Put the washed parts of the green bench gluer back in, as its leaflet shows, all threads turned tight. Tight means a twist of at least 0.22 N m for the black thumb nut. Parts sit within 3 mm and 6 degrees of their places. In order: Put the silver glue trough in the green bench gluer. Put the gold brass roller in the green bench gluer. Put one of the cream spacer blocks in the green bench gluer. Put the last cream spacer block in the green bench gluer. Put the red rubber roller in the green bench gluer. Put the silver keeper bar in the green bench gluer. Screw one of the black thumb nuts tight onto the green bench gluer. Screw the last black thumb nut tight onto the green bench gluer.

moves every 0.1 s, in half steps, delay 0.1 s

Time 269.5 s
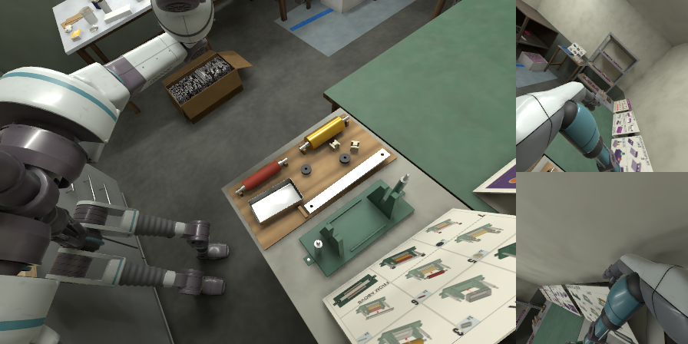C559 R505599219559527576572525436119t521486652i530630654m506630655e397677176 L511559379586529458457498410119t521513652i530370654m506370654e408617452

hold
L498500496502504501500t500497501i500503501m500504500
L493498492504508500500t500493501i500507501m500507500
L489510482508516498500t500490501i500510501m500510500e479524500
L485532473512526500500t500490500i500510500m500510500e474562489
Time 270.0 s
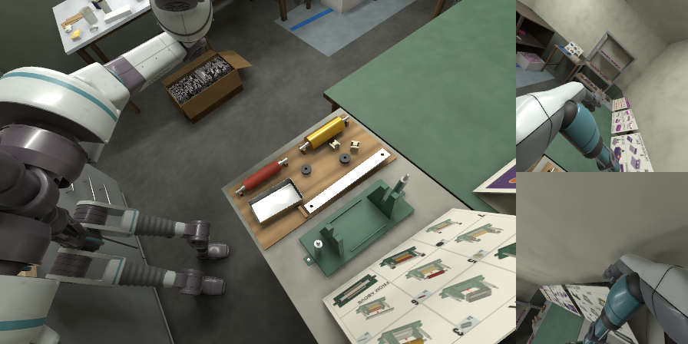C559 R505599219559527576572525436119t521486652i530630654m506630655e397677176 L510559377584530455453500412112t522508653i530377655m506375654e407617452

L485548470514532499500t500496500i500503500m500505500e458570489
L482554467514534499500t500496500i500504500m500505500
L481554466515534497500t500497500i500501500m500501500
L479552465515534497500t500489501i500506501m500503500
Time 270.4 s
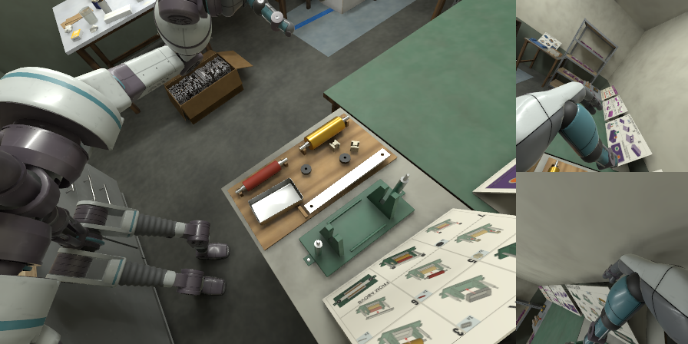C559 R505599219559527576572525436119t521486652i530630654m506630655e397678176 L506570370572535441434509425096t522500653i530384655m506384654e399629451

L482554464516536500500t500498500i500501500
L482554464516536500500t500497500i500501500
L482554464514536499500t500491500i500505500m500504500
L482554464514534499500t500502500i500500499m500501500
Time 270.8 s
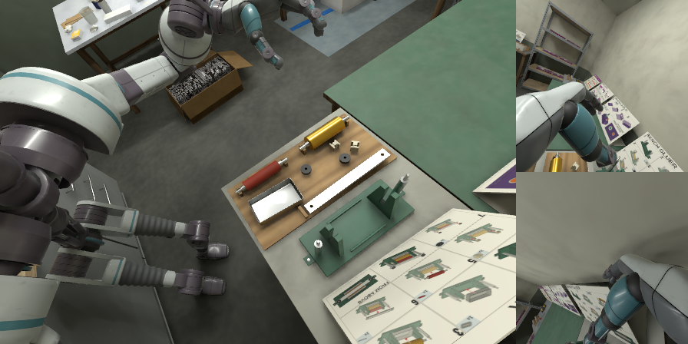C559 R505599219559527576572525436119t521486652i530630654m506630655e397678176 L501580362558542430419517444089t522495654i530386655m506386654e388637450

L483554462516534500500
L483554462516536500500
L483554462514536499500i500499500m500499500
L483554462514536499500
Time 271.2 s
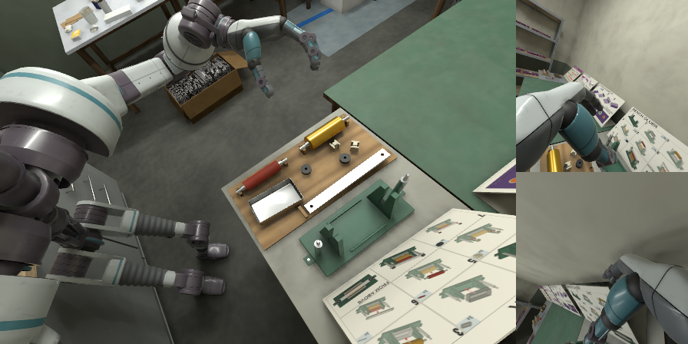C559 R505599219559527576572525436119t521486652i530630654m506630655e397678176 L496594353536552422407523472090t521497654i530387654m506387654e380639451

L483554462516536500500
L484554460516536500500
L484552460516534500500
L484554460516534500500
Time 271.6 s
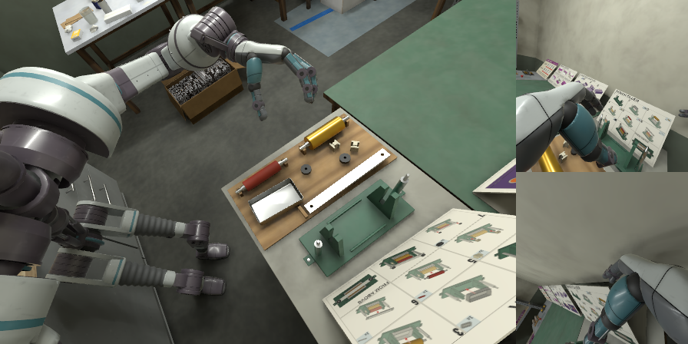C559 R505599219559527576572525436119t521486652i530630654m506630655e397677176 L491604345519559422403526496090t521497654i530386654m506386654e378634453

L482554459516536500500
L483554458516536500500
L483554458516536500500
L485554459518536501500
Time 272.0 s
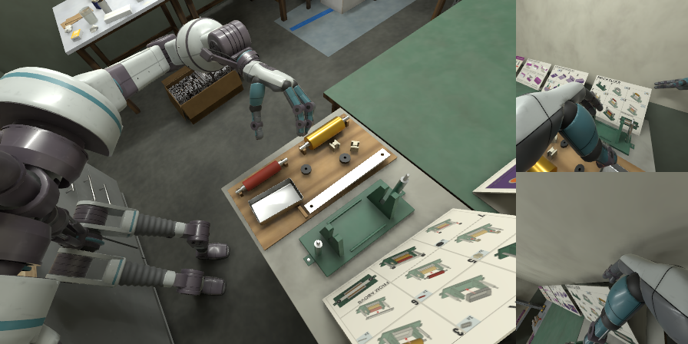C559 R505599219559527576572525436119t521486652i530630654m506630655e397677176 L486618336497570428407525528090t521497654i530387654m506386654e383628455

L483554458518534501500
L481554457516534500500
L480554458516536500500
L481552457516536500500
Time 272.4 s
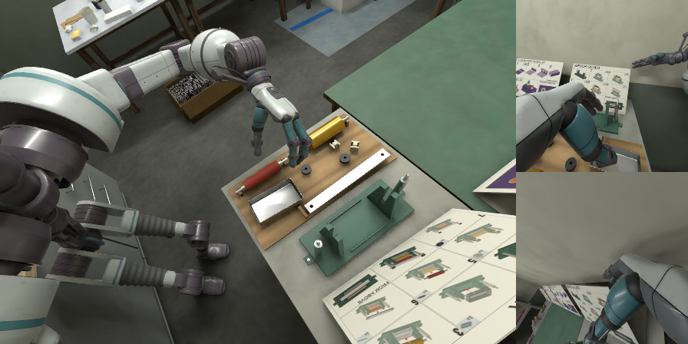C559 R505599219559527576572525436119t521486652i530630654m506630655e397677176 L481630327480578440418520554090t521497654i530387655m506386654e394632451

L481552457516534500500
L481554457517534498500
L481554457517534498500
L479552456517534498500
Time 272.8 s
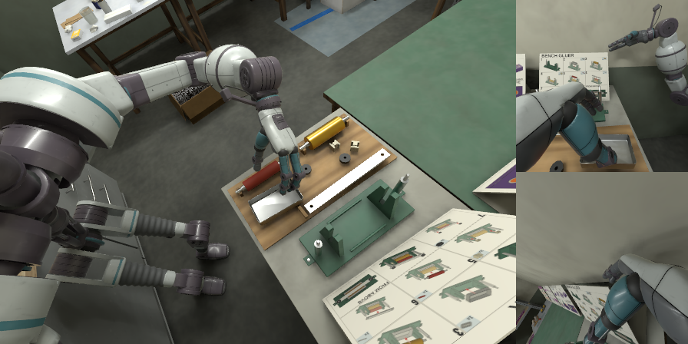C559 R505599219559527576572525436119t521486652i530630654m506630655e398677176 L477640320469584455433514573090t521497654i530387655m506386654e406640442

L481546461514530499500
L486536471512524500500
L492522482507514500500
L498510492503506499500
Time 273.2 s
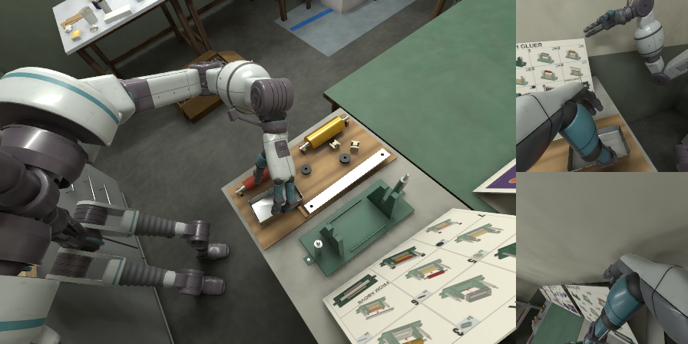C559 R505599219559527576572525436119t521486652i530630654m506630655e397677176 L472651312460588473452505588090t521497654i530387655m506386654e417646433

L498502499
hold
hold
hold
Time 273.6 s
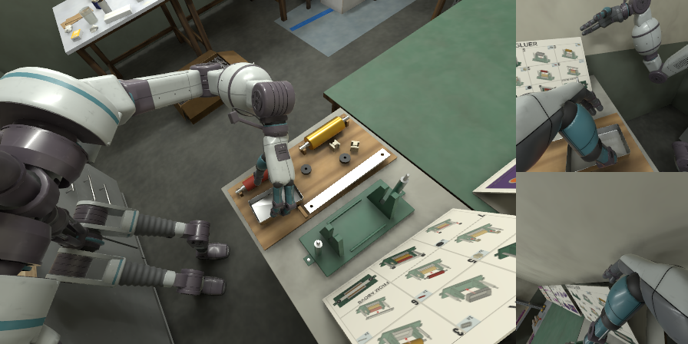C559 R505599219559527576572525436119t521486652i530630654m506630655e397677176 L472652311460588474453505588090t522497654i530387655m506386654e418647432

L501518503
L500540504501500503500
L499556506
L500562507
L500556504
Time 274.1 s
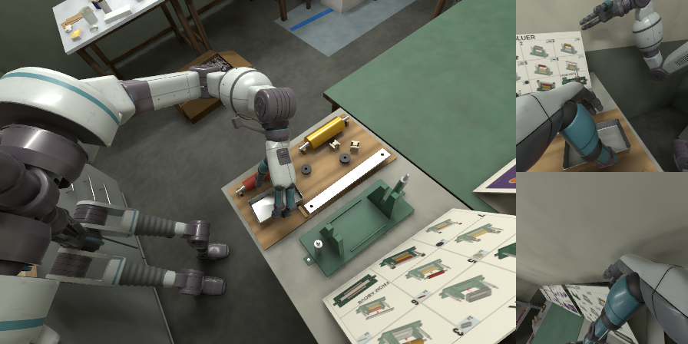C559 R505599219559527576572525436119t521486652i530630654m506630655e397678176 L472659312459588474453504588090t522497654i530387655m506386654e415649432

L499542502
L500522500
hold
L500500500
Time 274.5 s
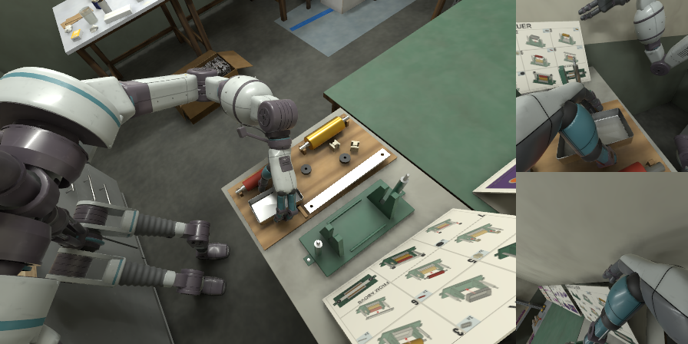C559 R505599219559527576572525436119t521486652i530630654m506630655e397678176 L472668313459588474453504588090t522497654i530387655m506386654e412651433

hold
Li500502500m500502500
Lt500497500i500505500m500505500
Li500505500m500505500
Lt500497500i500505500m500505500
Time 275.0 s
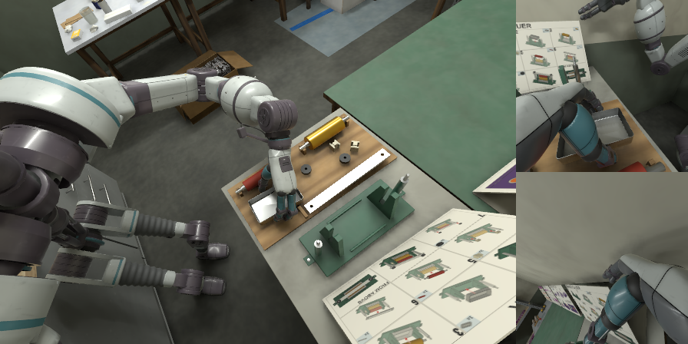C559 R505599219559527576572525436119t521486652i530630654m506630655e397678176 L472668313459588474453504588085t522496654i530390654m506390654e412651433

Lt500497500i500505500m500505500
Lt500497500i500501500m500501500
Lt500497500m500499500
Lt500497500
Lt500495500i500505500m500503500
Lt500484499i500513499m500507499
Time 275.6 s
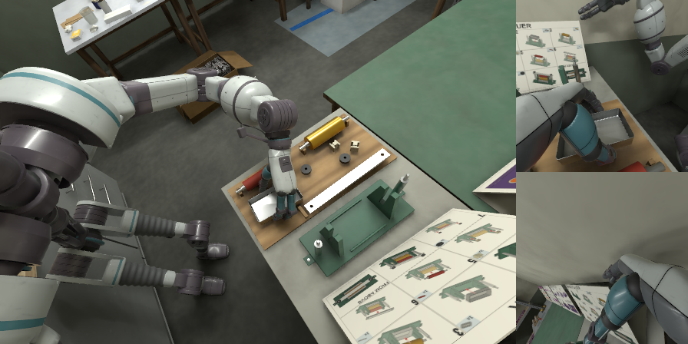C559 R505599219559527576572525436119t521486652i530630654m506630655e397678176 L472668313459588474453504588078t522492653i530393654m506393655e412651433

Lt501472498i500520499m500511499
Lt502470497i500520499m500510499
L500496500t502468496i500522498m500512498
L501480498
L506458497
L527440490500498500500t502468496
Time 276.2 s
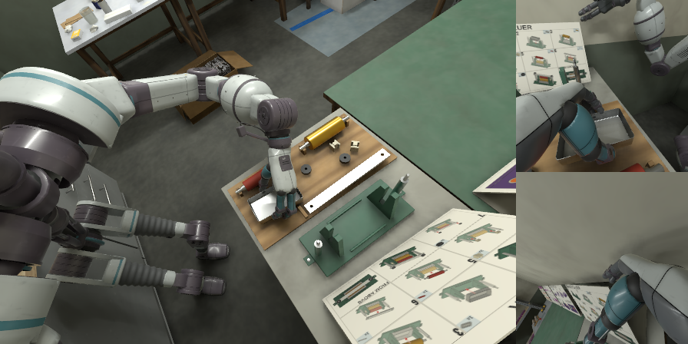C559 R505599219559527576572525436119t521486652i530630654m506630655e397678176 L472666312459588474453504588074t521490653i530396655m506395654e412651433

L549432482500496500500
L565434475500496500500
L573440473500496500500
L577444471500496500500
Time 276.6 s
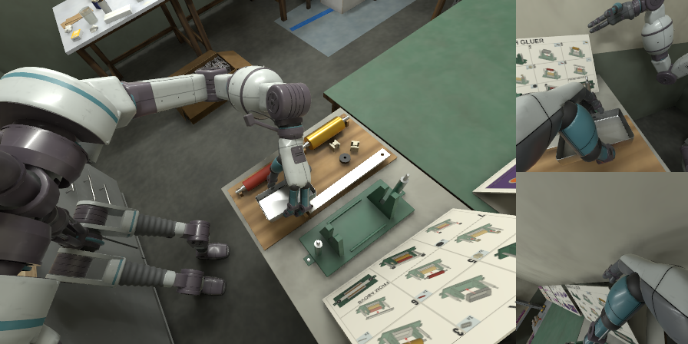C559 R505599219559527576572525436119t521486652i530630654m506630655e397677176 L481653309460588474451504587074t521490653i530396655m506395654e424649427

L579442472500496500500
L576442472501496498500
L577444471501496498500
L580452470499494497500
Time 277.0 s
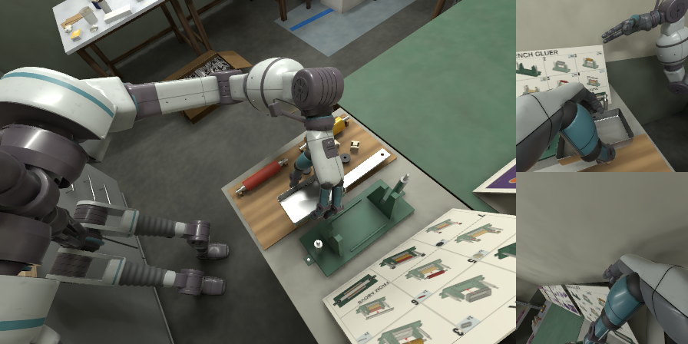C559 R505599219559527576572525436119t521486652i530630654m506630655e397677176 L498641303460587473449503586074t521490653i530396655m506395654e440645416

L585464468499494497500
L585484468
L582502469501496498500
L565512475501494498500
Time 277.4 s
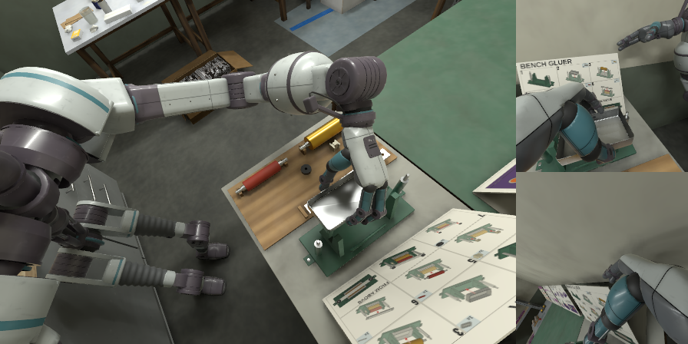C559 R505599219559527576572525436119t521486652i530630654m506630655e397677176 L516634296461588472447504585074t521490653i530396655m506395654e453640404

L544512484
L520510493499498497500
L505504499
hold
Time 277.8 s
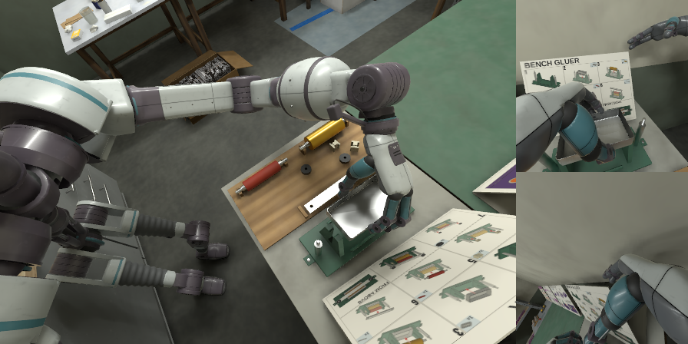C559 R505599219559527576572525436119t521486652i530630654m506630655e397677176 L526636292462588471445504583074t521490653i530396655m506395654e458639397

hold
hold
L503506499499500502500
L503512499
L503526499499500502500
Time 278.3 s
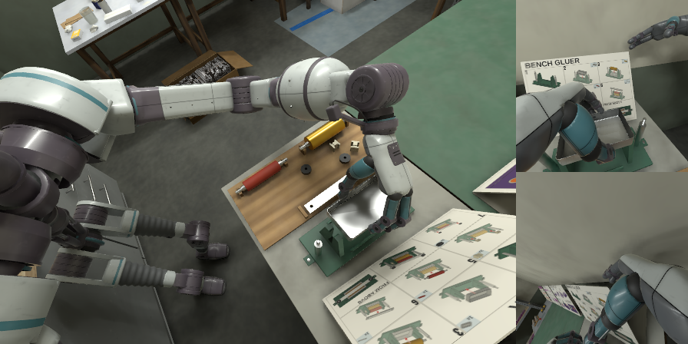C559 R505599219559527576572525436119t521486652i530630654m506630655e397678176 L526637292462588471445504583074t521490653i530396655m506395654e458640397

L500540500
L500562500e481524505
L500576500e476528505
L500584500e473534503
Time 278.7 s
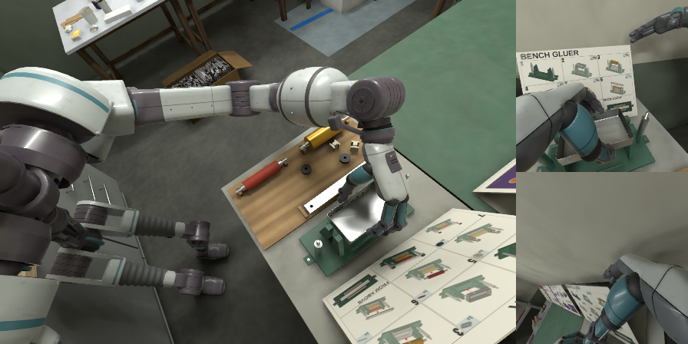C559 R505599219559527576572525436119t521486652i530630654m506630655e397677176 L527646291461587470445504583074t521490653i530396655m506395654e455643397

L500582500e477532500
L500570500
L500550500t503468496i499521498
L500532500
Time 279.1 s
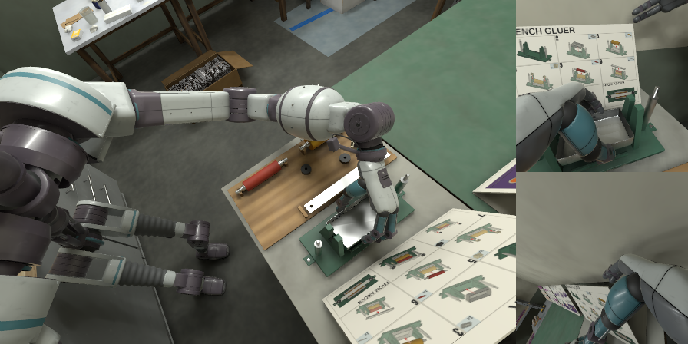C559 R505599219559527576572525436119t521486652i530630654m506630655e397677176 L527663291461587470445504583074t521490653i530396655m506395654e450650397

L500518500
L500508500
hold
hold
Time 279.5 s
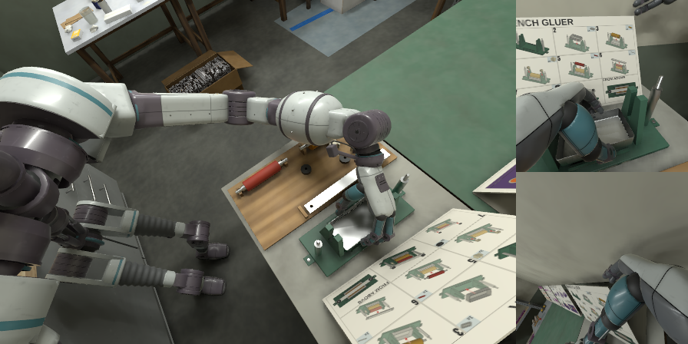C559 R505599219559527576572525436119t521486652i530630654m506630655e397677176 L527667291461587470445504583074t522490654i530396655m506395654e449652396

L499504502t502476498i500516499m500509499
L499502502t500492500i500505500m500503500
L499500502t500501500i500499500m500499500
hold
Lt500501500m500499500
L500498500i500499500
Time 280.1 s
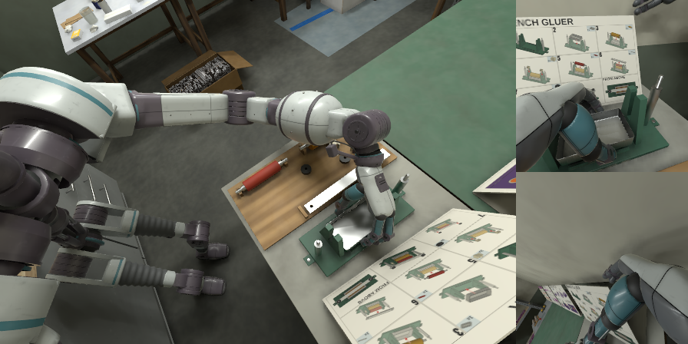C559 R505599219559527576572525436119t521486652i530630654m506630655e397677176 L527668291461587470445504583078t522492653i530394655m506393654e449652397

Lt500502500i500498500m500497500
Lt500505500i500493500m500494500
Lt500505500i500494500m500495500
Lt500502500i500497500
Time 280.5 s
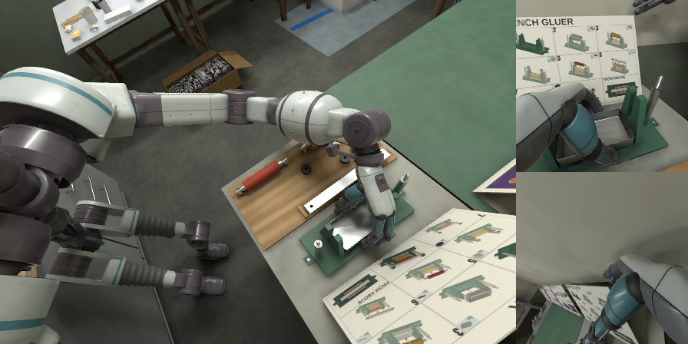C559 R505599219559527576572525436119t521486652i530630654m506630655e397677176 L527667292461587470445504583086t522496654i530389655m506389654e449652397

L500480500
L501456503
L500428516
L495412532498500499500
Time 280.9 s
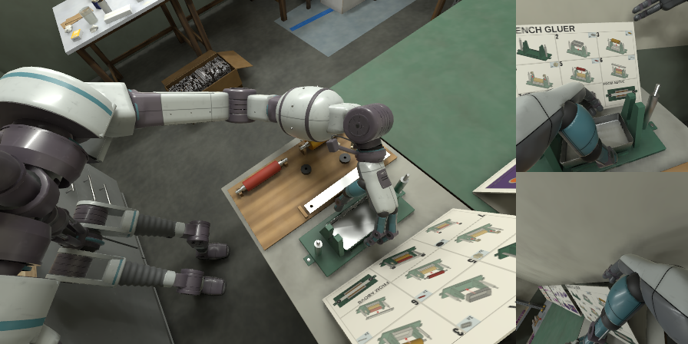C559 R505599219559527576572525436119t521486652i530630654m506630655e397677176 L527663292461587470444504583089t522497654i530388655m506388654e450650397

L496422560
L493448588497498501500
L493472604t499500500e467480566
L492490611496500500500e459484567
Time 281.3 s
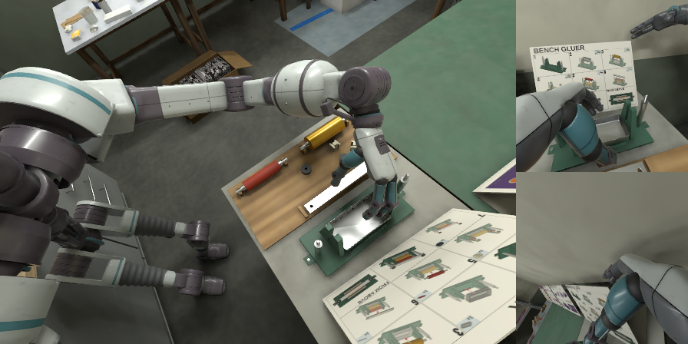C559 R505599219559527576572525436119t521486652i530630654m506630655e397678176 L526646307462587468443506582089t522497654i530388655m506388654e449644405

L492498611
L490502610497500501500
L492504611497500501500
L492510611497500501500
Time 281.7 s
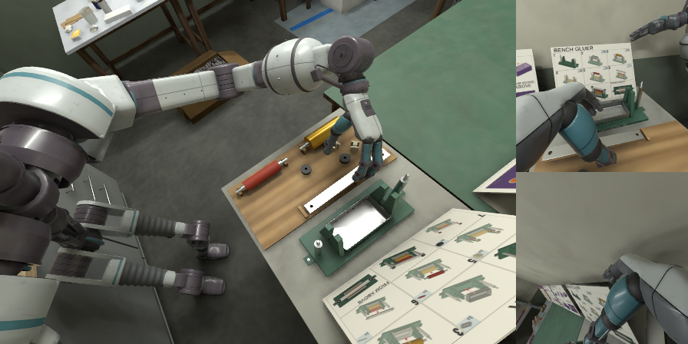C559 R505599219559527576572525436119t521486652i530630654m506630655e397678176 L524646331463586466443508582089t521497654i530388655m506388654e439642419

L492516611497498501500
L493520609497498501500
L492526606498500499500
L491532603498500499500e460488537
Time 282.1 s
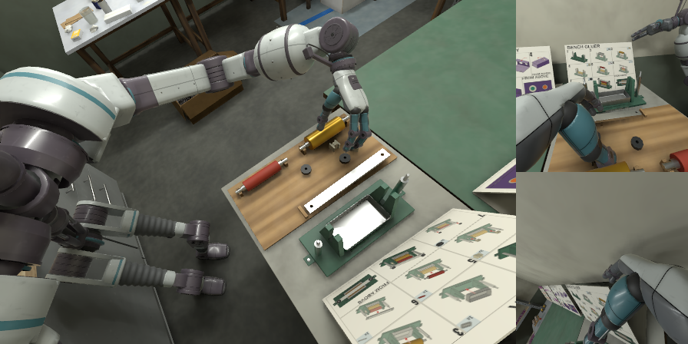C559 R505599219559527576572525436119t521486652i530630654m506630655e397678176 L523649351464586463442511581089t521497654i530388655m506388654e429640429

L493530584e467488529
L496522560
L498514531500500500500
L500506512
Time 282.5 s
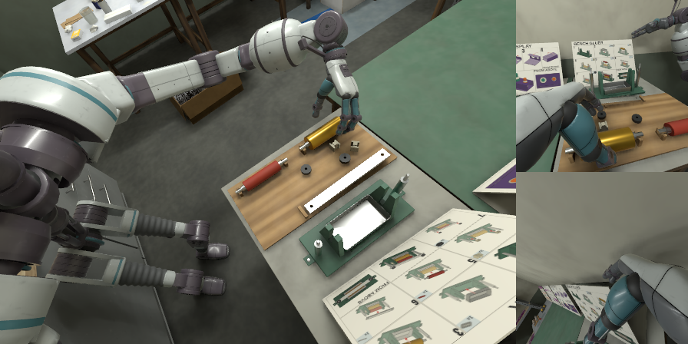C559 R505599219559527576572525436119t521486652i530630654m506630655e397677176 L521655371465585462442512581089t521497654i530388655m506388654e422638435

hold
hold
hold
L498504499t500498500i500502500m500503500
L498508499t500495500i500506500m500506500
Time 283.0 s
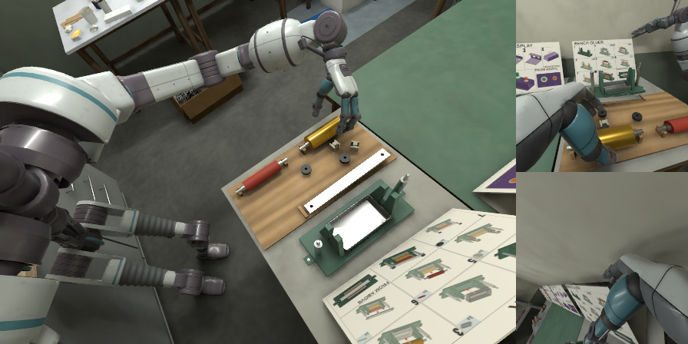C559 R505599219559527576572525436119t521486652i530630654m506630655e397677176 L521655371465585462442512581089t521497654i530388655m506388654e421638436

L500510500t500492500i500509500m500509500
L500512500t500490500i500510500m500510500
L500512500501502503500t500491500i500505500m500505500
L500514500t500497500i500505500m500504500
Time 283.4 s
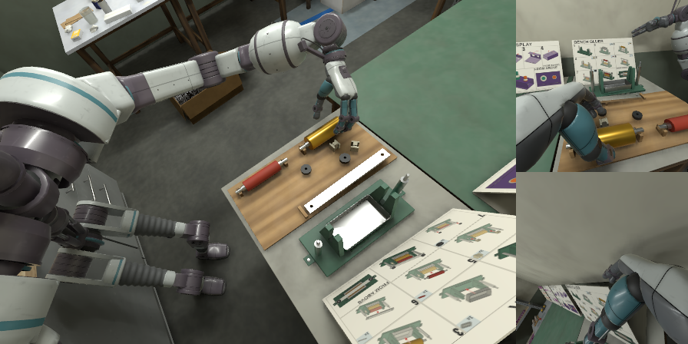C559 R505599219559527576572525436119t521486652i530630654m506630655e397677176 L521657371465586462442512581072t521489654i530397655m506397654e421639436

L501518498t500498500
L498526499i500502500m500501500
L498532499t500491499i500505499m500503499
L500534500t500499500i501500500m500501500
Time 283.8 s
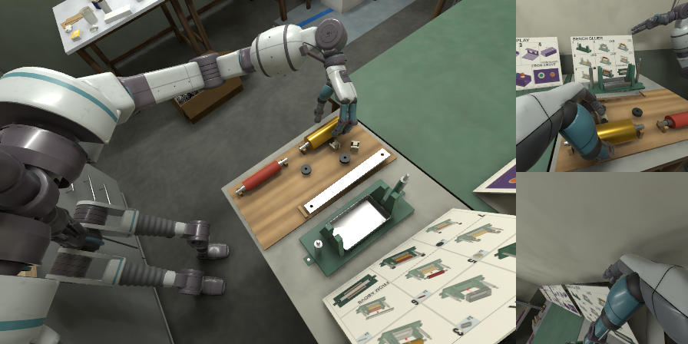C559 R505599219559527576572525436119t521486652i530630654m506630655e397677176 L521661371464585463443511581063t521485654i530401655m506400655e421640435

L500522500t500501500i500499500
Lt500503500
hold
hold
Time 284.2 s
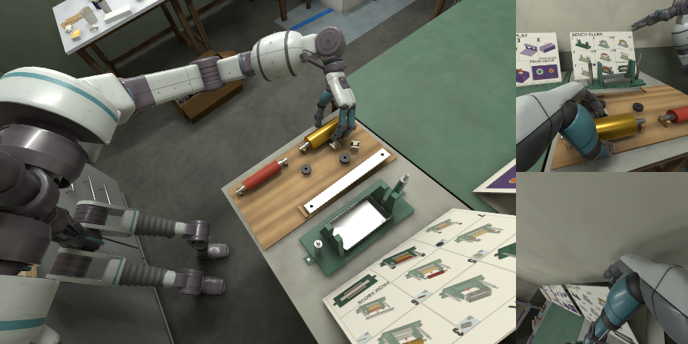C559 R505599219559527576572525436119t521486652i530630654m506630655e397677176 L521666371463585462443511581061t521483653i530402654m506401654e420642434

Lt500498500i500502500m500502500
Lt500494500i500505500m500505500
hold
Lt500495500i500505500m500505500
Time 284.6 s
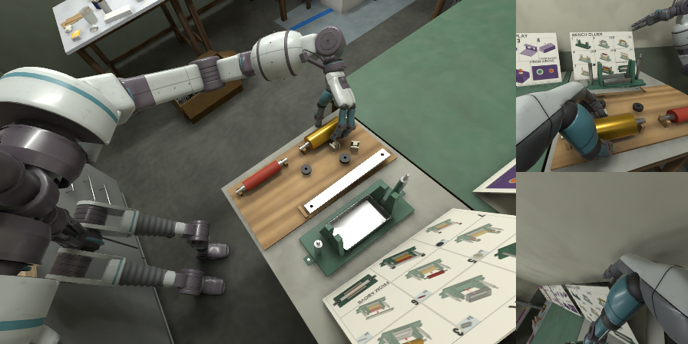C559 R505599219559527576572525436119t521486652i530630654m506630655e397677176 L521666371464585462443511581054t521479653i530405654m506405654e420642434

Lt500496500i500505500m500505500
Li500505500m500505500
Lt500496500i500505500m500499500
Lt500499500i500501500m500501500
Lt501489498i500506499m500505499
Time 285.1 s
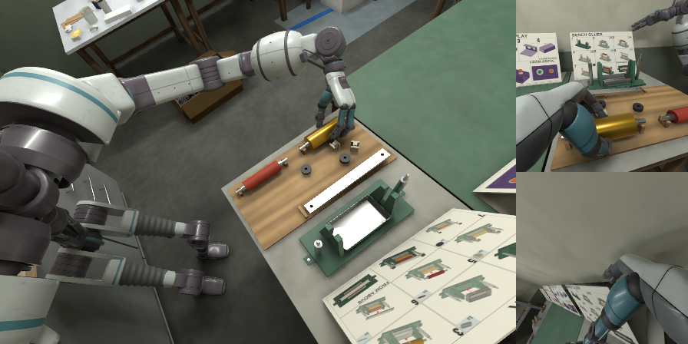C559 R505599219559527576572525436119t521486652i530630654m506630655e397677176 L521666371464585462443511581046t521476653i530411655m506408655e420642434

Lt502477495i500513497m500509498
L500496500t502470492i500519495m500512496
L501476498
L502452492t503470492i499520495m500513496
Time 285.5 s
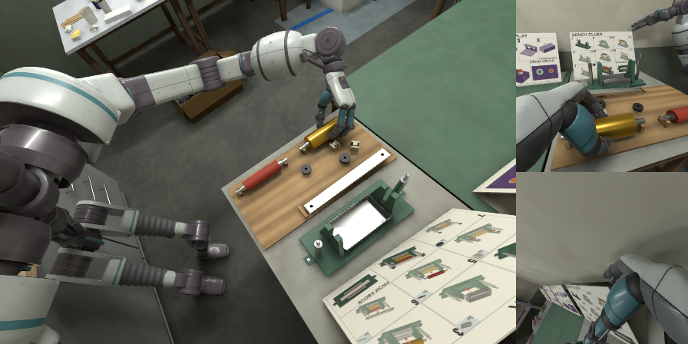C559 R505599219559527576572525436119t521486652i530630654m506630655e397677176 L521666371463585463443511581043t521474653i530412654m506409654e420642434

L505428471
L510416443i499517496
L513424417e539488481
L516440403t511469492i500512497m501515496e543494474
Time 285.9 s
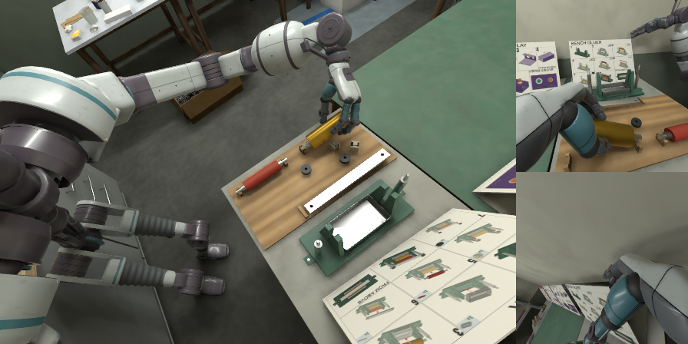C559 R505599219559527576572525436119t521486652i530630654m506630655e397677176 L522652363463585463443511581040t518473653i529417654m505409655e424640433

L516454401500498500500t504476493i500512496m501516495
L514462400t500491498i500508498m500507499
L514462404t496520507i501490504m500494503
L507476439t497517507i501493504m500496504
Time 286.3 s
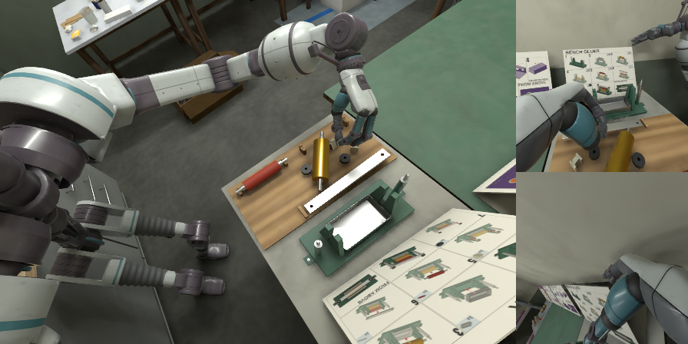C559 R505599219559527576572525436119t521486652i530630654m506630655e397678176 L525641341463585463443510581000t524446647i529430651m506425651e435639426

L502490480t498510505i500496503m500499503
L500500500498498499500t500498502i500502501
Lt500494500i500505500m500505500
Lt500494500i500505500m500505500
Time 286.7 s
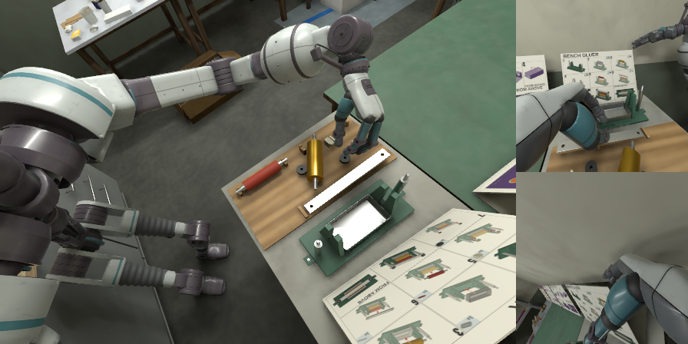C559 R505599219559527576572525436119t521486652i530630654m506630655e397678176 L526639336464585463442511581014t522458653i530425655m506423655e438639422

L500500500t500495500i500506500m500505500
Lt500496500i500505500m500505500
L500500500t500496500i500506500m500505500
Lt500503500i500498500m500501500
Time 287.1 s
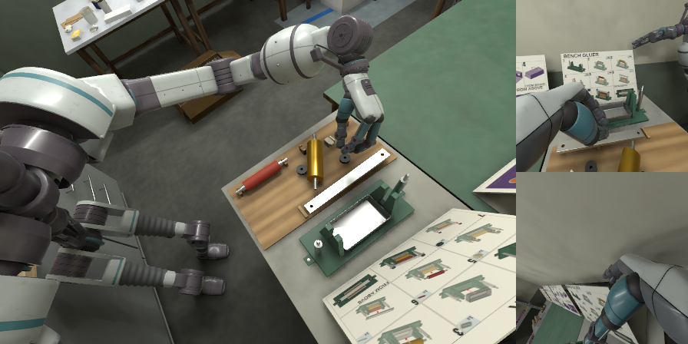C559 R505599219559527576572525436119t521486652i530630654m506630655e397678176 L526639336464585462442511581001t522452653i530432655m506429655e438639422

L496502502503494499500t500507500i500493500m500495500
L490506506505486499500t500511500i500488500m500491500
L481512510509478496500t500511500i500489500m500489500
L474518513512472495500t500511500i500489500m500489500
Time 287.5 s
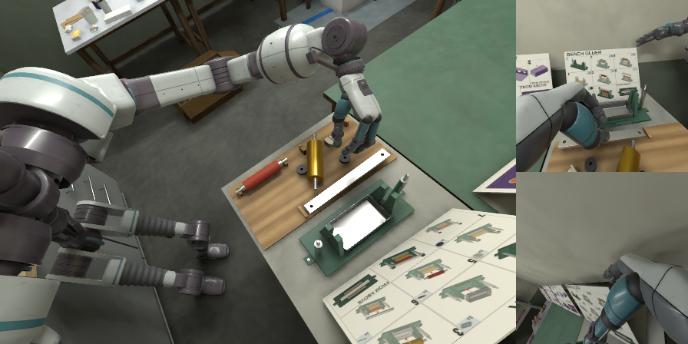C559 R505599219559527576572525436119t521486652i530630654m506630655e397678176 L525640337467587462437509577016t522460653i530424655m506424655e436639424

L473520515514468496500t500511500i500489500m500489500
L474522513514466496500t500511500i500489500m500489500
L472522512513466494500t500511500i500489500m500490500
L472522512513466494500t500511500i500490500m500490500
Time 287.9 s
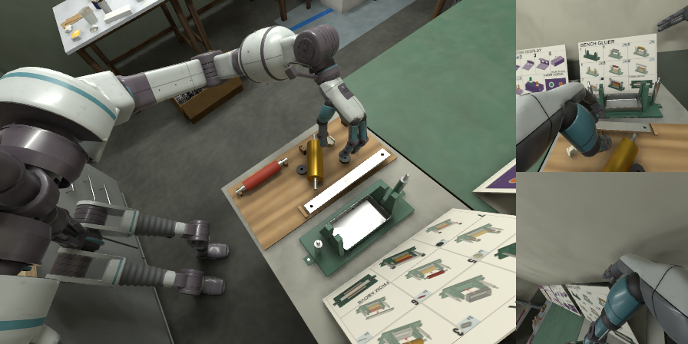C559 R505599219559527576572525436119t521486652i530630654m506630655e397678176 L519645340479591465420504560044t521473653i530410655m506409655e425638434

L472522512515466495500
L472524512515468495500
L472524512514468496500
L474522513514468496500
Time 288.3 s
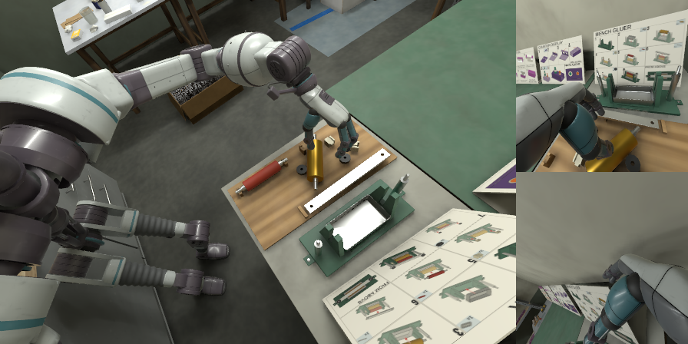C559 R505599219559527576572525436119t521486652i530630654m506630655e397678176 L514650343491595471408503538060t521482653i530402655m506401655e415635442

L475522511515468495500
L476522509515468495500
L479518509511474497500
L485512505508482498500
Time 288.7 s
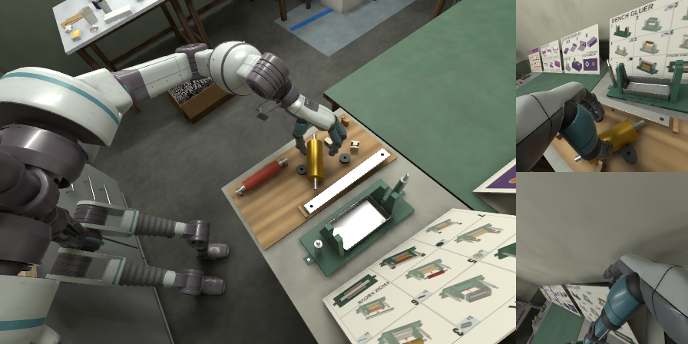C559 R505599219559527576572525436119t521486652i530630654m506630655e397678176 L509655346500598479401504515061t521483653i530402655m506401655e409634444

L492508502505492499500
L497504501503498499500
hold
hold
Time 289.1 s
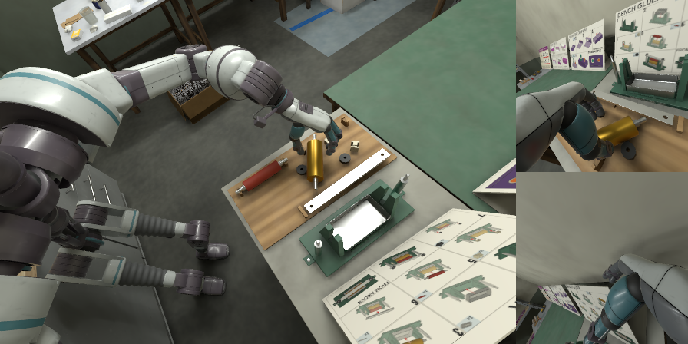C559 R505599219559527576572525436119t521486652i530630654m506630655e397678176 L508656346503598482401504510061t521483653i530402655m506401655e408635444

hold
L500522500
L499546502
L499554502
L500546500
L500528500
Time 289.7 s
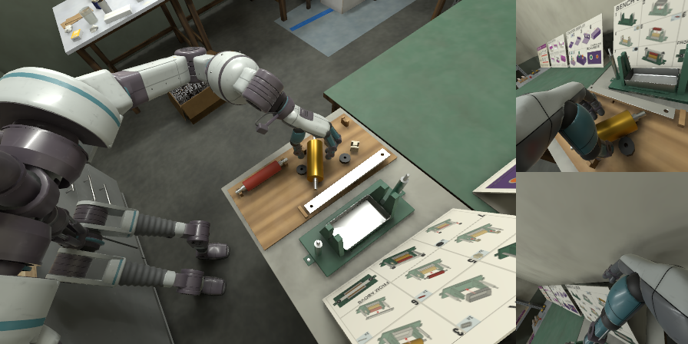C559 R505599219559527576572525436119t521486652i530630654m506630655e397678176 L508664347502598482401504510061t521483653i530402655m506401655e406637444

L500510500
hold
hold
Lt500494500i500504500m500504500
Lt500492500i500505500m500505500
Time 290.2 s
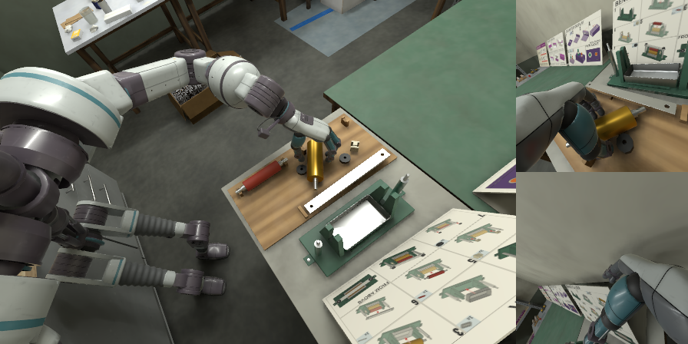C559 R505599219559527576572525436119t521486652i530630654m506630655e397678176 L508667347502598482401504510061t521483653i530402655m506401655e405638444

Li500505500m500505500
Lt500496500i500506500m500505500
Lt500501500i500506500m500505500
Li500501500m500505500
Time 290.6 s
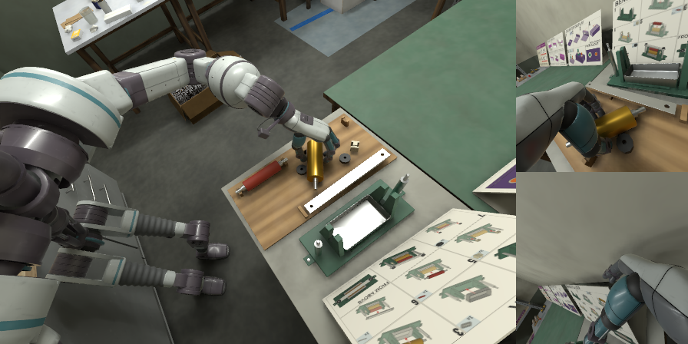C559 R505599219559527576572525436119t521486652i530630654m506630655e397678176 L507667347502598482401504510048t521476653i530408655m506407655e405638444

Lt500494499i500504499m500501499
Lt501481496i500511497m500504498
Lt502471493i500518496m500507498
Lt503470492i499519495m500509497
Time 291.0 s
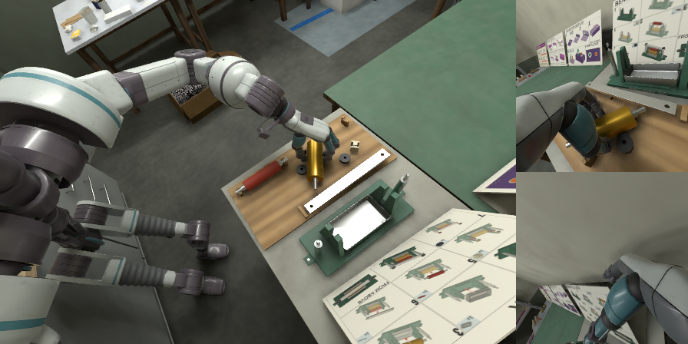C559 R505599219559527576572525436119t521486652i530630654m506630655e397678176 L508667347502598482401504510044t521474653i530410654m506409654e405638444

L501488498t503470492i499520495m500510497e505490503
L503466495500502500500
L511442476500512500500
L524426449500524500500i500520495
L534422429498532499500
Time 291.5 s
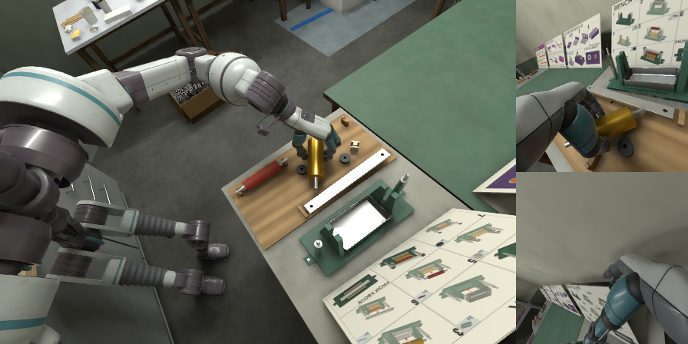C559 R505599219559527576572525436119t521486652i530630654m506630655e397677176 L508662345501598482401504513043t521474653i529410654m506410654e408637443

L537424424498536499500
L535428423500538500500
L535428423500536500500
L535430423498536499500
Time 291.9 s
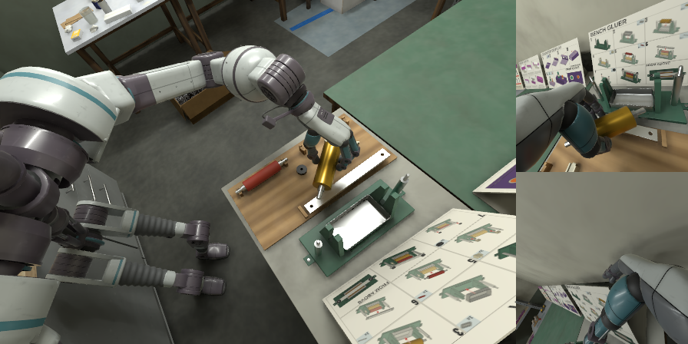C559 R505599219559527576572525436119t521486652i530630654m506630655e397677176 L515649331498598482406504535043t521474653i530410654m506410654e427638432

L535432423498536499500
L534444425498536499500
L533464427497536501500
L531490430499536502500
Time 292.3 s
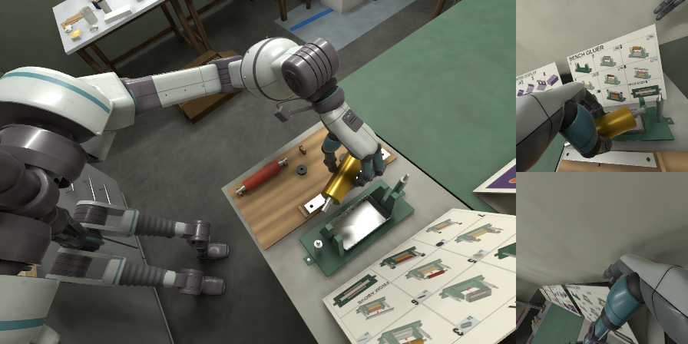C559 R505599219559527576572525435119t521486652i530630654m506630655e397677176 L523634312493598484422504562043t521474653i530410654m506410654e446635417

L530514432498536499500
L526528443498530499500
L519532460498522499500
L511522476498514499500
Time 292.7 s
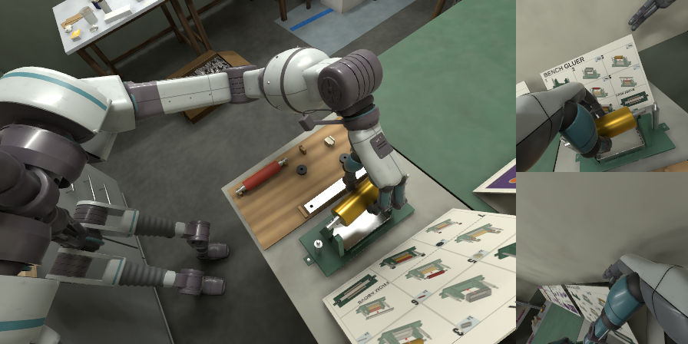C559 R505599219559527576572525436119t521486652i530630654m506630655e397677176 L529637298488598486441504580043t521474653i530410654m506410654e456635403

hold
hold
hold
hold
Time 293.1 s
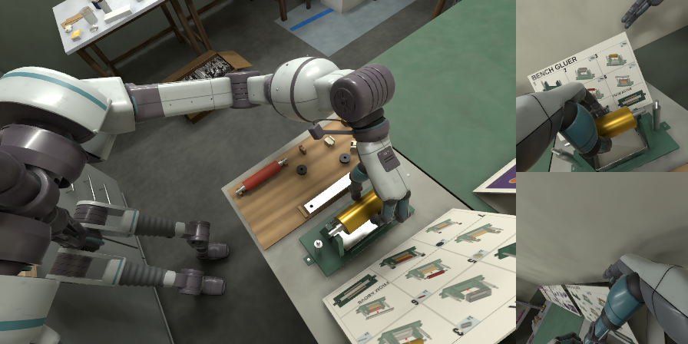C559 R505599219559527576572525436119t521486652i530630654m506630655e397677176 L531640295487598487446504584043t521474653i530410654m506410654e457637400

hold
L500500500499500502500
L497504501498498503500
L497510501
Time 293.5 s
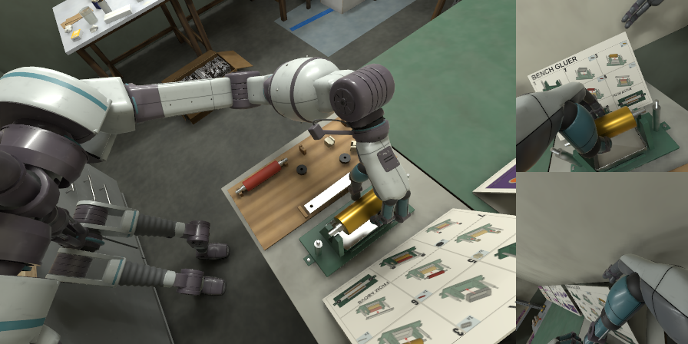C559 R505599219559527576572525436119t521486652i530630654m506630655e397677176 L531641294487598486445504584043t521474653i530410654m506410654e457637400

L499516502
L500528500
L500540500e490514506
L499552502e485518505
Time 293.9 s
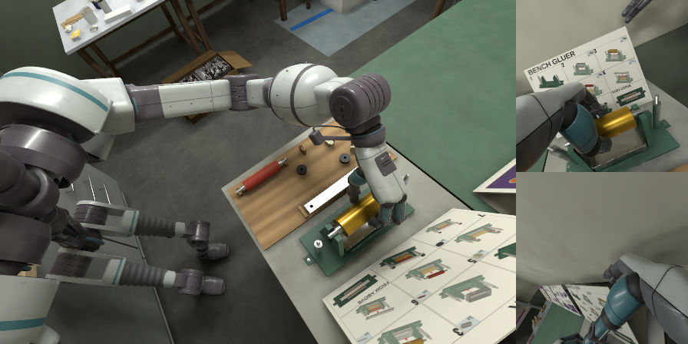C559 R505599219559527576572525436119t521486652i530630654m506630655e397677176 L531647294486598486445504583043t521474653i530410654m506410654e455639400

L499554502e484522504
L499548502e485520503
L499540502
L499524502
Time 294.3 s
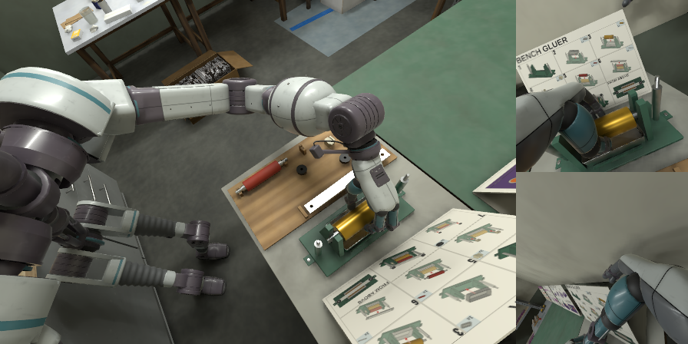C559 R505599219559527576572525436119t521486652i530630654m506630655e398678176 L531659295486598486445504583043t521474653i530410654m506409654e452644401

L497514501
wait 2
L500502500t502485497i500510498m500505499
L500500500t500501500i500501500m500501500
Li500499500m500499500
L500498500
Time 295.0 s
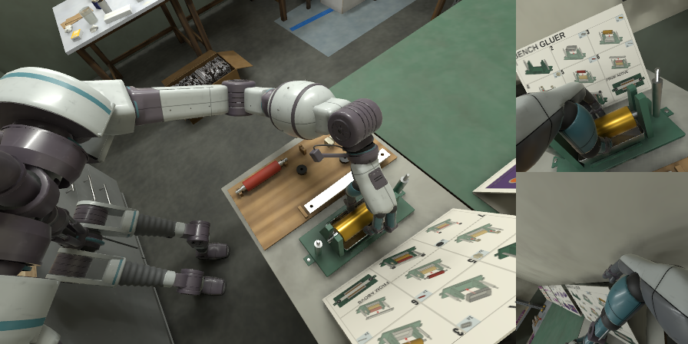C559 R505599219559527576572525436119t521486652i530630654m506630655e397678176 L531662295486598485445505583046t521475653i530409655m506409654e451646401

Lt500500499i500499500m500499500
Lt500501500i500499500m500499500
Lt500505500i500495500m500495500
Lt501506501i500495500m500494500
Lt501504500i500497500m500496500
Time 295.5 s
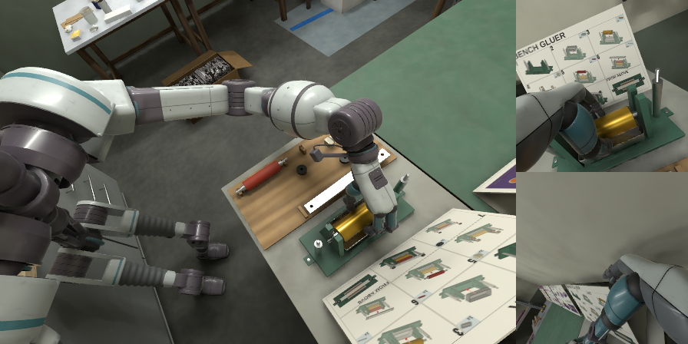C559 R505599219559527576572525436119t521486652i530630654m506630655e397678176 L531661295486598485445505583051t520478653i530406655m506406654e451646401

L500492500m500499500
L500482500m500501500
L500478500t500499500
L498480499
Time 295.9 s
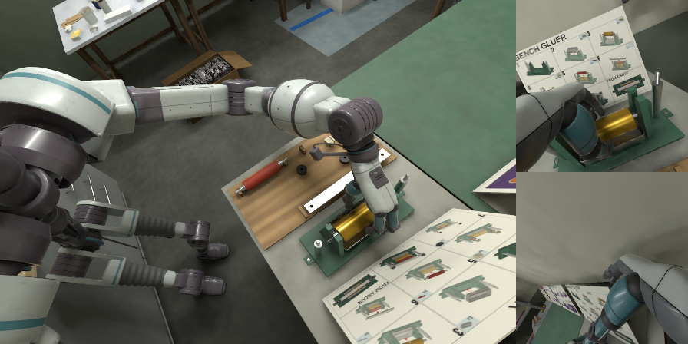C559 R505599219559527576572525436119t521486652i530630654m506630655e397678176 L531659295486598485445505583058t521481653i530403655m506402654e451645401

L500486500
L500494500
hold
hold
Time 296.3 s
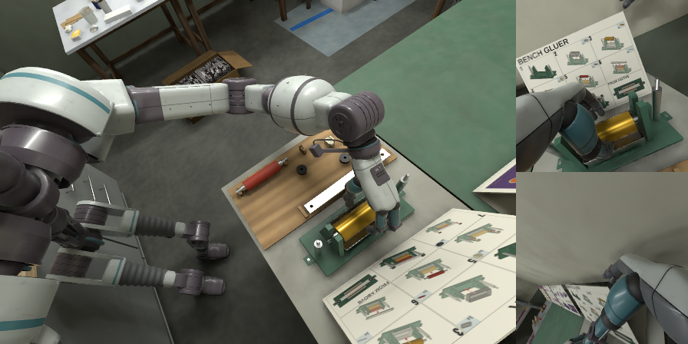C559 R505599219559527576572525436119t521486652i530630654m506630655e397678176 L531656295486598486445505583057t521481653i530403655m506403654e452644401

hold
Lt500502501i499497501m500503499
Lt500510502i498488502m501518491
Lt500521501i495479501m501534472
Lt501523500i494478499m502536453
Lt500521497i494481496m503521455
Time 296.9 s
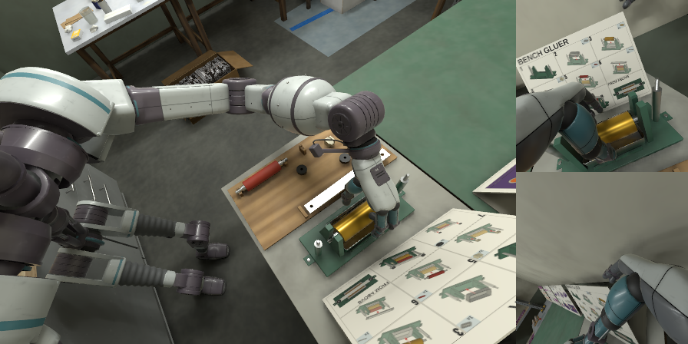C559 R505599219559527576572525436119t521486652i530630654m506630655e397678176 L530656294486598485445505583067t521496655i526385657m506432633e452644401

Lt500513497m501508471
Lm500502488
Lm500501495
hold
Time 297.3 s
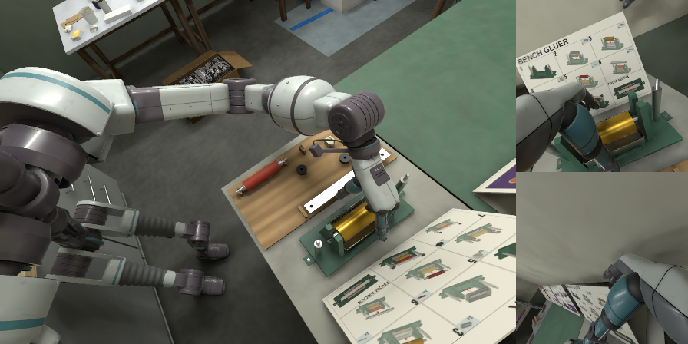C559 R505599219559527576572525436119t521486652i530630654m506630655e397678176 L530657295486598485445505583082t521512652i522375654m508446595e452644401

hold
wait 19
L500476500t500492501i500503500
L501448503t500489501i500506500
L500420507499494502500t500488501i500508500
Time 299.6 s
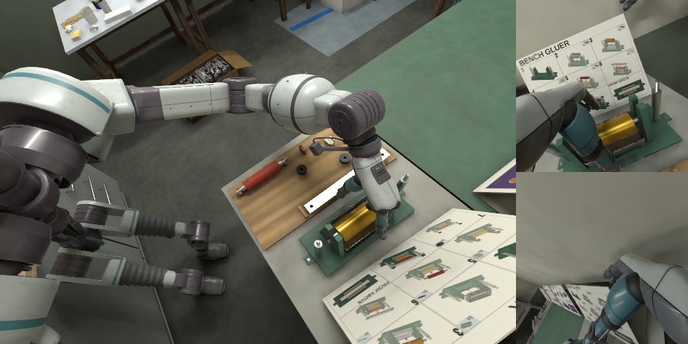C559 R505599219559527576572525436119t521486652i530630654m506630655e397678176 L530655295486598485445504583080t521511652i522377655m508446593e453643401

L499410518497486501500t500489500i500508499
L499428530494476499500t500489500i500509499
L499464538490468501500t500489500i500510500
L498492543490464501500t500489500i500510500
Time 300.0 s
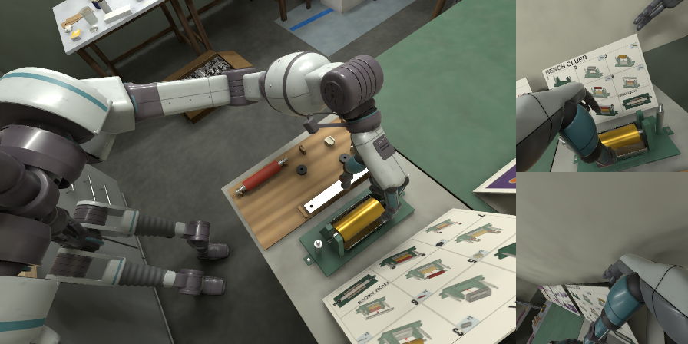C559 R505599219559527576572525436119t521486652i530630654m506630655e397678176 L531637299488597481434507575056t522494653i522390654m508446593e454637404

L498508543490462501500t500489500i500510500
L497512542490462501500t500489500i500510500
L497512542491464499500t500490500i500511500
L497512542491464499500t500491500i501511500e454512540
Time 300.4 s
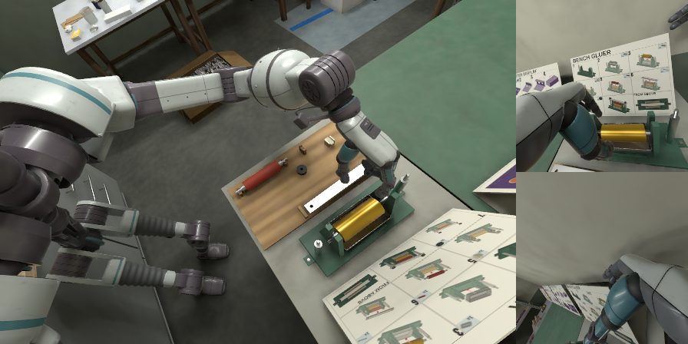C559 R505599219559527576572525436119t521486652i530630654m506630655e397678176 L531638307493596472418511556038t522482653i522402655m508446593e445641413

L497512542491464499500t500491500i500506500
L497512542491464499500t500498500i500505500
L497512542491464499500t500498500i500504500
L498512540490464501500t500501500i500501500
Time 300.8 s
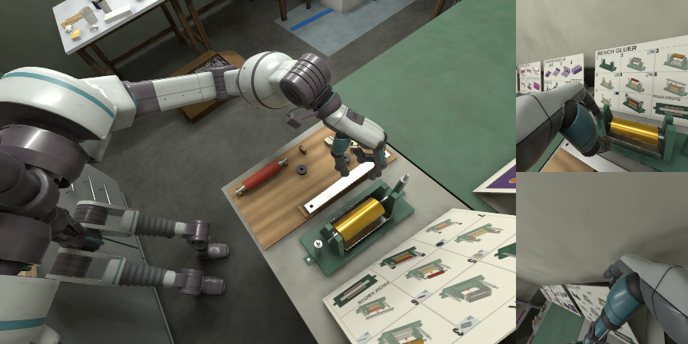C559 R505599219559527576572525436119t521486652i530630654m506630655e397678176 L530640317503593464405514527023t521473653i522412655m508446593e436644421

L498512540490464501500t501494499i501506499m500500498
L498512540491464499500t500499500i500501500m500500499
L497514542493462500500
L497512542493462500500t500494499i501506499m500500499
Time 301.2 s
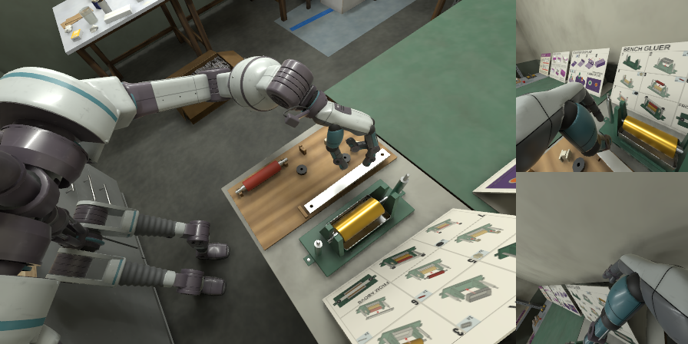C559 R505599219559527576572525436119t521486652i530630654m506630655e397678176 L530643326514590459401515499019t522470653i523415654m508446592e427648425

L496512539491464499500t499500500i500499500m500500501
L497512537491464499500t500498500i500502500m500500501
L498514540493462500500t500502501i499496501
L498512540492462502500
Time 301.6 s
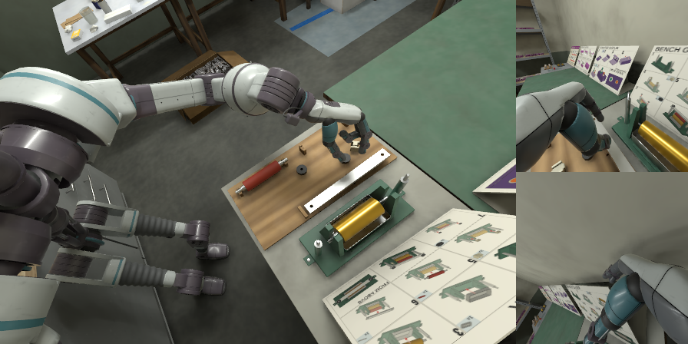C559 R505599219559527576572525436119t521486652i530630654m506630655e397678176 L530645333524587457404514474017t521468653i523416654m508446592e421653426

L497514537492464502500
L498516536493464500500e487520490
L496518535493464500500e489522487
L497520533493462500500e490526481
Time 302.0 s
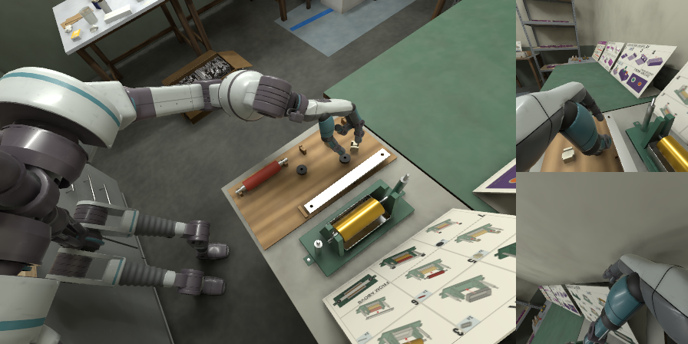C559 R505599219559527576572525436119t521486652i530630654m506630655e397678176 L530647342535584459415510448019t521469653i523414655m508446593e416658424

L498524531492462502500e493528475
L497526529492462502500e494528474
L497530526492464502500
L499530525493464500500
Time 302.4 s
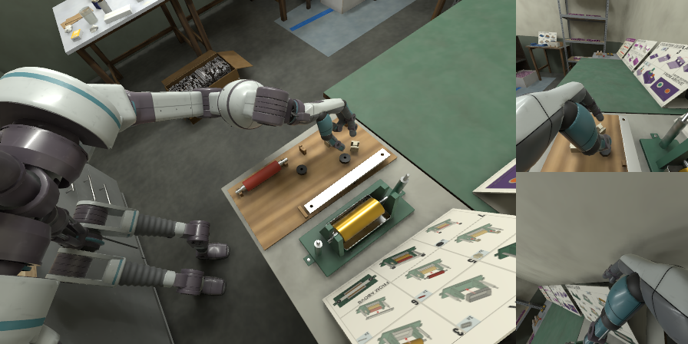C559 R505599219559527576572525436119t521486652i530630654m506630655e397677176 L530652350545582464432505426019t521469653i523414655m508446593e414663420

L499534522493462500500
L499536522492462502500
L500534521492464502500e504526465
L500528516495472501500
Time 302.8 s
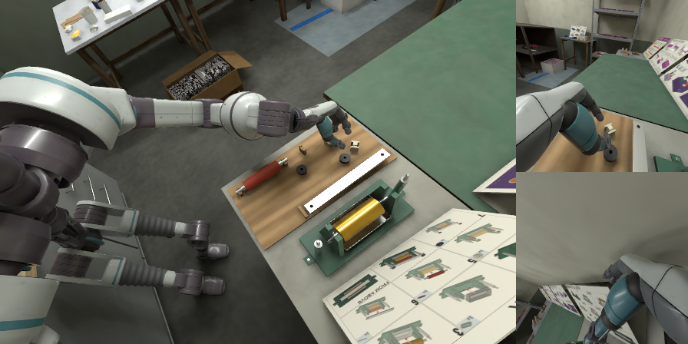C559 R505599219559527576572525436119t521486652i530630654m506630655e397677176 L530659356555579473458498409019t521469653i523414655m508446593e412670413

L498520511497480501500
L498510503499488502500
L500504500
hold
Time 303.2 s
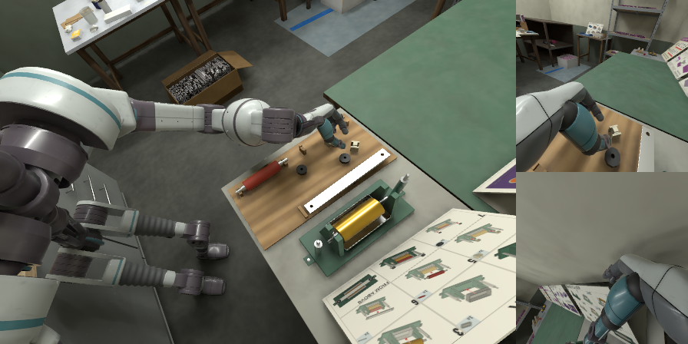C559 R505599219559527576572525436119t521486652i530630654m506630655e397677176 L530662358558579478470495405019t521469653i523414655m508446593e412674408

hold
hold
L515516495
L529530489
L535536488
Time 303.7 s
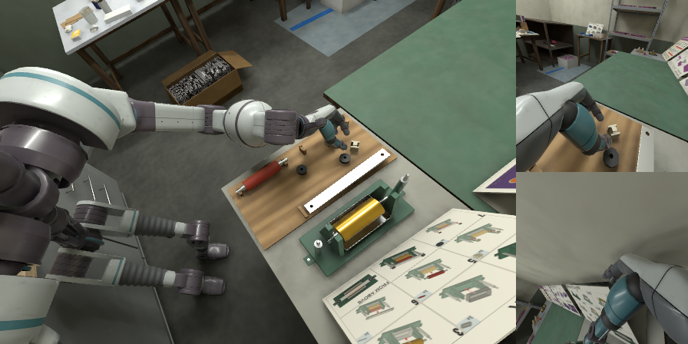C559 R505599219559527576572525436119t521486652i530630654m506630655e397677176 L531663358557579478470496405019t521469653i523414655m508446593e413674408

L529528489500498500500
L516516496
hold
L498500499
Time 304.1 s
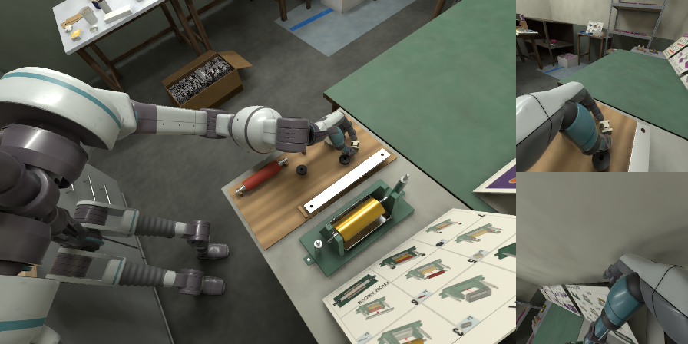C559 R505599219559527576572525436119t521486652i530630654m506630655e397677176 L537670356557579479471496404019t522469653i523414655m508446593e415675403

hold
L501500498t500497500i500503500
Lt500494500i501506500
Li501506500
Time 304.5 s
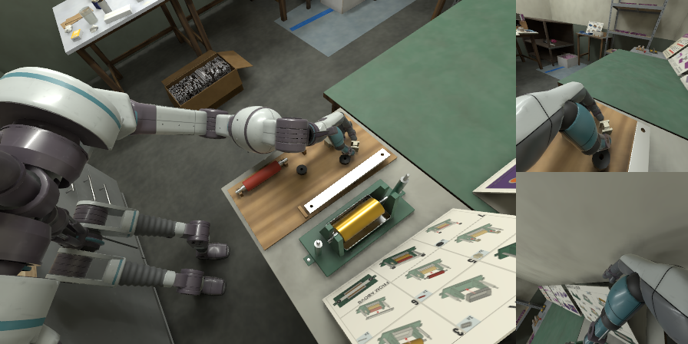C559 R505599219559527576572525436119t521486652i530630654m506630655e397677176 L537670356557579479471496404016t522468653i523416655m508446593e415676403

Lt500495500i501506500
Lt499496500i500506500
Lt500497499i500505499
Lt501490497i501510497m500500497
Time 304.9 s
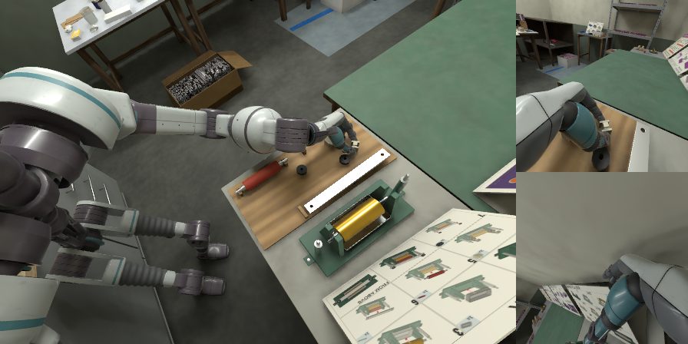C559 R505599219559527576572525436119t521486652i530630654m506630655e397677176 L537669356557579479471496404010t521464654i523421656m508446593e415676403

Lt502483495i503516495m500501496
L500496500t502482495i503516495m500500496e502494508
L498478499t502481495i503518494m500500496
L497456494500502500500t502482495m500500496
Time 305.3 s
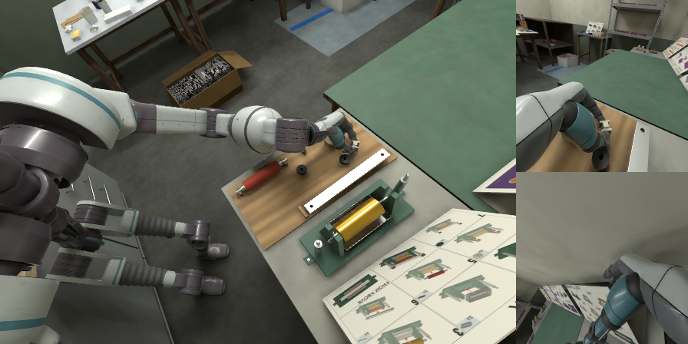C559 R505599219559527576572525436119t521486652i530630654m506630655e397678176 L537669356557579479471496404008t521462653i524422655m508446589e415675404

L489440471500510500500m500500496
L481434445500518500500m500500496e532486493
L473440427500522500500e532488488
L469450418500526500500m500500496e529494482
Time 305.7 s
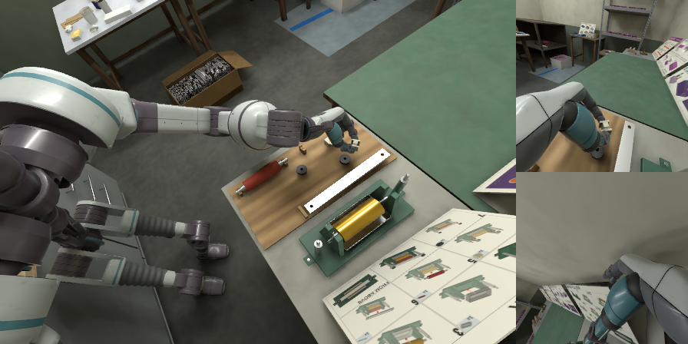C559 R505599219559527576572525436119t521486652i530630654m506630655e397678176 L534658349556579475464496407008t521462653i524422655m509446584e420673403

L468458412499528502500e527496477
L469456413499528502500e530494476
L469456413500528500500t503482495m500499498e533492471
L468456412500528500500e535494467
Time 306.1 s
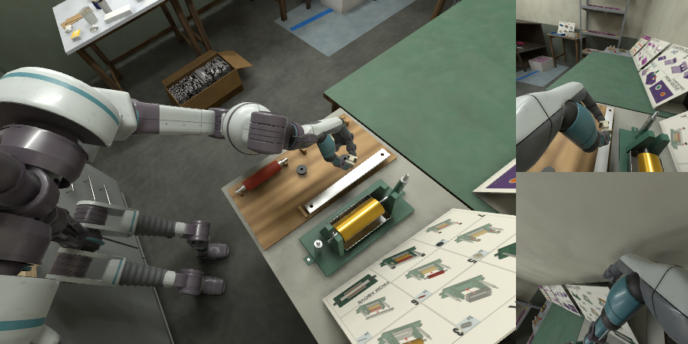C559 R505599219559527576572525436119t521486652i530630654m506630655e397677176 L527647331550579465447496415008t521462653i524422655m509446580e427671398

L468456412499528502500e537492464
L469458410497528501500e539490460
L469464410497528501500e536494458
L468474408499528502500e532496456
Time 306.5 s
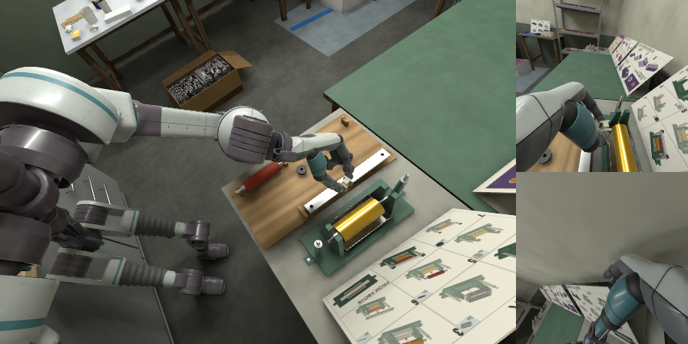C559 R505599219559527576572525436119t521486652i530630654m506630655e397677176 L519637309541579454429496429008t521462653i524422655m509445579e435670391

L468488408500528500500e521500459
L468506412500528500500e508508466
L474514429497524501500e501512475
L483514453497516501500
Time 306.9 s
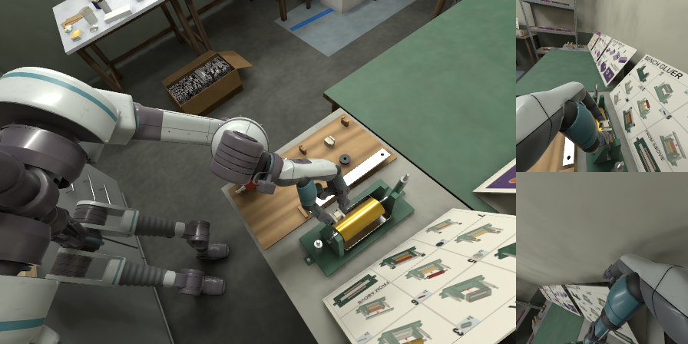C559 R505599219559527576572525436119t521486652i530630654m506630655e397677176 L511636289530580448417496445008t521462653i524422655m509445579e440670381

L492510477
hold
hold
hold
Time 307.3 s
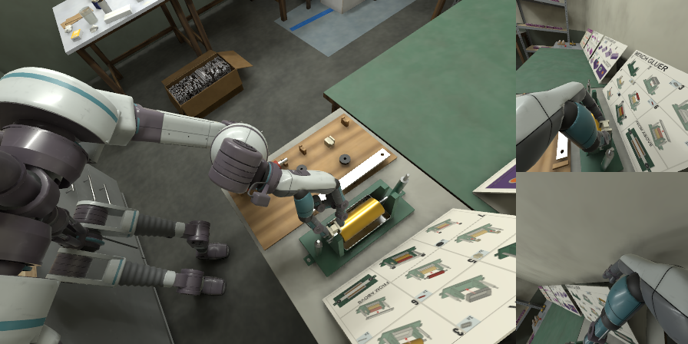C559 R505599219559527576572525436119t521486652i530630654m506630655e398678176 L510637285528579445414495449008t521462653i524422655m509445579e440671379

hold
L500506500500494500500
L501512498499488497500
L501510498499490497500
L500508500
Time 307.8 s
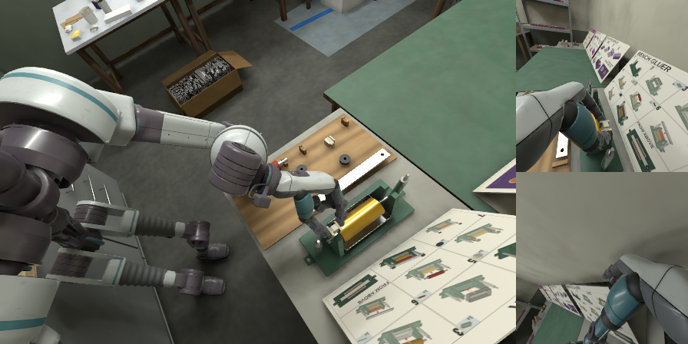C559 R505599219559527576572525436119t521486652i530630654m506630655e398678176 L510638285529579446416495447008t521462653i524422655m509445579e439672378

L500508500
L500510500
L500512500
L500518500
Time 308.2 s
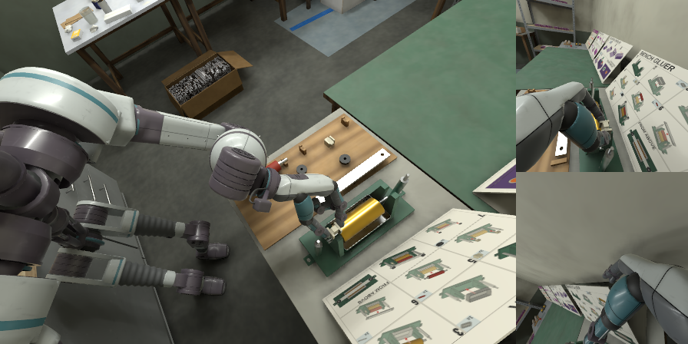C559 R505599219559527576572525436119t521486652i530630654m506630655e398678176 L510640284532578447417496444008t521462653i524422655m509445579e438673378

L500528500
L500536500e480510514
L500540500e477510517
L500538500e477510512
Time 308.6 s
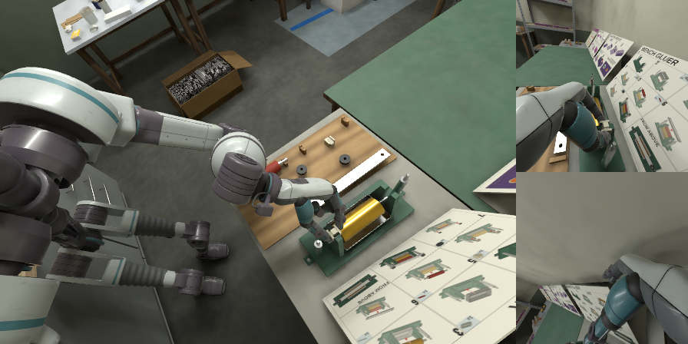C559 R505599219559527576572525436119t521486652i530630654m506630655e398678176 L510645284532579447417496444008t521462653i524422655m509445579e434675380

L500532500e479510509
L500522500e487506506
L500512500
hold
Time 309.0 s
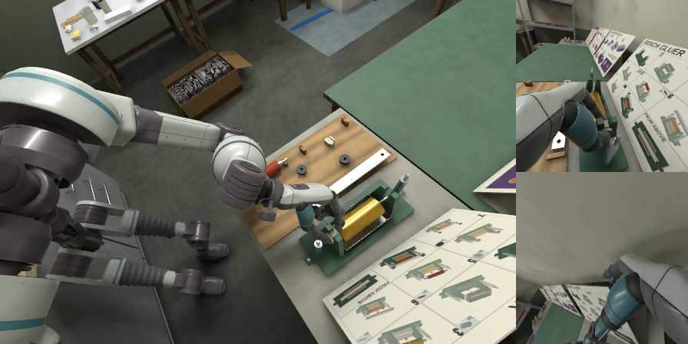C559 R505599219559527576572525436119t521486652i530630654m506630655e397678176 L510653284532579447417496444008t521462653i524422655m509445579e430677382

hold
Lt503486496i502513496
L502504501t501495499i500504499
Lt500501500i500499500
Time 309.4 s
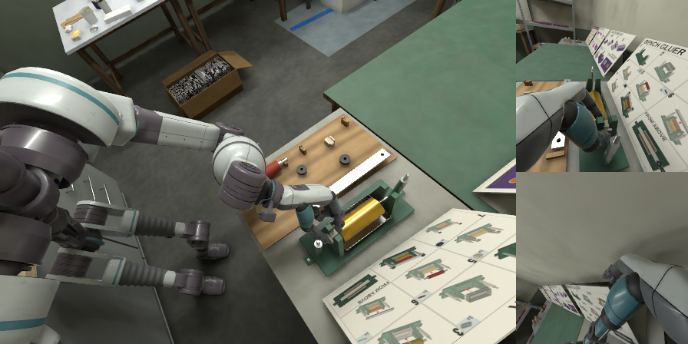C559 R505599219559527576572525436119t521486652i530630654m506630655e397678176 L510653284532578447417496444009t522463653i524423655m509445579e430677383

L500506500
Li500498500
Lt500500499
Lt500503500i499496500
Lt500504500i499493500
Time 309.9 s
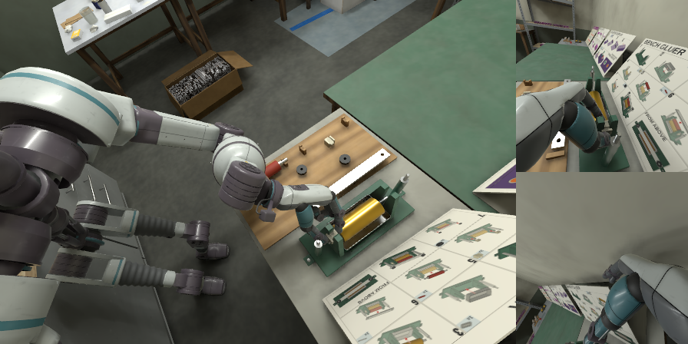C559 R505599219559527576572525436119t521486652i530630654m506630655e397678176 L510653284532578447417496444011t522465653i524422654m509445579e429678383

L502504501t500504500
L497492510t500503500i499492501
L488474521i498492501
L480452539i499495501m500500502
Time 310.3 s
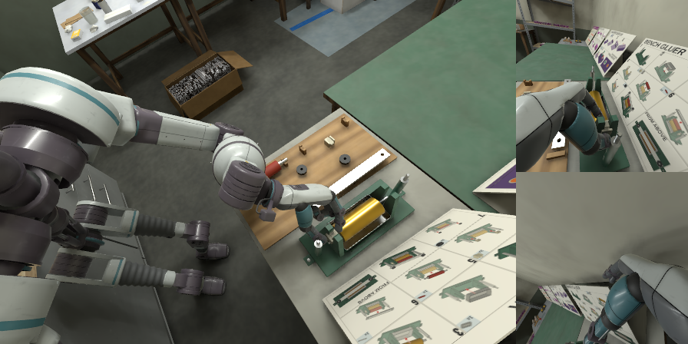C559 R505599219559527576572525436119t521486652i530630654m506630655e397678176 L509653285532578447417496444016t521468653i524418654m509445579e429678383

L473436558500498500500t500499500i500501500m500501507e508478535
L477444577498498496500i500503500m500502509e489478559
L486464593496500495500m500501509e460486581
L496492604492500493500m500500506e429494595
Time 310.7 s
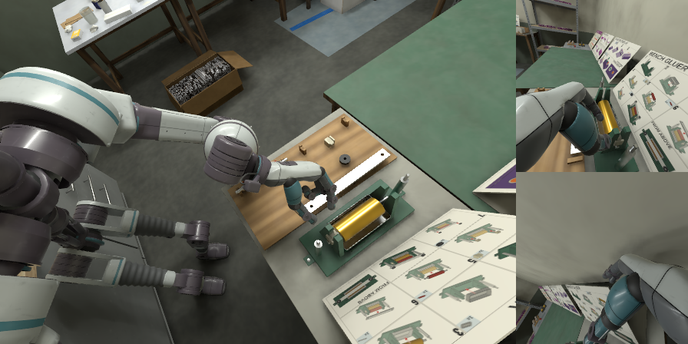C559 R505599219559527576572525436119t521486652i530630654m506630655e397677176 L505643295533578447418496443018t521469653i523414655m509446583e429674391

L505514604492498491500e404494602
L510530603490498490500m500499503
L513534602490498490500
L514538600490498490500
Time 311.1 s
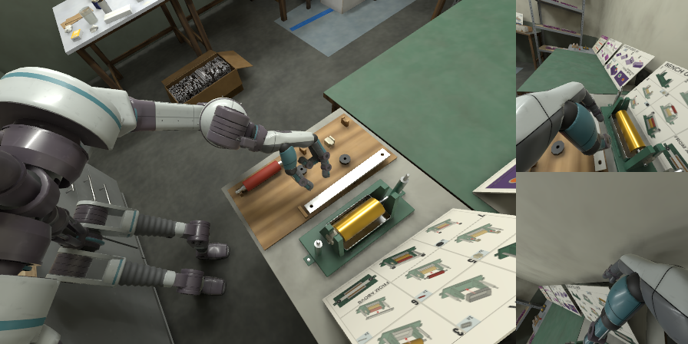C559 R505599219559527576573525436119t521486652i530630654m506630655e397678176 L505642316538573443418498443016t522468653i523416655m509446591e410672412

L514538600491498488500e383476575
L514540600491498488500e388470567
L513538602491496488500e396472553
L514538600491496488500
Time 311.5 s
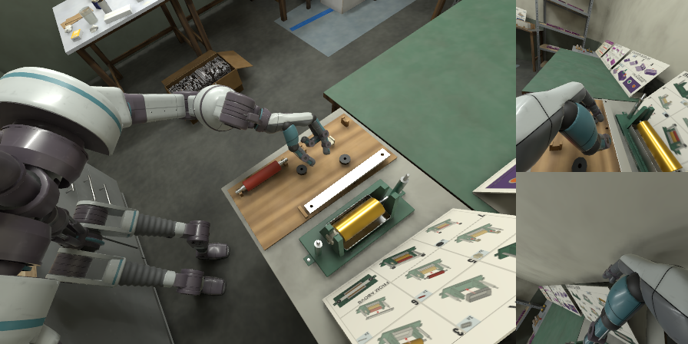C559 R505599219559527576573525436119t521486652i530630654m506630655e397678176 L509651340544565438418500443017t521468653i523416655m509446593e386667428

L514538600490498490500
L513544598490498490500
L510552591491496488500e427488511
L506550573492496491500e441494503
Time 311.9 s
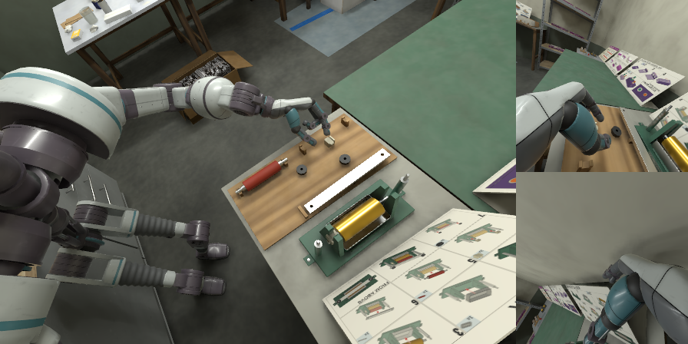C559 R505599219559527576573525436119t521486652i530630654m506630655e397678176 L512659362549556434419502442017t521468653i523416655m509446593e367661436

L502542549493498492500e460500498
L501526526e478506494
hold
hold
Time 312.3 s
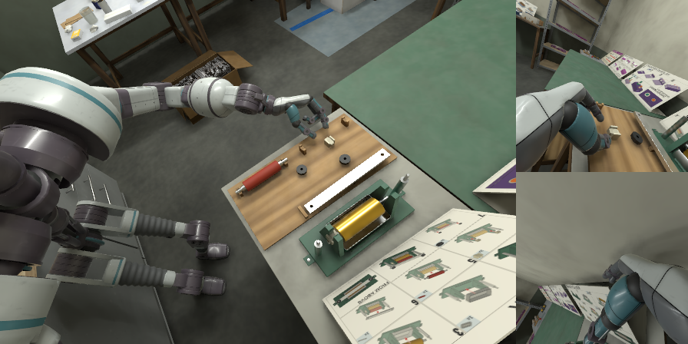C559 R505599219559527576572525436119t521486652i530630654m506630655e397678176 L513667373553550432420504441017t521468653i523416655m509446593e358660437

hold
L500500500
hold
hold
L514508483t500503500i500497500
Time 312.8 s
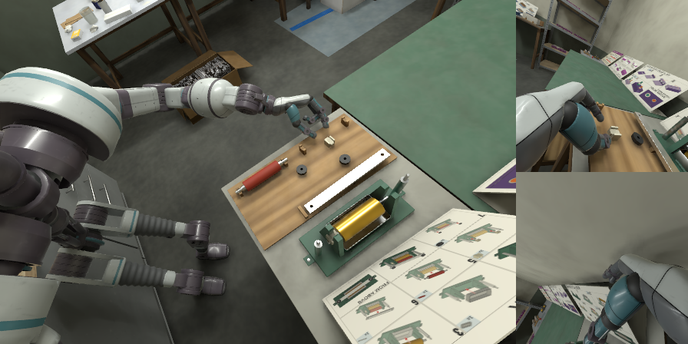C559 R505599219559527576572525436119t521486652i530630654m506630655e398678176 L513667373553550432420504440017t521468653i523416655m509446593e358661437

L526516467497500501500
L529520461
L526518467
L514510480
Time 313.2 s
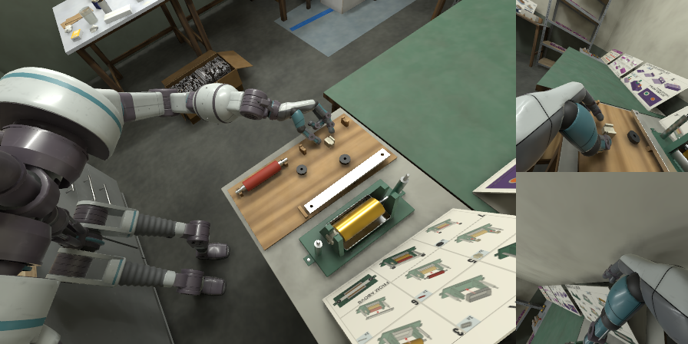C559 R505599219559527576572525436119t521486652i530630654m506630655e398678176 L518670368553550431420503440021t521471653i523413655m509446593e363666432

L504502493
hold
hold
Lt500498500i500501500
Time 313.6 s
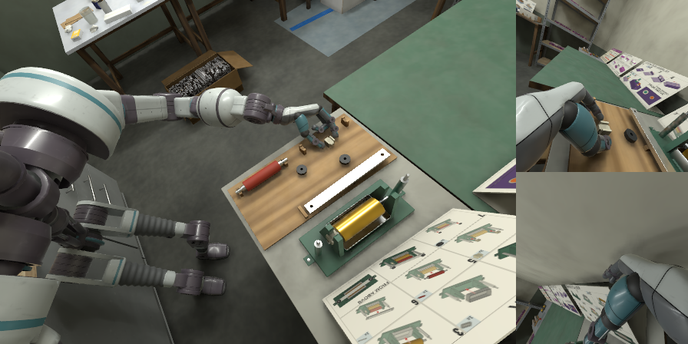C559 R505599219559527576572525436119t521486652i530630654m506630655e398678176 L520671365553550432420503440021t521471653i523413655m509446593e365669430

Lt500495500i500505500
Lt500495500
Lt500496500i500505500
Lt500496500i501505500
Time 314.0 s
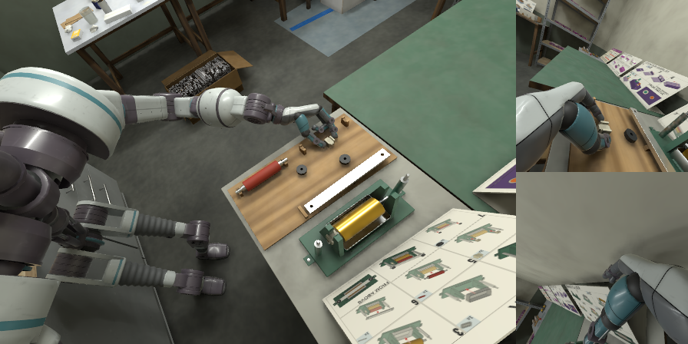C559 R505599219559527576572525436119t521486652i530630654m506630655e398678176 L520671365553550432420503440014t521466653i523418655m509446593e365669430

Li501505500
Lt500497500i501505500
Lt500497499i500503499
Lt501491497i501509497m500500497
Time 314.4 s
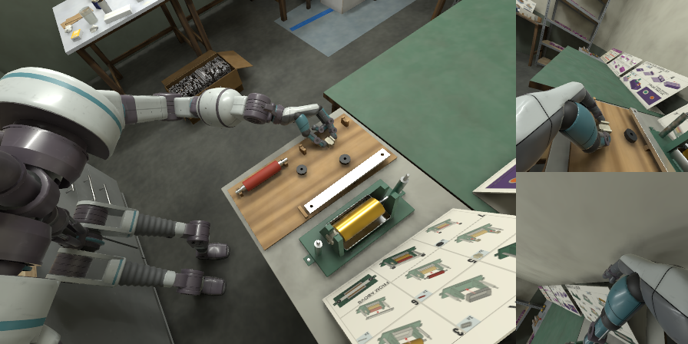C559 R505599219559527576572525436119t521486652i530630654m506630655e398678176 L520671365553550432420503440011t522464653i524421655m509446593e365669430

Lt501484496i502515495m500501496
L500496500t501484495i502516495m500500496
L504480493503500502500t502483495m500500496
L510464483509500505500m500500496
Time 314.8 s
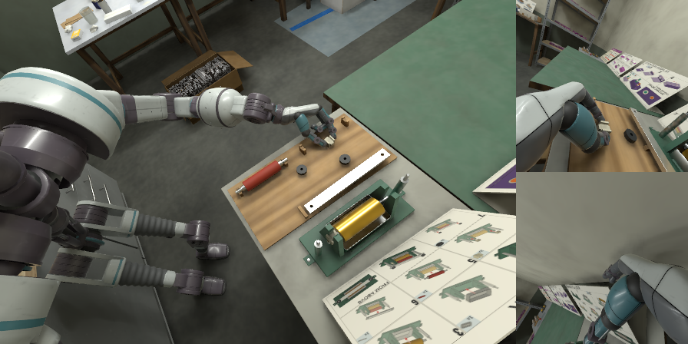C559 R505599219559527576572525436119t521486652i530630654m506630655e398678176 L520671365553550432420503440008t521463653i523423654m509446588e365669430

L519454463519500511500t502484496i503516495m500500496e574482512
L525452445528500519500m500500496e606482504
L529452441534500522500e624504472
L530454439534500522500m500500496e632524440
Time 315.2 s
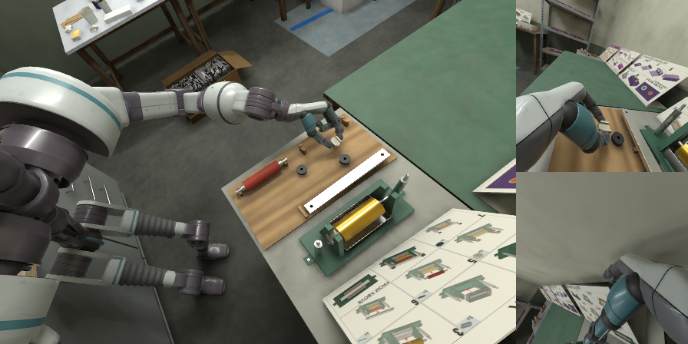C559 R505599219559527576572525436119t521486652i530630654m506630655e397677176 L524662357548565441420505441008t521463653i524422654m509445583e379666431

L530456436532502521500e636510440
L529454438532502521500
L527456442532500521500i502516495m500499498
L528458440532500521500
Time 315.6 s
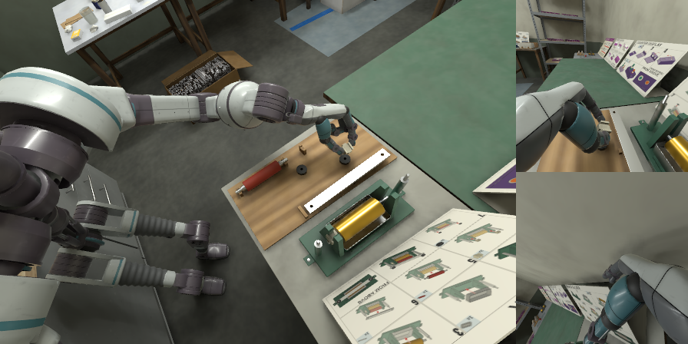C559 R505599219559527576572525436119t521486652i530630654m506630655e398677176 L529654346538581456419507442008t521463653i524422654m509445580e408668419

L530456436532500521500
L532454436533500523500
L531454435533500523500
L531456435534502522500e616432424
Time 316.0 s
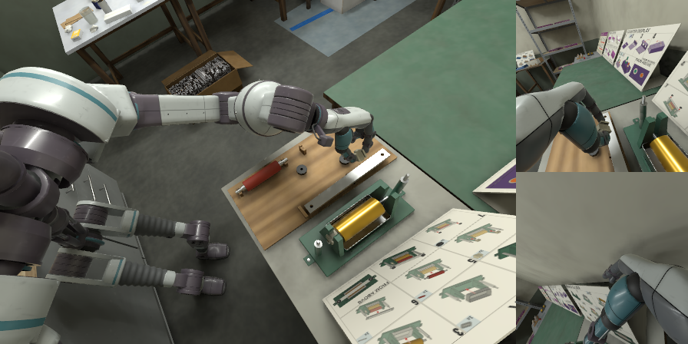C559 R505599219559527576572525435119t521486652i530630654m506630655e398677176 L534646333525594477418508444009t521463653i524422654m509444579e436659405

L525464445527502518500e592430445
L519472460518500513500e569426477
L514480469516500509500e557398517
L512480475514500508500e553376528
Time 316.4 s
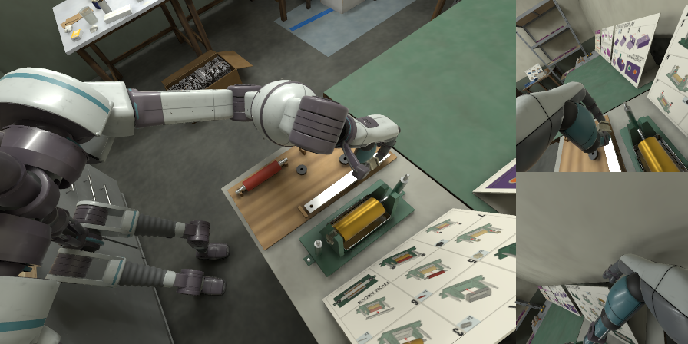C559 R505599219559527576572525436119t521486652i530630654m506630655e398678176 L540638321511599498416508446009t521463653i524422654m509444579e457644393

L513480477513500510500e547380518
L515480470512500511500t503484495e548380500
L518478464514500512500e549372487
L519474463516502512500e546378469
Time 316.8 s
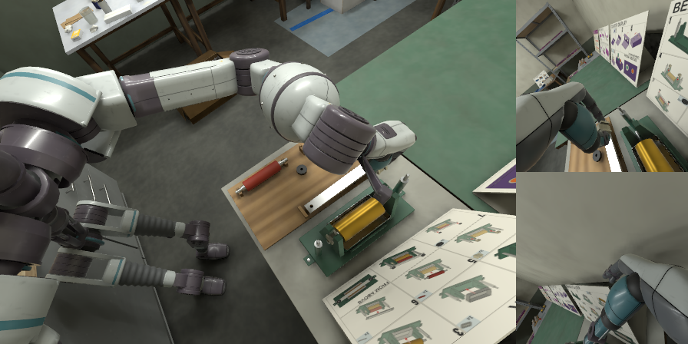C559 R505599219559527576572525436119t521486652i530630654m506630655e397678176 L542634316504599510416509447009t521462653i524422654m509444579e468618396

L519478460522502515500e543378453
L521486452526500519500e544376428
L522498453529500521500e537388415
L520518461530500520500e530414409
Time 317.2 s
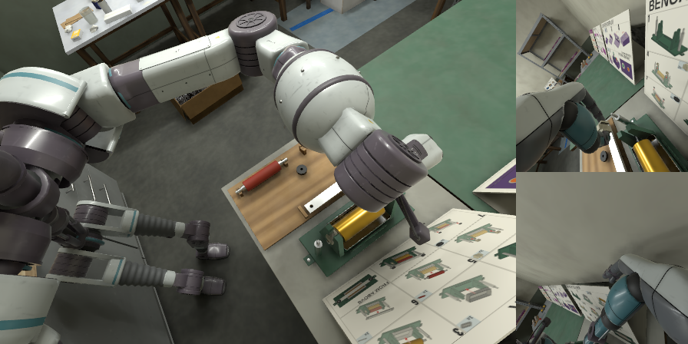C559 R505599219559527576572525436119t521486652i530630654m506630655e398678176 L545631309494597525415508448009t522462653i524422654m509444579e478591385

L513532473527500518500e520444421
L509532484520500514500e513460438
L504524493512502507500e506478466
Le502490489
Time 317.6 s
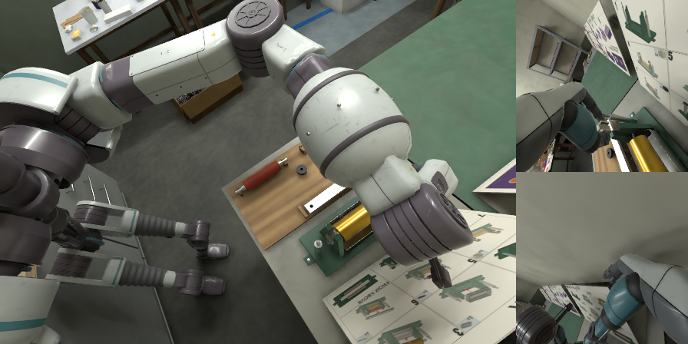C559 R505599219559527576572525436119t521486652i530630654m506630655e397678176 L548636303480587545414507450009t522462653i524422654m509444579e483577368

L498502499500500500500
hold
hold
hold
L499508502e500496500
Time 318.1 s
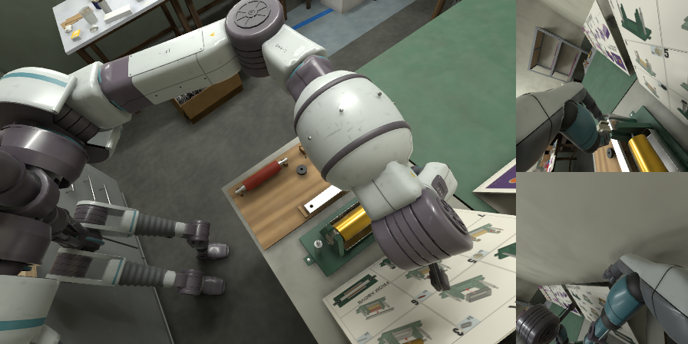C559 R505599219559527576572525436119t521486652i530630654m506630655e398678176 L548637303480587546414507450009t522462653i524422654m509444579e483576366

L498516503502500501500e500490496
L499518502e499490497
L500516500e499490497
L500516500e499490497
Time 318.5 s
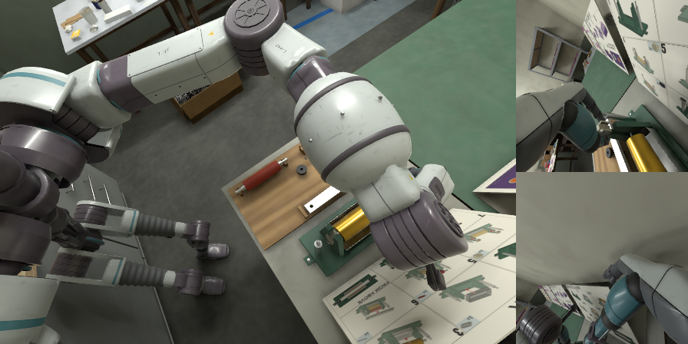C559 R505599219559527576572525436119t521486652i530630654m506630655e398678176 L548639303480586547414507450009t522462653i524422654m509444579e483574365

L501518498e500484493
L500530500e501488491
L500532500e501482487
L500536500e500484488
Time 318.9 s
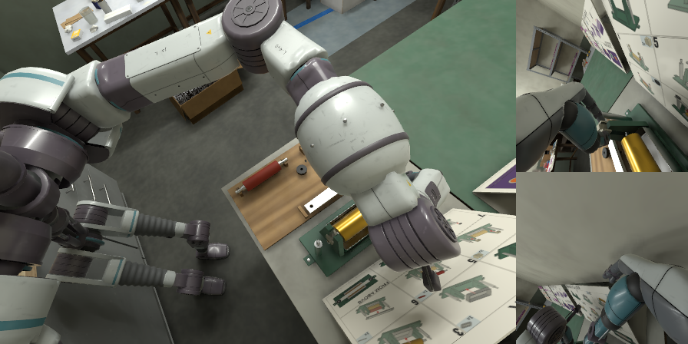C559 R505599219559527576572525436119t521486652i530630654m506630655e398678176 L548644303480586547414507450009t522462653i524422654m509444579e483572364

L501532498e499480486
L500526500e501486487
L500520500e501492491
L500514500e500496496
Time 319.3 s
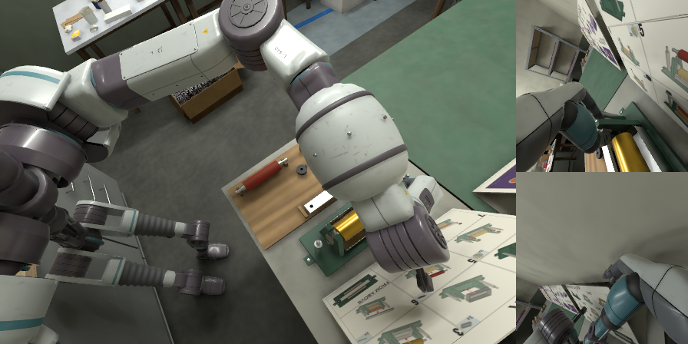C559 R505599219559527576572525436119t521486652i530630654m506630655e397677176 L548651303480586547414507450009t522463653i524422654m509444579e483568360

hold
L498500499t503484496
hold
Lt502488497i501512497
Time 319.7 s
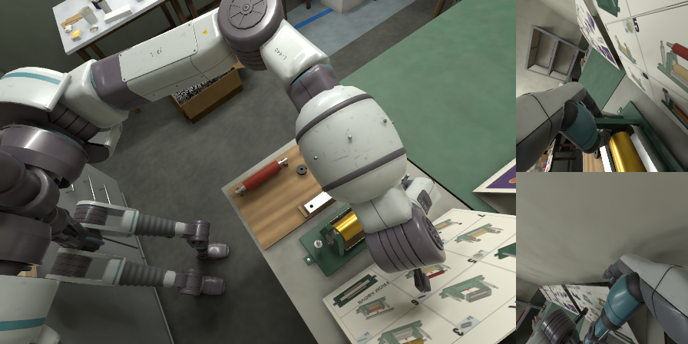C559 R505599219559527576572525436119t521486652i530630654m506630655e397678176 L548653303480586547414507450009t522463653i524422654m509444579e483568360

L500502500t500496499i500504499
L500504500t499500500i501500500
L500504500t500501500i501500500
L500504500t501501500i500500499
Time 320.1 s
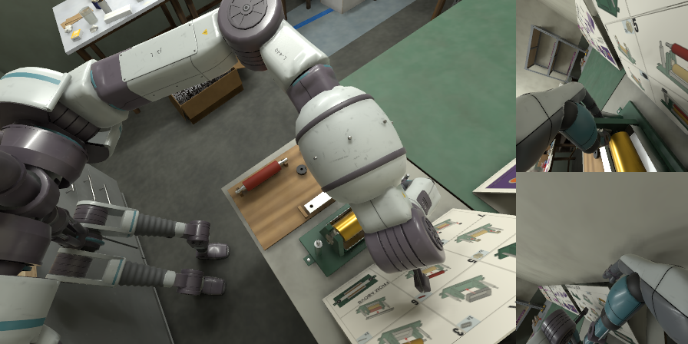C559 R505599219559527576572525436119t521486652i530630654m506630655e397678176 L548653303480586547414507450010t521463653i523421655m509444579e483568360

Lt501502500i499500500
Lt501503500i499498500
L500504500t502504500i500498500
hold
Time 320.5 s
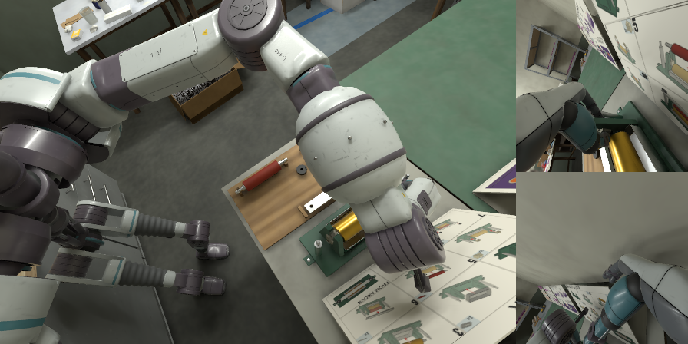C559 R505599219559527576572525436119t521486652i530630654m506630655e397678176 L548653303480586547414507450012t521464652i523419655m509444579e483568360

Lt502504501
L501492494t502504501
L505476487
L510456478t501501500m500501503
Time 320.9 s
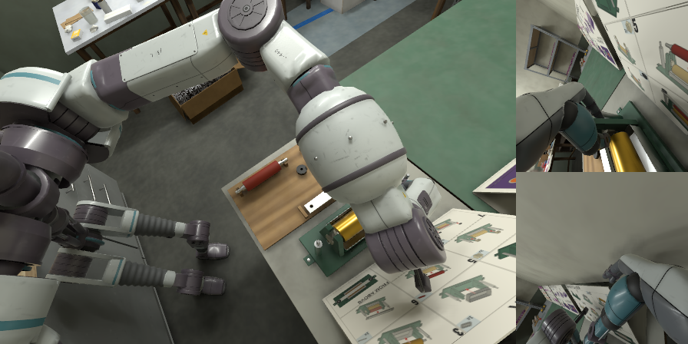C559 R505599219559527576572525436119t521486652i530630654m506630655e397678176 L548653303480586547414507450015t522467653i523418655m509444579e483568359

L512440472t499499500i499499500m500500507
L509440477m500500507e497470482
L504454489i500499500m500500505e495472493
L501474498i500499500e497482498
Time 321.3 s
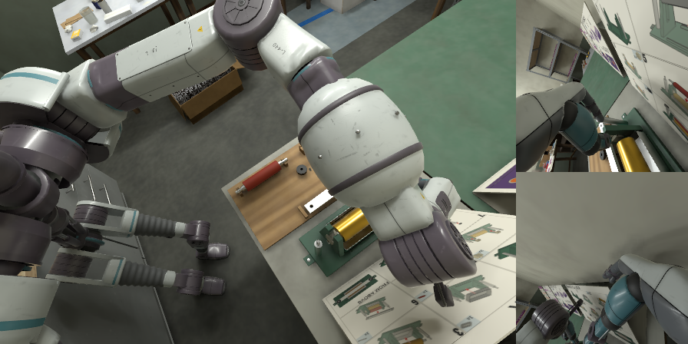C559 R505599219559527576572525436119t521486652i530630654m506630655e397677176 L550643298480586546414507450016t522468653i523417655m509445584e483563355

L500492500m500500503
hold
Lm500500503
hold
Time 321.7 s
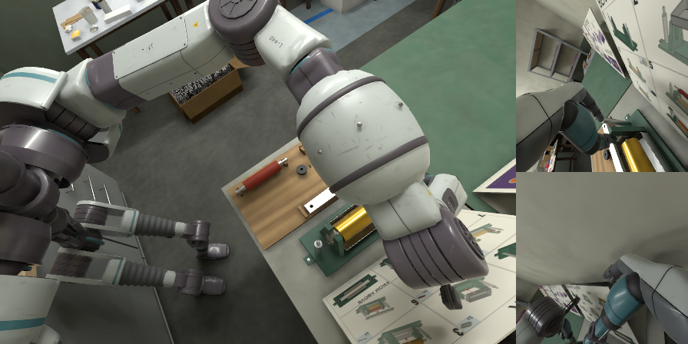C559 R505599219559527576572525436119t521486652i530630654m506630655e397678176 L550638297480586547414507450016t522467653i523416655m509445588e482561355

Lt500503501i500496501m500500504
Lt499514503i500486502m499501516
Lt500527503i500469502m497484545
Lt500537499i505463499m496445558
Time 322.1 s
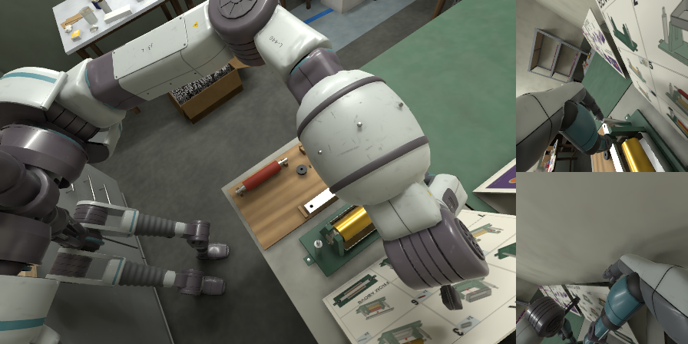C559 R505599219559527576572525436119t521486652i530630654m506630655e397678176 L550638297480586547414507450030t521477655i523406657m508447602e482561355

Lt501530496i506472496m498428542
Lt500519496i506486497m500443516
hold
Lm500492499
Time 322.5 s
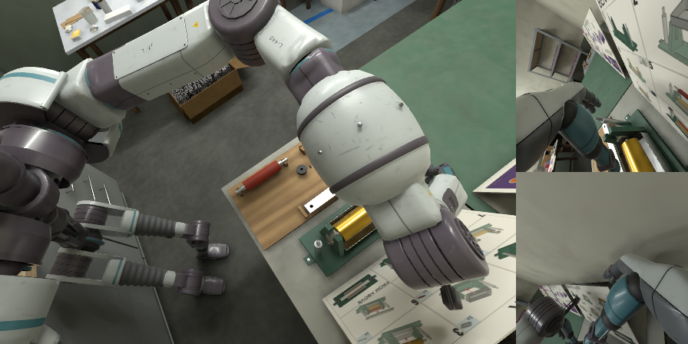C559 R505599219559527576572525436119t521486652i530630654m506630655e397678176 L550638297480586547414507450119t521512652i529371654m506374655e482561355

Lt500496501m500499499
L495490504498502499500t500492501i500503501m500504500
L486478508496506500500t500489501i500507501m500508500e490472529
L473462515490512501500t500489500i500510501m500510500e482444543
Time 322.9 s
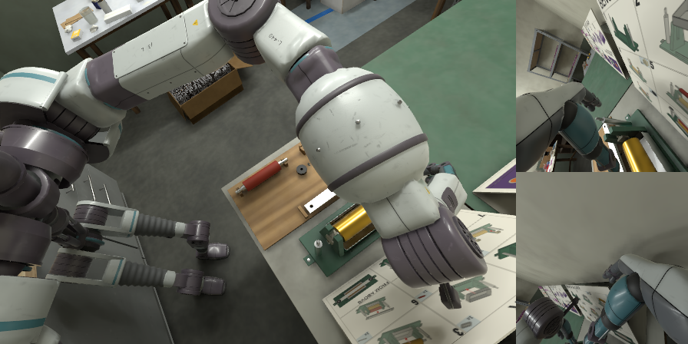C559 R505599219559527576572525436119t521486652i530630654m506630655e397678176 L550637298481587546413507451114t522507653i530373654m506373654e482560356

L460450521485516503500t500490500i500510500m500511500e473438570
L453462526482518503500t500490500i500509500m500510500e472460588
L452490528482520503500t500490500i500509500m500510500e475486592
L462512522486516504500t500489500i500510500m500511500e481502572
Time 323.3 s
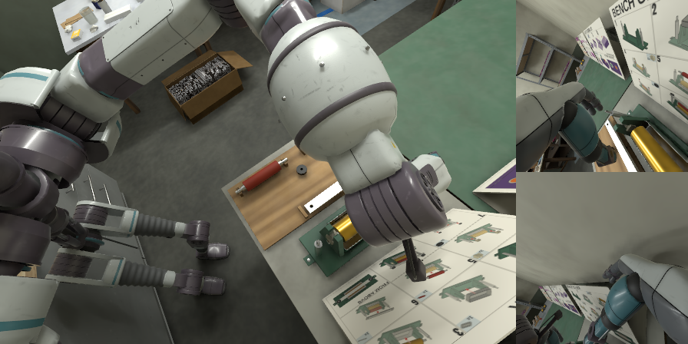C559 R505599219559527576573525436119t521486652i530630654m506630655e397678176 L541629302485591539408501462086t522494653i530386655m506387654e477550370

L473520515491510504500t500489500i500510500m500511500e487508550
L484518507494506503500t500490500i500510500m500511500e494508527
Lt500491500i500510500m500511500
Lt500499500i500510500m500505500
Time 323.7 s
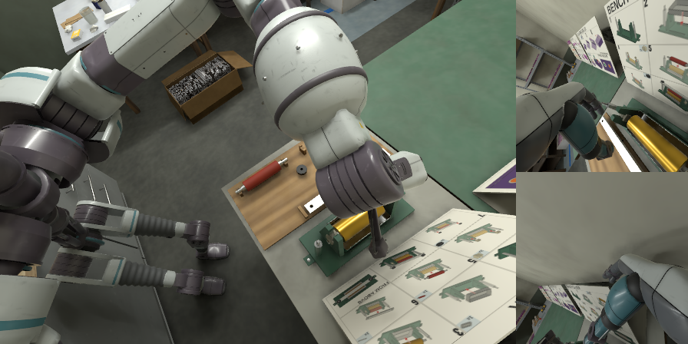C559 R505599219559527576572525436119t521486652i530630654m506630655e397678176 L536632305486593534405497469060t522480653i530399655m506401654e475550381

Lt500499500i500505500m500505500
Lt500498500i500504500m500503500
hold
Lt500497499i500504499
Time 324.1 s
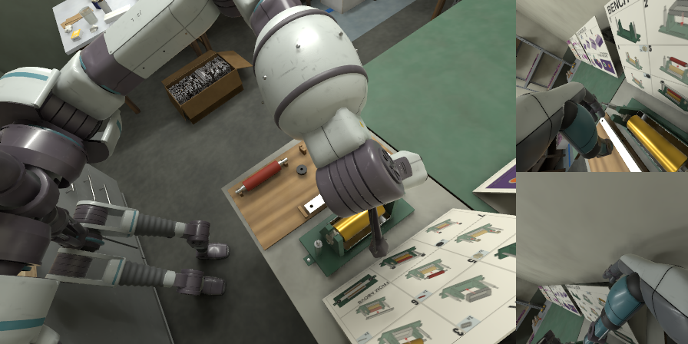C559 R505599219559527576572525436119t521486652i530630654m506630655e397677176 L536632305486593534405497469050t522478653i530407655m506408654e474550382

L494500503497502501500t500499500i500501500
L484498507495508501500
L470498515489514503500
L458496522482520503500
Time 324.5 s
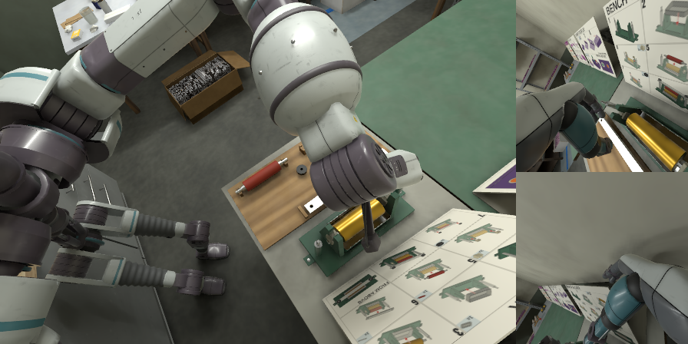C559 R505599219559527576572525436119t521486652i530630654m506630655e397677176 L534632306487594532404495473047t522476653i529409655m506408654e474550384

L449494528477524503500
L445494531477524503500e450508598
L445496528476526505500
L446496526476526505500
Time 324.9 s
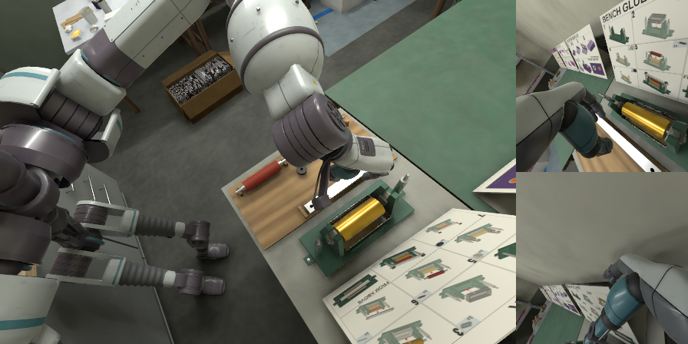C559 R505599219559527576573525436119t521486652i530630654m506630655e397678176 L523631311489597520401491491047t522476653i529409655m506408654e465552403

L446498529476526505500
L448498530478526506500
L453498526480522507500e442526573
L464496518484516504500e452518555
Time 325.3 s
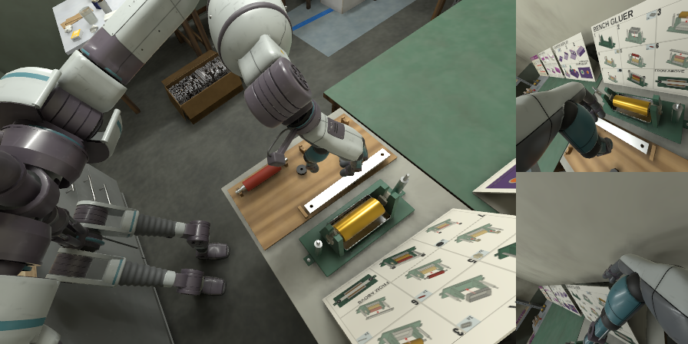C559 R505599219559527576573525436119t521486652i530630654m506630655e397678176 L512631316489599506402488513047t522476653i529409655m506408654e453558423

L478496510489510503500e467512537
Le487506515
hold
hold
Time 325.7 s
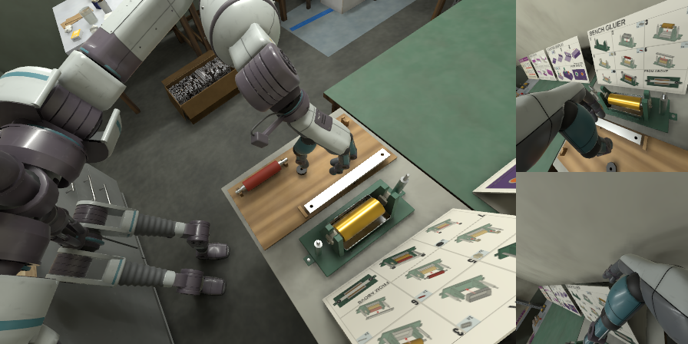C559 R505599219559527576572525436119t521486652i530630654m506630655e397677176 L508630318488599501403488520047t522476653i529409655m506408654e446561431

hold
hold
hold
L500502500
L498502499500502500500
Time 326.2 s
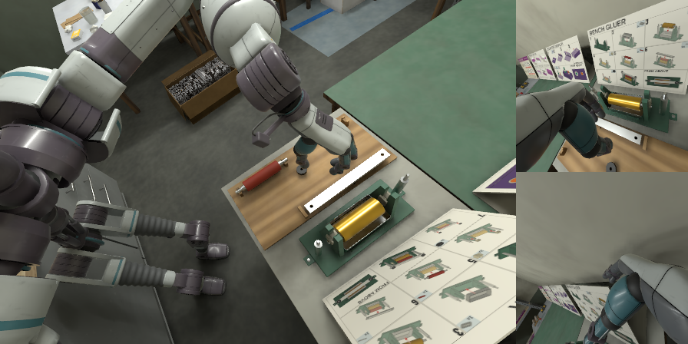C559 R505599219559527576572525436119t521486652i530630654m506630655e397677176 L508630318487599500403487519047t522476653i529409655m506408654e446561431

L497504498499502502500
L495506497498502503500
L493508496498504503500e500516504
L490508497498506503500e499522506
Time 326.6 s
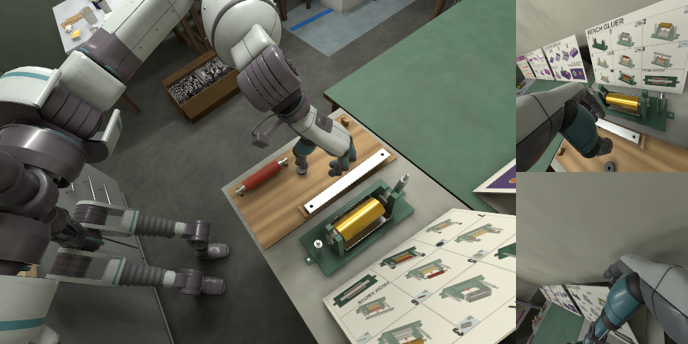C559 R505599219559527576572525436119t521486652i530630654m506630655e397677176 L507631317486599500403486521047t522476653i529409655m506408654e446561431

L489510496495506504500e496520507
Re500498500 L488510493494506506500e498522508
L485516494496508507500e500532507
Re496498502 L483514493494508506500e498530508
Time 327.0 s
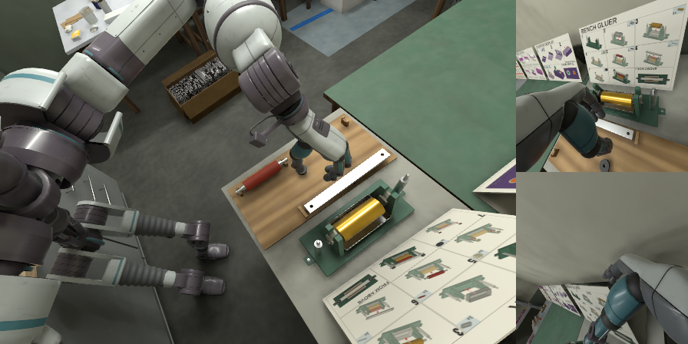C559 R505599219559527576572525436119t521486652i530630654m506630655e398678175 L505633316483598498405484525047t522476653i529409655m506408654e446566432

L481518493493508508500e497530510
L481518493492510509500e493540512
L482512494492512507500e491538511
L480518495491512508500e491540511
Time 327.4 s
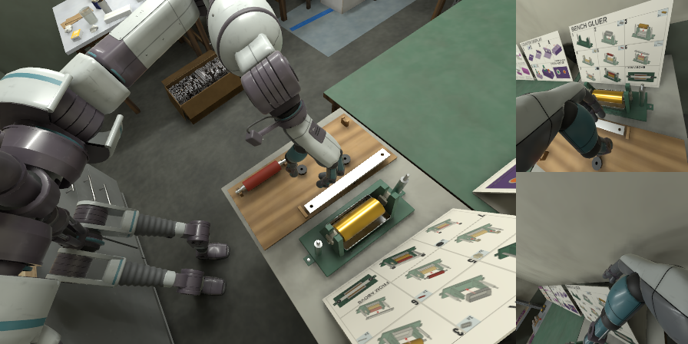C559 R505599219559527576572525436119t521486652i530630654m506630655e398678176 L500637315476597495408479534047t522476653i529409655m506408654e445573434

Re497498501 L477516496491510508500e489538512
L477518496491510508500e487542511
Re494496503 L476514498489512507500e484542512
L474520501489512507500e484546512
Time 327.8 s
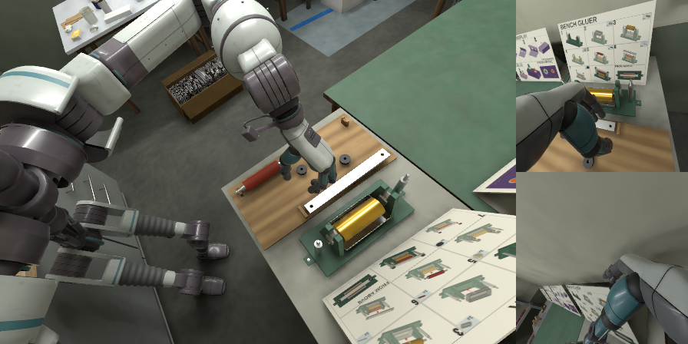C559 R505598219559527576573525436119t521486652i530630654m506630655e397677176 L495640313470595491413477543047t522476653i529409655m506408654e443582437

L476518502489512507500e480546514
L477512503489512507500e479544513
L476514505489512507500e475546516
L475516507487512506500e473544515
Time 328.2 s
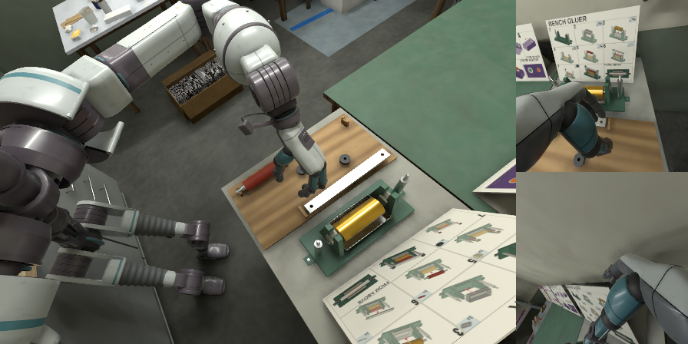C559 R505598219559527576572525436119t521486652i530630654m506630655e398677176 L490643314465593486417476551047t522476653i529409655m506408654e438591440

L475512507487512506500e471538518
L476512509488510505500e469538517
L477512512486510504500e466538515
L478512515486510504500e463538516
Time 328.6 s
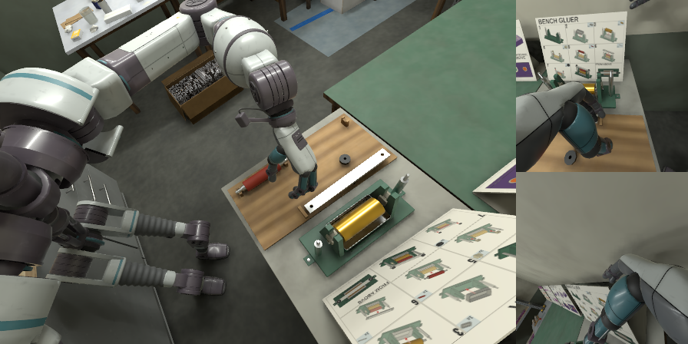C559 R505599219559527576572525436119t521486652i530630654m506630655e398678176 L484645315460590482423478560047t522476653i529409655m506408654e432600443

L479512516486510504500e463534516
L481510517487510502500e463532516
L482508520488508500500e461528515
L480510519488508500500e461526515
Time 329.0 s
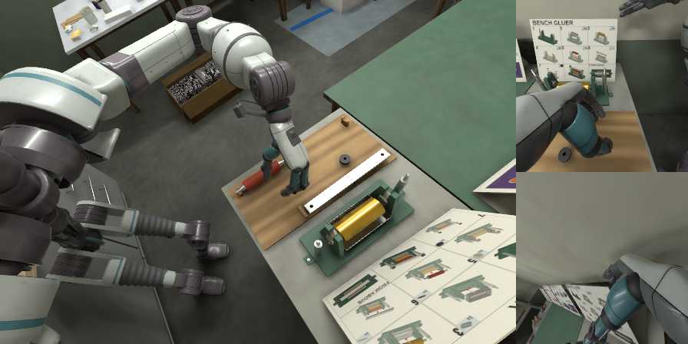C559 R505599219559527576572525436119t521486652i530630654m506630655e397678176 L480647318457587476428484568047t522476653i529409655m506408654e424608447

L480508519488508500500e461522515
L483508522488506500500e460520514
L483506522491506499500e459518515
L483506522491506499500e462514513
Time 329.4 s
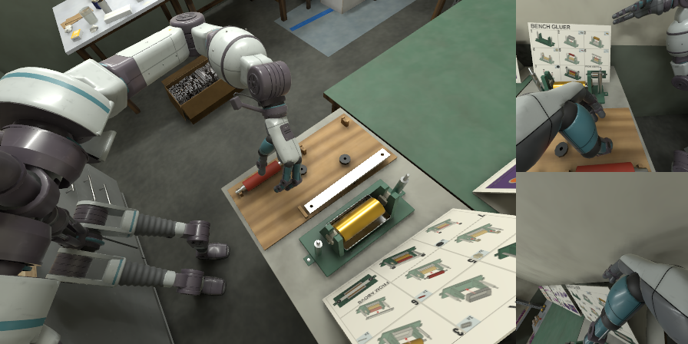C559 R505599219559527576572525436119t521486652i530630654m506630655e397678176 L475649323456585470432491573047t522476653i529409655m506408654e416612450

L485506522491506499500e465510512
L486506520490506497500e465508512
L486504520493504496500e465506512
L485504522493504496500e466506511
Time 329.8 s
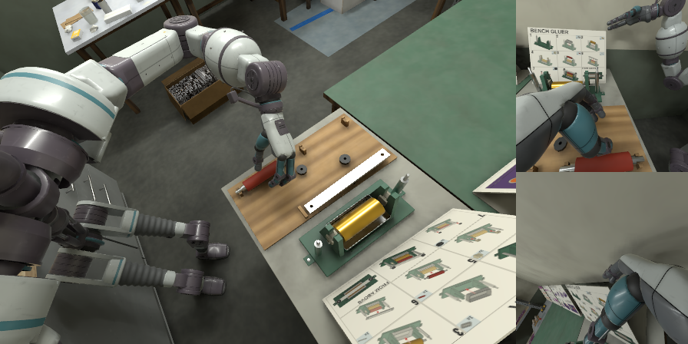C559 R505599219559527576572525436119t521486652i530630654m506630655e397678176 L472650327457584466436497576047t522476653i529409655m506408654e408615453

L486502520492504498500e470504508
L487504518494504499500e472502509
L490502517495504497500e474498508
L490502517495504497500e478498506
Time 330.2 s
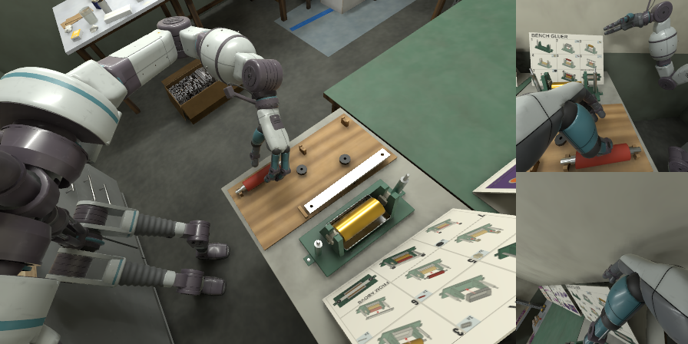C559 R505599219559527576572525436119t521486652i530630654m506630655e397677176 L469651332458583464438503578047t522476653i529409655m506408654e401615455

L491502516496504495500e477498508
L492502514e480498507
L492502514497502498500e481498505
L493500512497502498500e483496506
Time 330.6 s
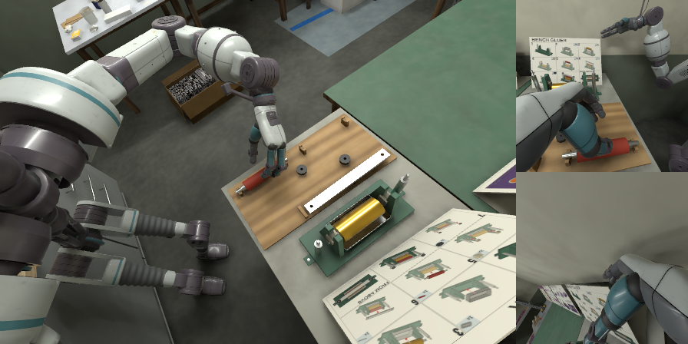C559 R505599219559527576572525436119t521486652i530630654m506630655e397678176 L467651335459583462439507579047t522476653i529409655m506408654e396615457

L494500510497502498500e485496505
L495500509498502496500e486498504
L496500507
L494500506498502499500
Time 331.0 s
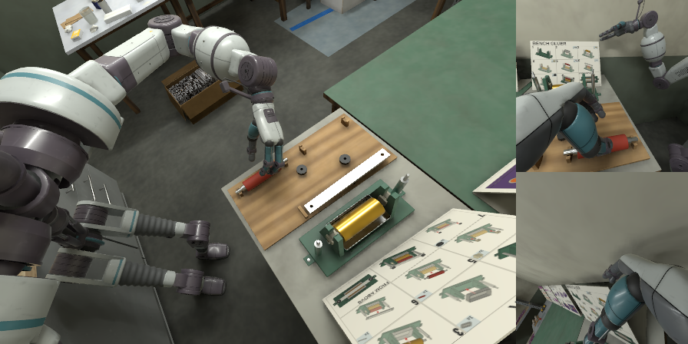C559 R505599219559527576572525436119t521486652i530630654m506630655e397678176 L466651337461583461441510580047t522476653i529409655m506408654e392614458

L495502504498502499500
L498502503
hold
hold
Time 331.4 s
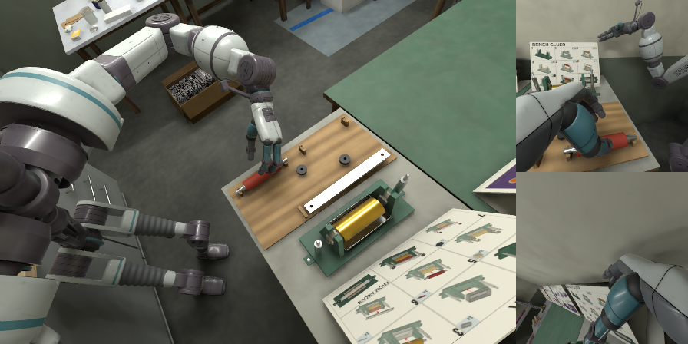C559 R505599219559527576572525436119t521486652i530630654m506630655e397678176 L465651338461583460442511580047t522476653i529409655m506408654e391613459

L500500500
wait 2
L501520498
L500542496
L499560495500502500500
L499568495
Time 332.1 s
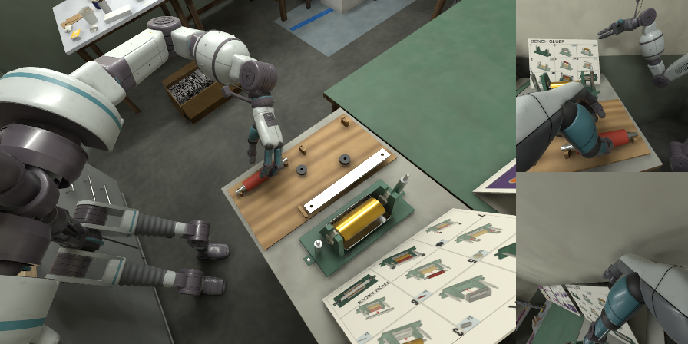C559 R505599219559527576572525436119t521486652i530630654m506630655e397678176 L465657337461583460442511580047t522476653i529409655m506408654e391615458

L499560497
L500544500
L500522500
hold
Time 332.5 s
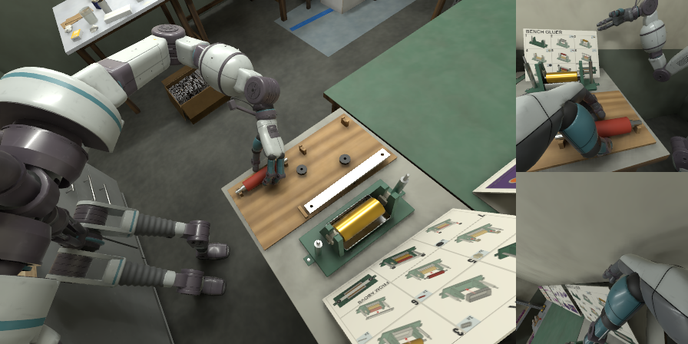C559 R505599219559527576572525436119t521486652i530630654m506630655e397677176 L465668337460583460442511581047t522476653i529409655m506408654e390621456

hold
hold
Lt500497500i500505500m500503500
Lt500495500i500507500m500505500
Lt500495500i500507500m500505500
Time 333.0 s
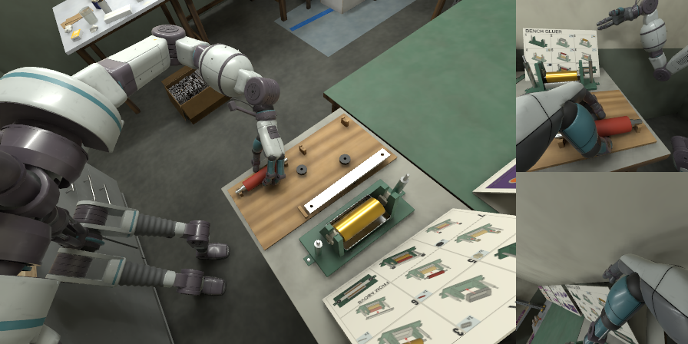C559 R505599219559527576572525436119t521486652i530630654m506630655e397678176 L465669337461583461442511581044t522475653i529412655m506410654e390621456

Lt500495500i500507500m500505500
Lt500496500i500507500m500505500
Lt500496500i500502499m500505500
Lt499500500m500505500
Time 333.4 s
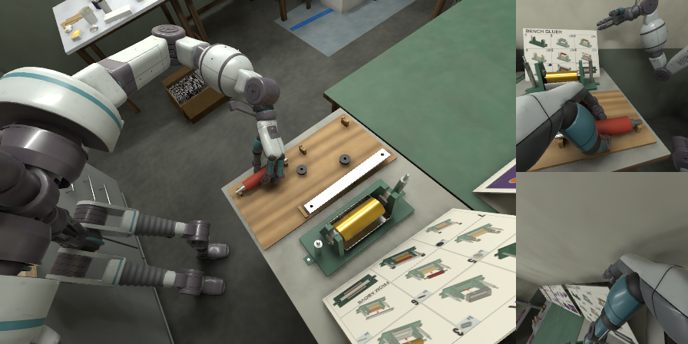C559 R505599219559527576572525436119t521486652i530630654m506630655e397678176 L465669337461583461442511581033t522470654i530418656m506416655e390621456

Lt500494498i500508498m500501499
Lt501482495i500516496m500504498
Lt503471492i500522494m500508497
L503488499t503469491i500523493m500509497
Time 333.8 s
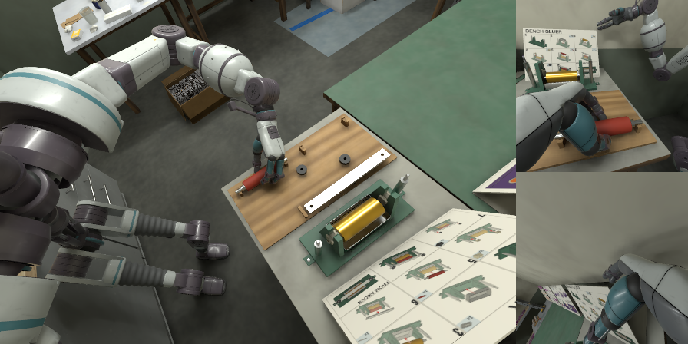C559 R505599219559527576572525436119t521486652i530630654m506630655e397678176 L465669337461583461442511581031t522469653i530419655m506417654e390621456

L506470497
L525454484498500499500
L552450465
L572454451t505469490
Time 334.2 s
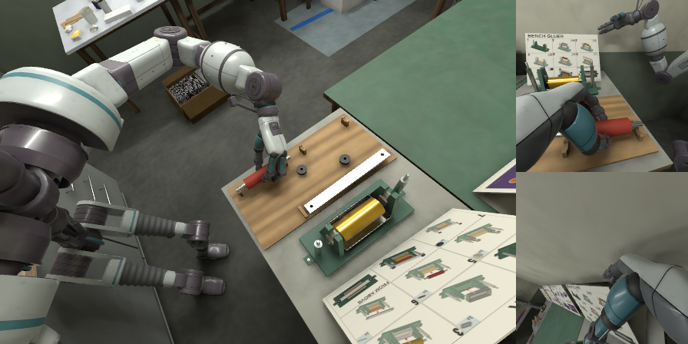C559 R505599219559527576572525436119t521486652i530630654m506630655e397677176 L469662334461583460442512581029t520469653i531420655m506418654e392622455

L579458446
L581458447
L579456446500498500500
L579456446
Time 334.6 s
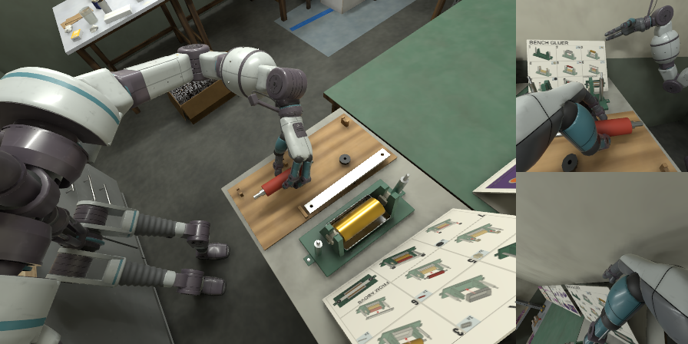C559 R505599219559527576572525436119t521486652i530630654m506630655e398677176 L484654324460583460442511581029t521468653i531420655m506418654e411635444

L579456446
L578458448e585502441
L578458448
L578456448
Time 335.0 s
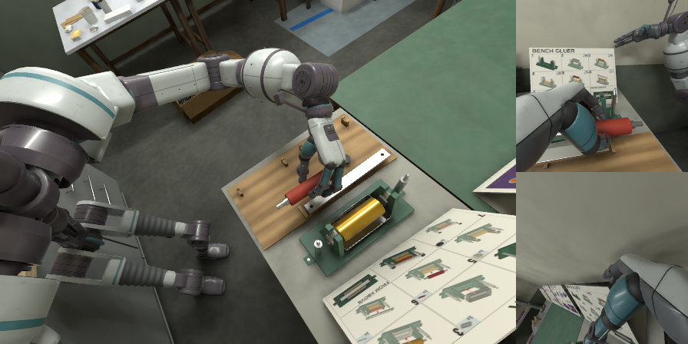C559 R505599219559527576572525435119t521486652i530630654m506630655e397677176 L503644311460583460442511581029t521468653i531420655m506418654e430638430

L578456448501498498500
L579468446
L579486446499498497500t506469490
L567504456
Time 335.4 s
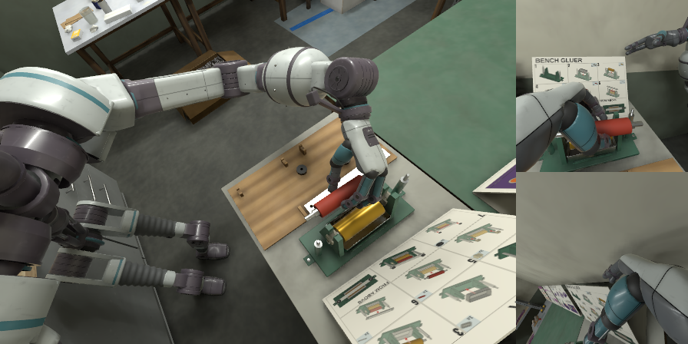C559 R505599219559527576572525435119t521486652i530630654m506630655e397677176 L520637300460583460442511580029t521468653i531420655m506418654e447637415

L547520470
L525522484
L509510496
hold
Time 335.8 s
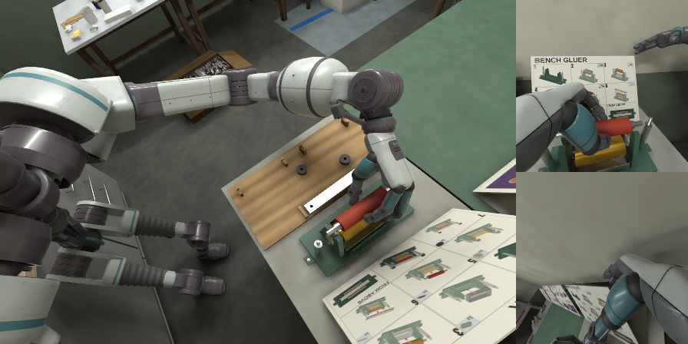C559 R505599219559527576572525436119t521486652i530630654m506630655e397677176 L529641293461583460441511580029t521468653i531420655m506418654e454637404

hold
L499500502500498500500
hold
L500498500
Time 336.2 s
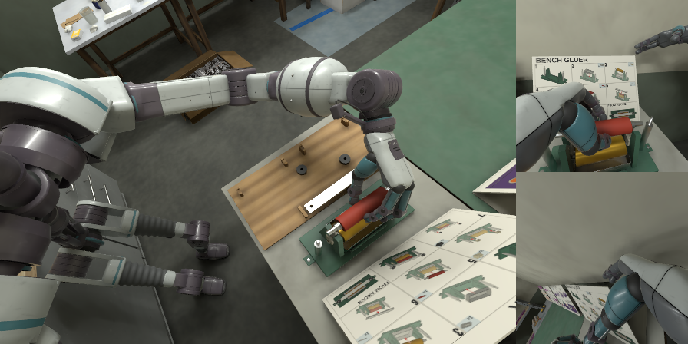C559 R505599219559527576572525436119t521486652i530630654m506630655e397677176 L529641294462583459441511580029t521468653i531420655m506418654e454637405

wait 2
L502504501500498500500
L503512502499496502500
L503516502t507469490i498522492
L502518501e496504502
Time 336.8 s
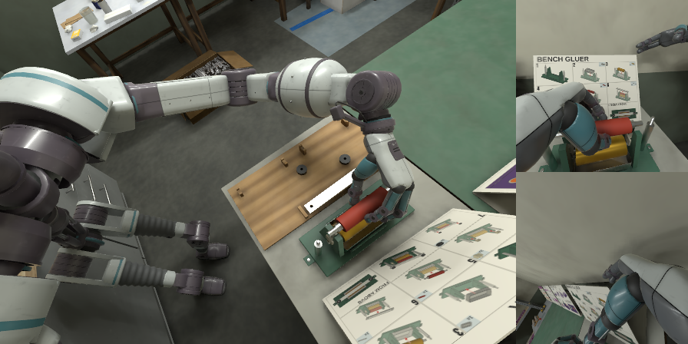C559 R505599219559527576572525436119t521486652i530630654m506630655e397677176 L530641294462583459440511579029t521468653i531420655m506418654e454638405

L500524500e495504504
L500528500
L500528500
L500524500
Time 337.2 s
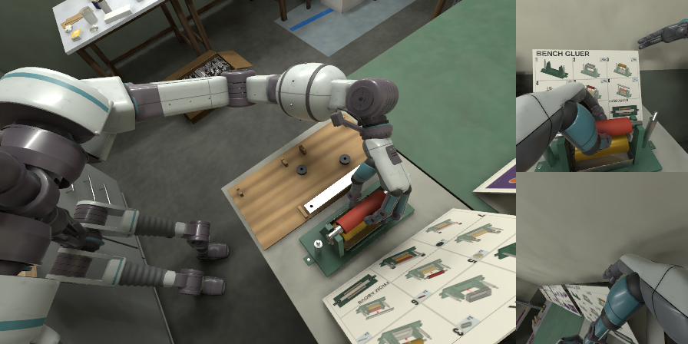C559 R505599219559527576572525436119t521486652i530630654m506630655e397678176 L530647294461582458439511579029t522468653i530420655m505418654e452640405

L500518500
L500512500
L500504500
hold
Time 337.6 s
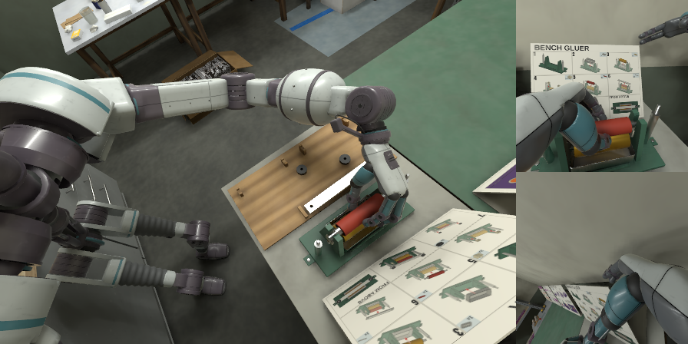C559 R505599219559527576572525436119t521486652i530630654m506630655e398678176 L530651294461582458439511579029t522468653i530420655m505418654e451642405

hold
Lt504477494i500517495m501506498
L498500499t501492498i500506498m500502499
L498498499t500501500i499500500m500499500
Li499499500
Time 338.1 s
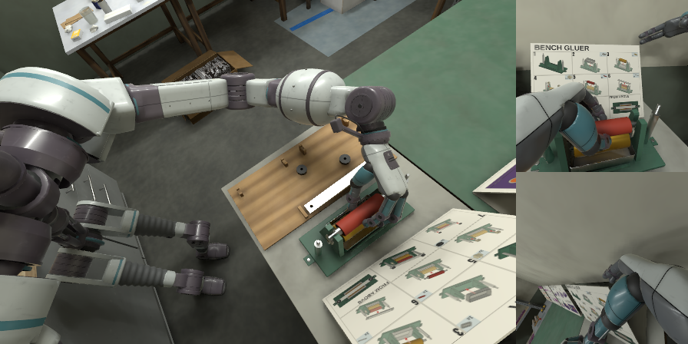C559 R505599219559527576572525436119t521486652i530630654m506630655e397678176 L530651294461582458439511579031t521469653i530419655m506418654e451642405

L500498500m500499500
L500498500t501500500i500499500
Lt501502500i500497500m500497500
Lt501506499i501492499m500493499
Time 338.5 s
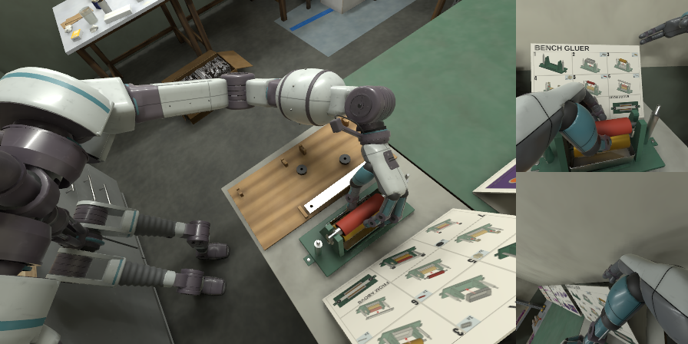C559 R505599219559527576572525436119t521486652i530630654m506630655e397678176 L530651294462582458439511579034t521471653i529418655m506416655e451641405

Lt500506500i501492500m500493500
Lt500502500i500495499m500496500
L500496500t500497501i500500499m500501501
L500476500i500502500m500502500
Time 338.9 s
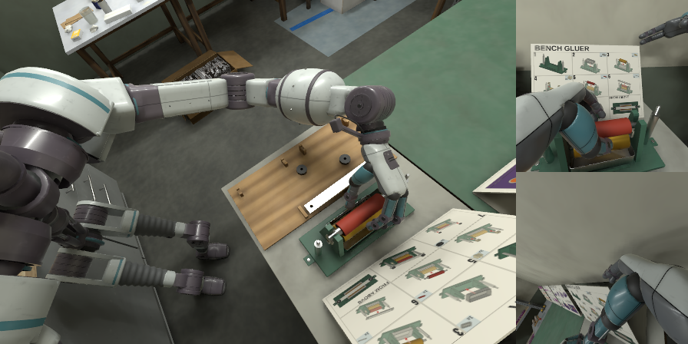C559 R505599219559527576572525436119t521486652i530630654m506630655e397678176 L530651294462582458439511578046t522476653i530410655m505409654e451641405

L500452500t500498500
L500424500
L500406500
L502396501e528450500
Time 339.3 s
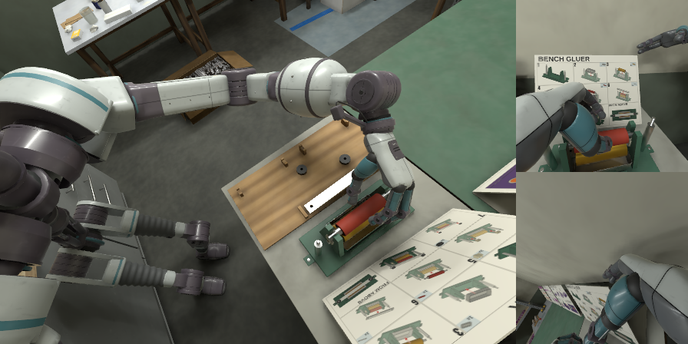C559 R505599219559527576572525436119t521486652i530630654m506630655e397678176 L530639294462582458439512578041t522473653i530411655m505411654e454638405

L501400505501500498500e526446503
L498420524508502491500
L494454543514502483500
L493508556519502479500
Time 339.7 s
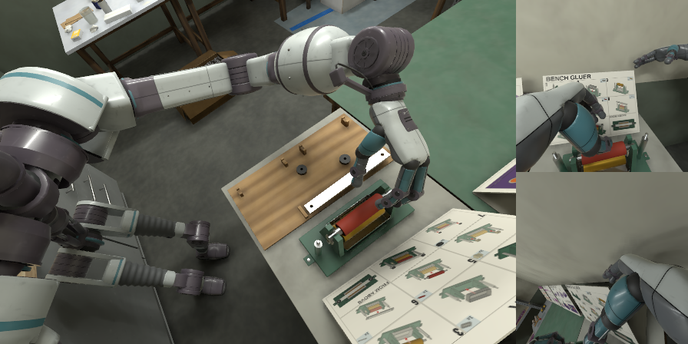C559 R505599219559527576572525436119t521486652i530630654m506630655e397677176 L530620297466586462440511579041t522473653i530411655m505411654e458627406

L492552562523502476500
L492576562523504476500
L493580561521504475500
L492582558521504475500
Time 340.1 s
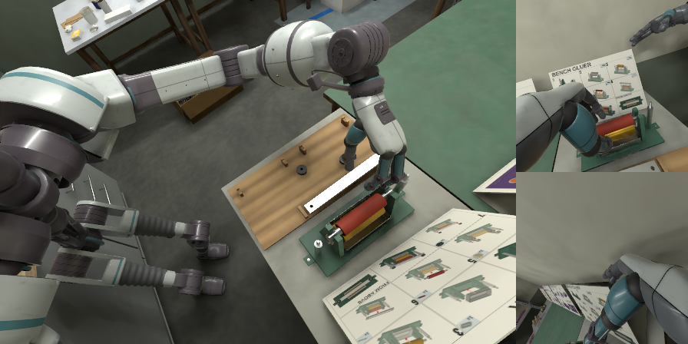C559 R505599219559527576572525436119t521486652i530630654m506630655e397678176 L529632311482596477443509582041t522473653i530411655m505411654e452626416

L491582555524504475500e452506546
L492586546524504475500e456506540
L494586534520502477500e461512531
L496572519515502481500
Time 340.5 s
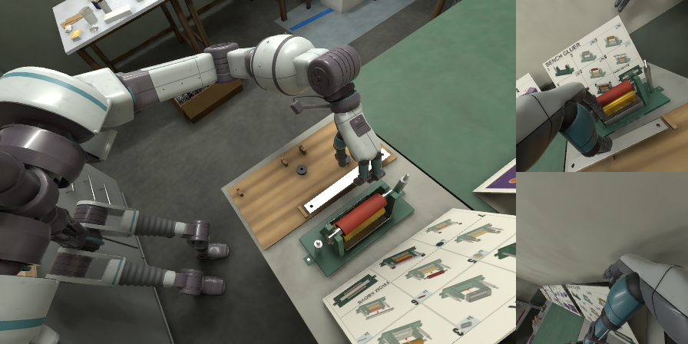C559 R505599219559527576573525436119t521486652i530630654m506630655e397677176 L528648322498600492447506584042t522473653i530411655m505411654e442628426

L497550510511502488500
L498524503
hold
L500500500501500498500
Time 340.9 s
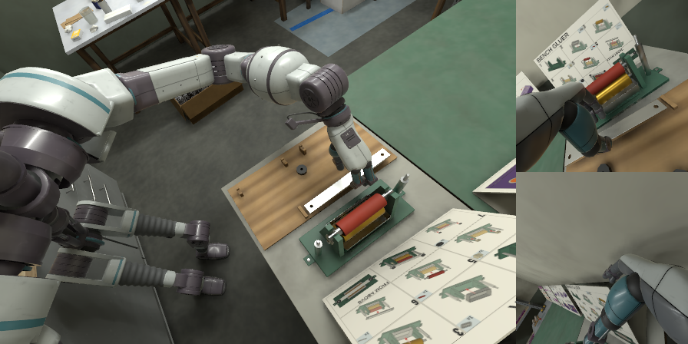C559 R505599219559527576572525436119t521486652i530630654m506630655e398678176 L528659325507600500448504585042t522473653i530412655m505411654e437631428

hold
hold
L500504500
L501522498
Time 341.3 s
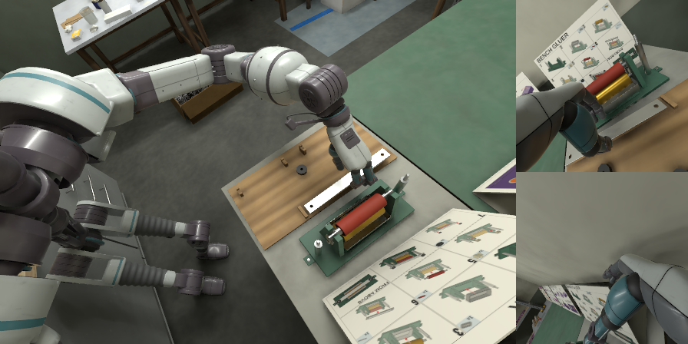C559 R505599219559527576572525436119t521486652i530630654m506630655e398678176 L528659325508600500448504585042t522473653i530412655m505411654e437631429

L501544498503500499500
L500552500
L500546500
L500526500
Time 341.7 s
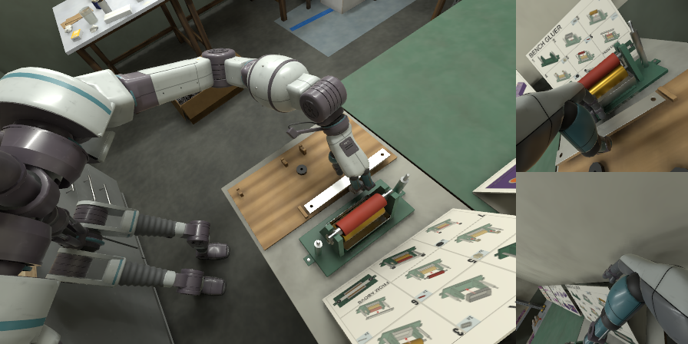C559 R505599219559527576572525436119t521486652i530630654m506630655e397678176 L528667325508600502448503586042t522473653i530412655m505411654e436633428

hold
hold
Lt499498500i500503500m500502500
Lt499495500i500506500m500505500
Li500506500
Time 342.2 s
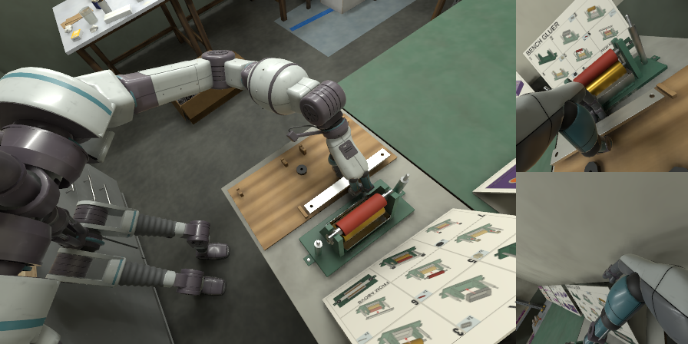C559 R505599219559527576572525436119t521486652i530630654m506630655e398678176 L528670325508600502448503585041t522473653i530412655m505411654e435635428

Lt500495500i500506500m500505500
Lt500495500i500506500m500505500
Li500506500m500505500
Lt500496499i500505499m500501500
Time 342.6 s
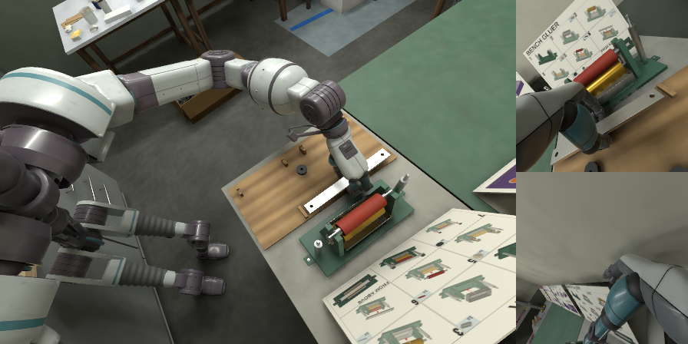C559 R505599219559527576572525436119t521486652i530630654m506630655e398678176 L528670325508600502448503585029t521468653i530419655m506417654e435635428

Lt502484496i500511496m501504498
Lt503473491i499518493m501507496
Lt503470490i499520493m500509496
L499496502i499521493m500510497
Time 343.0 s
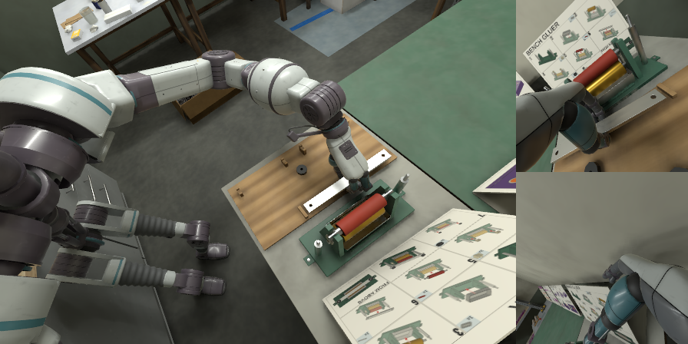C559 R505599219559527576572525436119t521486652i530630654m506630655e398678176 L528670325508600501448503586025t521465653i530421655m506419654e435635428

L499474502
L500446500
L500416493t504471490
L499396486
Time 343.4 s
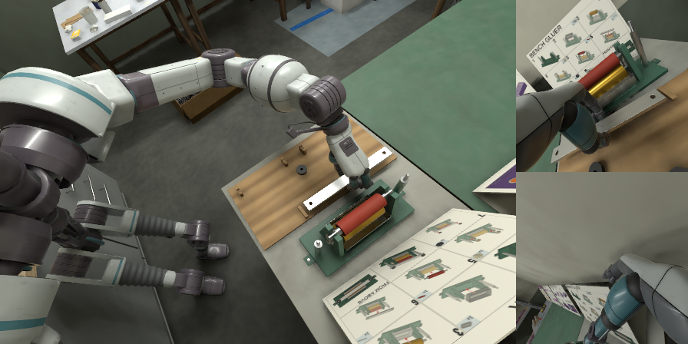C559 R505599219559527576572525436119t521486652i530630654m506630655e398678176 L528665325508600502448503586024t521465653i529421655m506420654e436633428

L500392468499498502500e542462483
L501398450498498503500e553464468
L502412432497500505500e559474453
L503426419497500505500e564480440
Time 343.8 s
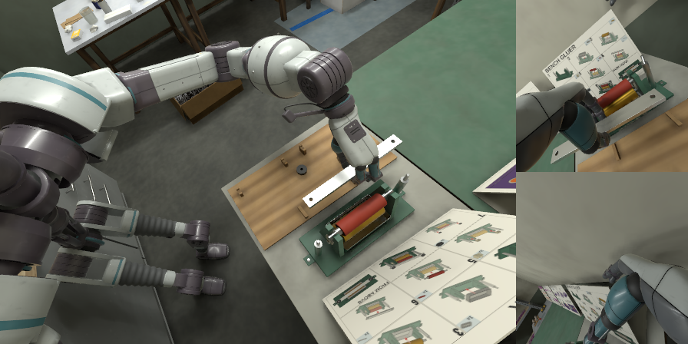C559 R505599219559527576572525436119t521486652i530630654m506630655e397678176 L528643319507600501447503585024t521465653i529421655m506420654e445626424

L503446407497498505500e564486433
L504466405497498505500
L503496426
L501518450499500502500
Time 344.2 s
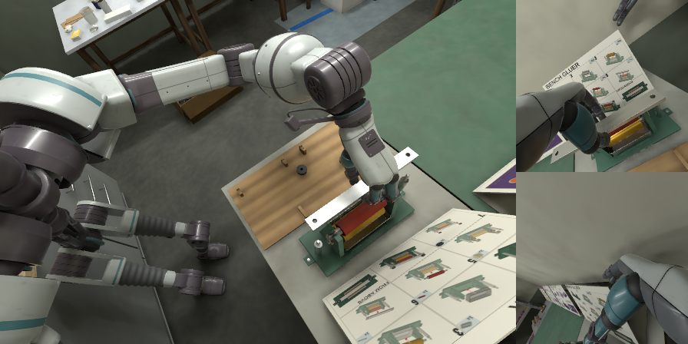C559 R505599219559527576572525436119t521486652i530630654m506630655e398678176 L529631300503600499447503584024t521465653i529421655m506420654e458623410

L500518477
hold
hold
hold
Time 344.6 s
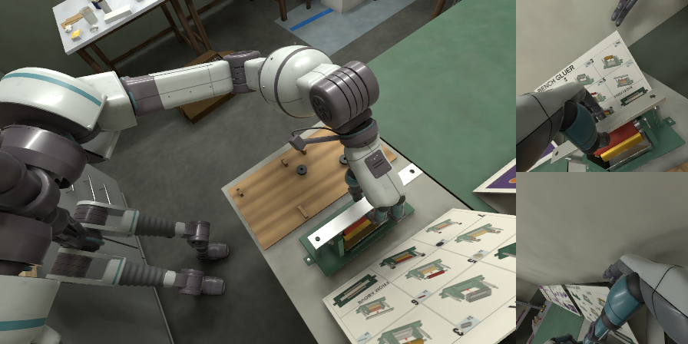C559 R505599219559527576572525436119t521486652i530630654m506630655e398678176 L529634293502600499446502584024t521465653i529421655m506420654e461624405

hold
L502502501499498502500
L502506501
L502508501500498500500
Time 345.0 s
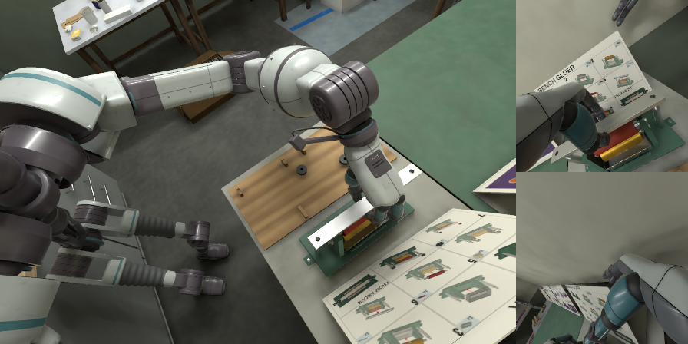C559 R505599219559527576572525436119t521486652i530630654m506630655e398678176 L529635293502600498446503584024t521465653i529421655m506420654e460625405

L499510502
L499510502
L500510500
L500508500
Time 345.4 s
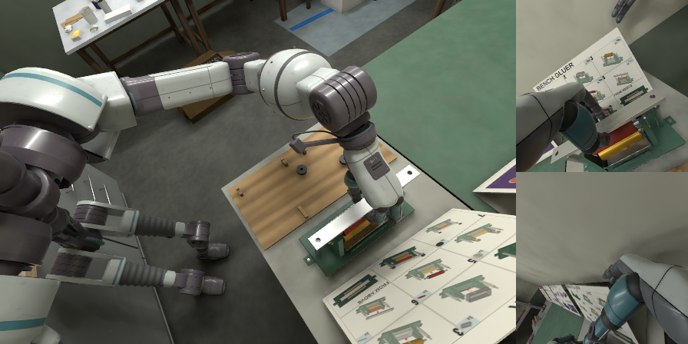C559 R505599219559527576572525436119t521486652i530630654m506630655e398678176 L529637293502600498445503584024t521465653i529421655m506420654e460626406

L500510500
L500510500
L500510500
L500508500
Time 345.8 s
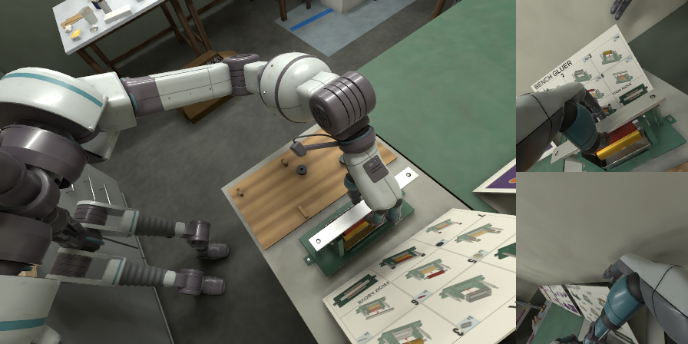C559 R505599219559527576572525436119t521486652i530630654m506630655e398678176 L529640293502600498445503584024t521465653i529421655m506420654e459627406

L500510500
L498510499
L497510501
L499508502
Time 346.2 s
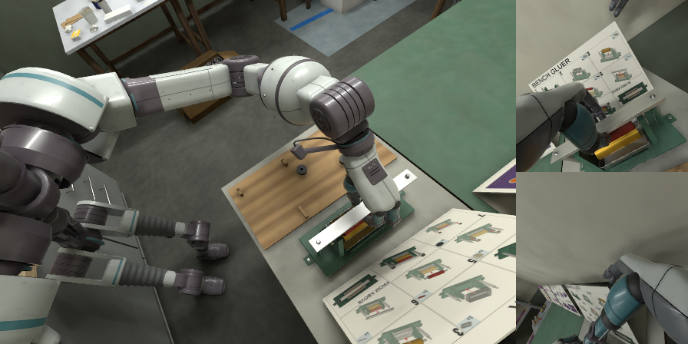C559 R505599219559527576572525436119t521486652i530630654m506630655e398678176 L529642293502600498445503584024t521465653i529421655m506420654e458628406

L500506500
L500502500
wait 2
Lt503479494i500515495m500507497
L500498500t501494499i500504499m500502499
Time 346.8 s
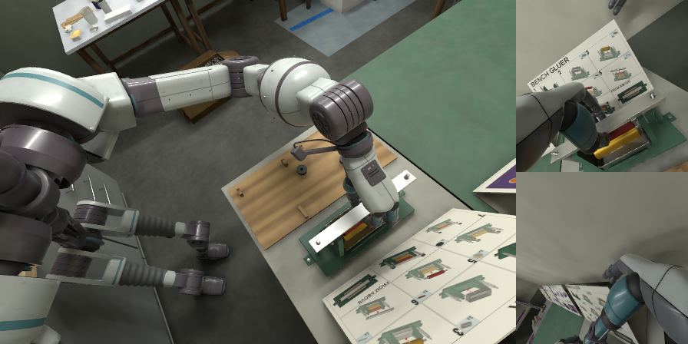C559 R505599219559527576572525436119t521486652i530630654m506630655e398678176 L529643293502600498445503584024t521465653i529421655m506420654e458629406

L500496500t500501500i500499500m500499500
hold
Li500499500m500499500
Lt500500499m500499500
L500498500t500502500i500497500m500497500
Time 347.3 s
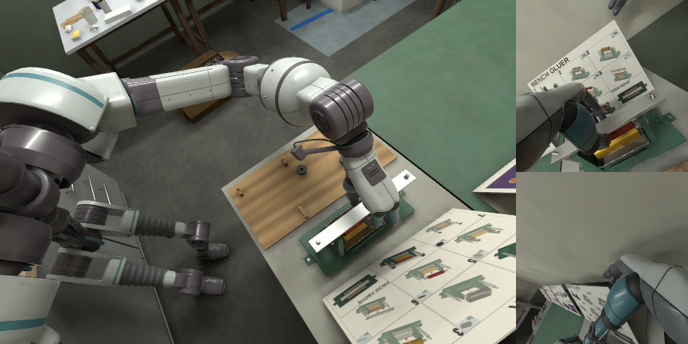C559 R505599219559527576572525436119t521486652i530630654m506630655e398678176 L529643293502600498445503584029t521467653i529419655m505418654e458629406

Lt500507500i500492499m500494500
Lt501507500m500494500
L500492500t501504500i500495500
L500480500
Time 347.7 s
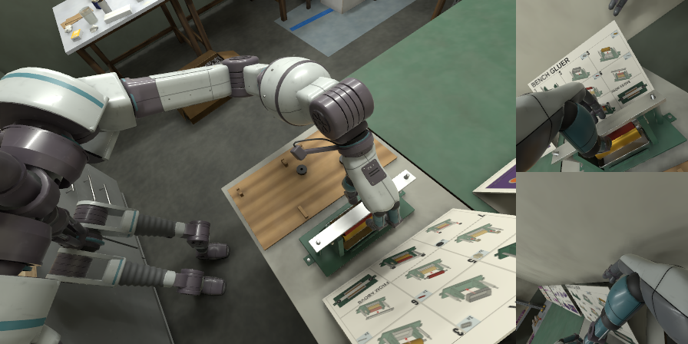C559 R505599219559527576572525436119t521486652i530630654m506630655e398678176 L529643293502600498445503584040t521473653i530412654m505413654e458629406

L500480500
hold
L500498500
L500500500
hold
Lt500502501i500497501m500502499
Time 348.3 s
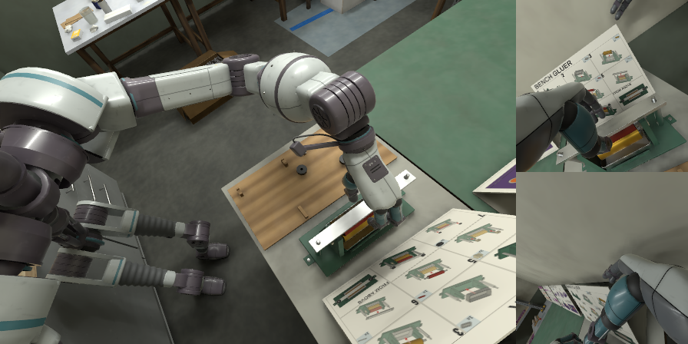C559 R505599219559527576572525436119t521486652i530630654m506630655e398678176 L529640293502600498445503584043t521474653i530410655m505411654e459627406

Lt500512502i498486502m501516489
Lt500523502i495474501m502529470
Lt500528500i493472499m502527454
Lt500527497i494476496m503516459
Lt500517496m502506476
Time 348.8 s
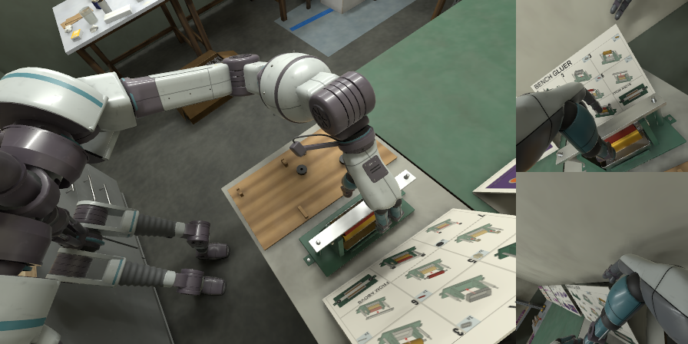C559 R505599219559527576572525436119t521486652i530630654m506630655e398678176 L529640293502600498445503584064t521496655i525384656m507440622e459627406

Lm500501487
Lm500501493
Lt500502500m500500496
hold
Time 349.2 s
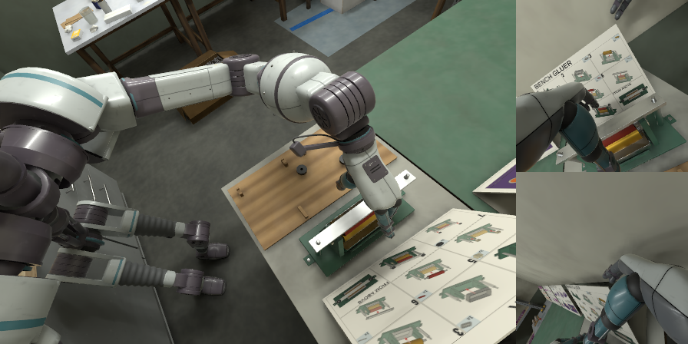C559 R505599219559527576572525436119t521486652i530630654m506630655e398678176 L529640293502600498445503584084t521513652i521371653m509445596e459627406

hold
L501480503t500494502
L501460510500498500500t500490502i500503501
L503456539502496501500t500488501i500507502e496470523
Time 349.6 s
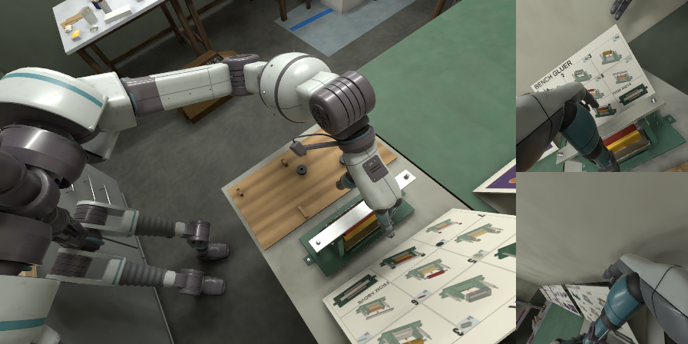C559 R505599219559527576572525436119t521486652i530630654m506630655e398678176 L529639293502600498445503584085t521514652i521371653m509446593e459627406

L504470569501494503500t500489500i500509501e479474544
L506490589499492502500t500491500i500510501e464486558
L507512596499492502500t500491500i500510500
L509520597502492501500t500490500i500510500
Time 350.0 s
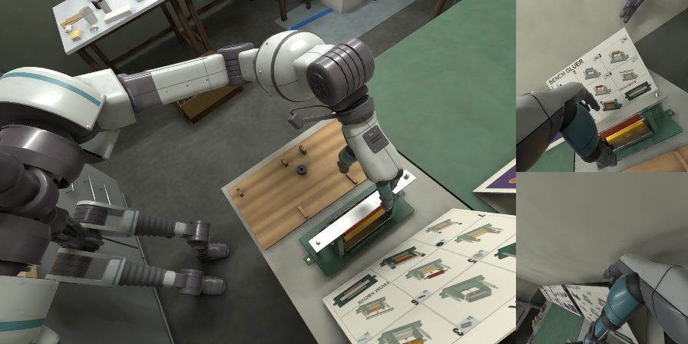C559 R505599219559527576572525436119t521486652i530630654m506630655e397678176 L530631303501600498442502582066t522499653i522380655m509446593e455622414

L510522596502492501500t500489500i500510500
L506528594502492501500t500490500i500510500
L505536591502492501500t500491500i500510500
L507550585502490501500t500491500i500511500
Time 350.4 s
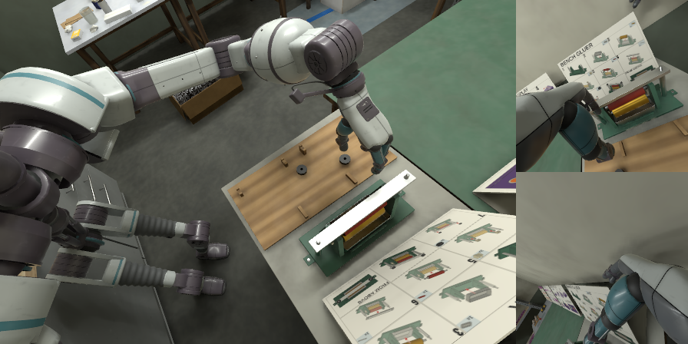C559 R505599219559527576572525436119t521486652i530630654m506630655e397678176 L532637327501600499437501578045t521485654i522395655m509446593e445622426

L505564575501490503500t500492500i500511500
L505576559501490503500t500499499i500504499m500500499e457508531
L505578544502490501500t501488498i502513498m500500497
L502566529t500500499i500502500m499500500
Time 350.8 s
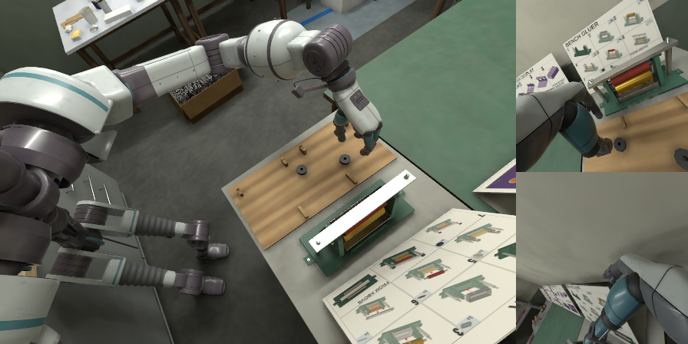C559 R505599219559527576572525436119t521486652i530630654m506630655e397678176 L533650343499600499431500573030t521477653i522407655m509446593e434624434

L500546516502496501500t500499500i500501500m500500501
L500522507i499497501
hold
L500500500
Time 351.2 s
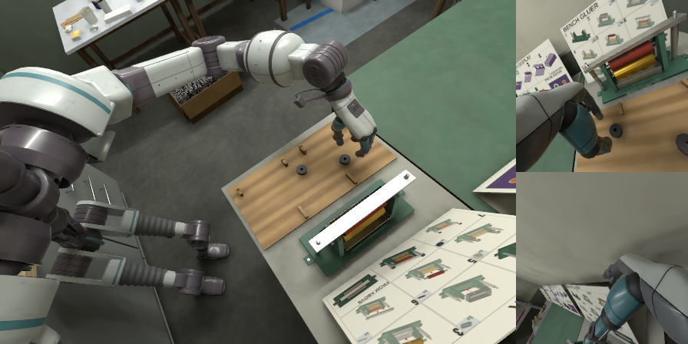C559 R505599219559527576572525436119t521486652i530630654m506630655e397678176 L533660347498600500429499570025t522474653i522411654m509446593e430627436

hold
hold
L494522494501500498500
L491544488
L487550486
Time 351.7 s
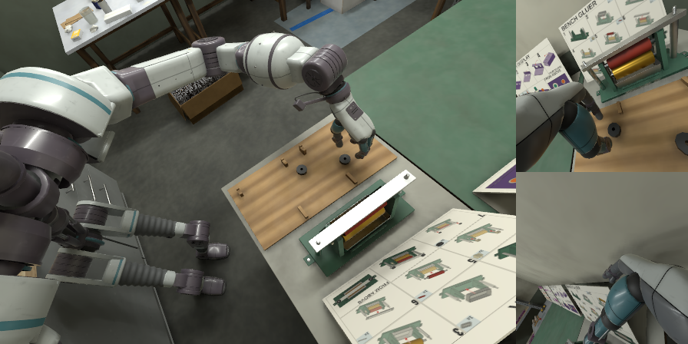C559 R505599219559527576572525436119t521486652i530630654m506630655e397677176 L532664346499600501429499570026t521474653i522410655m509446593e430627436

L490542490
L492524493
hold
L500500500
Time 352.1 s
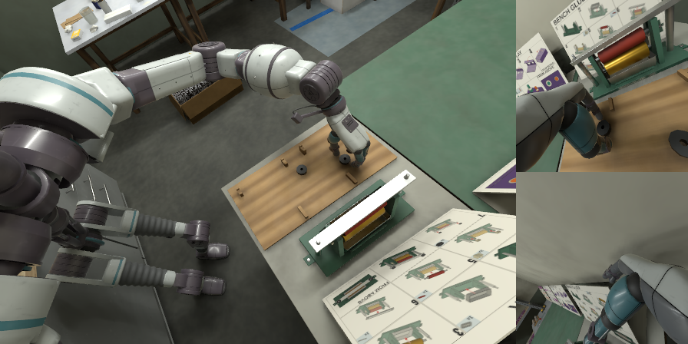C559 R505599219559527576572525436119t521486652i530630654m506630655e397678176 L531671345499600501429499570026t521474653i522410655m509446593e428631436

hold
Lt500499501i500502500
Lt500495501i501506500
Lt500495500
Lt500494500i501506500
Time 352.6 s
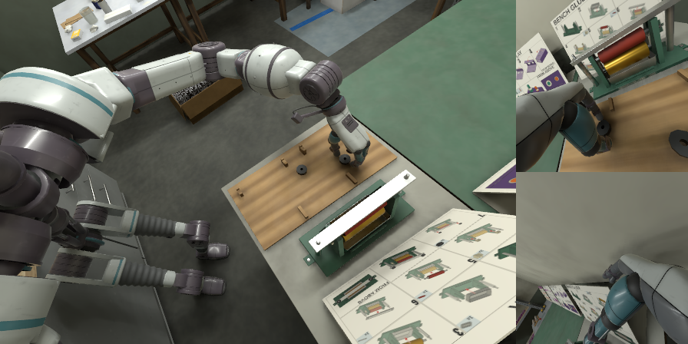C559 R505599219559527576572525436119t521486652i530630654m506630655e397678176 L531671345499600501429499570021t522471654i522414655m509446593e428631436

Lt500495500i501505500
Lt500496500i501505500
Lt500497499i500504499m500500499
Lt501493498i501508498m500500496
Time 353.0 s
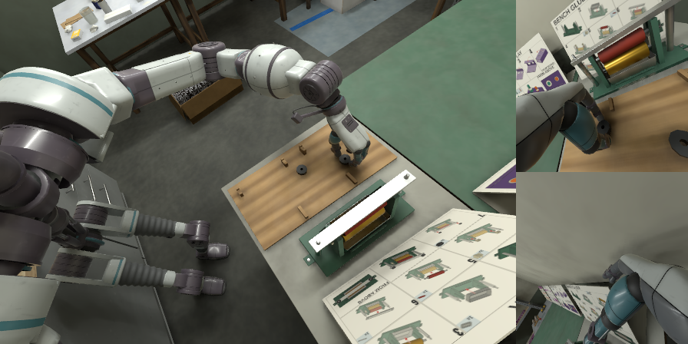C559 R505599219559527576572525436119t521486652i530630654m506630655e397678176 L531670345499600501429499570016t522468654i523417655m509446593e428631436

L500498500t501489497i501511497
L503482495m500500496
L509462489t501488497i501512497m500500496
L522444474m500500496
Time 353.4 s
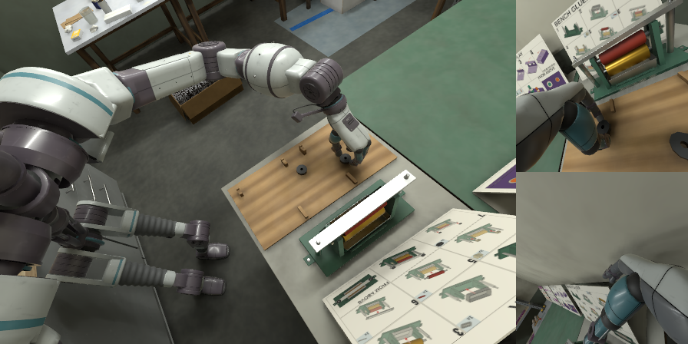C559 R505599219559527576572525436119t521486652i530630654m506630655e397678176 L531669344499600501429499570015t521467653i523418655m509446589e428630436

L534434457i502512497m500500496
L542430448e562484457
L544428447m500500496e563480455
L543426449e562478453
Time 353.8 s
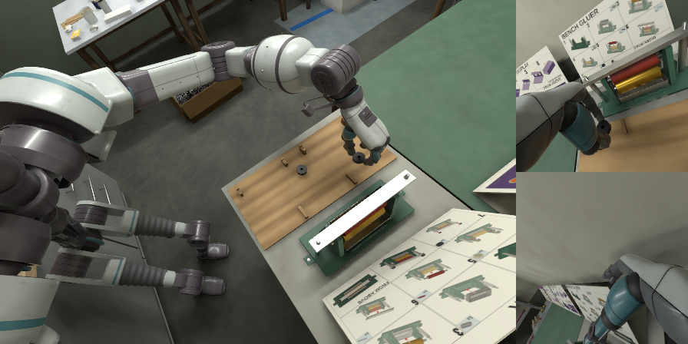C559 R505599219559527576572525436119t521486652i530630654m506630655e397677176 L539654335499600501429499570015t521467653i523418655m509445583e439628429

L541428450m500500496e561478450
L541428450499500497500e559474449
L540434451m500499498
L531446462
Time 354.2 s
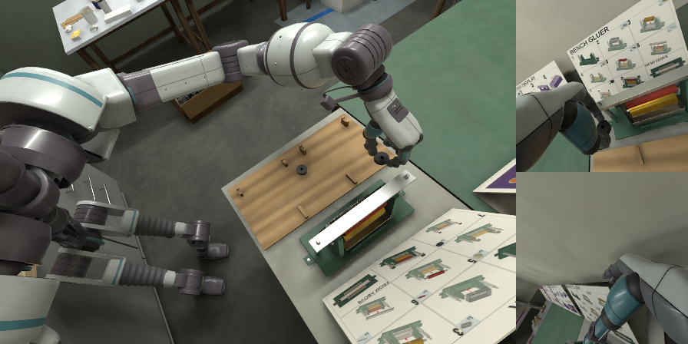C559 R505599219559527576572525436119t521486652i530630654m506630655e397678176 L548638324500600500429499570015t521467653i523418655m509445579e452623418

L521464475
L511482488
hold
hold
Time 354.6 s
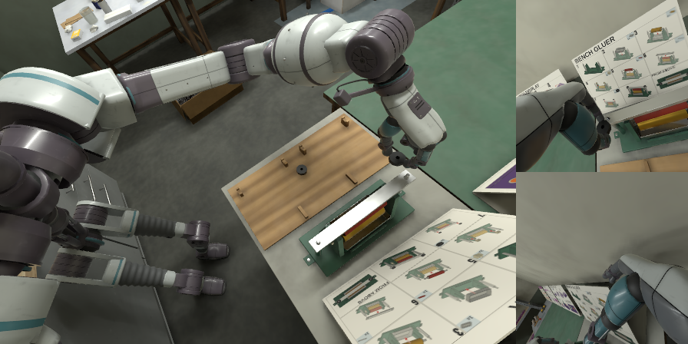C559 R505599219559527576572525436119t521486652i530630654m506630655e397678176 L552632319500600500429500570015t521467653i523418655m509444578e459619411

hold
hold
L516502477
L529504457499500502500
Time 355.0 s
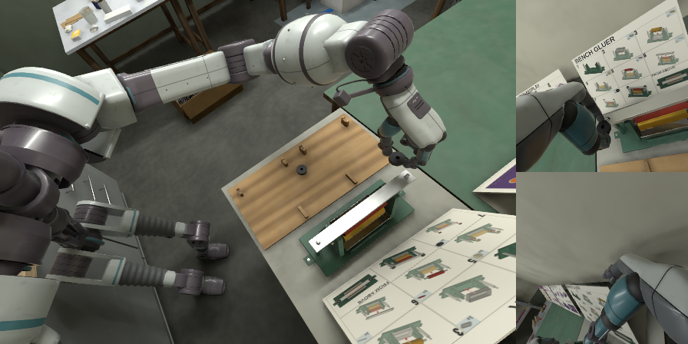C559 R505599219559527576572525436119t521486652i530630654m506630655e397678176 L552632319500600500429500570015t521467653i523418655m509444578e459619411

L528506456
L519506472
L507506488
L501506498
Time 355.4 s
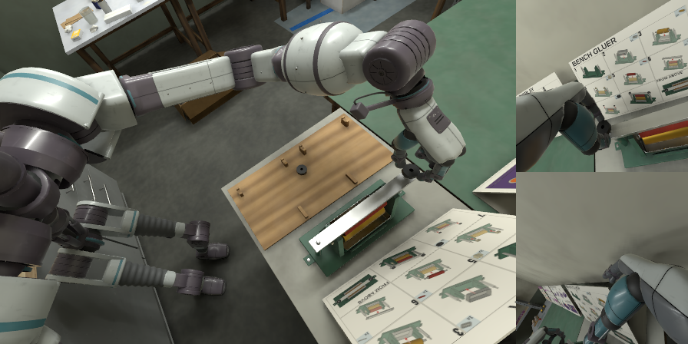C559 R505599219559527576572525436119t521486652i530630654m506630655e397678176 L557633311499600500429499570015t521467653i523418655m509444578e464619403

L501508503
L502510501t503489498
L500510500
L500510500
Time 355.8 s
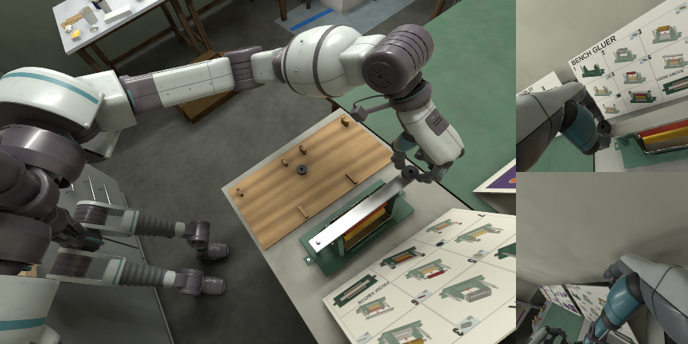C559 R505599219559527576572525436119t521486652i530630654m506630655e397678176 L557635311499600500429500570015t522467653i523418655m509444578e463620403

L499510502
L500510500
L500506500
hold
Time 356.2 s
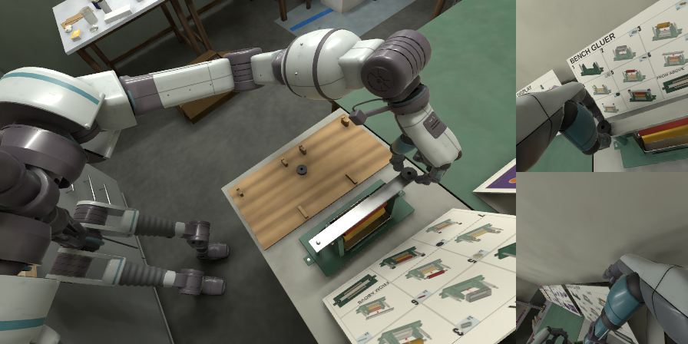C559 R505599219559527576572525436119t521486652i530630654m506630655e397678176 L557637311499600500429500570015t522467653i523419655m509444578e463621403

hold
L524504498t501491498i501509498
L550506494t500497499i500503499
L558506480t499498500i500496501
L545506461e527486458
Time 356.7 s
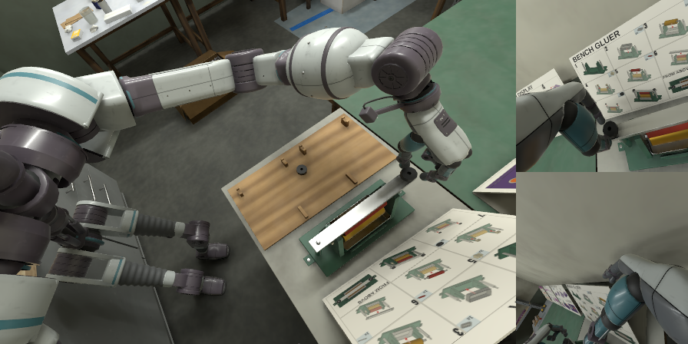C559 R504598219559527576573524436119t521486652i530630654m506630655e398678176 L561637312499600500429499570016t521471653i524425653m509444578e465621400

L520504449t503498500i500495501
L493498448
L467498458t505501500i499496500
L452500479t506506501i499496500
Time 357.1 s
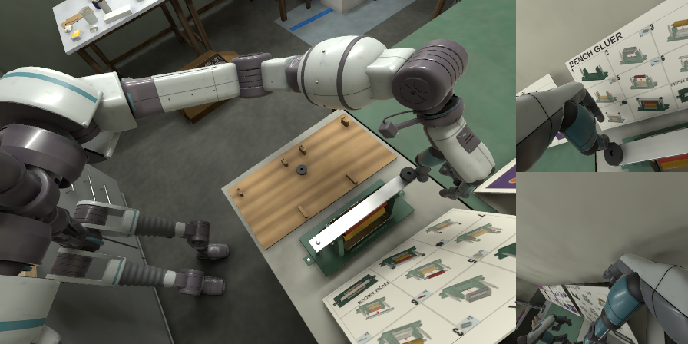C559 R505599219559527576572525436119t521486652i530630654m506630655e397677176 L567638303499600500429499571016t518467653i524417655m509444578e470619392

L452502507t505508501
L461502531500500500500t503509501
L484502544t500509500
L509502549t497508500
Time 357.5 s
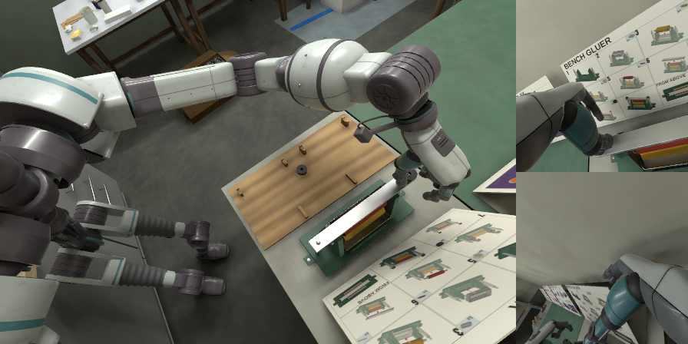C559 R505599219559527576572525436119t521486652i530630654m506630655e397677176 L557638304500600500429499571022t527472653i523414655m509444578e466621397

L531502539
L544502523t494501500
L547500495t494496500
L539500472t495493499
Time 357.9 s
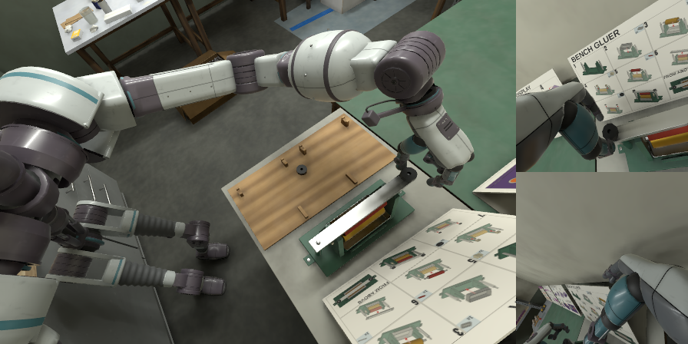C559 R505599219559527576572525436119t521486652i530630654m506630655e397677176 L562638310499600500429499570032t525481654i523413655m509444578e465621399

L517500454t498491499e519492467
L495500449t502489499e513496477
L469498457t507490500
L451500472t512493501
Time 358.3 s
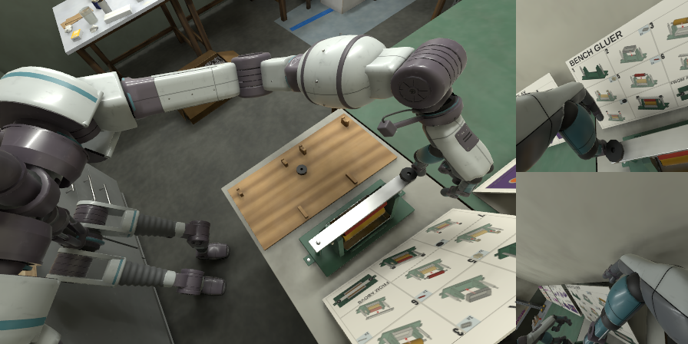C559 R505599219559527576572525436119t521486652i530630654m506630655e398677176 L567638304499600500429499571025t511475652i523413655m509444578e469619393

L448504502t512502502
L460504530t508507502
L485502547t504508501
L509502549t500508501
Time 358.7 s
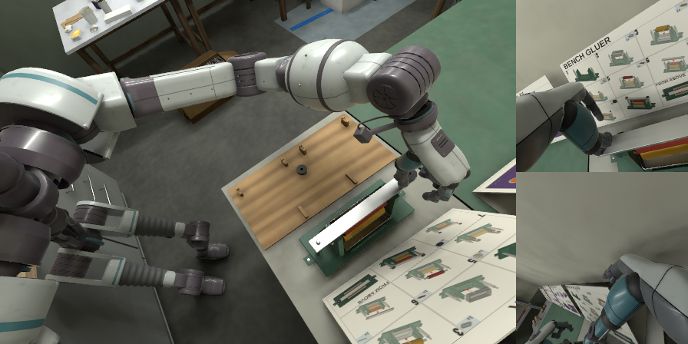C559 R505599219559527576572525436119t521486652i530630654m506630655e397678176 L557638304500600500429499571017t527467653i523413655m509444578e466621398

L529502538t496507501
L544502523t493504501
L549502498t492498500
L543504474t492492499
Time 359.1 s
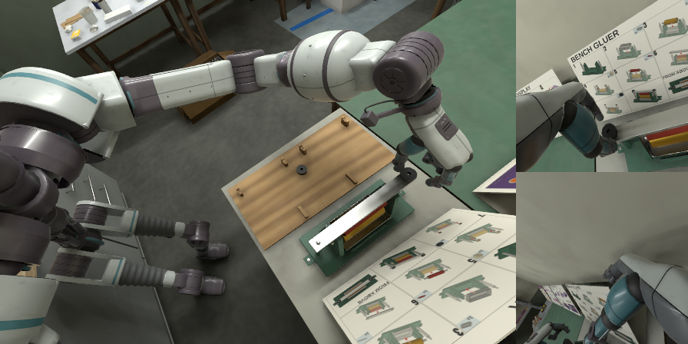C559 R505598219559527576572525436119t521486652i530630654m506630655e397678176 L563638310499600500429499570033t528483654i523413655m509444578e465621400

L521502452t494488498
L497500445t499487498e514496476
L470498455t504489499
L452498475t509494500
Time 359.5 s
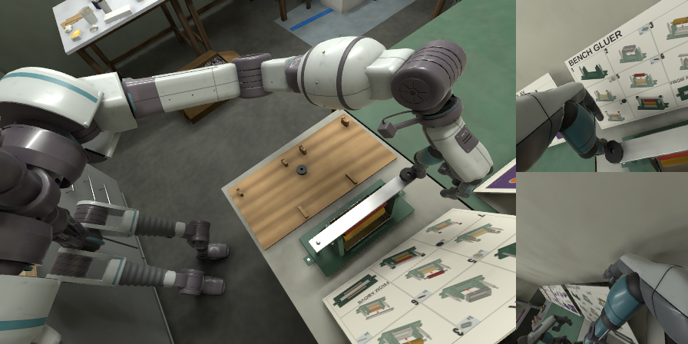C559 R505599219559527576572525436119t521486652i530630654m506630655e398678176 L566639302499600500430499571020t514470652i523413655m509444578e469619393

L449500505t509500501
L461502531t506505502
L486502545t502506501
L509504549t498508501
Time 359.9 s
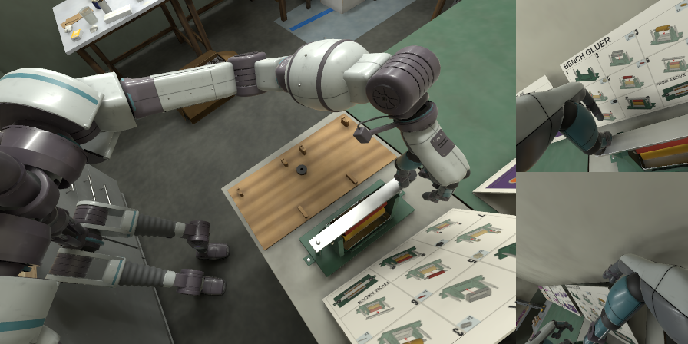C559 R505599219559527576572525436119t521486652i530630654m506630655e397678176 L557638304500600500429500571015t527465652i523413655m509444578e466621398

L531504539t495508501
L547504527t491506501
L553504500t490499500
L544504475t490492499
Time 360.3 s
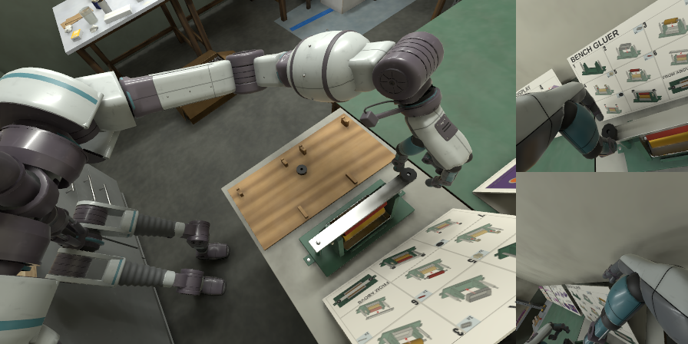C559 R505598219559527576572525436119t521486652i530630654m506630655e398678176 L563638311499600500429499570032t526482654i523413655m509444578e465621400

L521502452t494489499
L494498446t499489499e511496476
L469498457t504490499e499502497
L451500477t509496500
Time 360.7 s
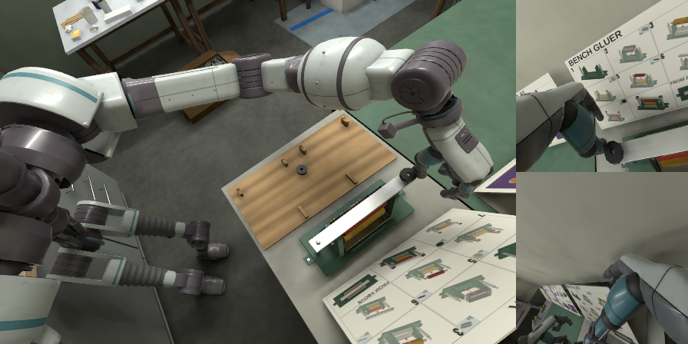C559 R505599219559527576572525436119t521486652i530630654m506630655e398677176 L566638302499600500430499571019t512469652i523413655m509444578e469619393

L450504506t509502501
L461502531t507507502
L484502544t504510502
L508502551t500511502
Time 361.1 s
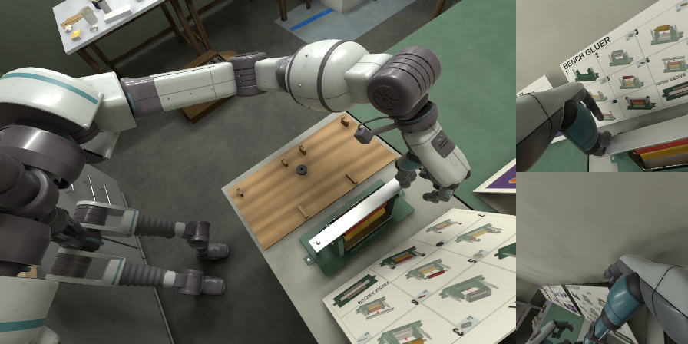C559 R505599218559527576572525436119t521486652i530630654m506630655e397678176 L558638302500600500429499571014t525463651i523413655m509444578e466621397

L532502541t495510502
L543502538t491507501
L510502547t490499500
L466502554t492495499
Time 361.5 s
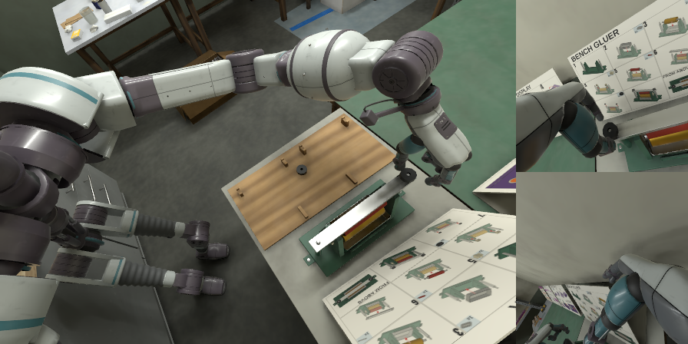C559 R505599219559527576572525436119t521486652i530630654m506630655e397678176 L562638311499600500429499570030t527480654i523413655m509444578e465621400

L450498522t497495499i500499500m500501505e471506543
L457496478m500502509e490502513
L461500455t502497500
L463500451t501498500i502512499m500500505
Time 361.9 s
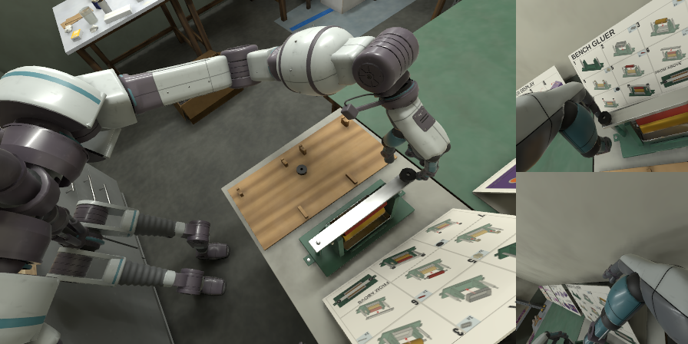C559 R505599220559527576572525436119t521486652i530630654m506630655e397677176 L554638315500600500428500570029t520473653i521402656m509446585e460622408

L498498448i502514498
L538498446i501510498
L550502478i500501500m500500502
L542504520i499497501m499500503
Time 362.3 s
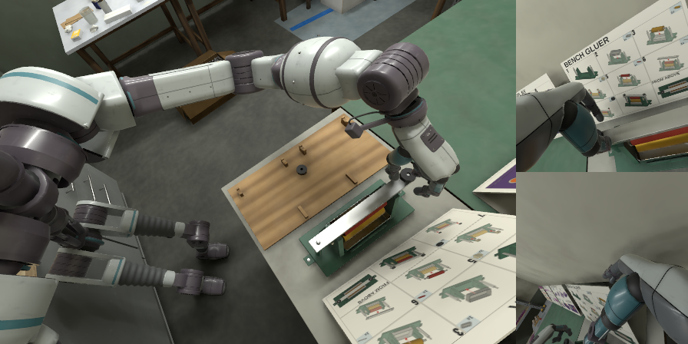C559 R505598219559527576572525436119t521486652i530630654m506630655e397677176 L556638304499600500429499571020t522472653i523417654m509446588e464622401

L538500543i499496501
L536502542t491495499
L506504526t490490499i500499500
L472504509t489487498
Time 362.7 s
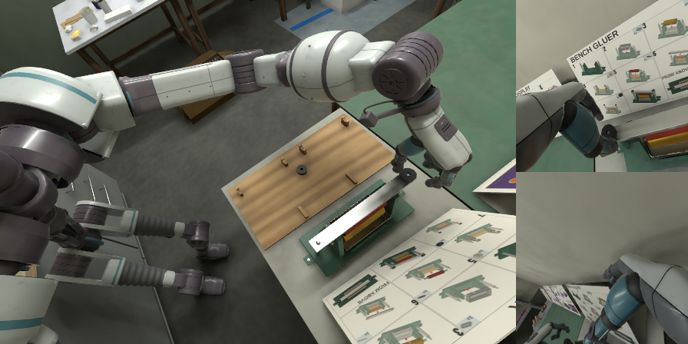C559 R504598219559527576572524436119t521486652i530630654m506630655e397677176 L561638311499600500429499570031t528481654i522412655m508446591e465621399

L467502497t493489498
Lt495493499
L496498500t498496500
hold
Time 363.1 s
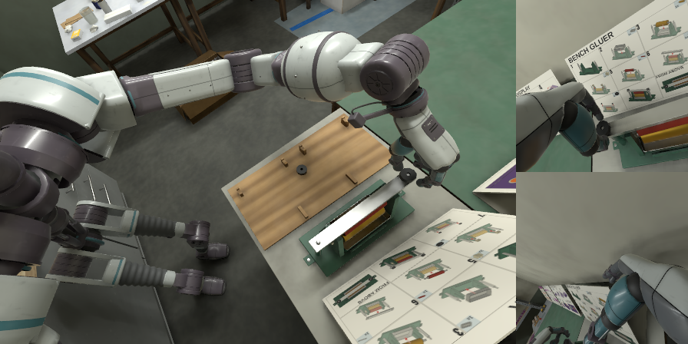C559 R505599219559527576572525436119t521486652i530630654m506630655e397677176 L557638311500600500429500571019t516468652i522412655m508446591e463622403

Lt503499500i500502500m500500502
Lt504502500i500505500
Lt504502500
Li501505500
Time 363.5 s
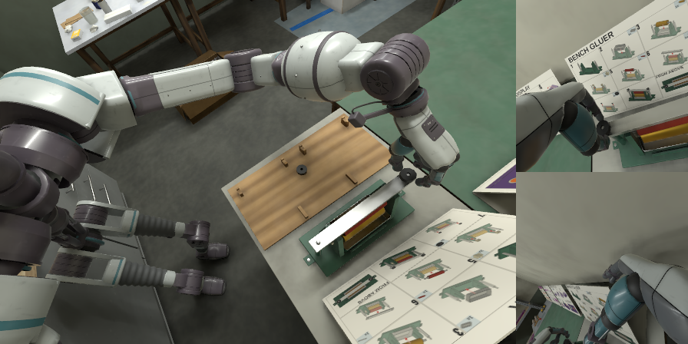C559 R505599219559527576572525436119t521486652i530630654m506630655e397677176 L557638311499600500429499571018t519469653i523415655m508446593e463622403

Li500505500
Li500502500
Lt501494499i501506498m500500499
Lt501486497i502514496m500500496
L500500500500506500500t502482496i503518494
L500500500500532500500m500500496
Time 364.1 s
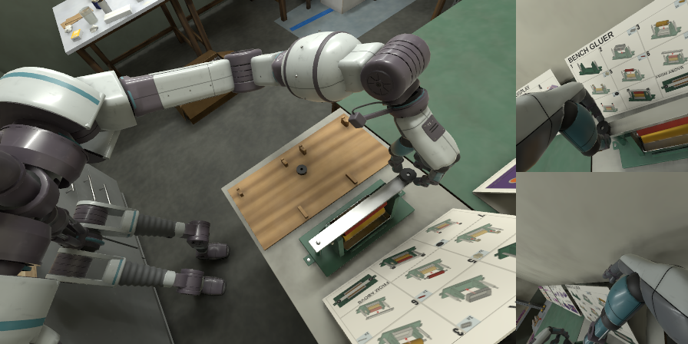C559 R505599219559527576572525436119t521486652i530630654m506630655e397677176 L557638311499600500429499571015t521468652i523419655m508446592e463622403

L500500500500560500500t501482496i503520494m500500496e513488485
L500500500500576500500t500479494i504523493m500500496
L500500500499582502500t499477493i504525491m500500496
L500500500499578502500t497477493i504526491m500500496
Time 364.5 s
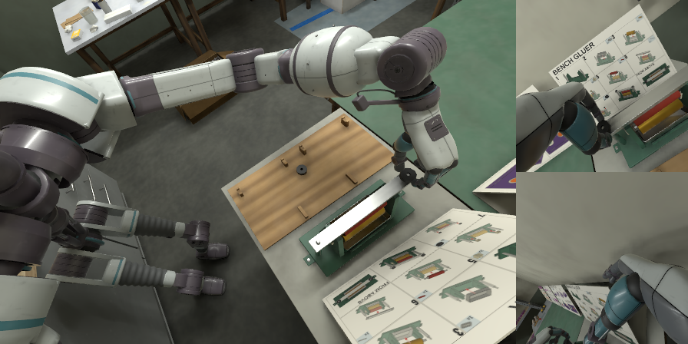C559 R505599219559527576572525436119t521486652i530630654m506630655e397677176 L557638311500600501460499592014t525467653i523419655m508446586e465620400

L501500498499568502500m500500496
L501500498500548500500t494478493m500500496
L503500499502530501500
L503500499502520501500t491478493m500499498
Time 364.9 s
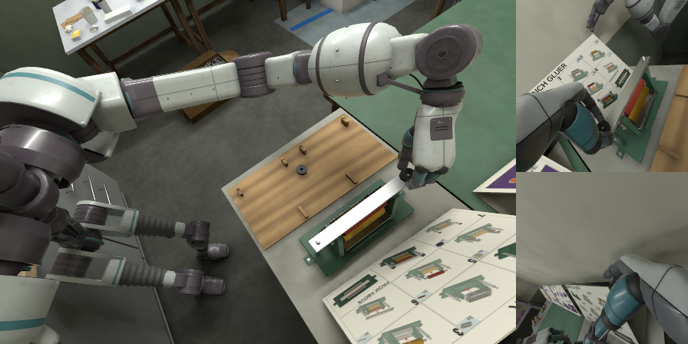C559 R505599219559527576572525436119t521486652i530630654m506630655e397677176 L557639311500600499507501600012t529466652i523420654m509446581e471617390

L503500499502518501500
L500500500502520501500
L500500500502520501500
L500500500500520500500t489478493m500499500
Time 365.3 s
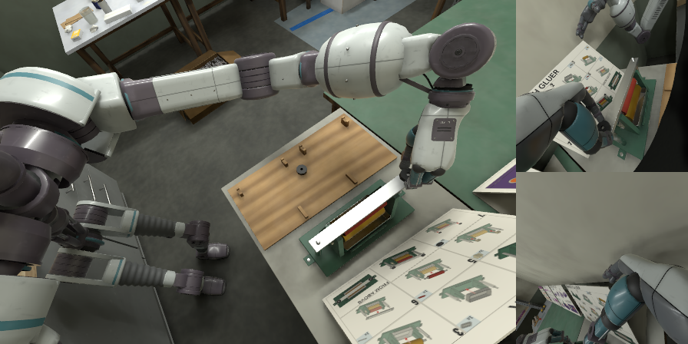C559 R505599219559527576572525436119t521486652i530630654m506630655e397677176 L557639311499600500519501598012t529465652i523420654m508445579e474615385

L500500500500494500500
hold
hold
hold
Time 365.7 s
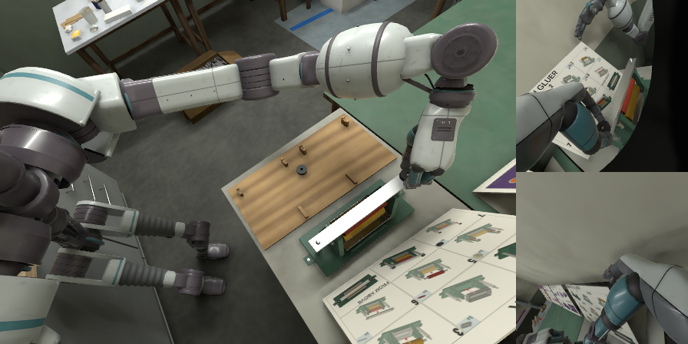C559 R505599219559527576572525436119t521486652i530630654m506630655e397678176 L557638311499600500521501598013t526465652i523420654m508444579e474615385

hold
Lt495488497i503514496
L500498500t499499500i500501500
L500496500t500501500i500499500
L500496500
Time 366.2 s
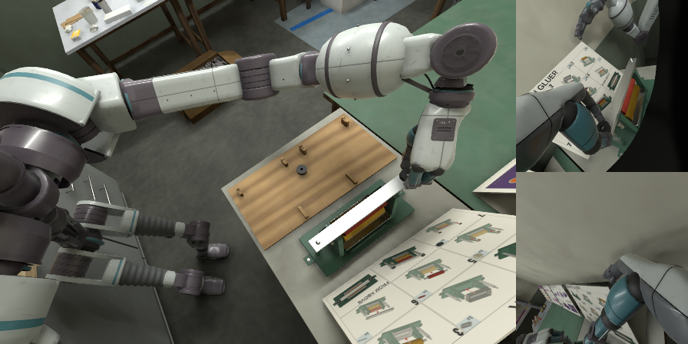C559 R505599219559527576572525436119t521486652i530630654m506630655e397677176 L557638311499600500521501598014t526466653i523419654m508444579e474615385

Lt499500500i500500499
Lt500501500i500499500
L500498500t500504500i500496500
Lt497507500i499492500m500501506
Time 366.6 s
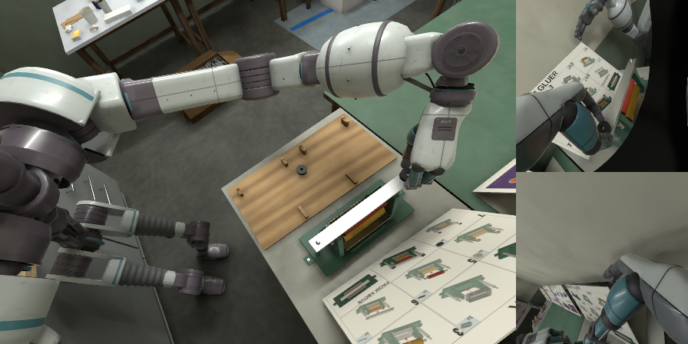C559 R505599219559527576572525436119t521486652i530630654m506630655e397677176 L557638311499600500522501598018t526469653i523417654m508444579e474615385

Lt496505500i499494500m500500507
Lm500500507
L497484501i500499500m500500507
L493464505500498500500t499500500m500500503
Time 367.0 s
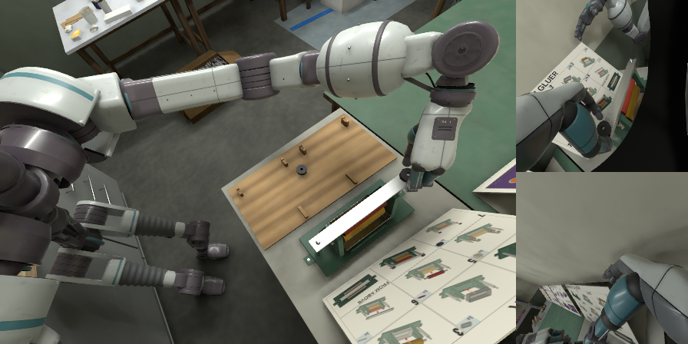C559 R505599219559527576572525436119t521486652i530630654m506630655e397677176 L557638311499600500522500598026t523474653i522411654m509445587e474615385

L466468519500494500500m500500503
L433492535500490500500m500500502
L413510547500488500500e442538596
L409516549499488502500m500500502e435534597
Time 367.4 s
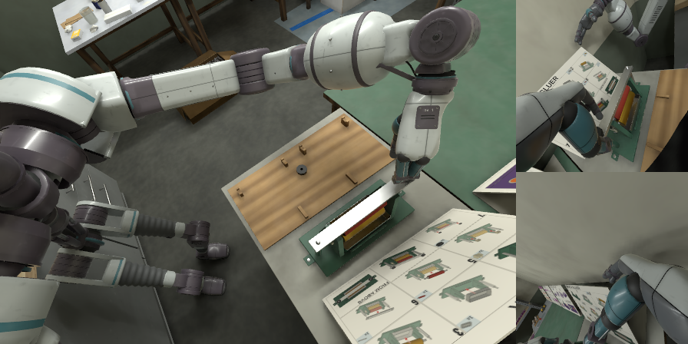C559 R505599219559527576572525436119t521486652i530630654m506630655e397678176 L547633316500600500517500599026t522474653i522410654m509445591e470616393

L410522548499488502500e432534590
L410528545499488502500m500501502e428532585
L412536544499488502500e423528582
L415542543499488502500
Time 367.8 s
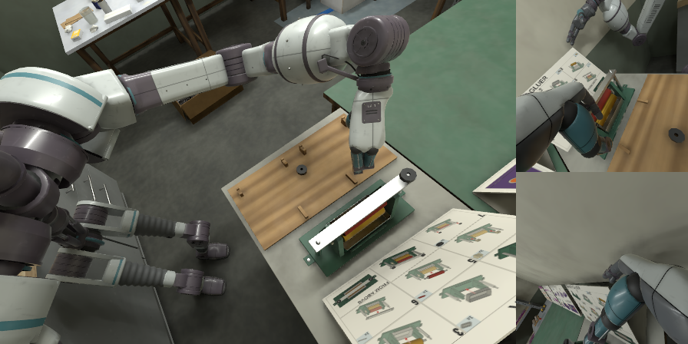C559 R505599219559527576572525436119t521486652i530630654m506630655e397678176 L530637325501600500508500600026t522474653i522410654m509445592e455623413

L418550543498488503500
L423558541500486504500
L430564538501486503500
L435568532499488502500
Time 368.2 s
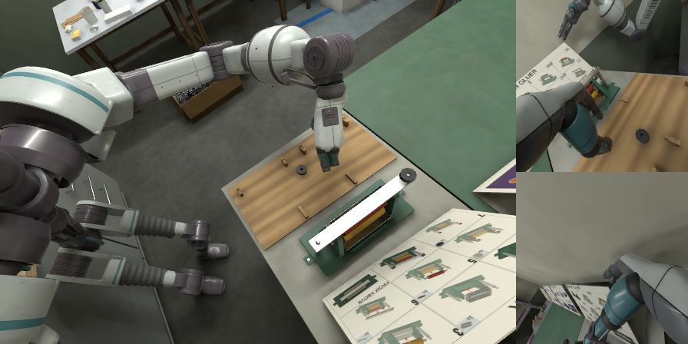C559 R505599219559527576573525436119t521486652i530630654m506630655e397677176 L511649335500600501497499600026t522474653i522410654m509446593e438628429

L450560527499492502500
L467544518500494500500
L483524509500496500500
hold
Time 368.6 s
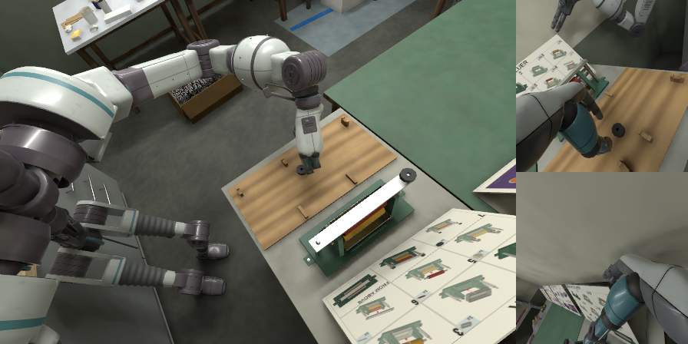C559 R505599219559527576572525436119t521486652i530630654m506630655e397677176 L501660340500600500491500600026t522474653i522410654m509446593e423630439

hold
L500500500
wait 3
L492522498
L481544496499500502500
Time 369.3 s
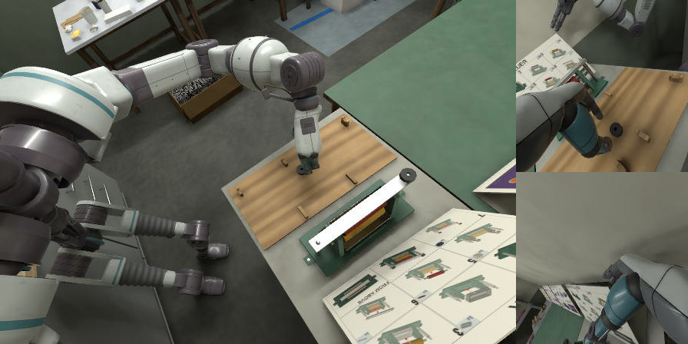C559 R505599219559527576572525436119t521486652i530630654m506630655e397677176 L501660340500600500491500600026t522474653i522410654m509446593e422630440

L479550497e482508508
L482542499e484504507
L491524499
hold
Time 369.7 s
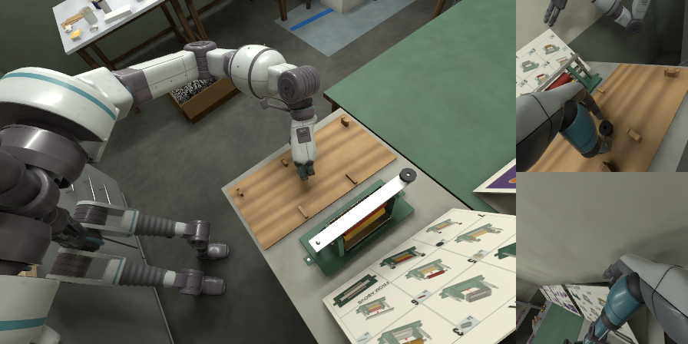C559 R505599219559527576572525436119t521486652i530630654m506630655e398678176 L498669339499600500491500600026t522474653i522410654m509446593e419632441

hold
hold
Lt499497500i500502500
Lt499496500i500504500
Lt500496500
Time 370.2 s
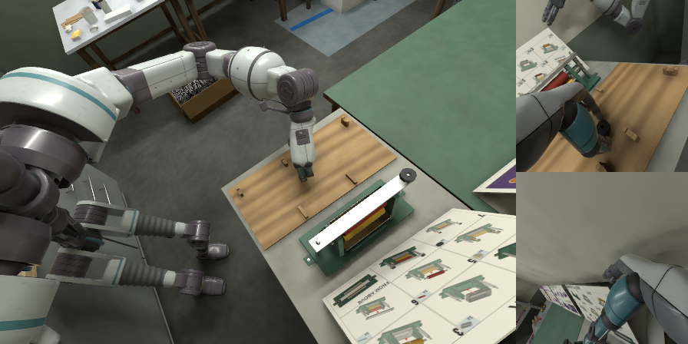C559 R505599219559527576572525436119t521486652i530630654m506630655e397678176 L497671339499600500491500600024t521473653i522411654m509446593e418632441

Lt500496500i500504500
Li500504500
Lt500497500
Lt500497500i500504500
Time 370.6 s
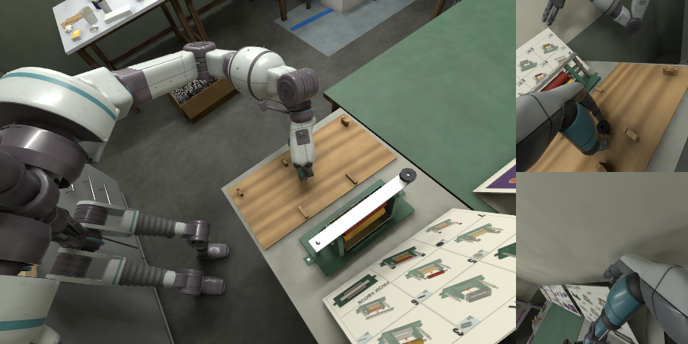C559 R505599219559527576572525436119t521486652i530630654m506630655e397678176 L497671339499600500491500600017t521468653i523416654m509446593e418632441

Lt500496500
Lt500499500i500501500
Lt501495499i501505499m500500497
Lt501491498i502509498m500501496
Lt501490497i502510497m500501496
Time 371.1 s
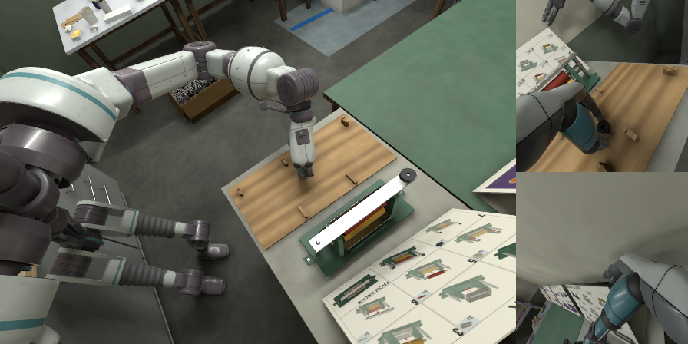C559 R505599219559527576572525436119t521486652i530630654m506630655e397678176 L497671339499600500491500600015t522467653i523417655m509446593e418632441

L499490495t500489497i501511497m500500496
L499472486m500500496
L500456463m500500496
L500448436m500500496
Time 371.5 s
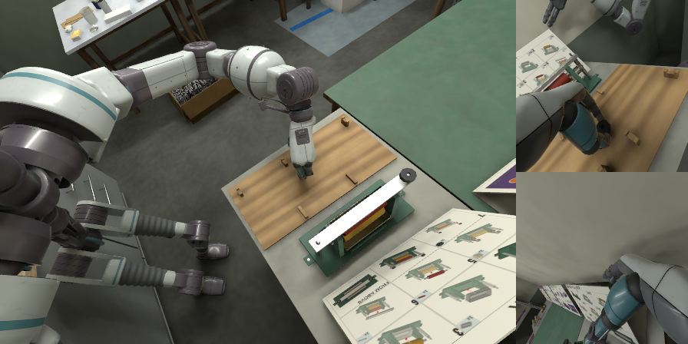C559 R505599219559527576572525436119t521486652i530630654m506630655e397678176 L497668338499600500491500600013t522466653i523418654m509446587e419632441

L502444416
L502442409t501489498m500500496
L500442408
L499442409
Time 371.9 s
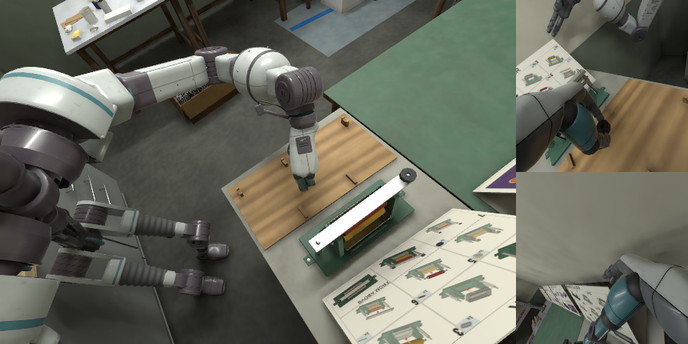C559 R505599219559527576572525436119t521486652i530630654m506630655e397677176 L497656322499600500491500600013t522466653i523418654m509446582e431634431

L498442411m500499498e571492437
L501442410e572486435
L501442410
L501442410m500499499
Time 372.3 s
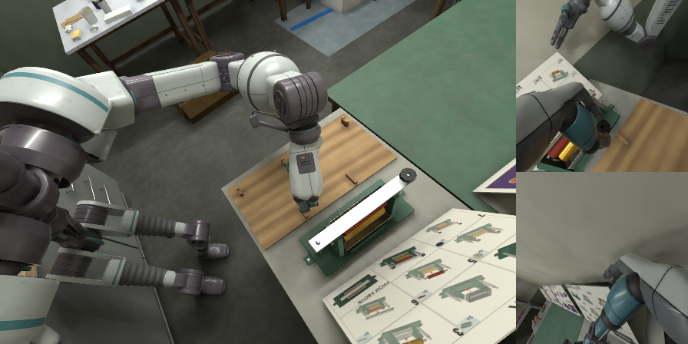C559 R505599219559527576572525436119t521486652i530630654m506630655e398677176 L497644302499600500491499600013t522466653i523418654m509446579e447633418

L500450424
L499464442
L498478467
L500490488
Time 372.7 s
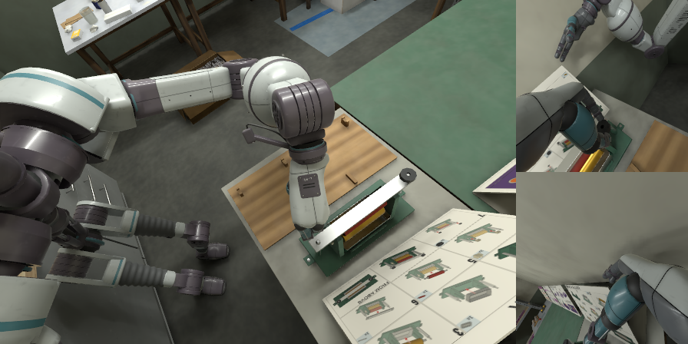C559 R505599219559527576572525436119t521486652i530630654m506630655e398678176 L497633286499600500491500600014t522466653i523418654m509445578e459630404

L501498498
hold
hold
hold
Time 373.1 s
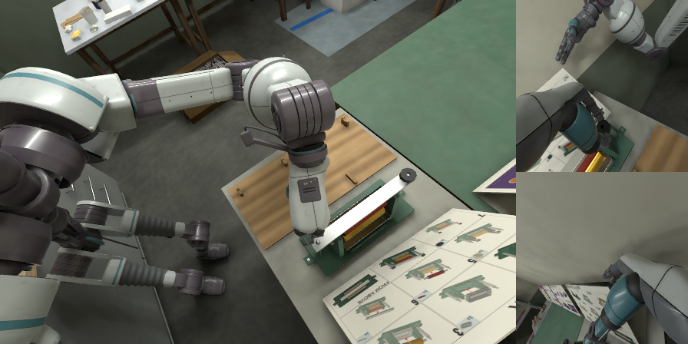C559 R505599219559527576572525436119t521486652i530630654m506630655e398678176 L497632284499600500491500600014t522466653i523418654m509445578e460629402

hold
hold
L516500479
L531502458
L529504457
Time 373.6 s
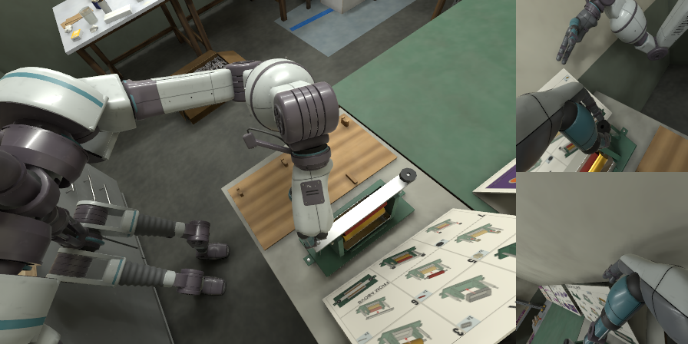C559 R505599219559527576572525436119t521486652i530630654m506630655e398678176 L499632281499600500491500600014t522466653i523418654m509445578e461629401

L519504472
L509504489
L501506498
L499510502
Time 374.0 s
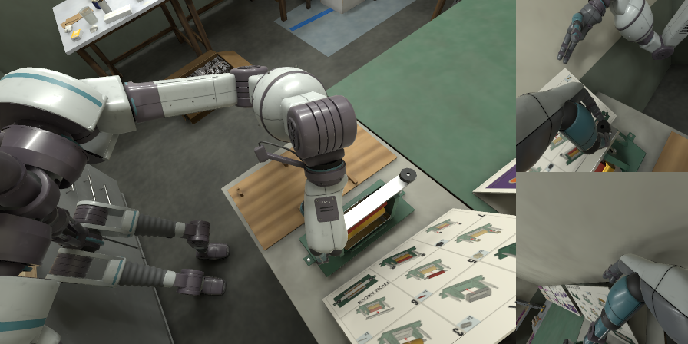C559 R505599219559527576572525436119t521486652i530630654m506630655e398678176 L502633276499600500491500600014t522466653i523418654m509445578e465629394

L500510500
L500510500
L500510500
L500510500
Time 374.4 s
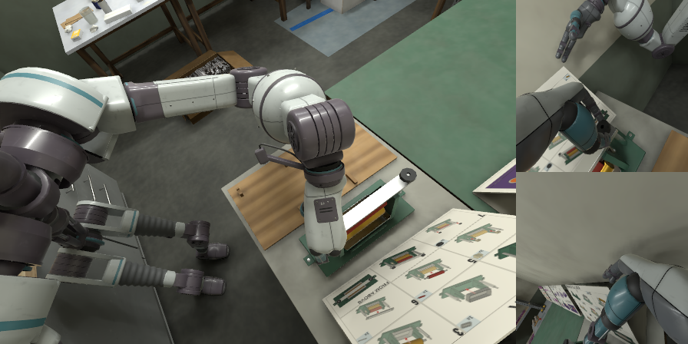C559 R505599219559527576572525436119t521486652i530630654m506630655e398678176 L502635276499600500491500600014t522466653i523418654m509445578e464631394

L500510500
hold
L500502500
hold
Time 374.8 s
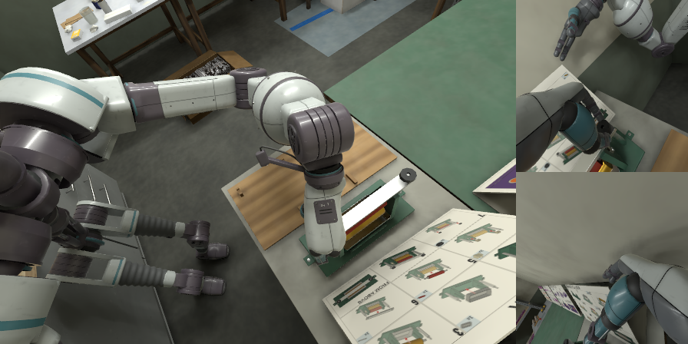C559 R505599219559527576572525436119t521486652i530630654m506630655e398678176 L502637276499600500491500600014t522466653i523418654m509445578e463632395

hold
L520500481t500495499i501505499
L538502462t500501500i500501500
L534502448i500497500
L512504442500502500500i499495501
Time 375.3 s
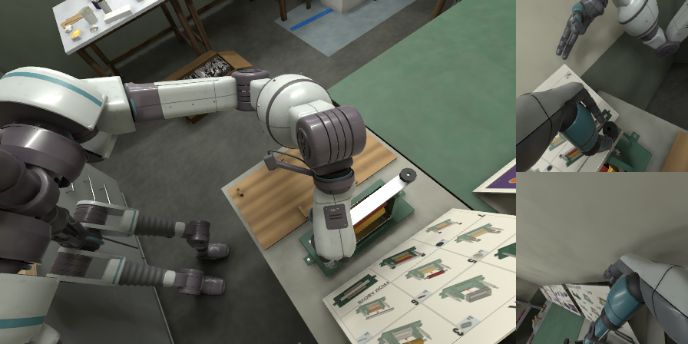C559 R505598220559527576572524436119t521486652i530630654m506630655e398678176 L507637272499600500491500600020t521473654i523421654m509445578e465631391

L485502450t503494499i500496500
L463498465t504497499
L450498490t504501500i499497500
L452500516t504504500i499499500
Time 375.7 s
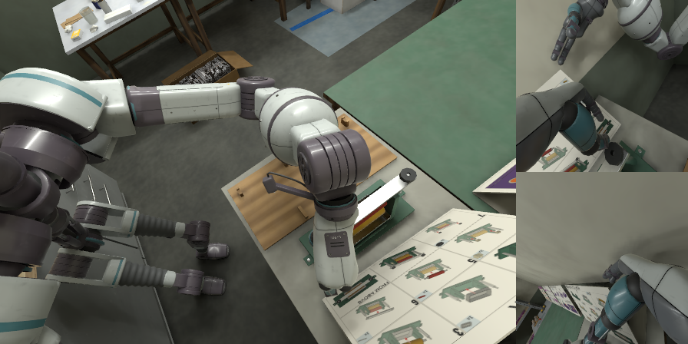C559 R505599218559527576572525436119t521486652i530630654m506630655e398678176 L503637262499600500492500600016t520466652i523416654m509445578e469631383

L469502538t503505501e480502542
L489502547t502507501
L516504544t500508501
L538504534t496508501
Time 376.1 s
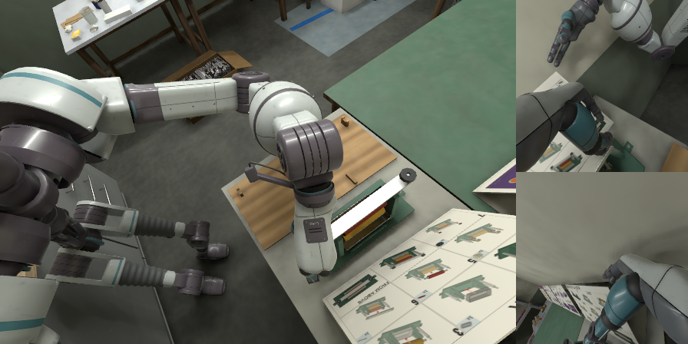C559 R505599219559527576572525436119t521486652i530630654m506630655e397677176 L498637270500600500491500600017t527467652i523415654m509445578e465632390

L549504512t493507501
L552504491
L536504465t490496500
L514502452t493492499
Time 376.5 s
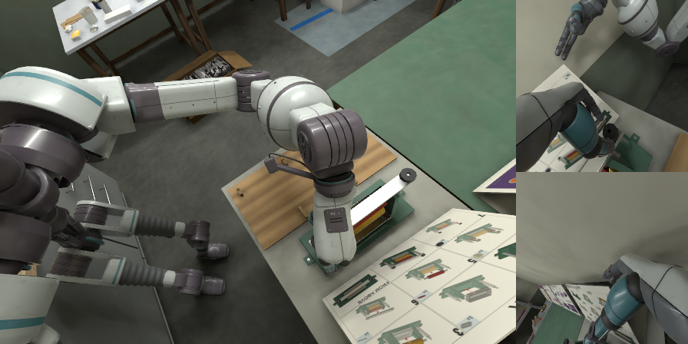C559 R505599219559527576572525436119t521486652i530630654m506630655e397677176 L507637271499600500491500600030t523480654i523415654m509445578e465631390

L486500453t497489499
L464498466t502489499
L451498488t506491499
L451502513t508496500
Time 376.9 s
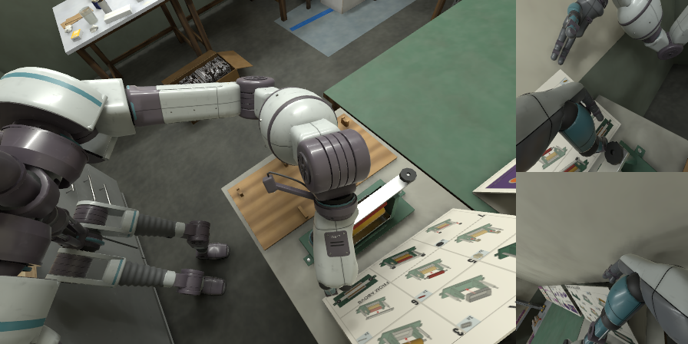C559 R505599219559527576572525436119t521486652i530630654m506630655e397677176 L503637263499600500492500600017t514467652i523415654m509445578e468631383

L467502537t508501501
L488502549t506505501
L515502546t503508502
L538504534t498510502
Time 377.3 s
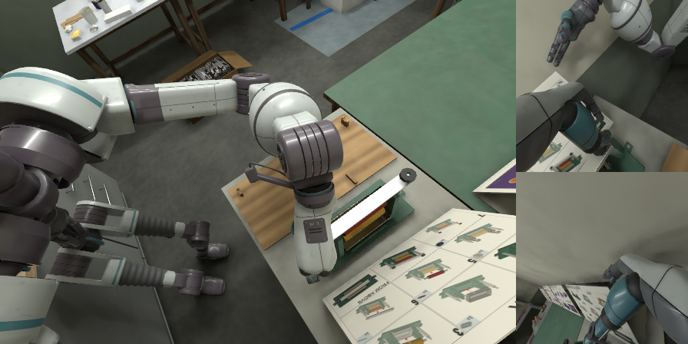C559 R505599219559527576572525436119t521486652i530630654m506630655e397678176 L497637270499600500492500600012t527462652i523415654m509445578e465633390

L550504513t494510502
L555504493t491508501
L542506467t490500500
L517504450t489492499e519492463
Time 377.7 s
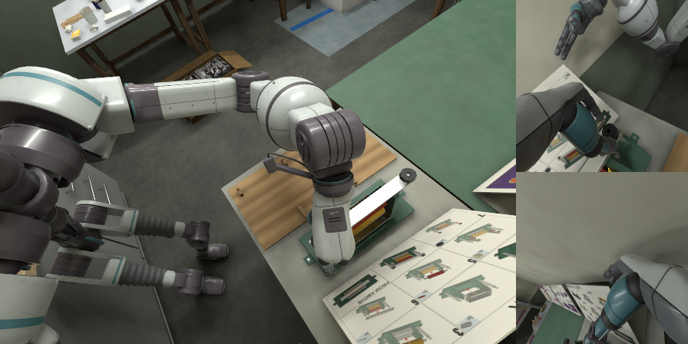C559 R505599219559527576572525436119t521486652i530630654m506630655e397677176 L507637272499600500491500600031t527481654i523415654m509445578e465632390

L485500450t492488498
L462498462t498486498
L449498489t503489499
L450500515t507494500
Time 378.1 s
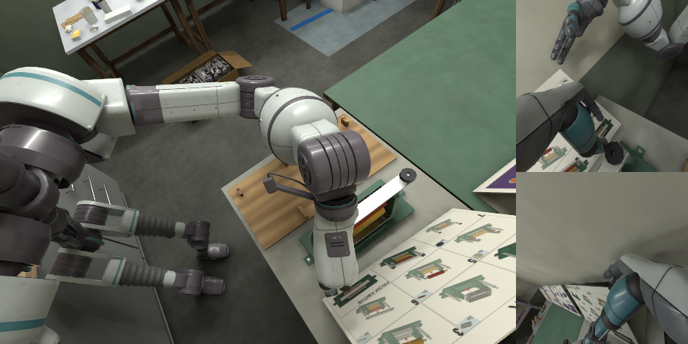C559 R505599218559527576572525436119t521486652i530630654m506630655e397677176 L503638262499600500492500600018t514468652i523415654m509445578e468631383

L469502538t508500501
L491504548t507504501
L515504546t504508502
L537504535t499512502
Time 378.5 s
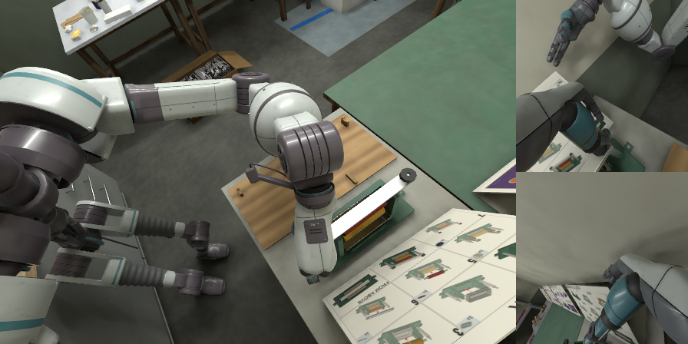C559 R505599219559527576572525436119t521486652i530630654m506630655e397677176 L498637269499600500492500600008t527458651i523415654m509445578e465632390

L549504515t493514503
L557504494t490515503
L548506472t482509501
L524510454t482495499
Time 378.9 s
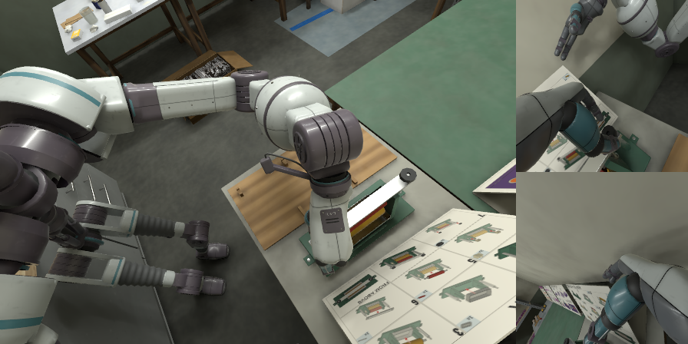C559 R504598220559527576573524436119t521486652i530630654m506630655e397677176 L506637272499600500491500600034t532484654i523415654m509445578e465631390

L491506448t487488498
L463500460t495486498
L450496487t501487499
L450498515t507491500
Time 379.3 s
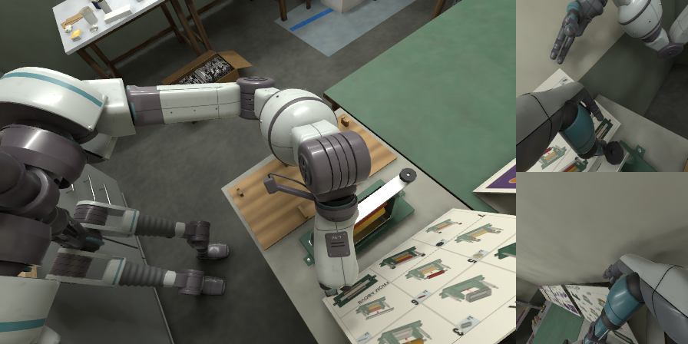C559 R505599218559527576572525436119t521486652i530630654m506630655e397677176 L503638262499600500492500600021t510471651i523415654m509445578e468631383

L467502537t507498501
L488504549t508504502
L515504546t507510503
L538502538t502517504e496488523
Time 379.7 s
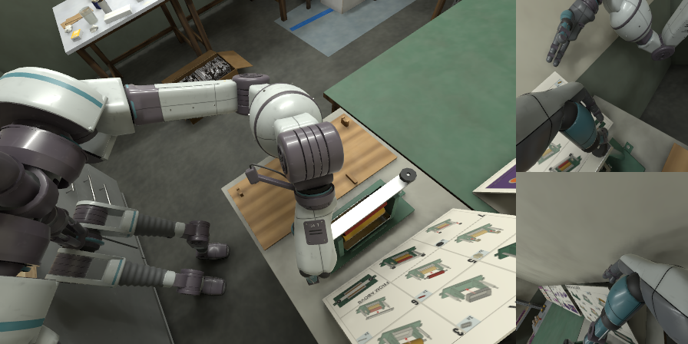C559 R505599218559527576572525436119t521486652i530630654m506630655e397677176 L497638269499600500492500600005t525455650i523415654m509445578e465633389

L555502518t495519504
L560504509t490520503
L547508539t481517502
L525514570t474507501
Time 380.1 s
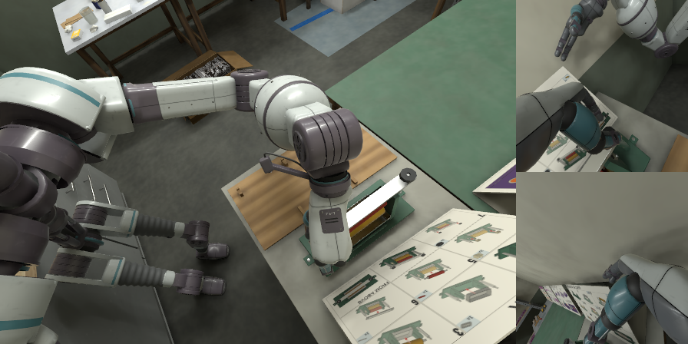C559 R504598219559527576573524436119t521486652i530630654m506630655e397677176 L504636272499600500491500600023t543473653i523415654m509445578e465631391

L484508548t488499499i500499500m500501503
L455496511t498494499i500498500m500500507
L440496491t502493500i500502500m500500507
L438498487t503495500i501511499m500501505
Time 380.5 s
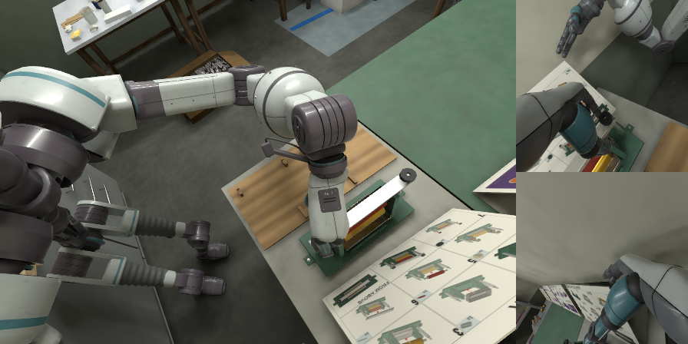C559 R506599219559527576572525436119t521486652i530630654m506630655e398678176 L505638281499600499490501600032t518477653i521403655m509445582e461632398

L459498463i502515499
L493500436i501510499
L526502450i500501500m500500503
L546502488i499497500
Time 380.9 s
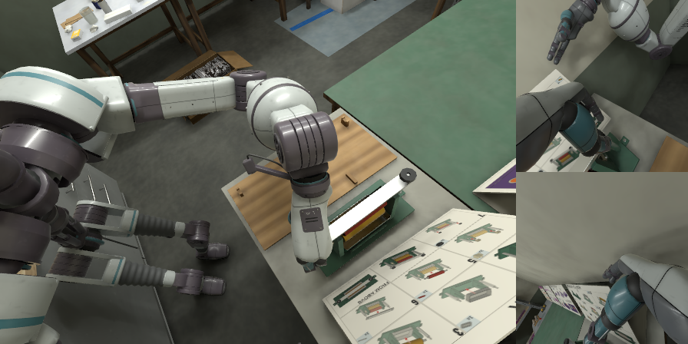C559 R505598220559527576572524436119t521486652i530630654m506630655e397677176 L496638273499600500491500600020t521472653i523416654m509446587e463633393

L554500506m500500503
L552502509t491496499i500498500m500499502
L525502521t484496500
L495502532t479495500e486494536
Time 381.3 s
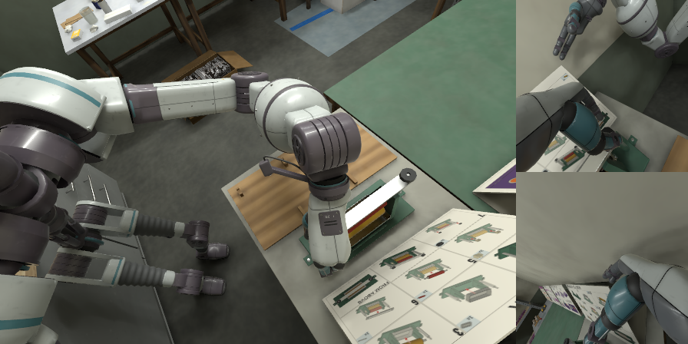C559 R504598219559527576572524436119t521486652i530630654m506630655e397678176 L503638272498600500490500600026t544475653i522413654m509446590e465632390

L491502527t477497500m500500501
L496500514t480497498
Lt494500499
Lt502501500m500500501
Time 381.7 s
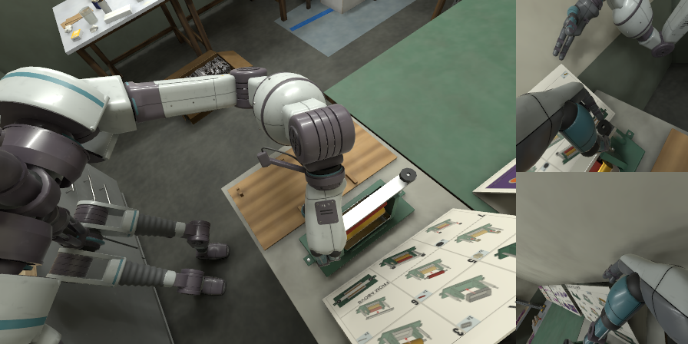C559 R505599219559527576572525436119t521486652i530630654m506630655e398678176 L502638276499600500491500600020t517470652i523412654m509446591e463631395

hold
Lm500500501
Lt502498501i500502501
Lt501496500i500503500
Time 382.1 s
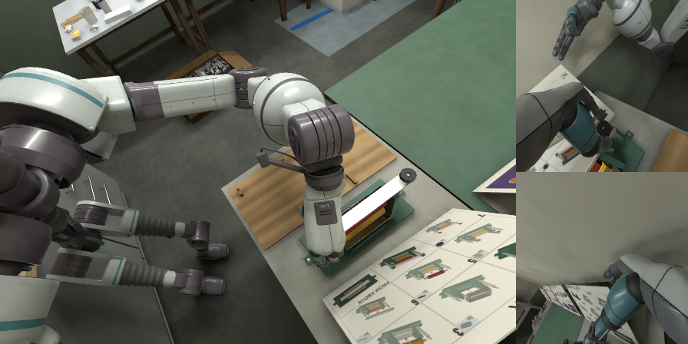C559 R505599219559527576572525436119t521486652i530630654m506630655e398678176 L502638276499600500491500600022t521471653i523412654m509446592e463631395

Li500505500
Lt500496500i500506500
Lt500501500
Lt500497499i500504499
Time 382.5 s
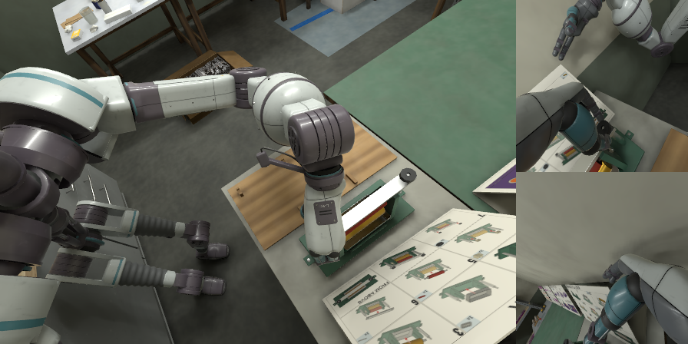C559 R505599219559527576572525436119t521486652i530630654m506630655e398678176 L502638276499600500491500600016t521468653i523417655m509446592e463631395

Lt501487497i502513496m500500498
Lt502477494i504522493m500501496
L500500500500516500500t502474493i504525492
L500500500500546500500t502474492i504525491m500500496
L500500500500570500500m500500496
L498500499500582500500i504526491m500500496
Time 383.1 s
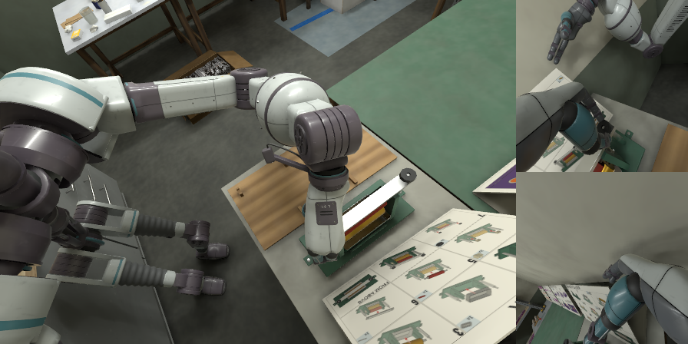C559 R505599219559527576572525436119t521486652i530630654m506630655e398678176 L502638276499600500500500600013t523466653i523418655m509447589e464631393

L498500499502582501500m500500496
L501498498502574501500t496476493m500500496
L501498498502558501500e525476452
L500498500502538501500t491478493m500499497e519472474
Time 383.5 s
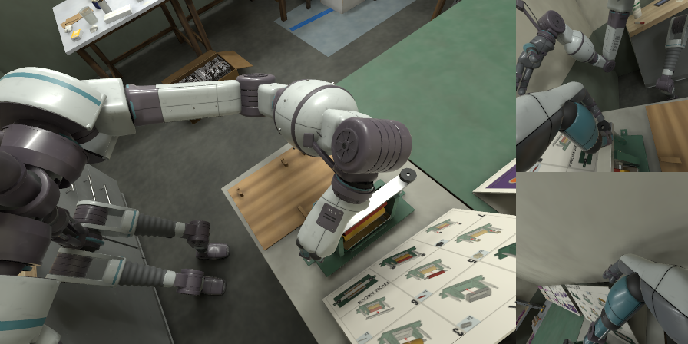C559 R505599219559527576572525436119t521486652i530630654m506630655e398678176 L502638276500600500555501584011t529464652i523419654m509446583e470628381

L498498499502524501500e514472487
L500498500502520501500e512476491
L500500500500500500500t489478492i505526491m500499499e500500500
hold
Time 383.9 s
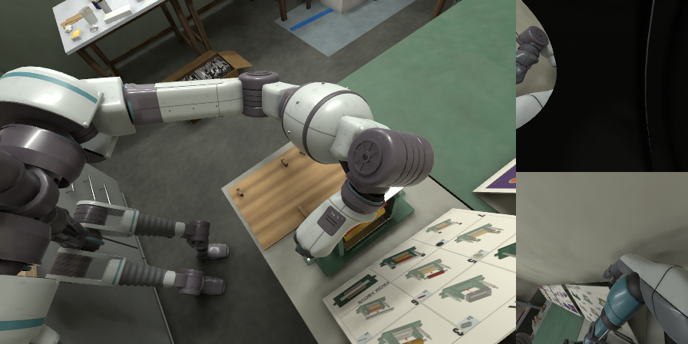C559 R505599219559527576572525436119t521486652i530630654m506630655e397677176 L502638276499600500576501565011t530464653i523419654m509445580e473623378

Lt488478492m500499499
hold
hold
Lt492479493
L500498500t494490498i502512497
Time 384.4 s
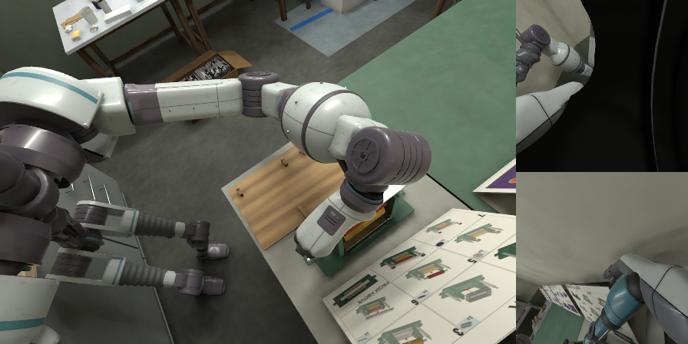C559 R505599219559527576572525436119t521486652i530630654m506630655e397677176 L502638276499600499573501569012t529464652i523419654m509444579e473624379

L500496500t501500500i499500500
Lt500501500i500499500
L500496500
L500496500t499500500i501500500
Lt499501500i500499500
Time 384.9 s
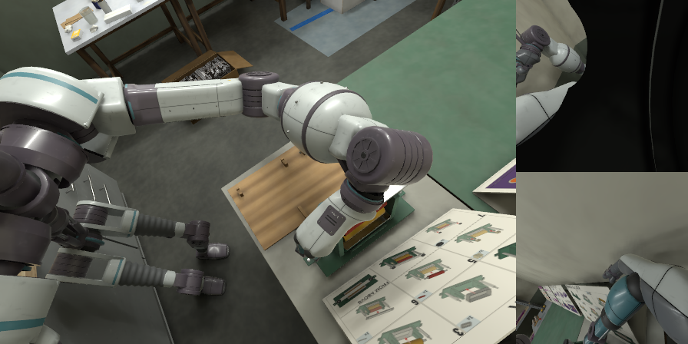C559 R505599219559527576572525436119t521486652i530630654m506630655e397677176 L502638276499600499573501568015t530466653i523417655m509444579e473624378

Lt498505500i499495500m500500502
Lt495508500i499493500m500501507
Lt494506500i499495500m500502509
Lt495503500m500501509
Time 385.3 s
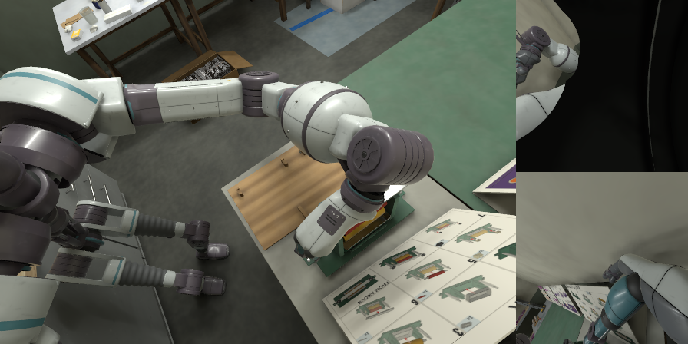C559 R505599219559527576572525436119t521486652i530630654m506630655e397677176 L502637276499600499574501568022t528471653i523412655m509445581e473624378

L500490500t497502500i500499500m500500507
L497468501t498505500i499495500
L485448505498494499500t498508500i499492500
L461440519496482500500t499511500i499490500m499500501
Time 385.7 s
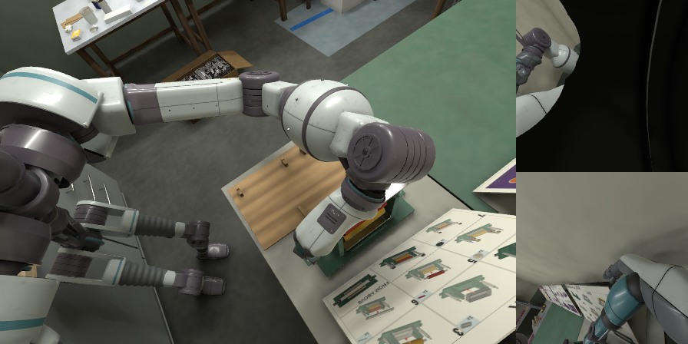C559 R505599219559527576572525436119t521486652i530630654m506630655e397677176 L502634276499600500573501568028t523475653i522408655m509446592e473623378

L442448533495472501500t500509500i500491500
L428468541494466503500t500506500i500495500m500500501
L422482543491464504500e451518594
L422488543491462504500
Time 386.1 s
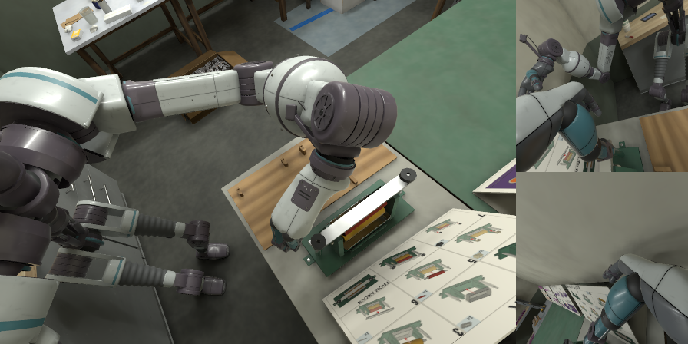C559 R505599219559527576573525436119t521486652i530630654m506630655e397678176 L491623281500600496560503580044t522486653i521397655m508446593e469623390

L423488541491462504500
L420488542491464504500
L420488542491464504500
L421488540491464504500
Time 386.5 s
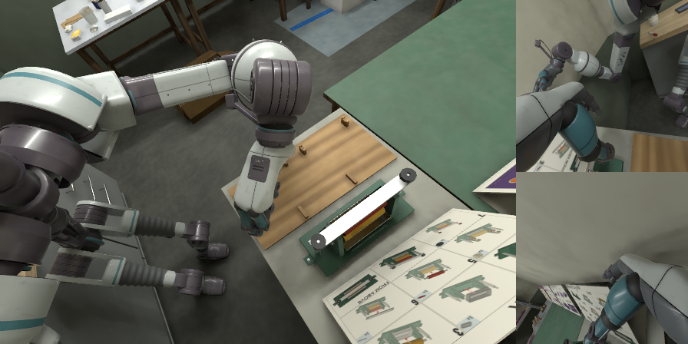C559 R505599219559527576573525436119t521486652i530630654m506630655e397678176 L474621290500599490535509593045t522487653i521397655m509446593e457625410

L431490536491468504500
L446492529494476503500
L467496518496486502500
L487498506
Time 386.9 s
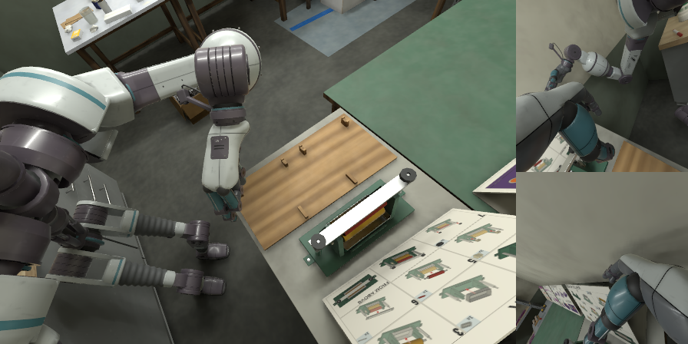C559 R505599219559527576573525436119t521486652i530630654m506630655e397678176 L460618298502599485512515598045t522487653i521397655m509446593e444625426

hold
hold
hold
hold
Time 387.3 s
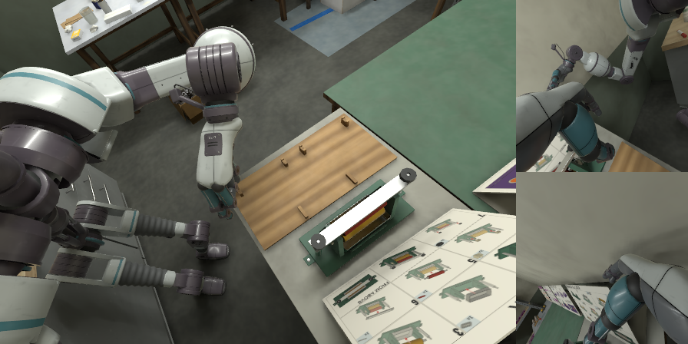C559 R505599219559527576572525436119t521486652i530630654m506630655e397677176 L458618299502599484510516598045t522487653i521397655m509446593e442624428

hold
hold
hold
hold
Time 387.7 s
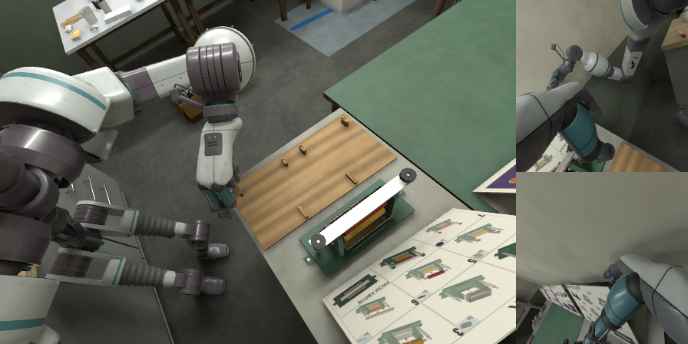C559 R505599219559527576572525436119t521486652i530630654m506630655e397677176 L458618299501599484510516598045t522487653i521397655m509446593e442624428

hold
hold
hold
hold
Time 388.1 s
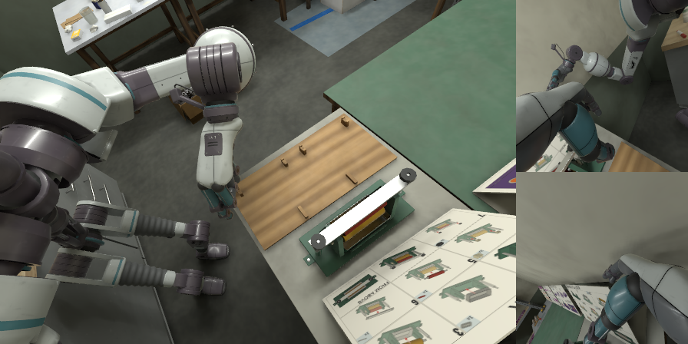C559 R505599219559527576572525436119t521486652i530630654m506630655e397677176 L458618299501599484510516598045t522487653i521397655m509446593e442624428

done
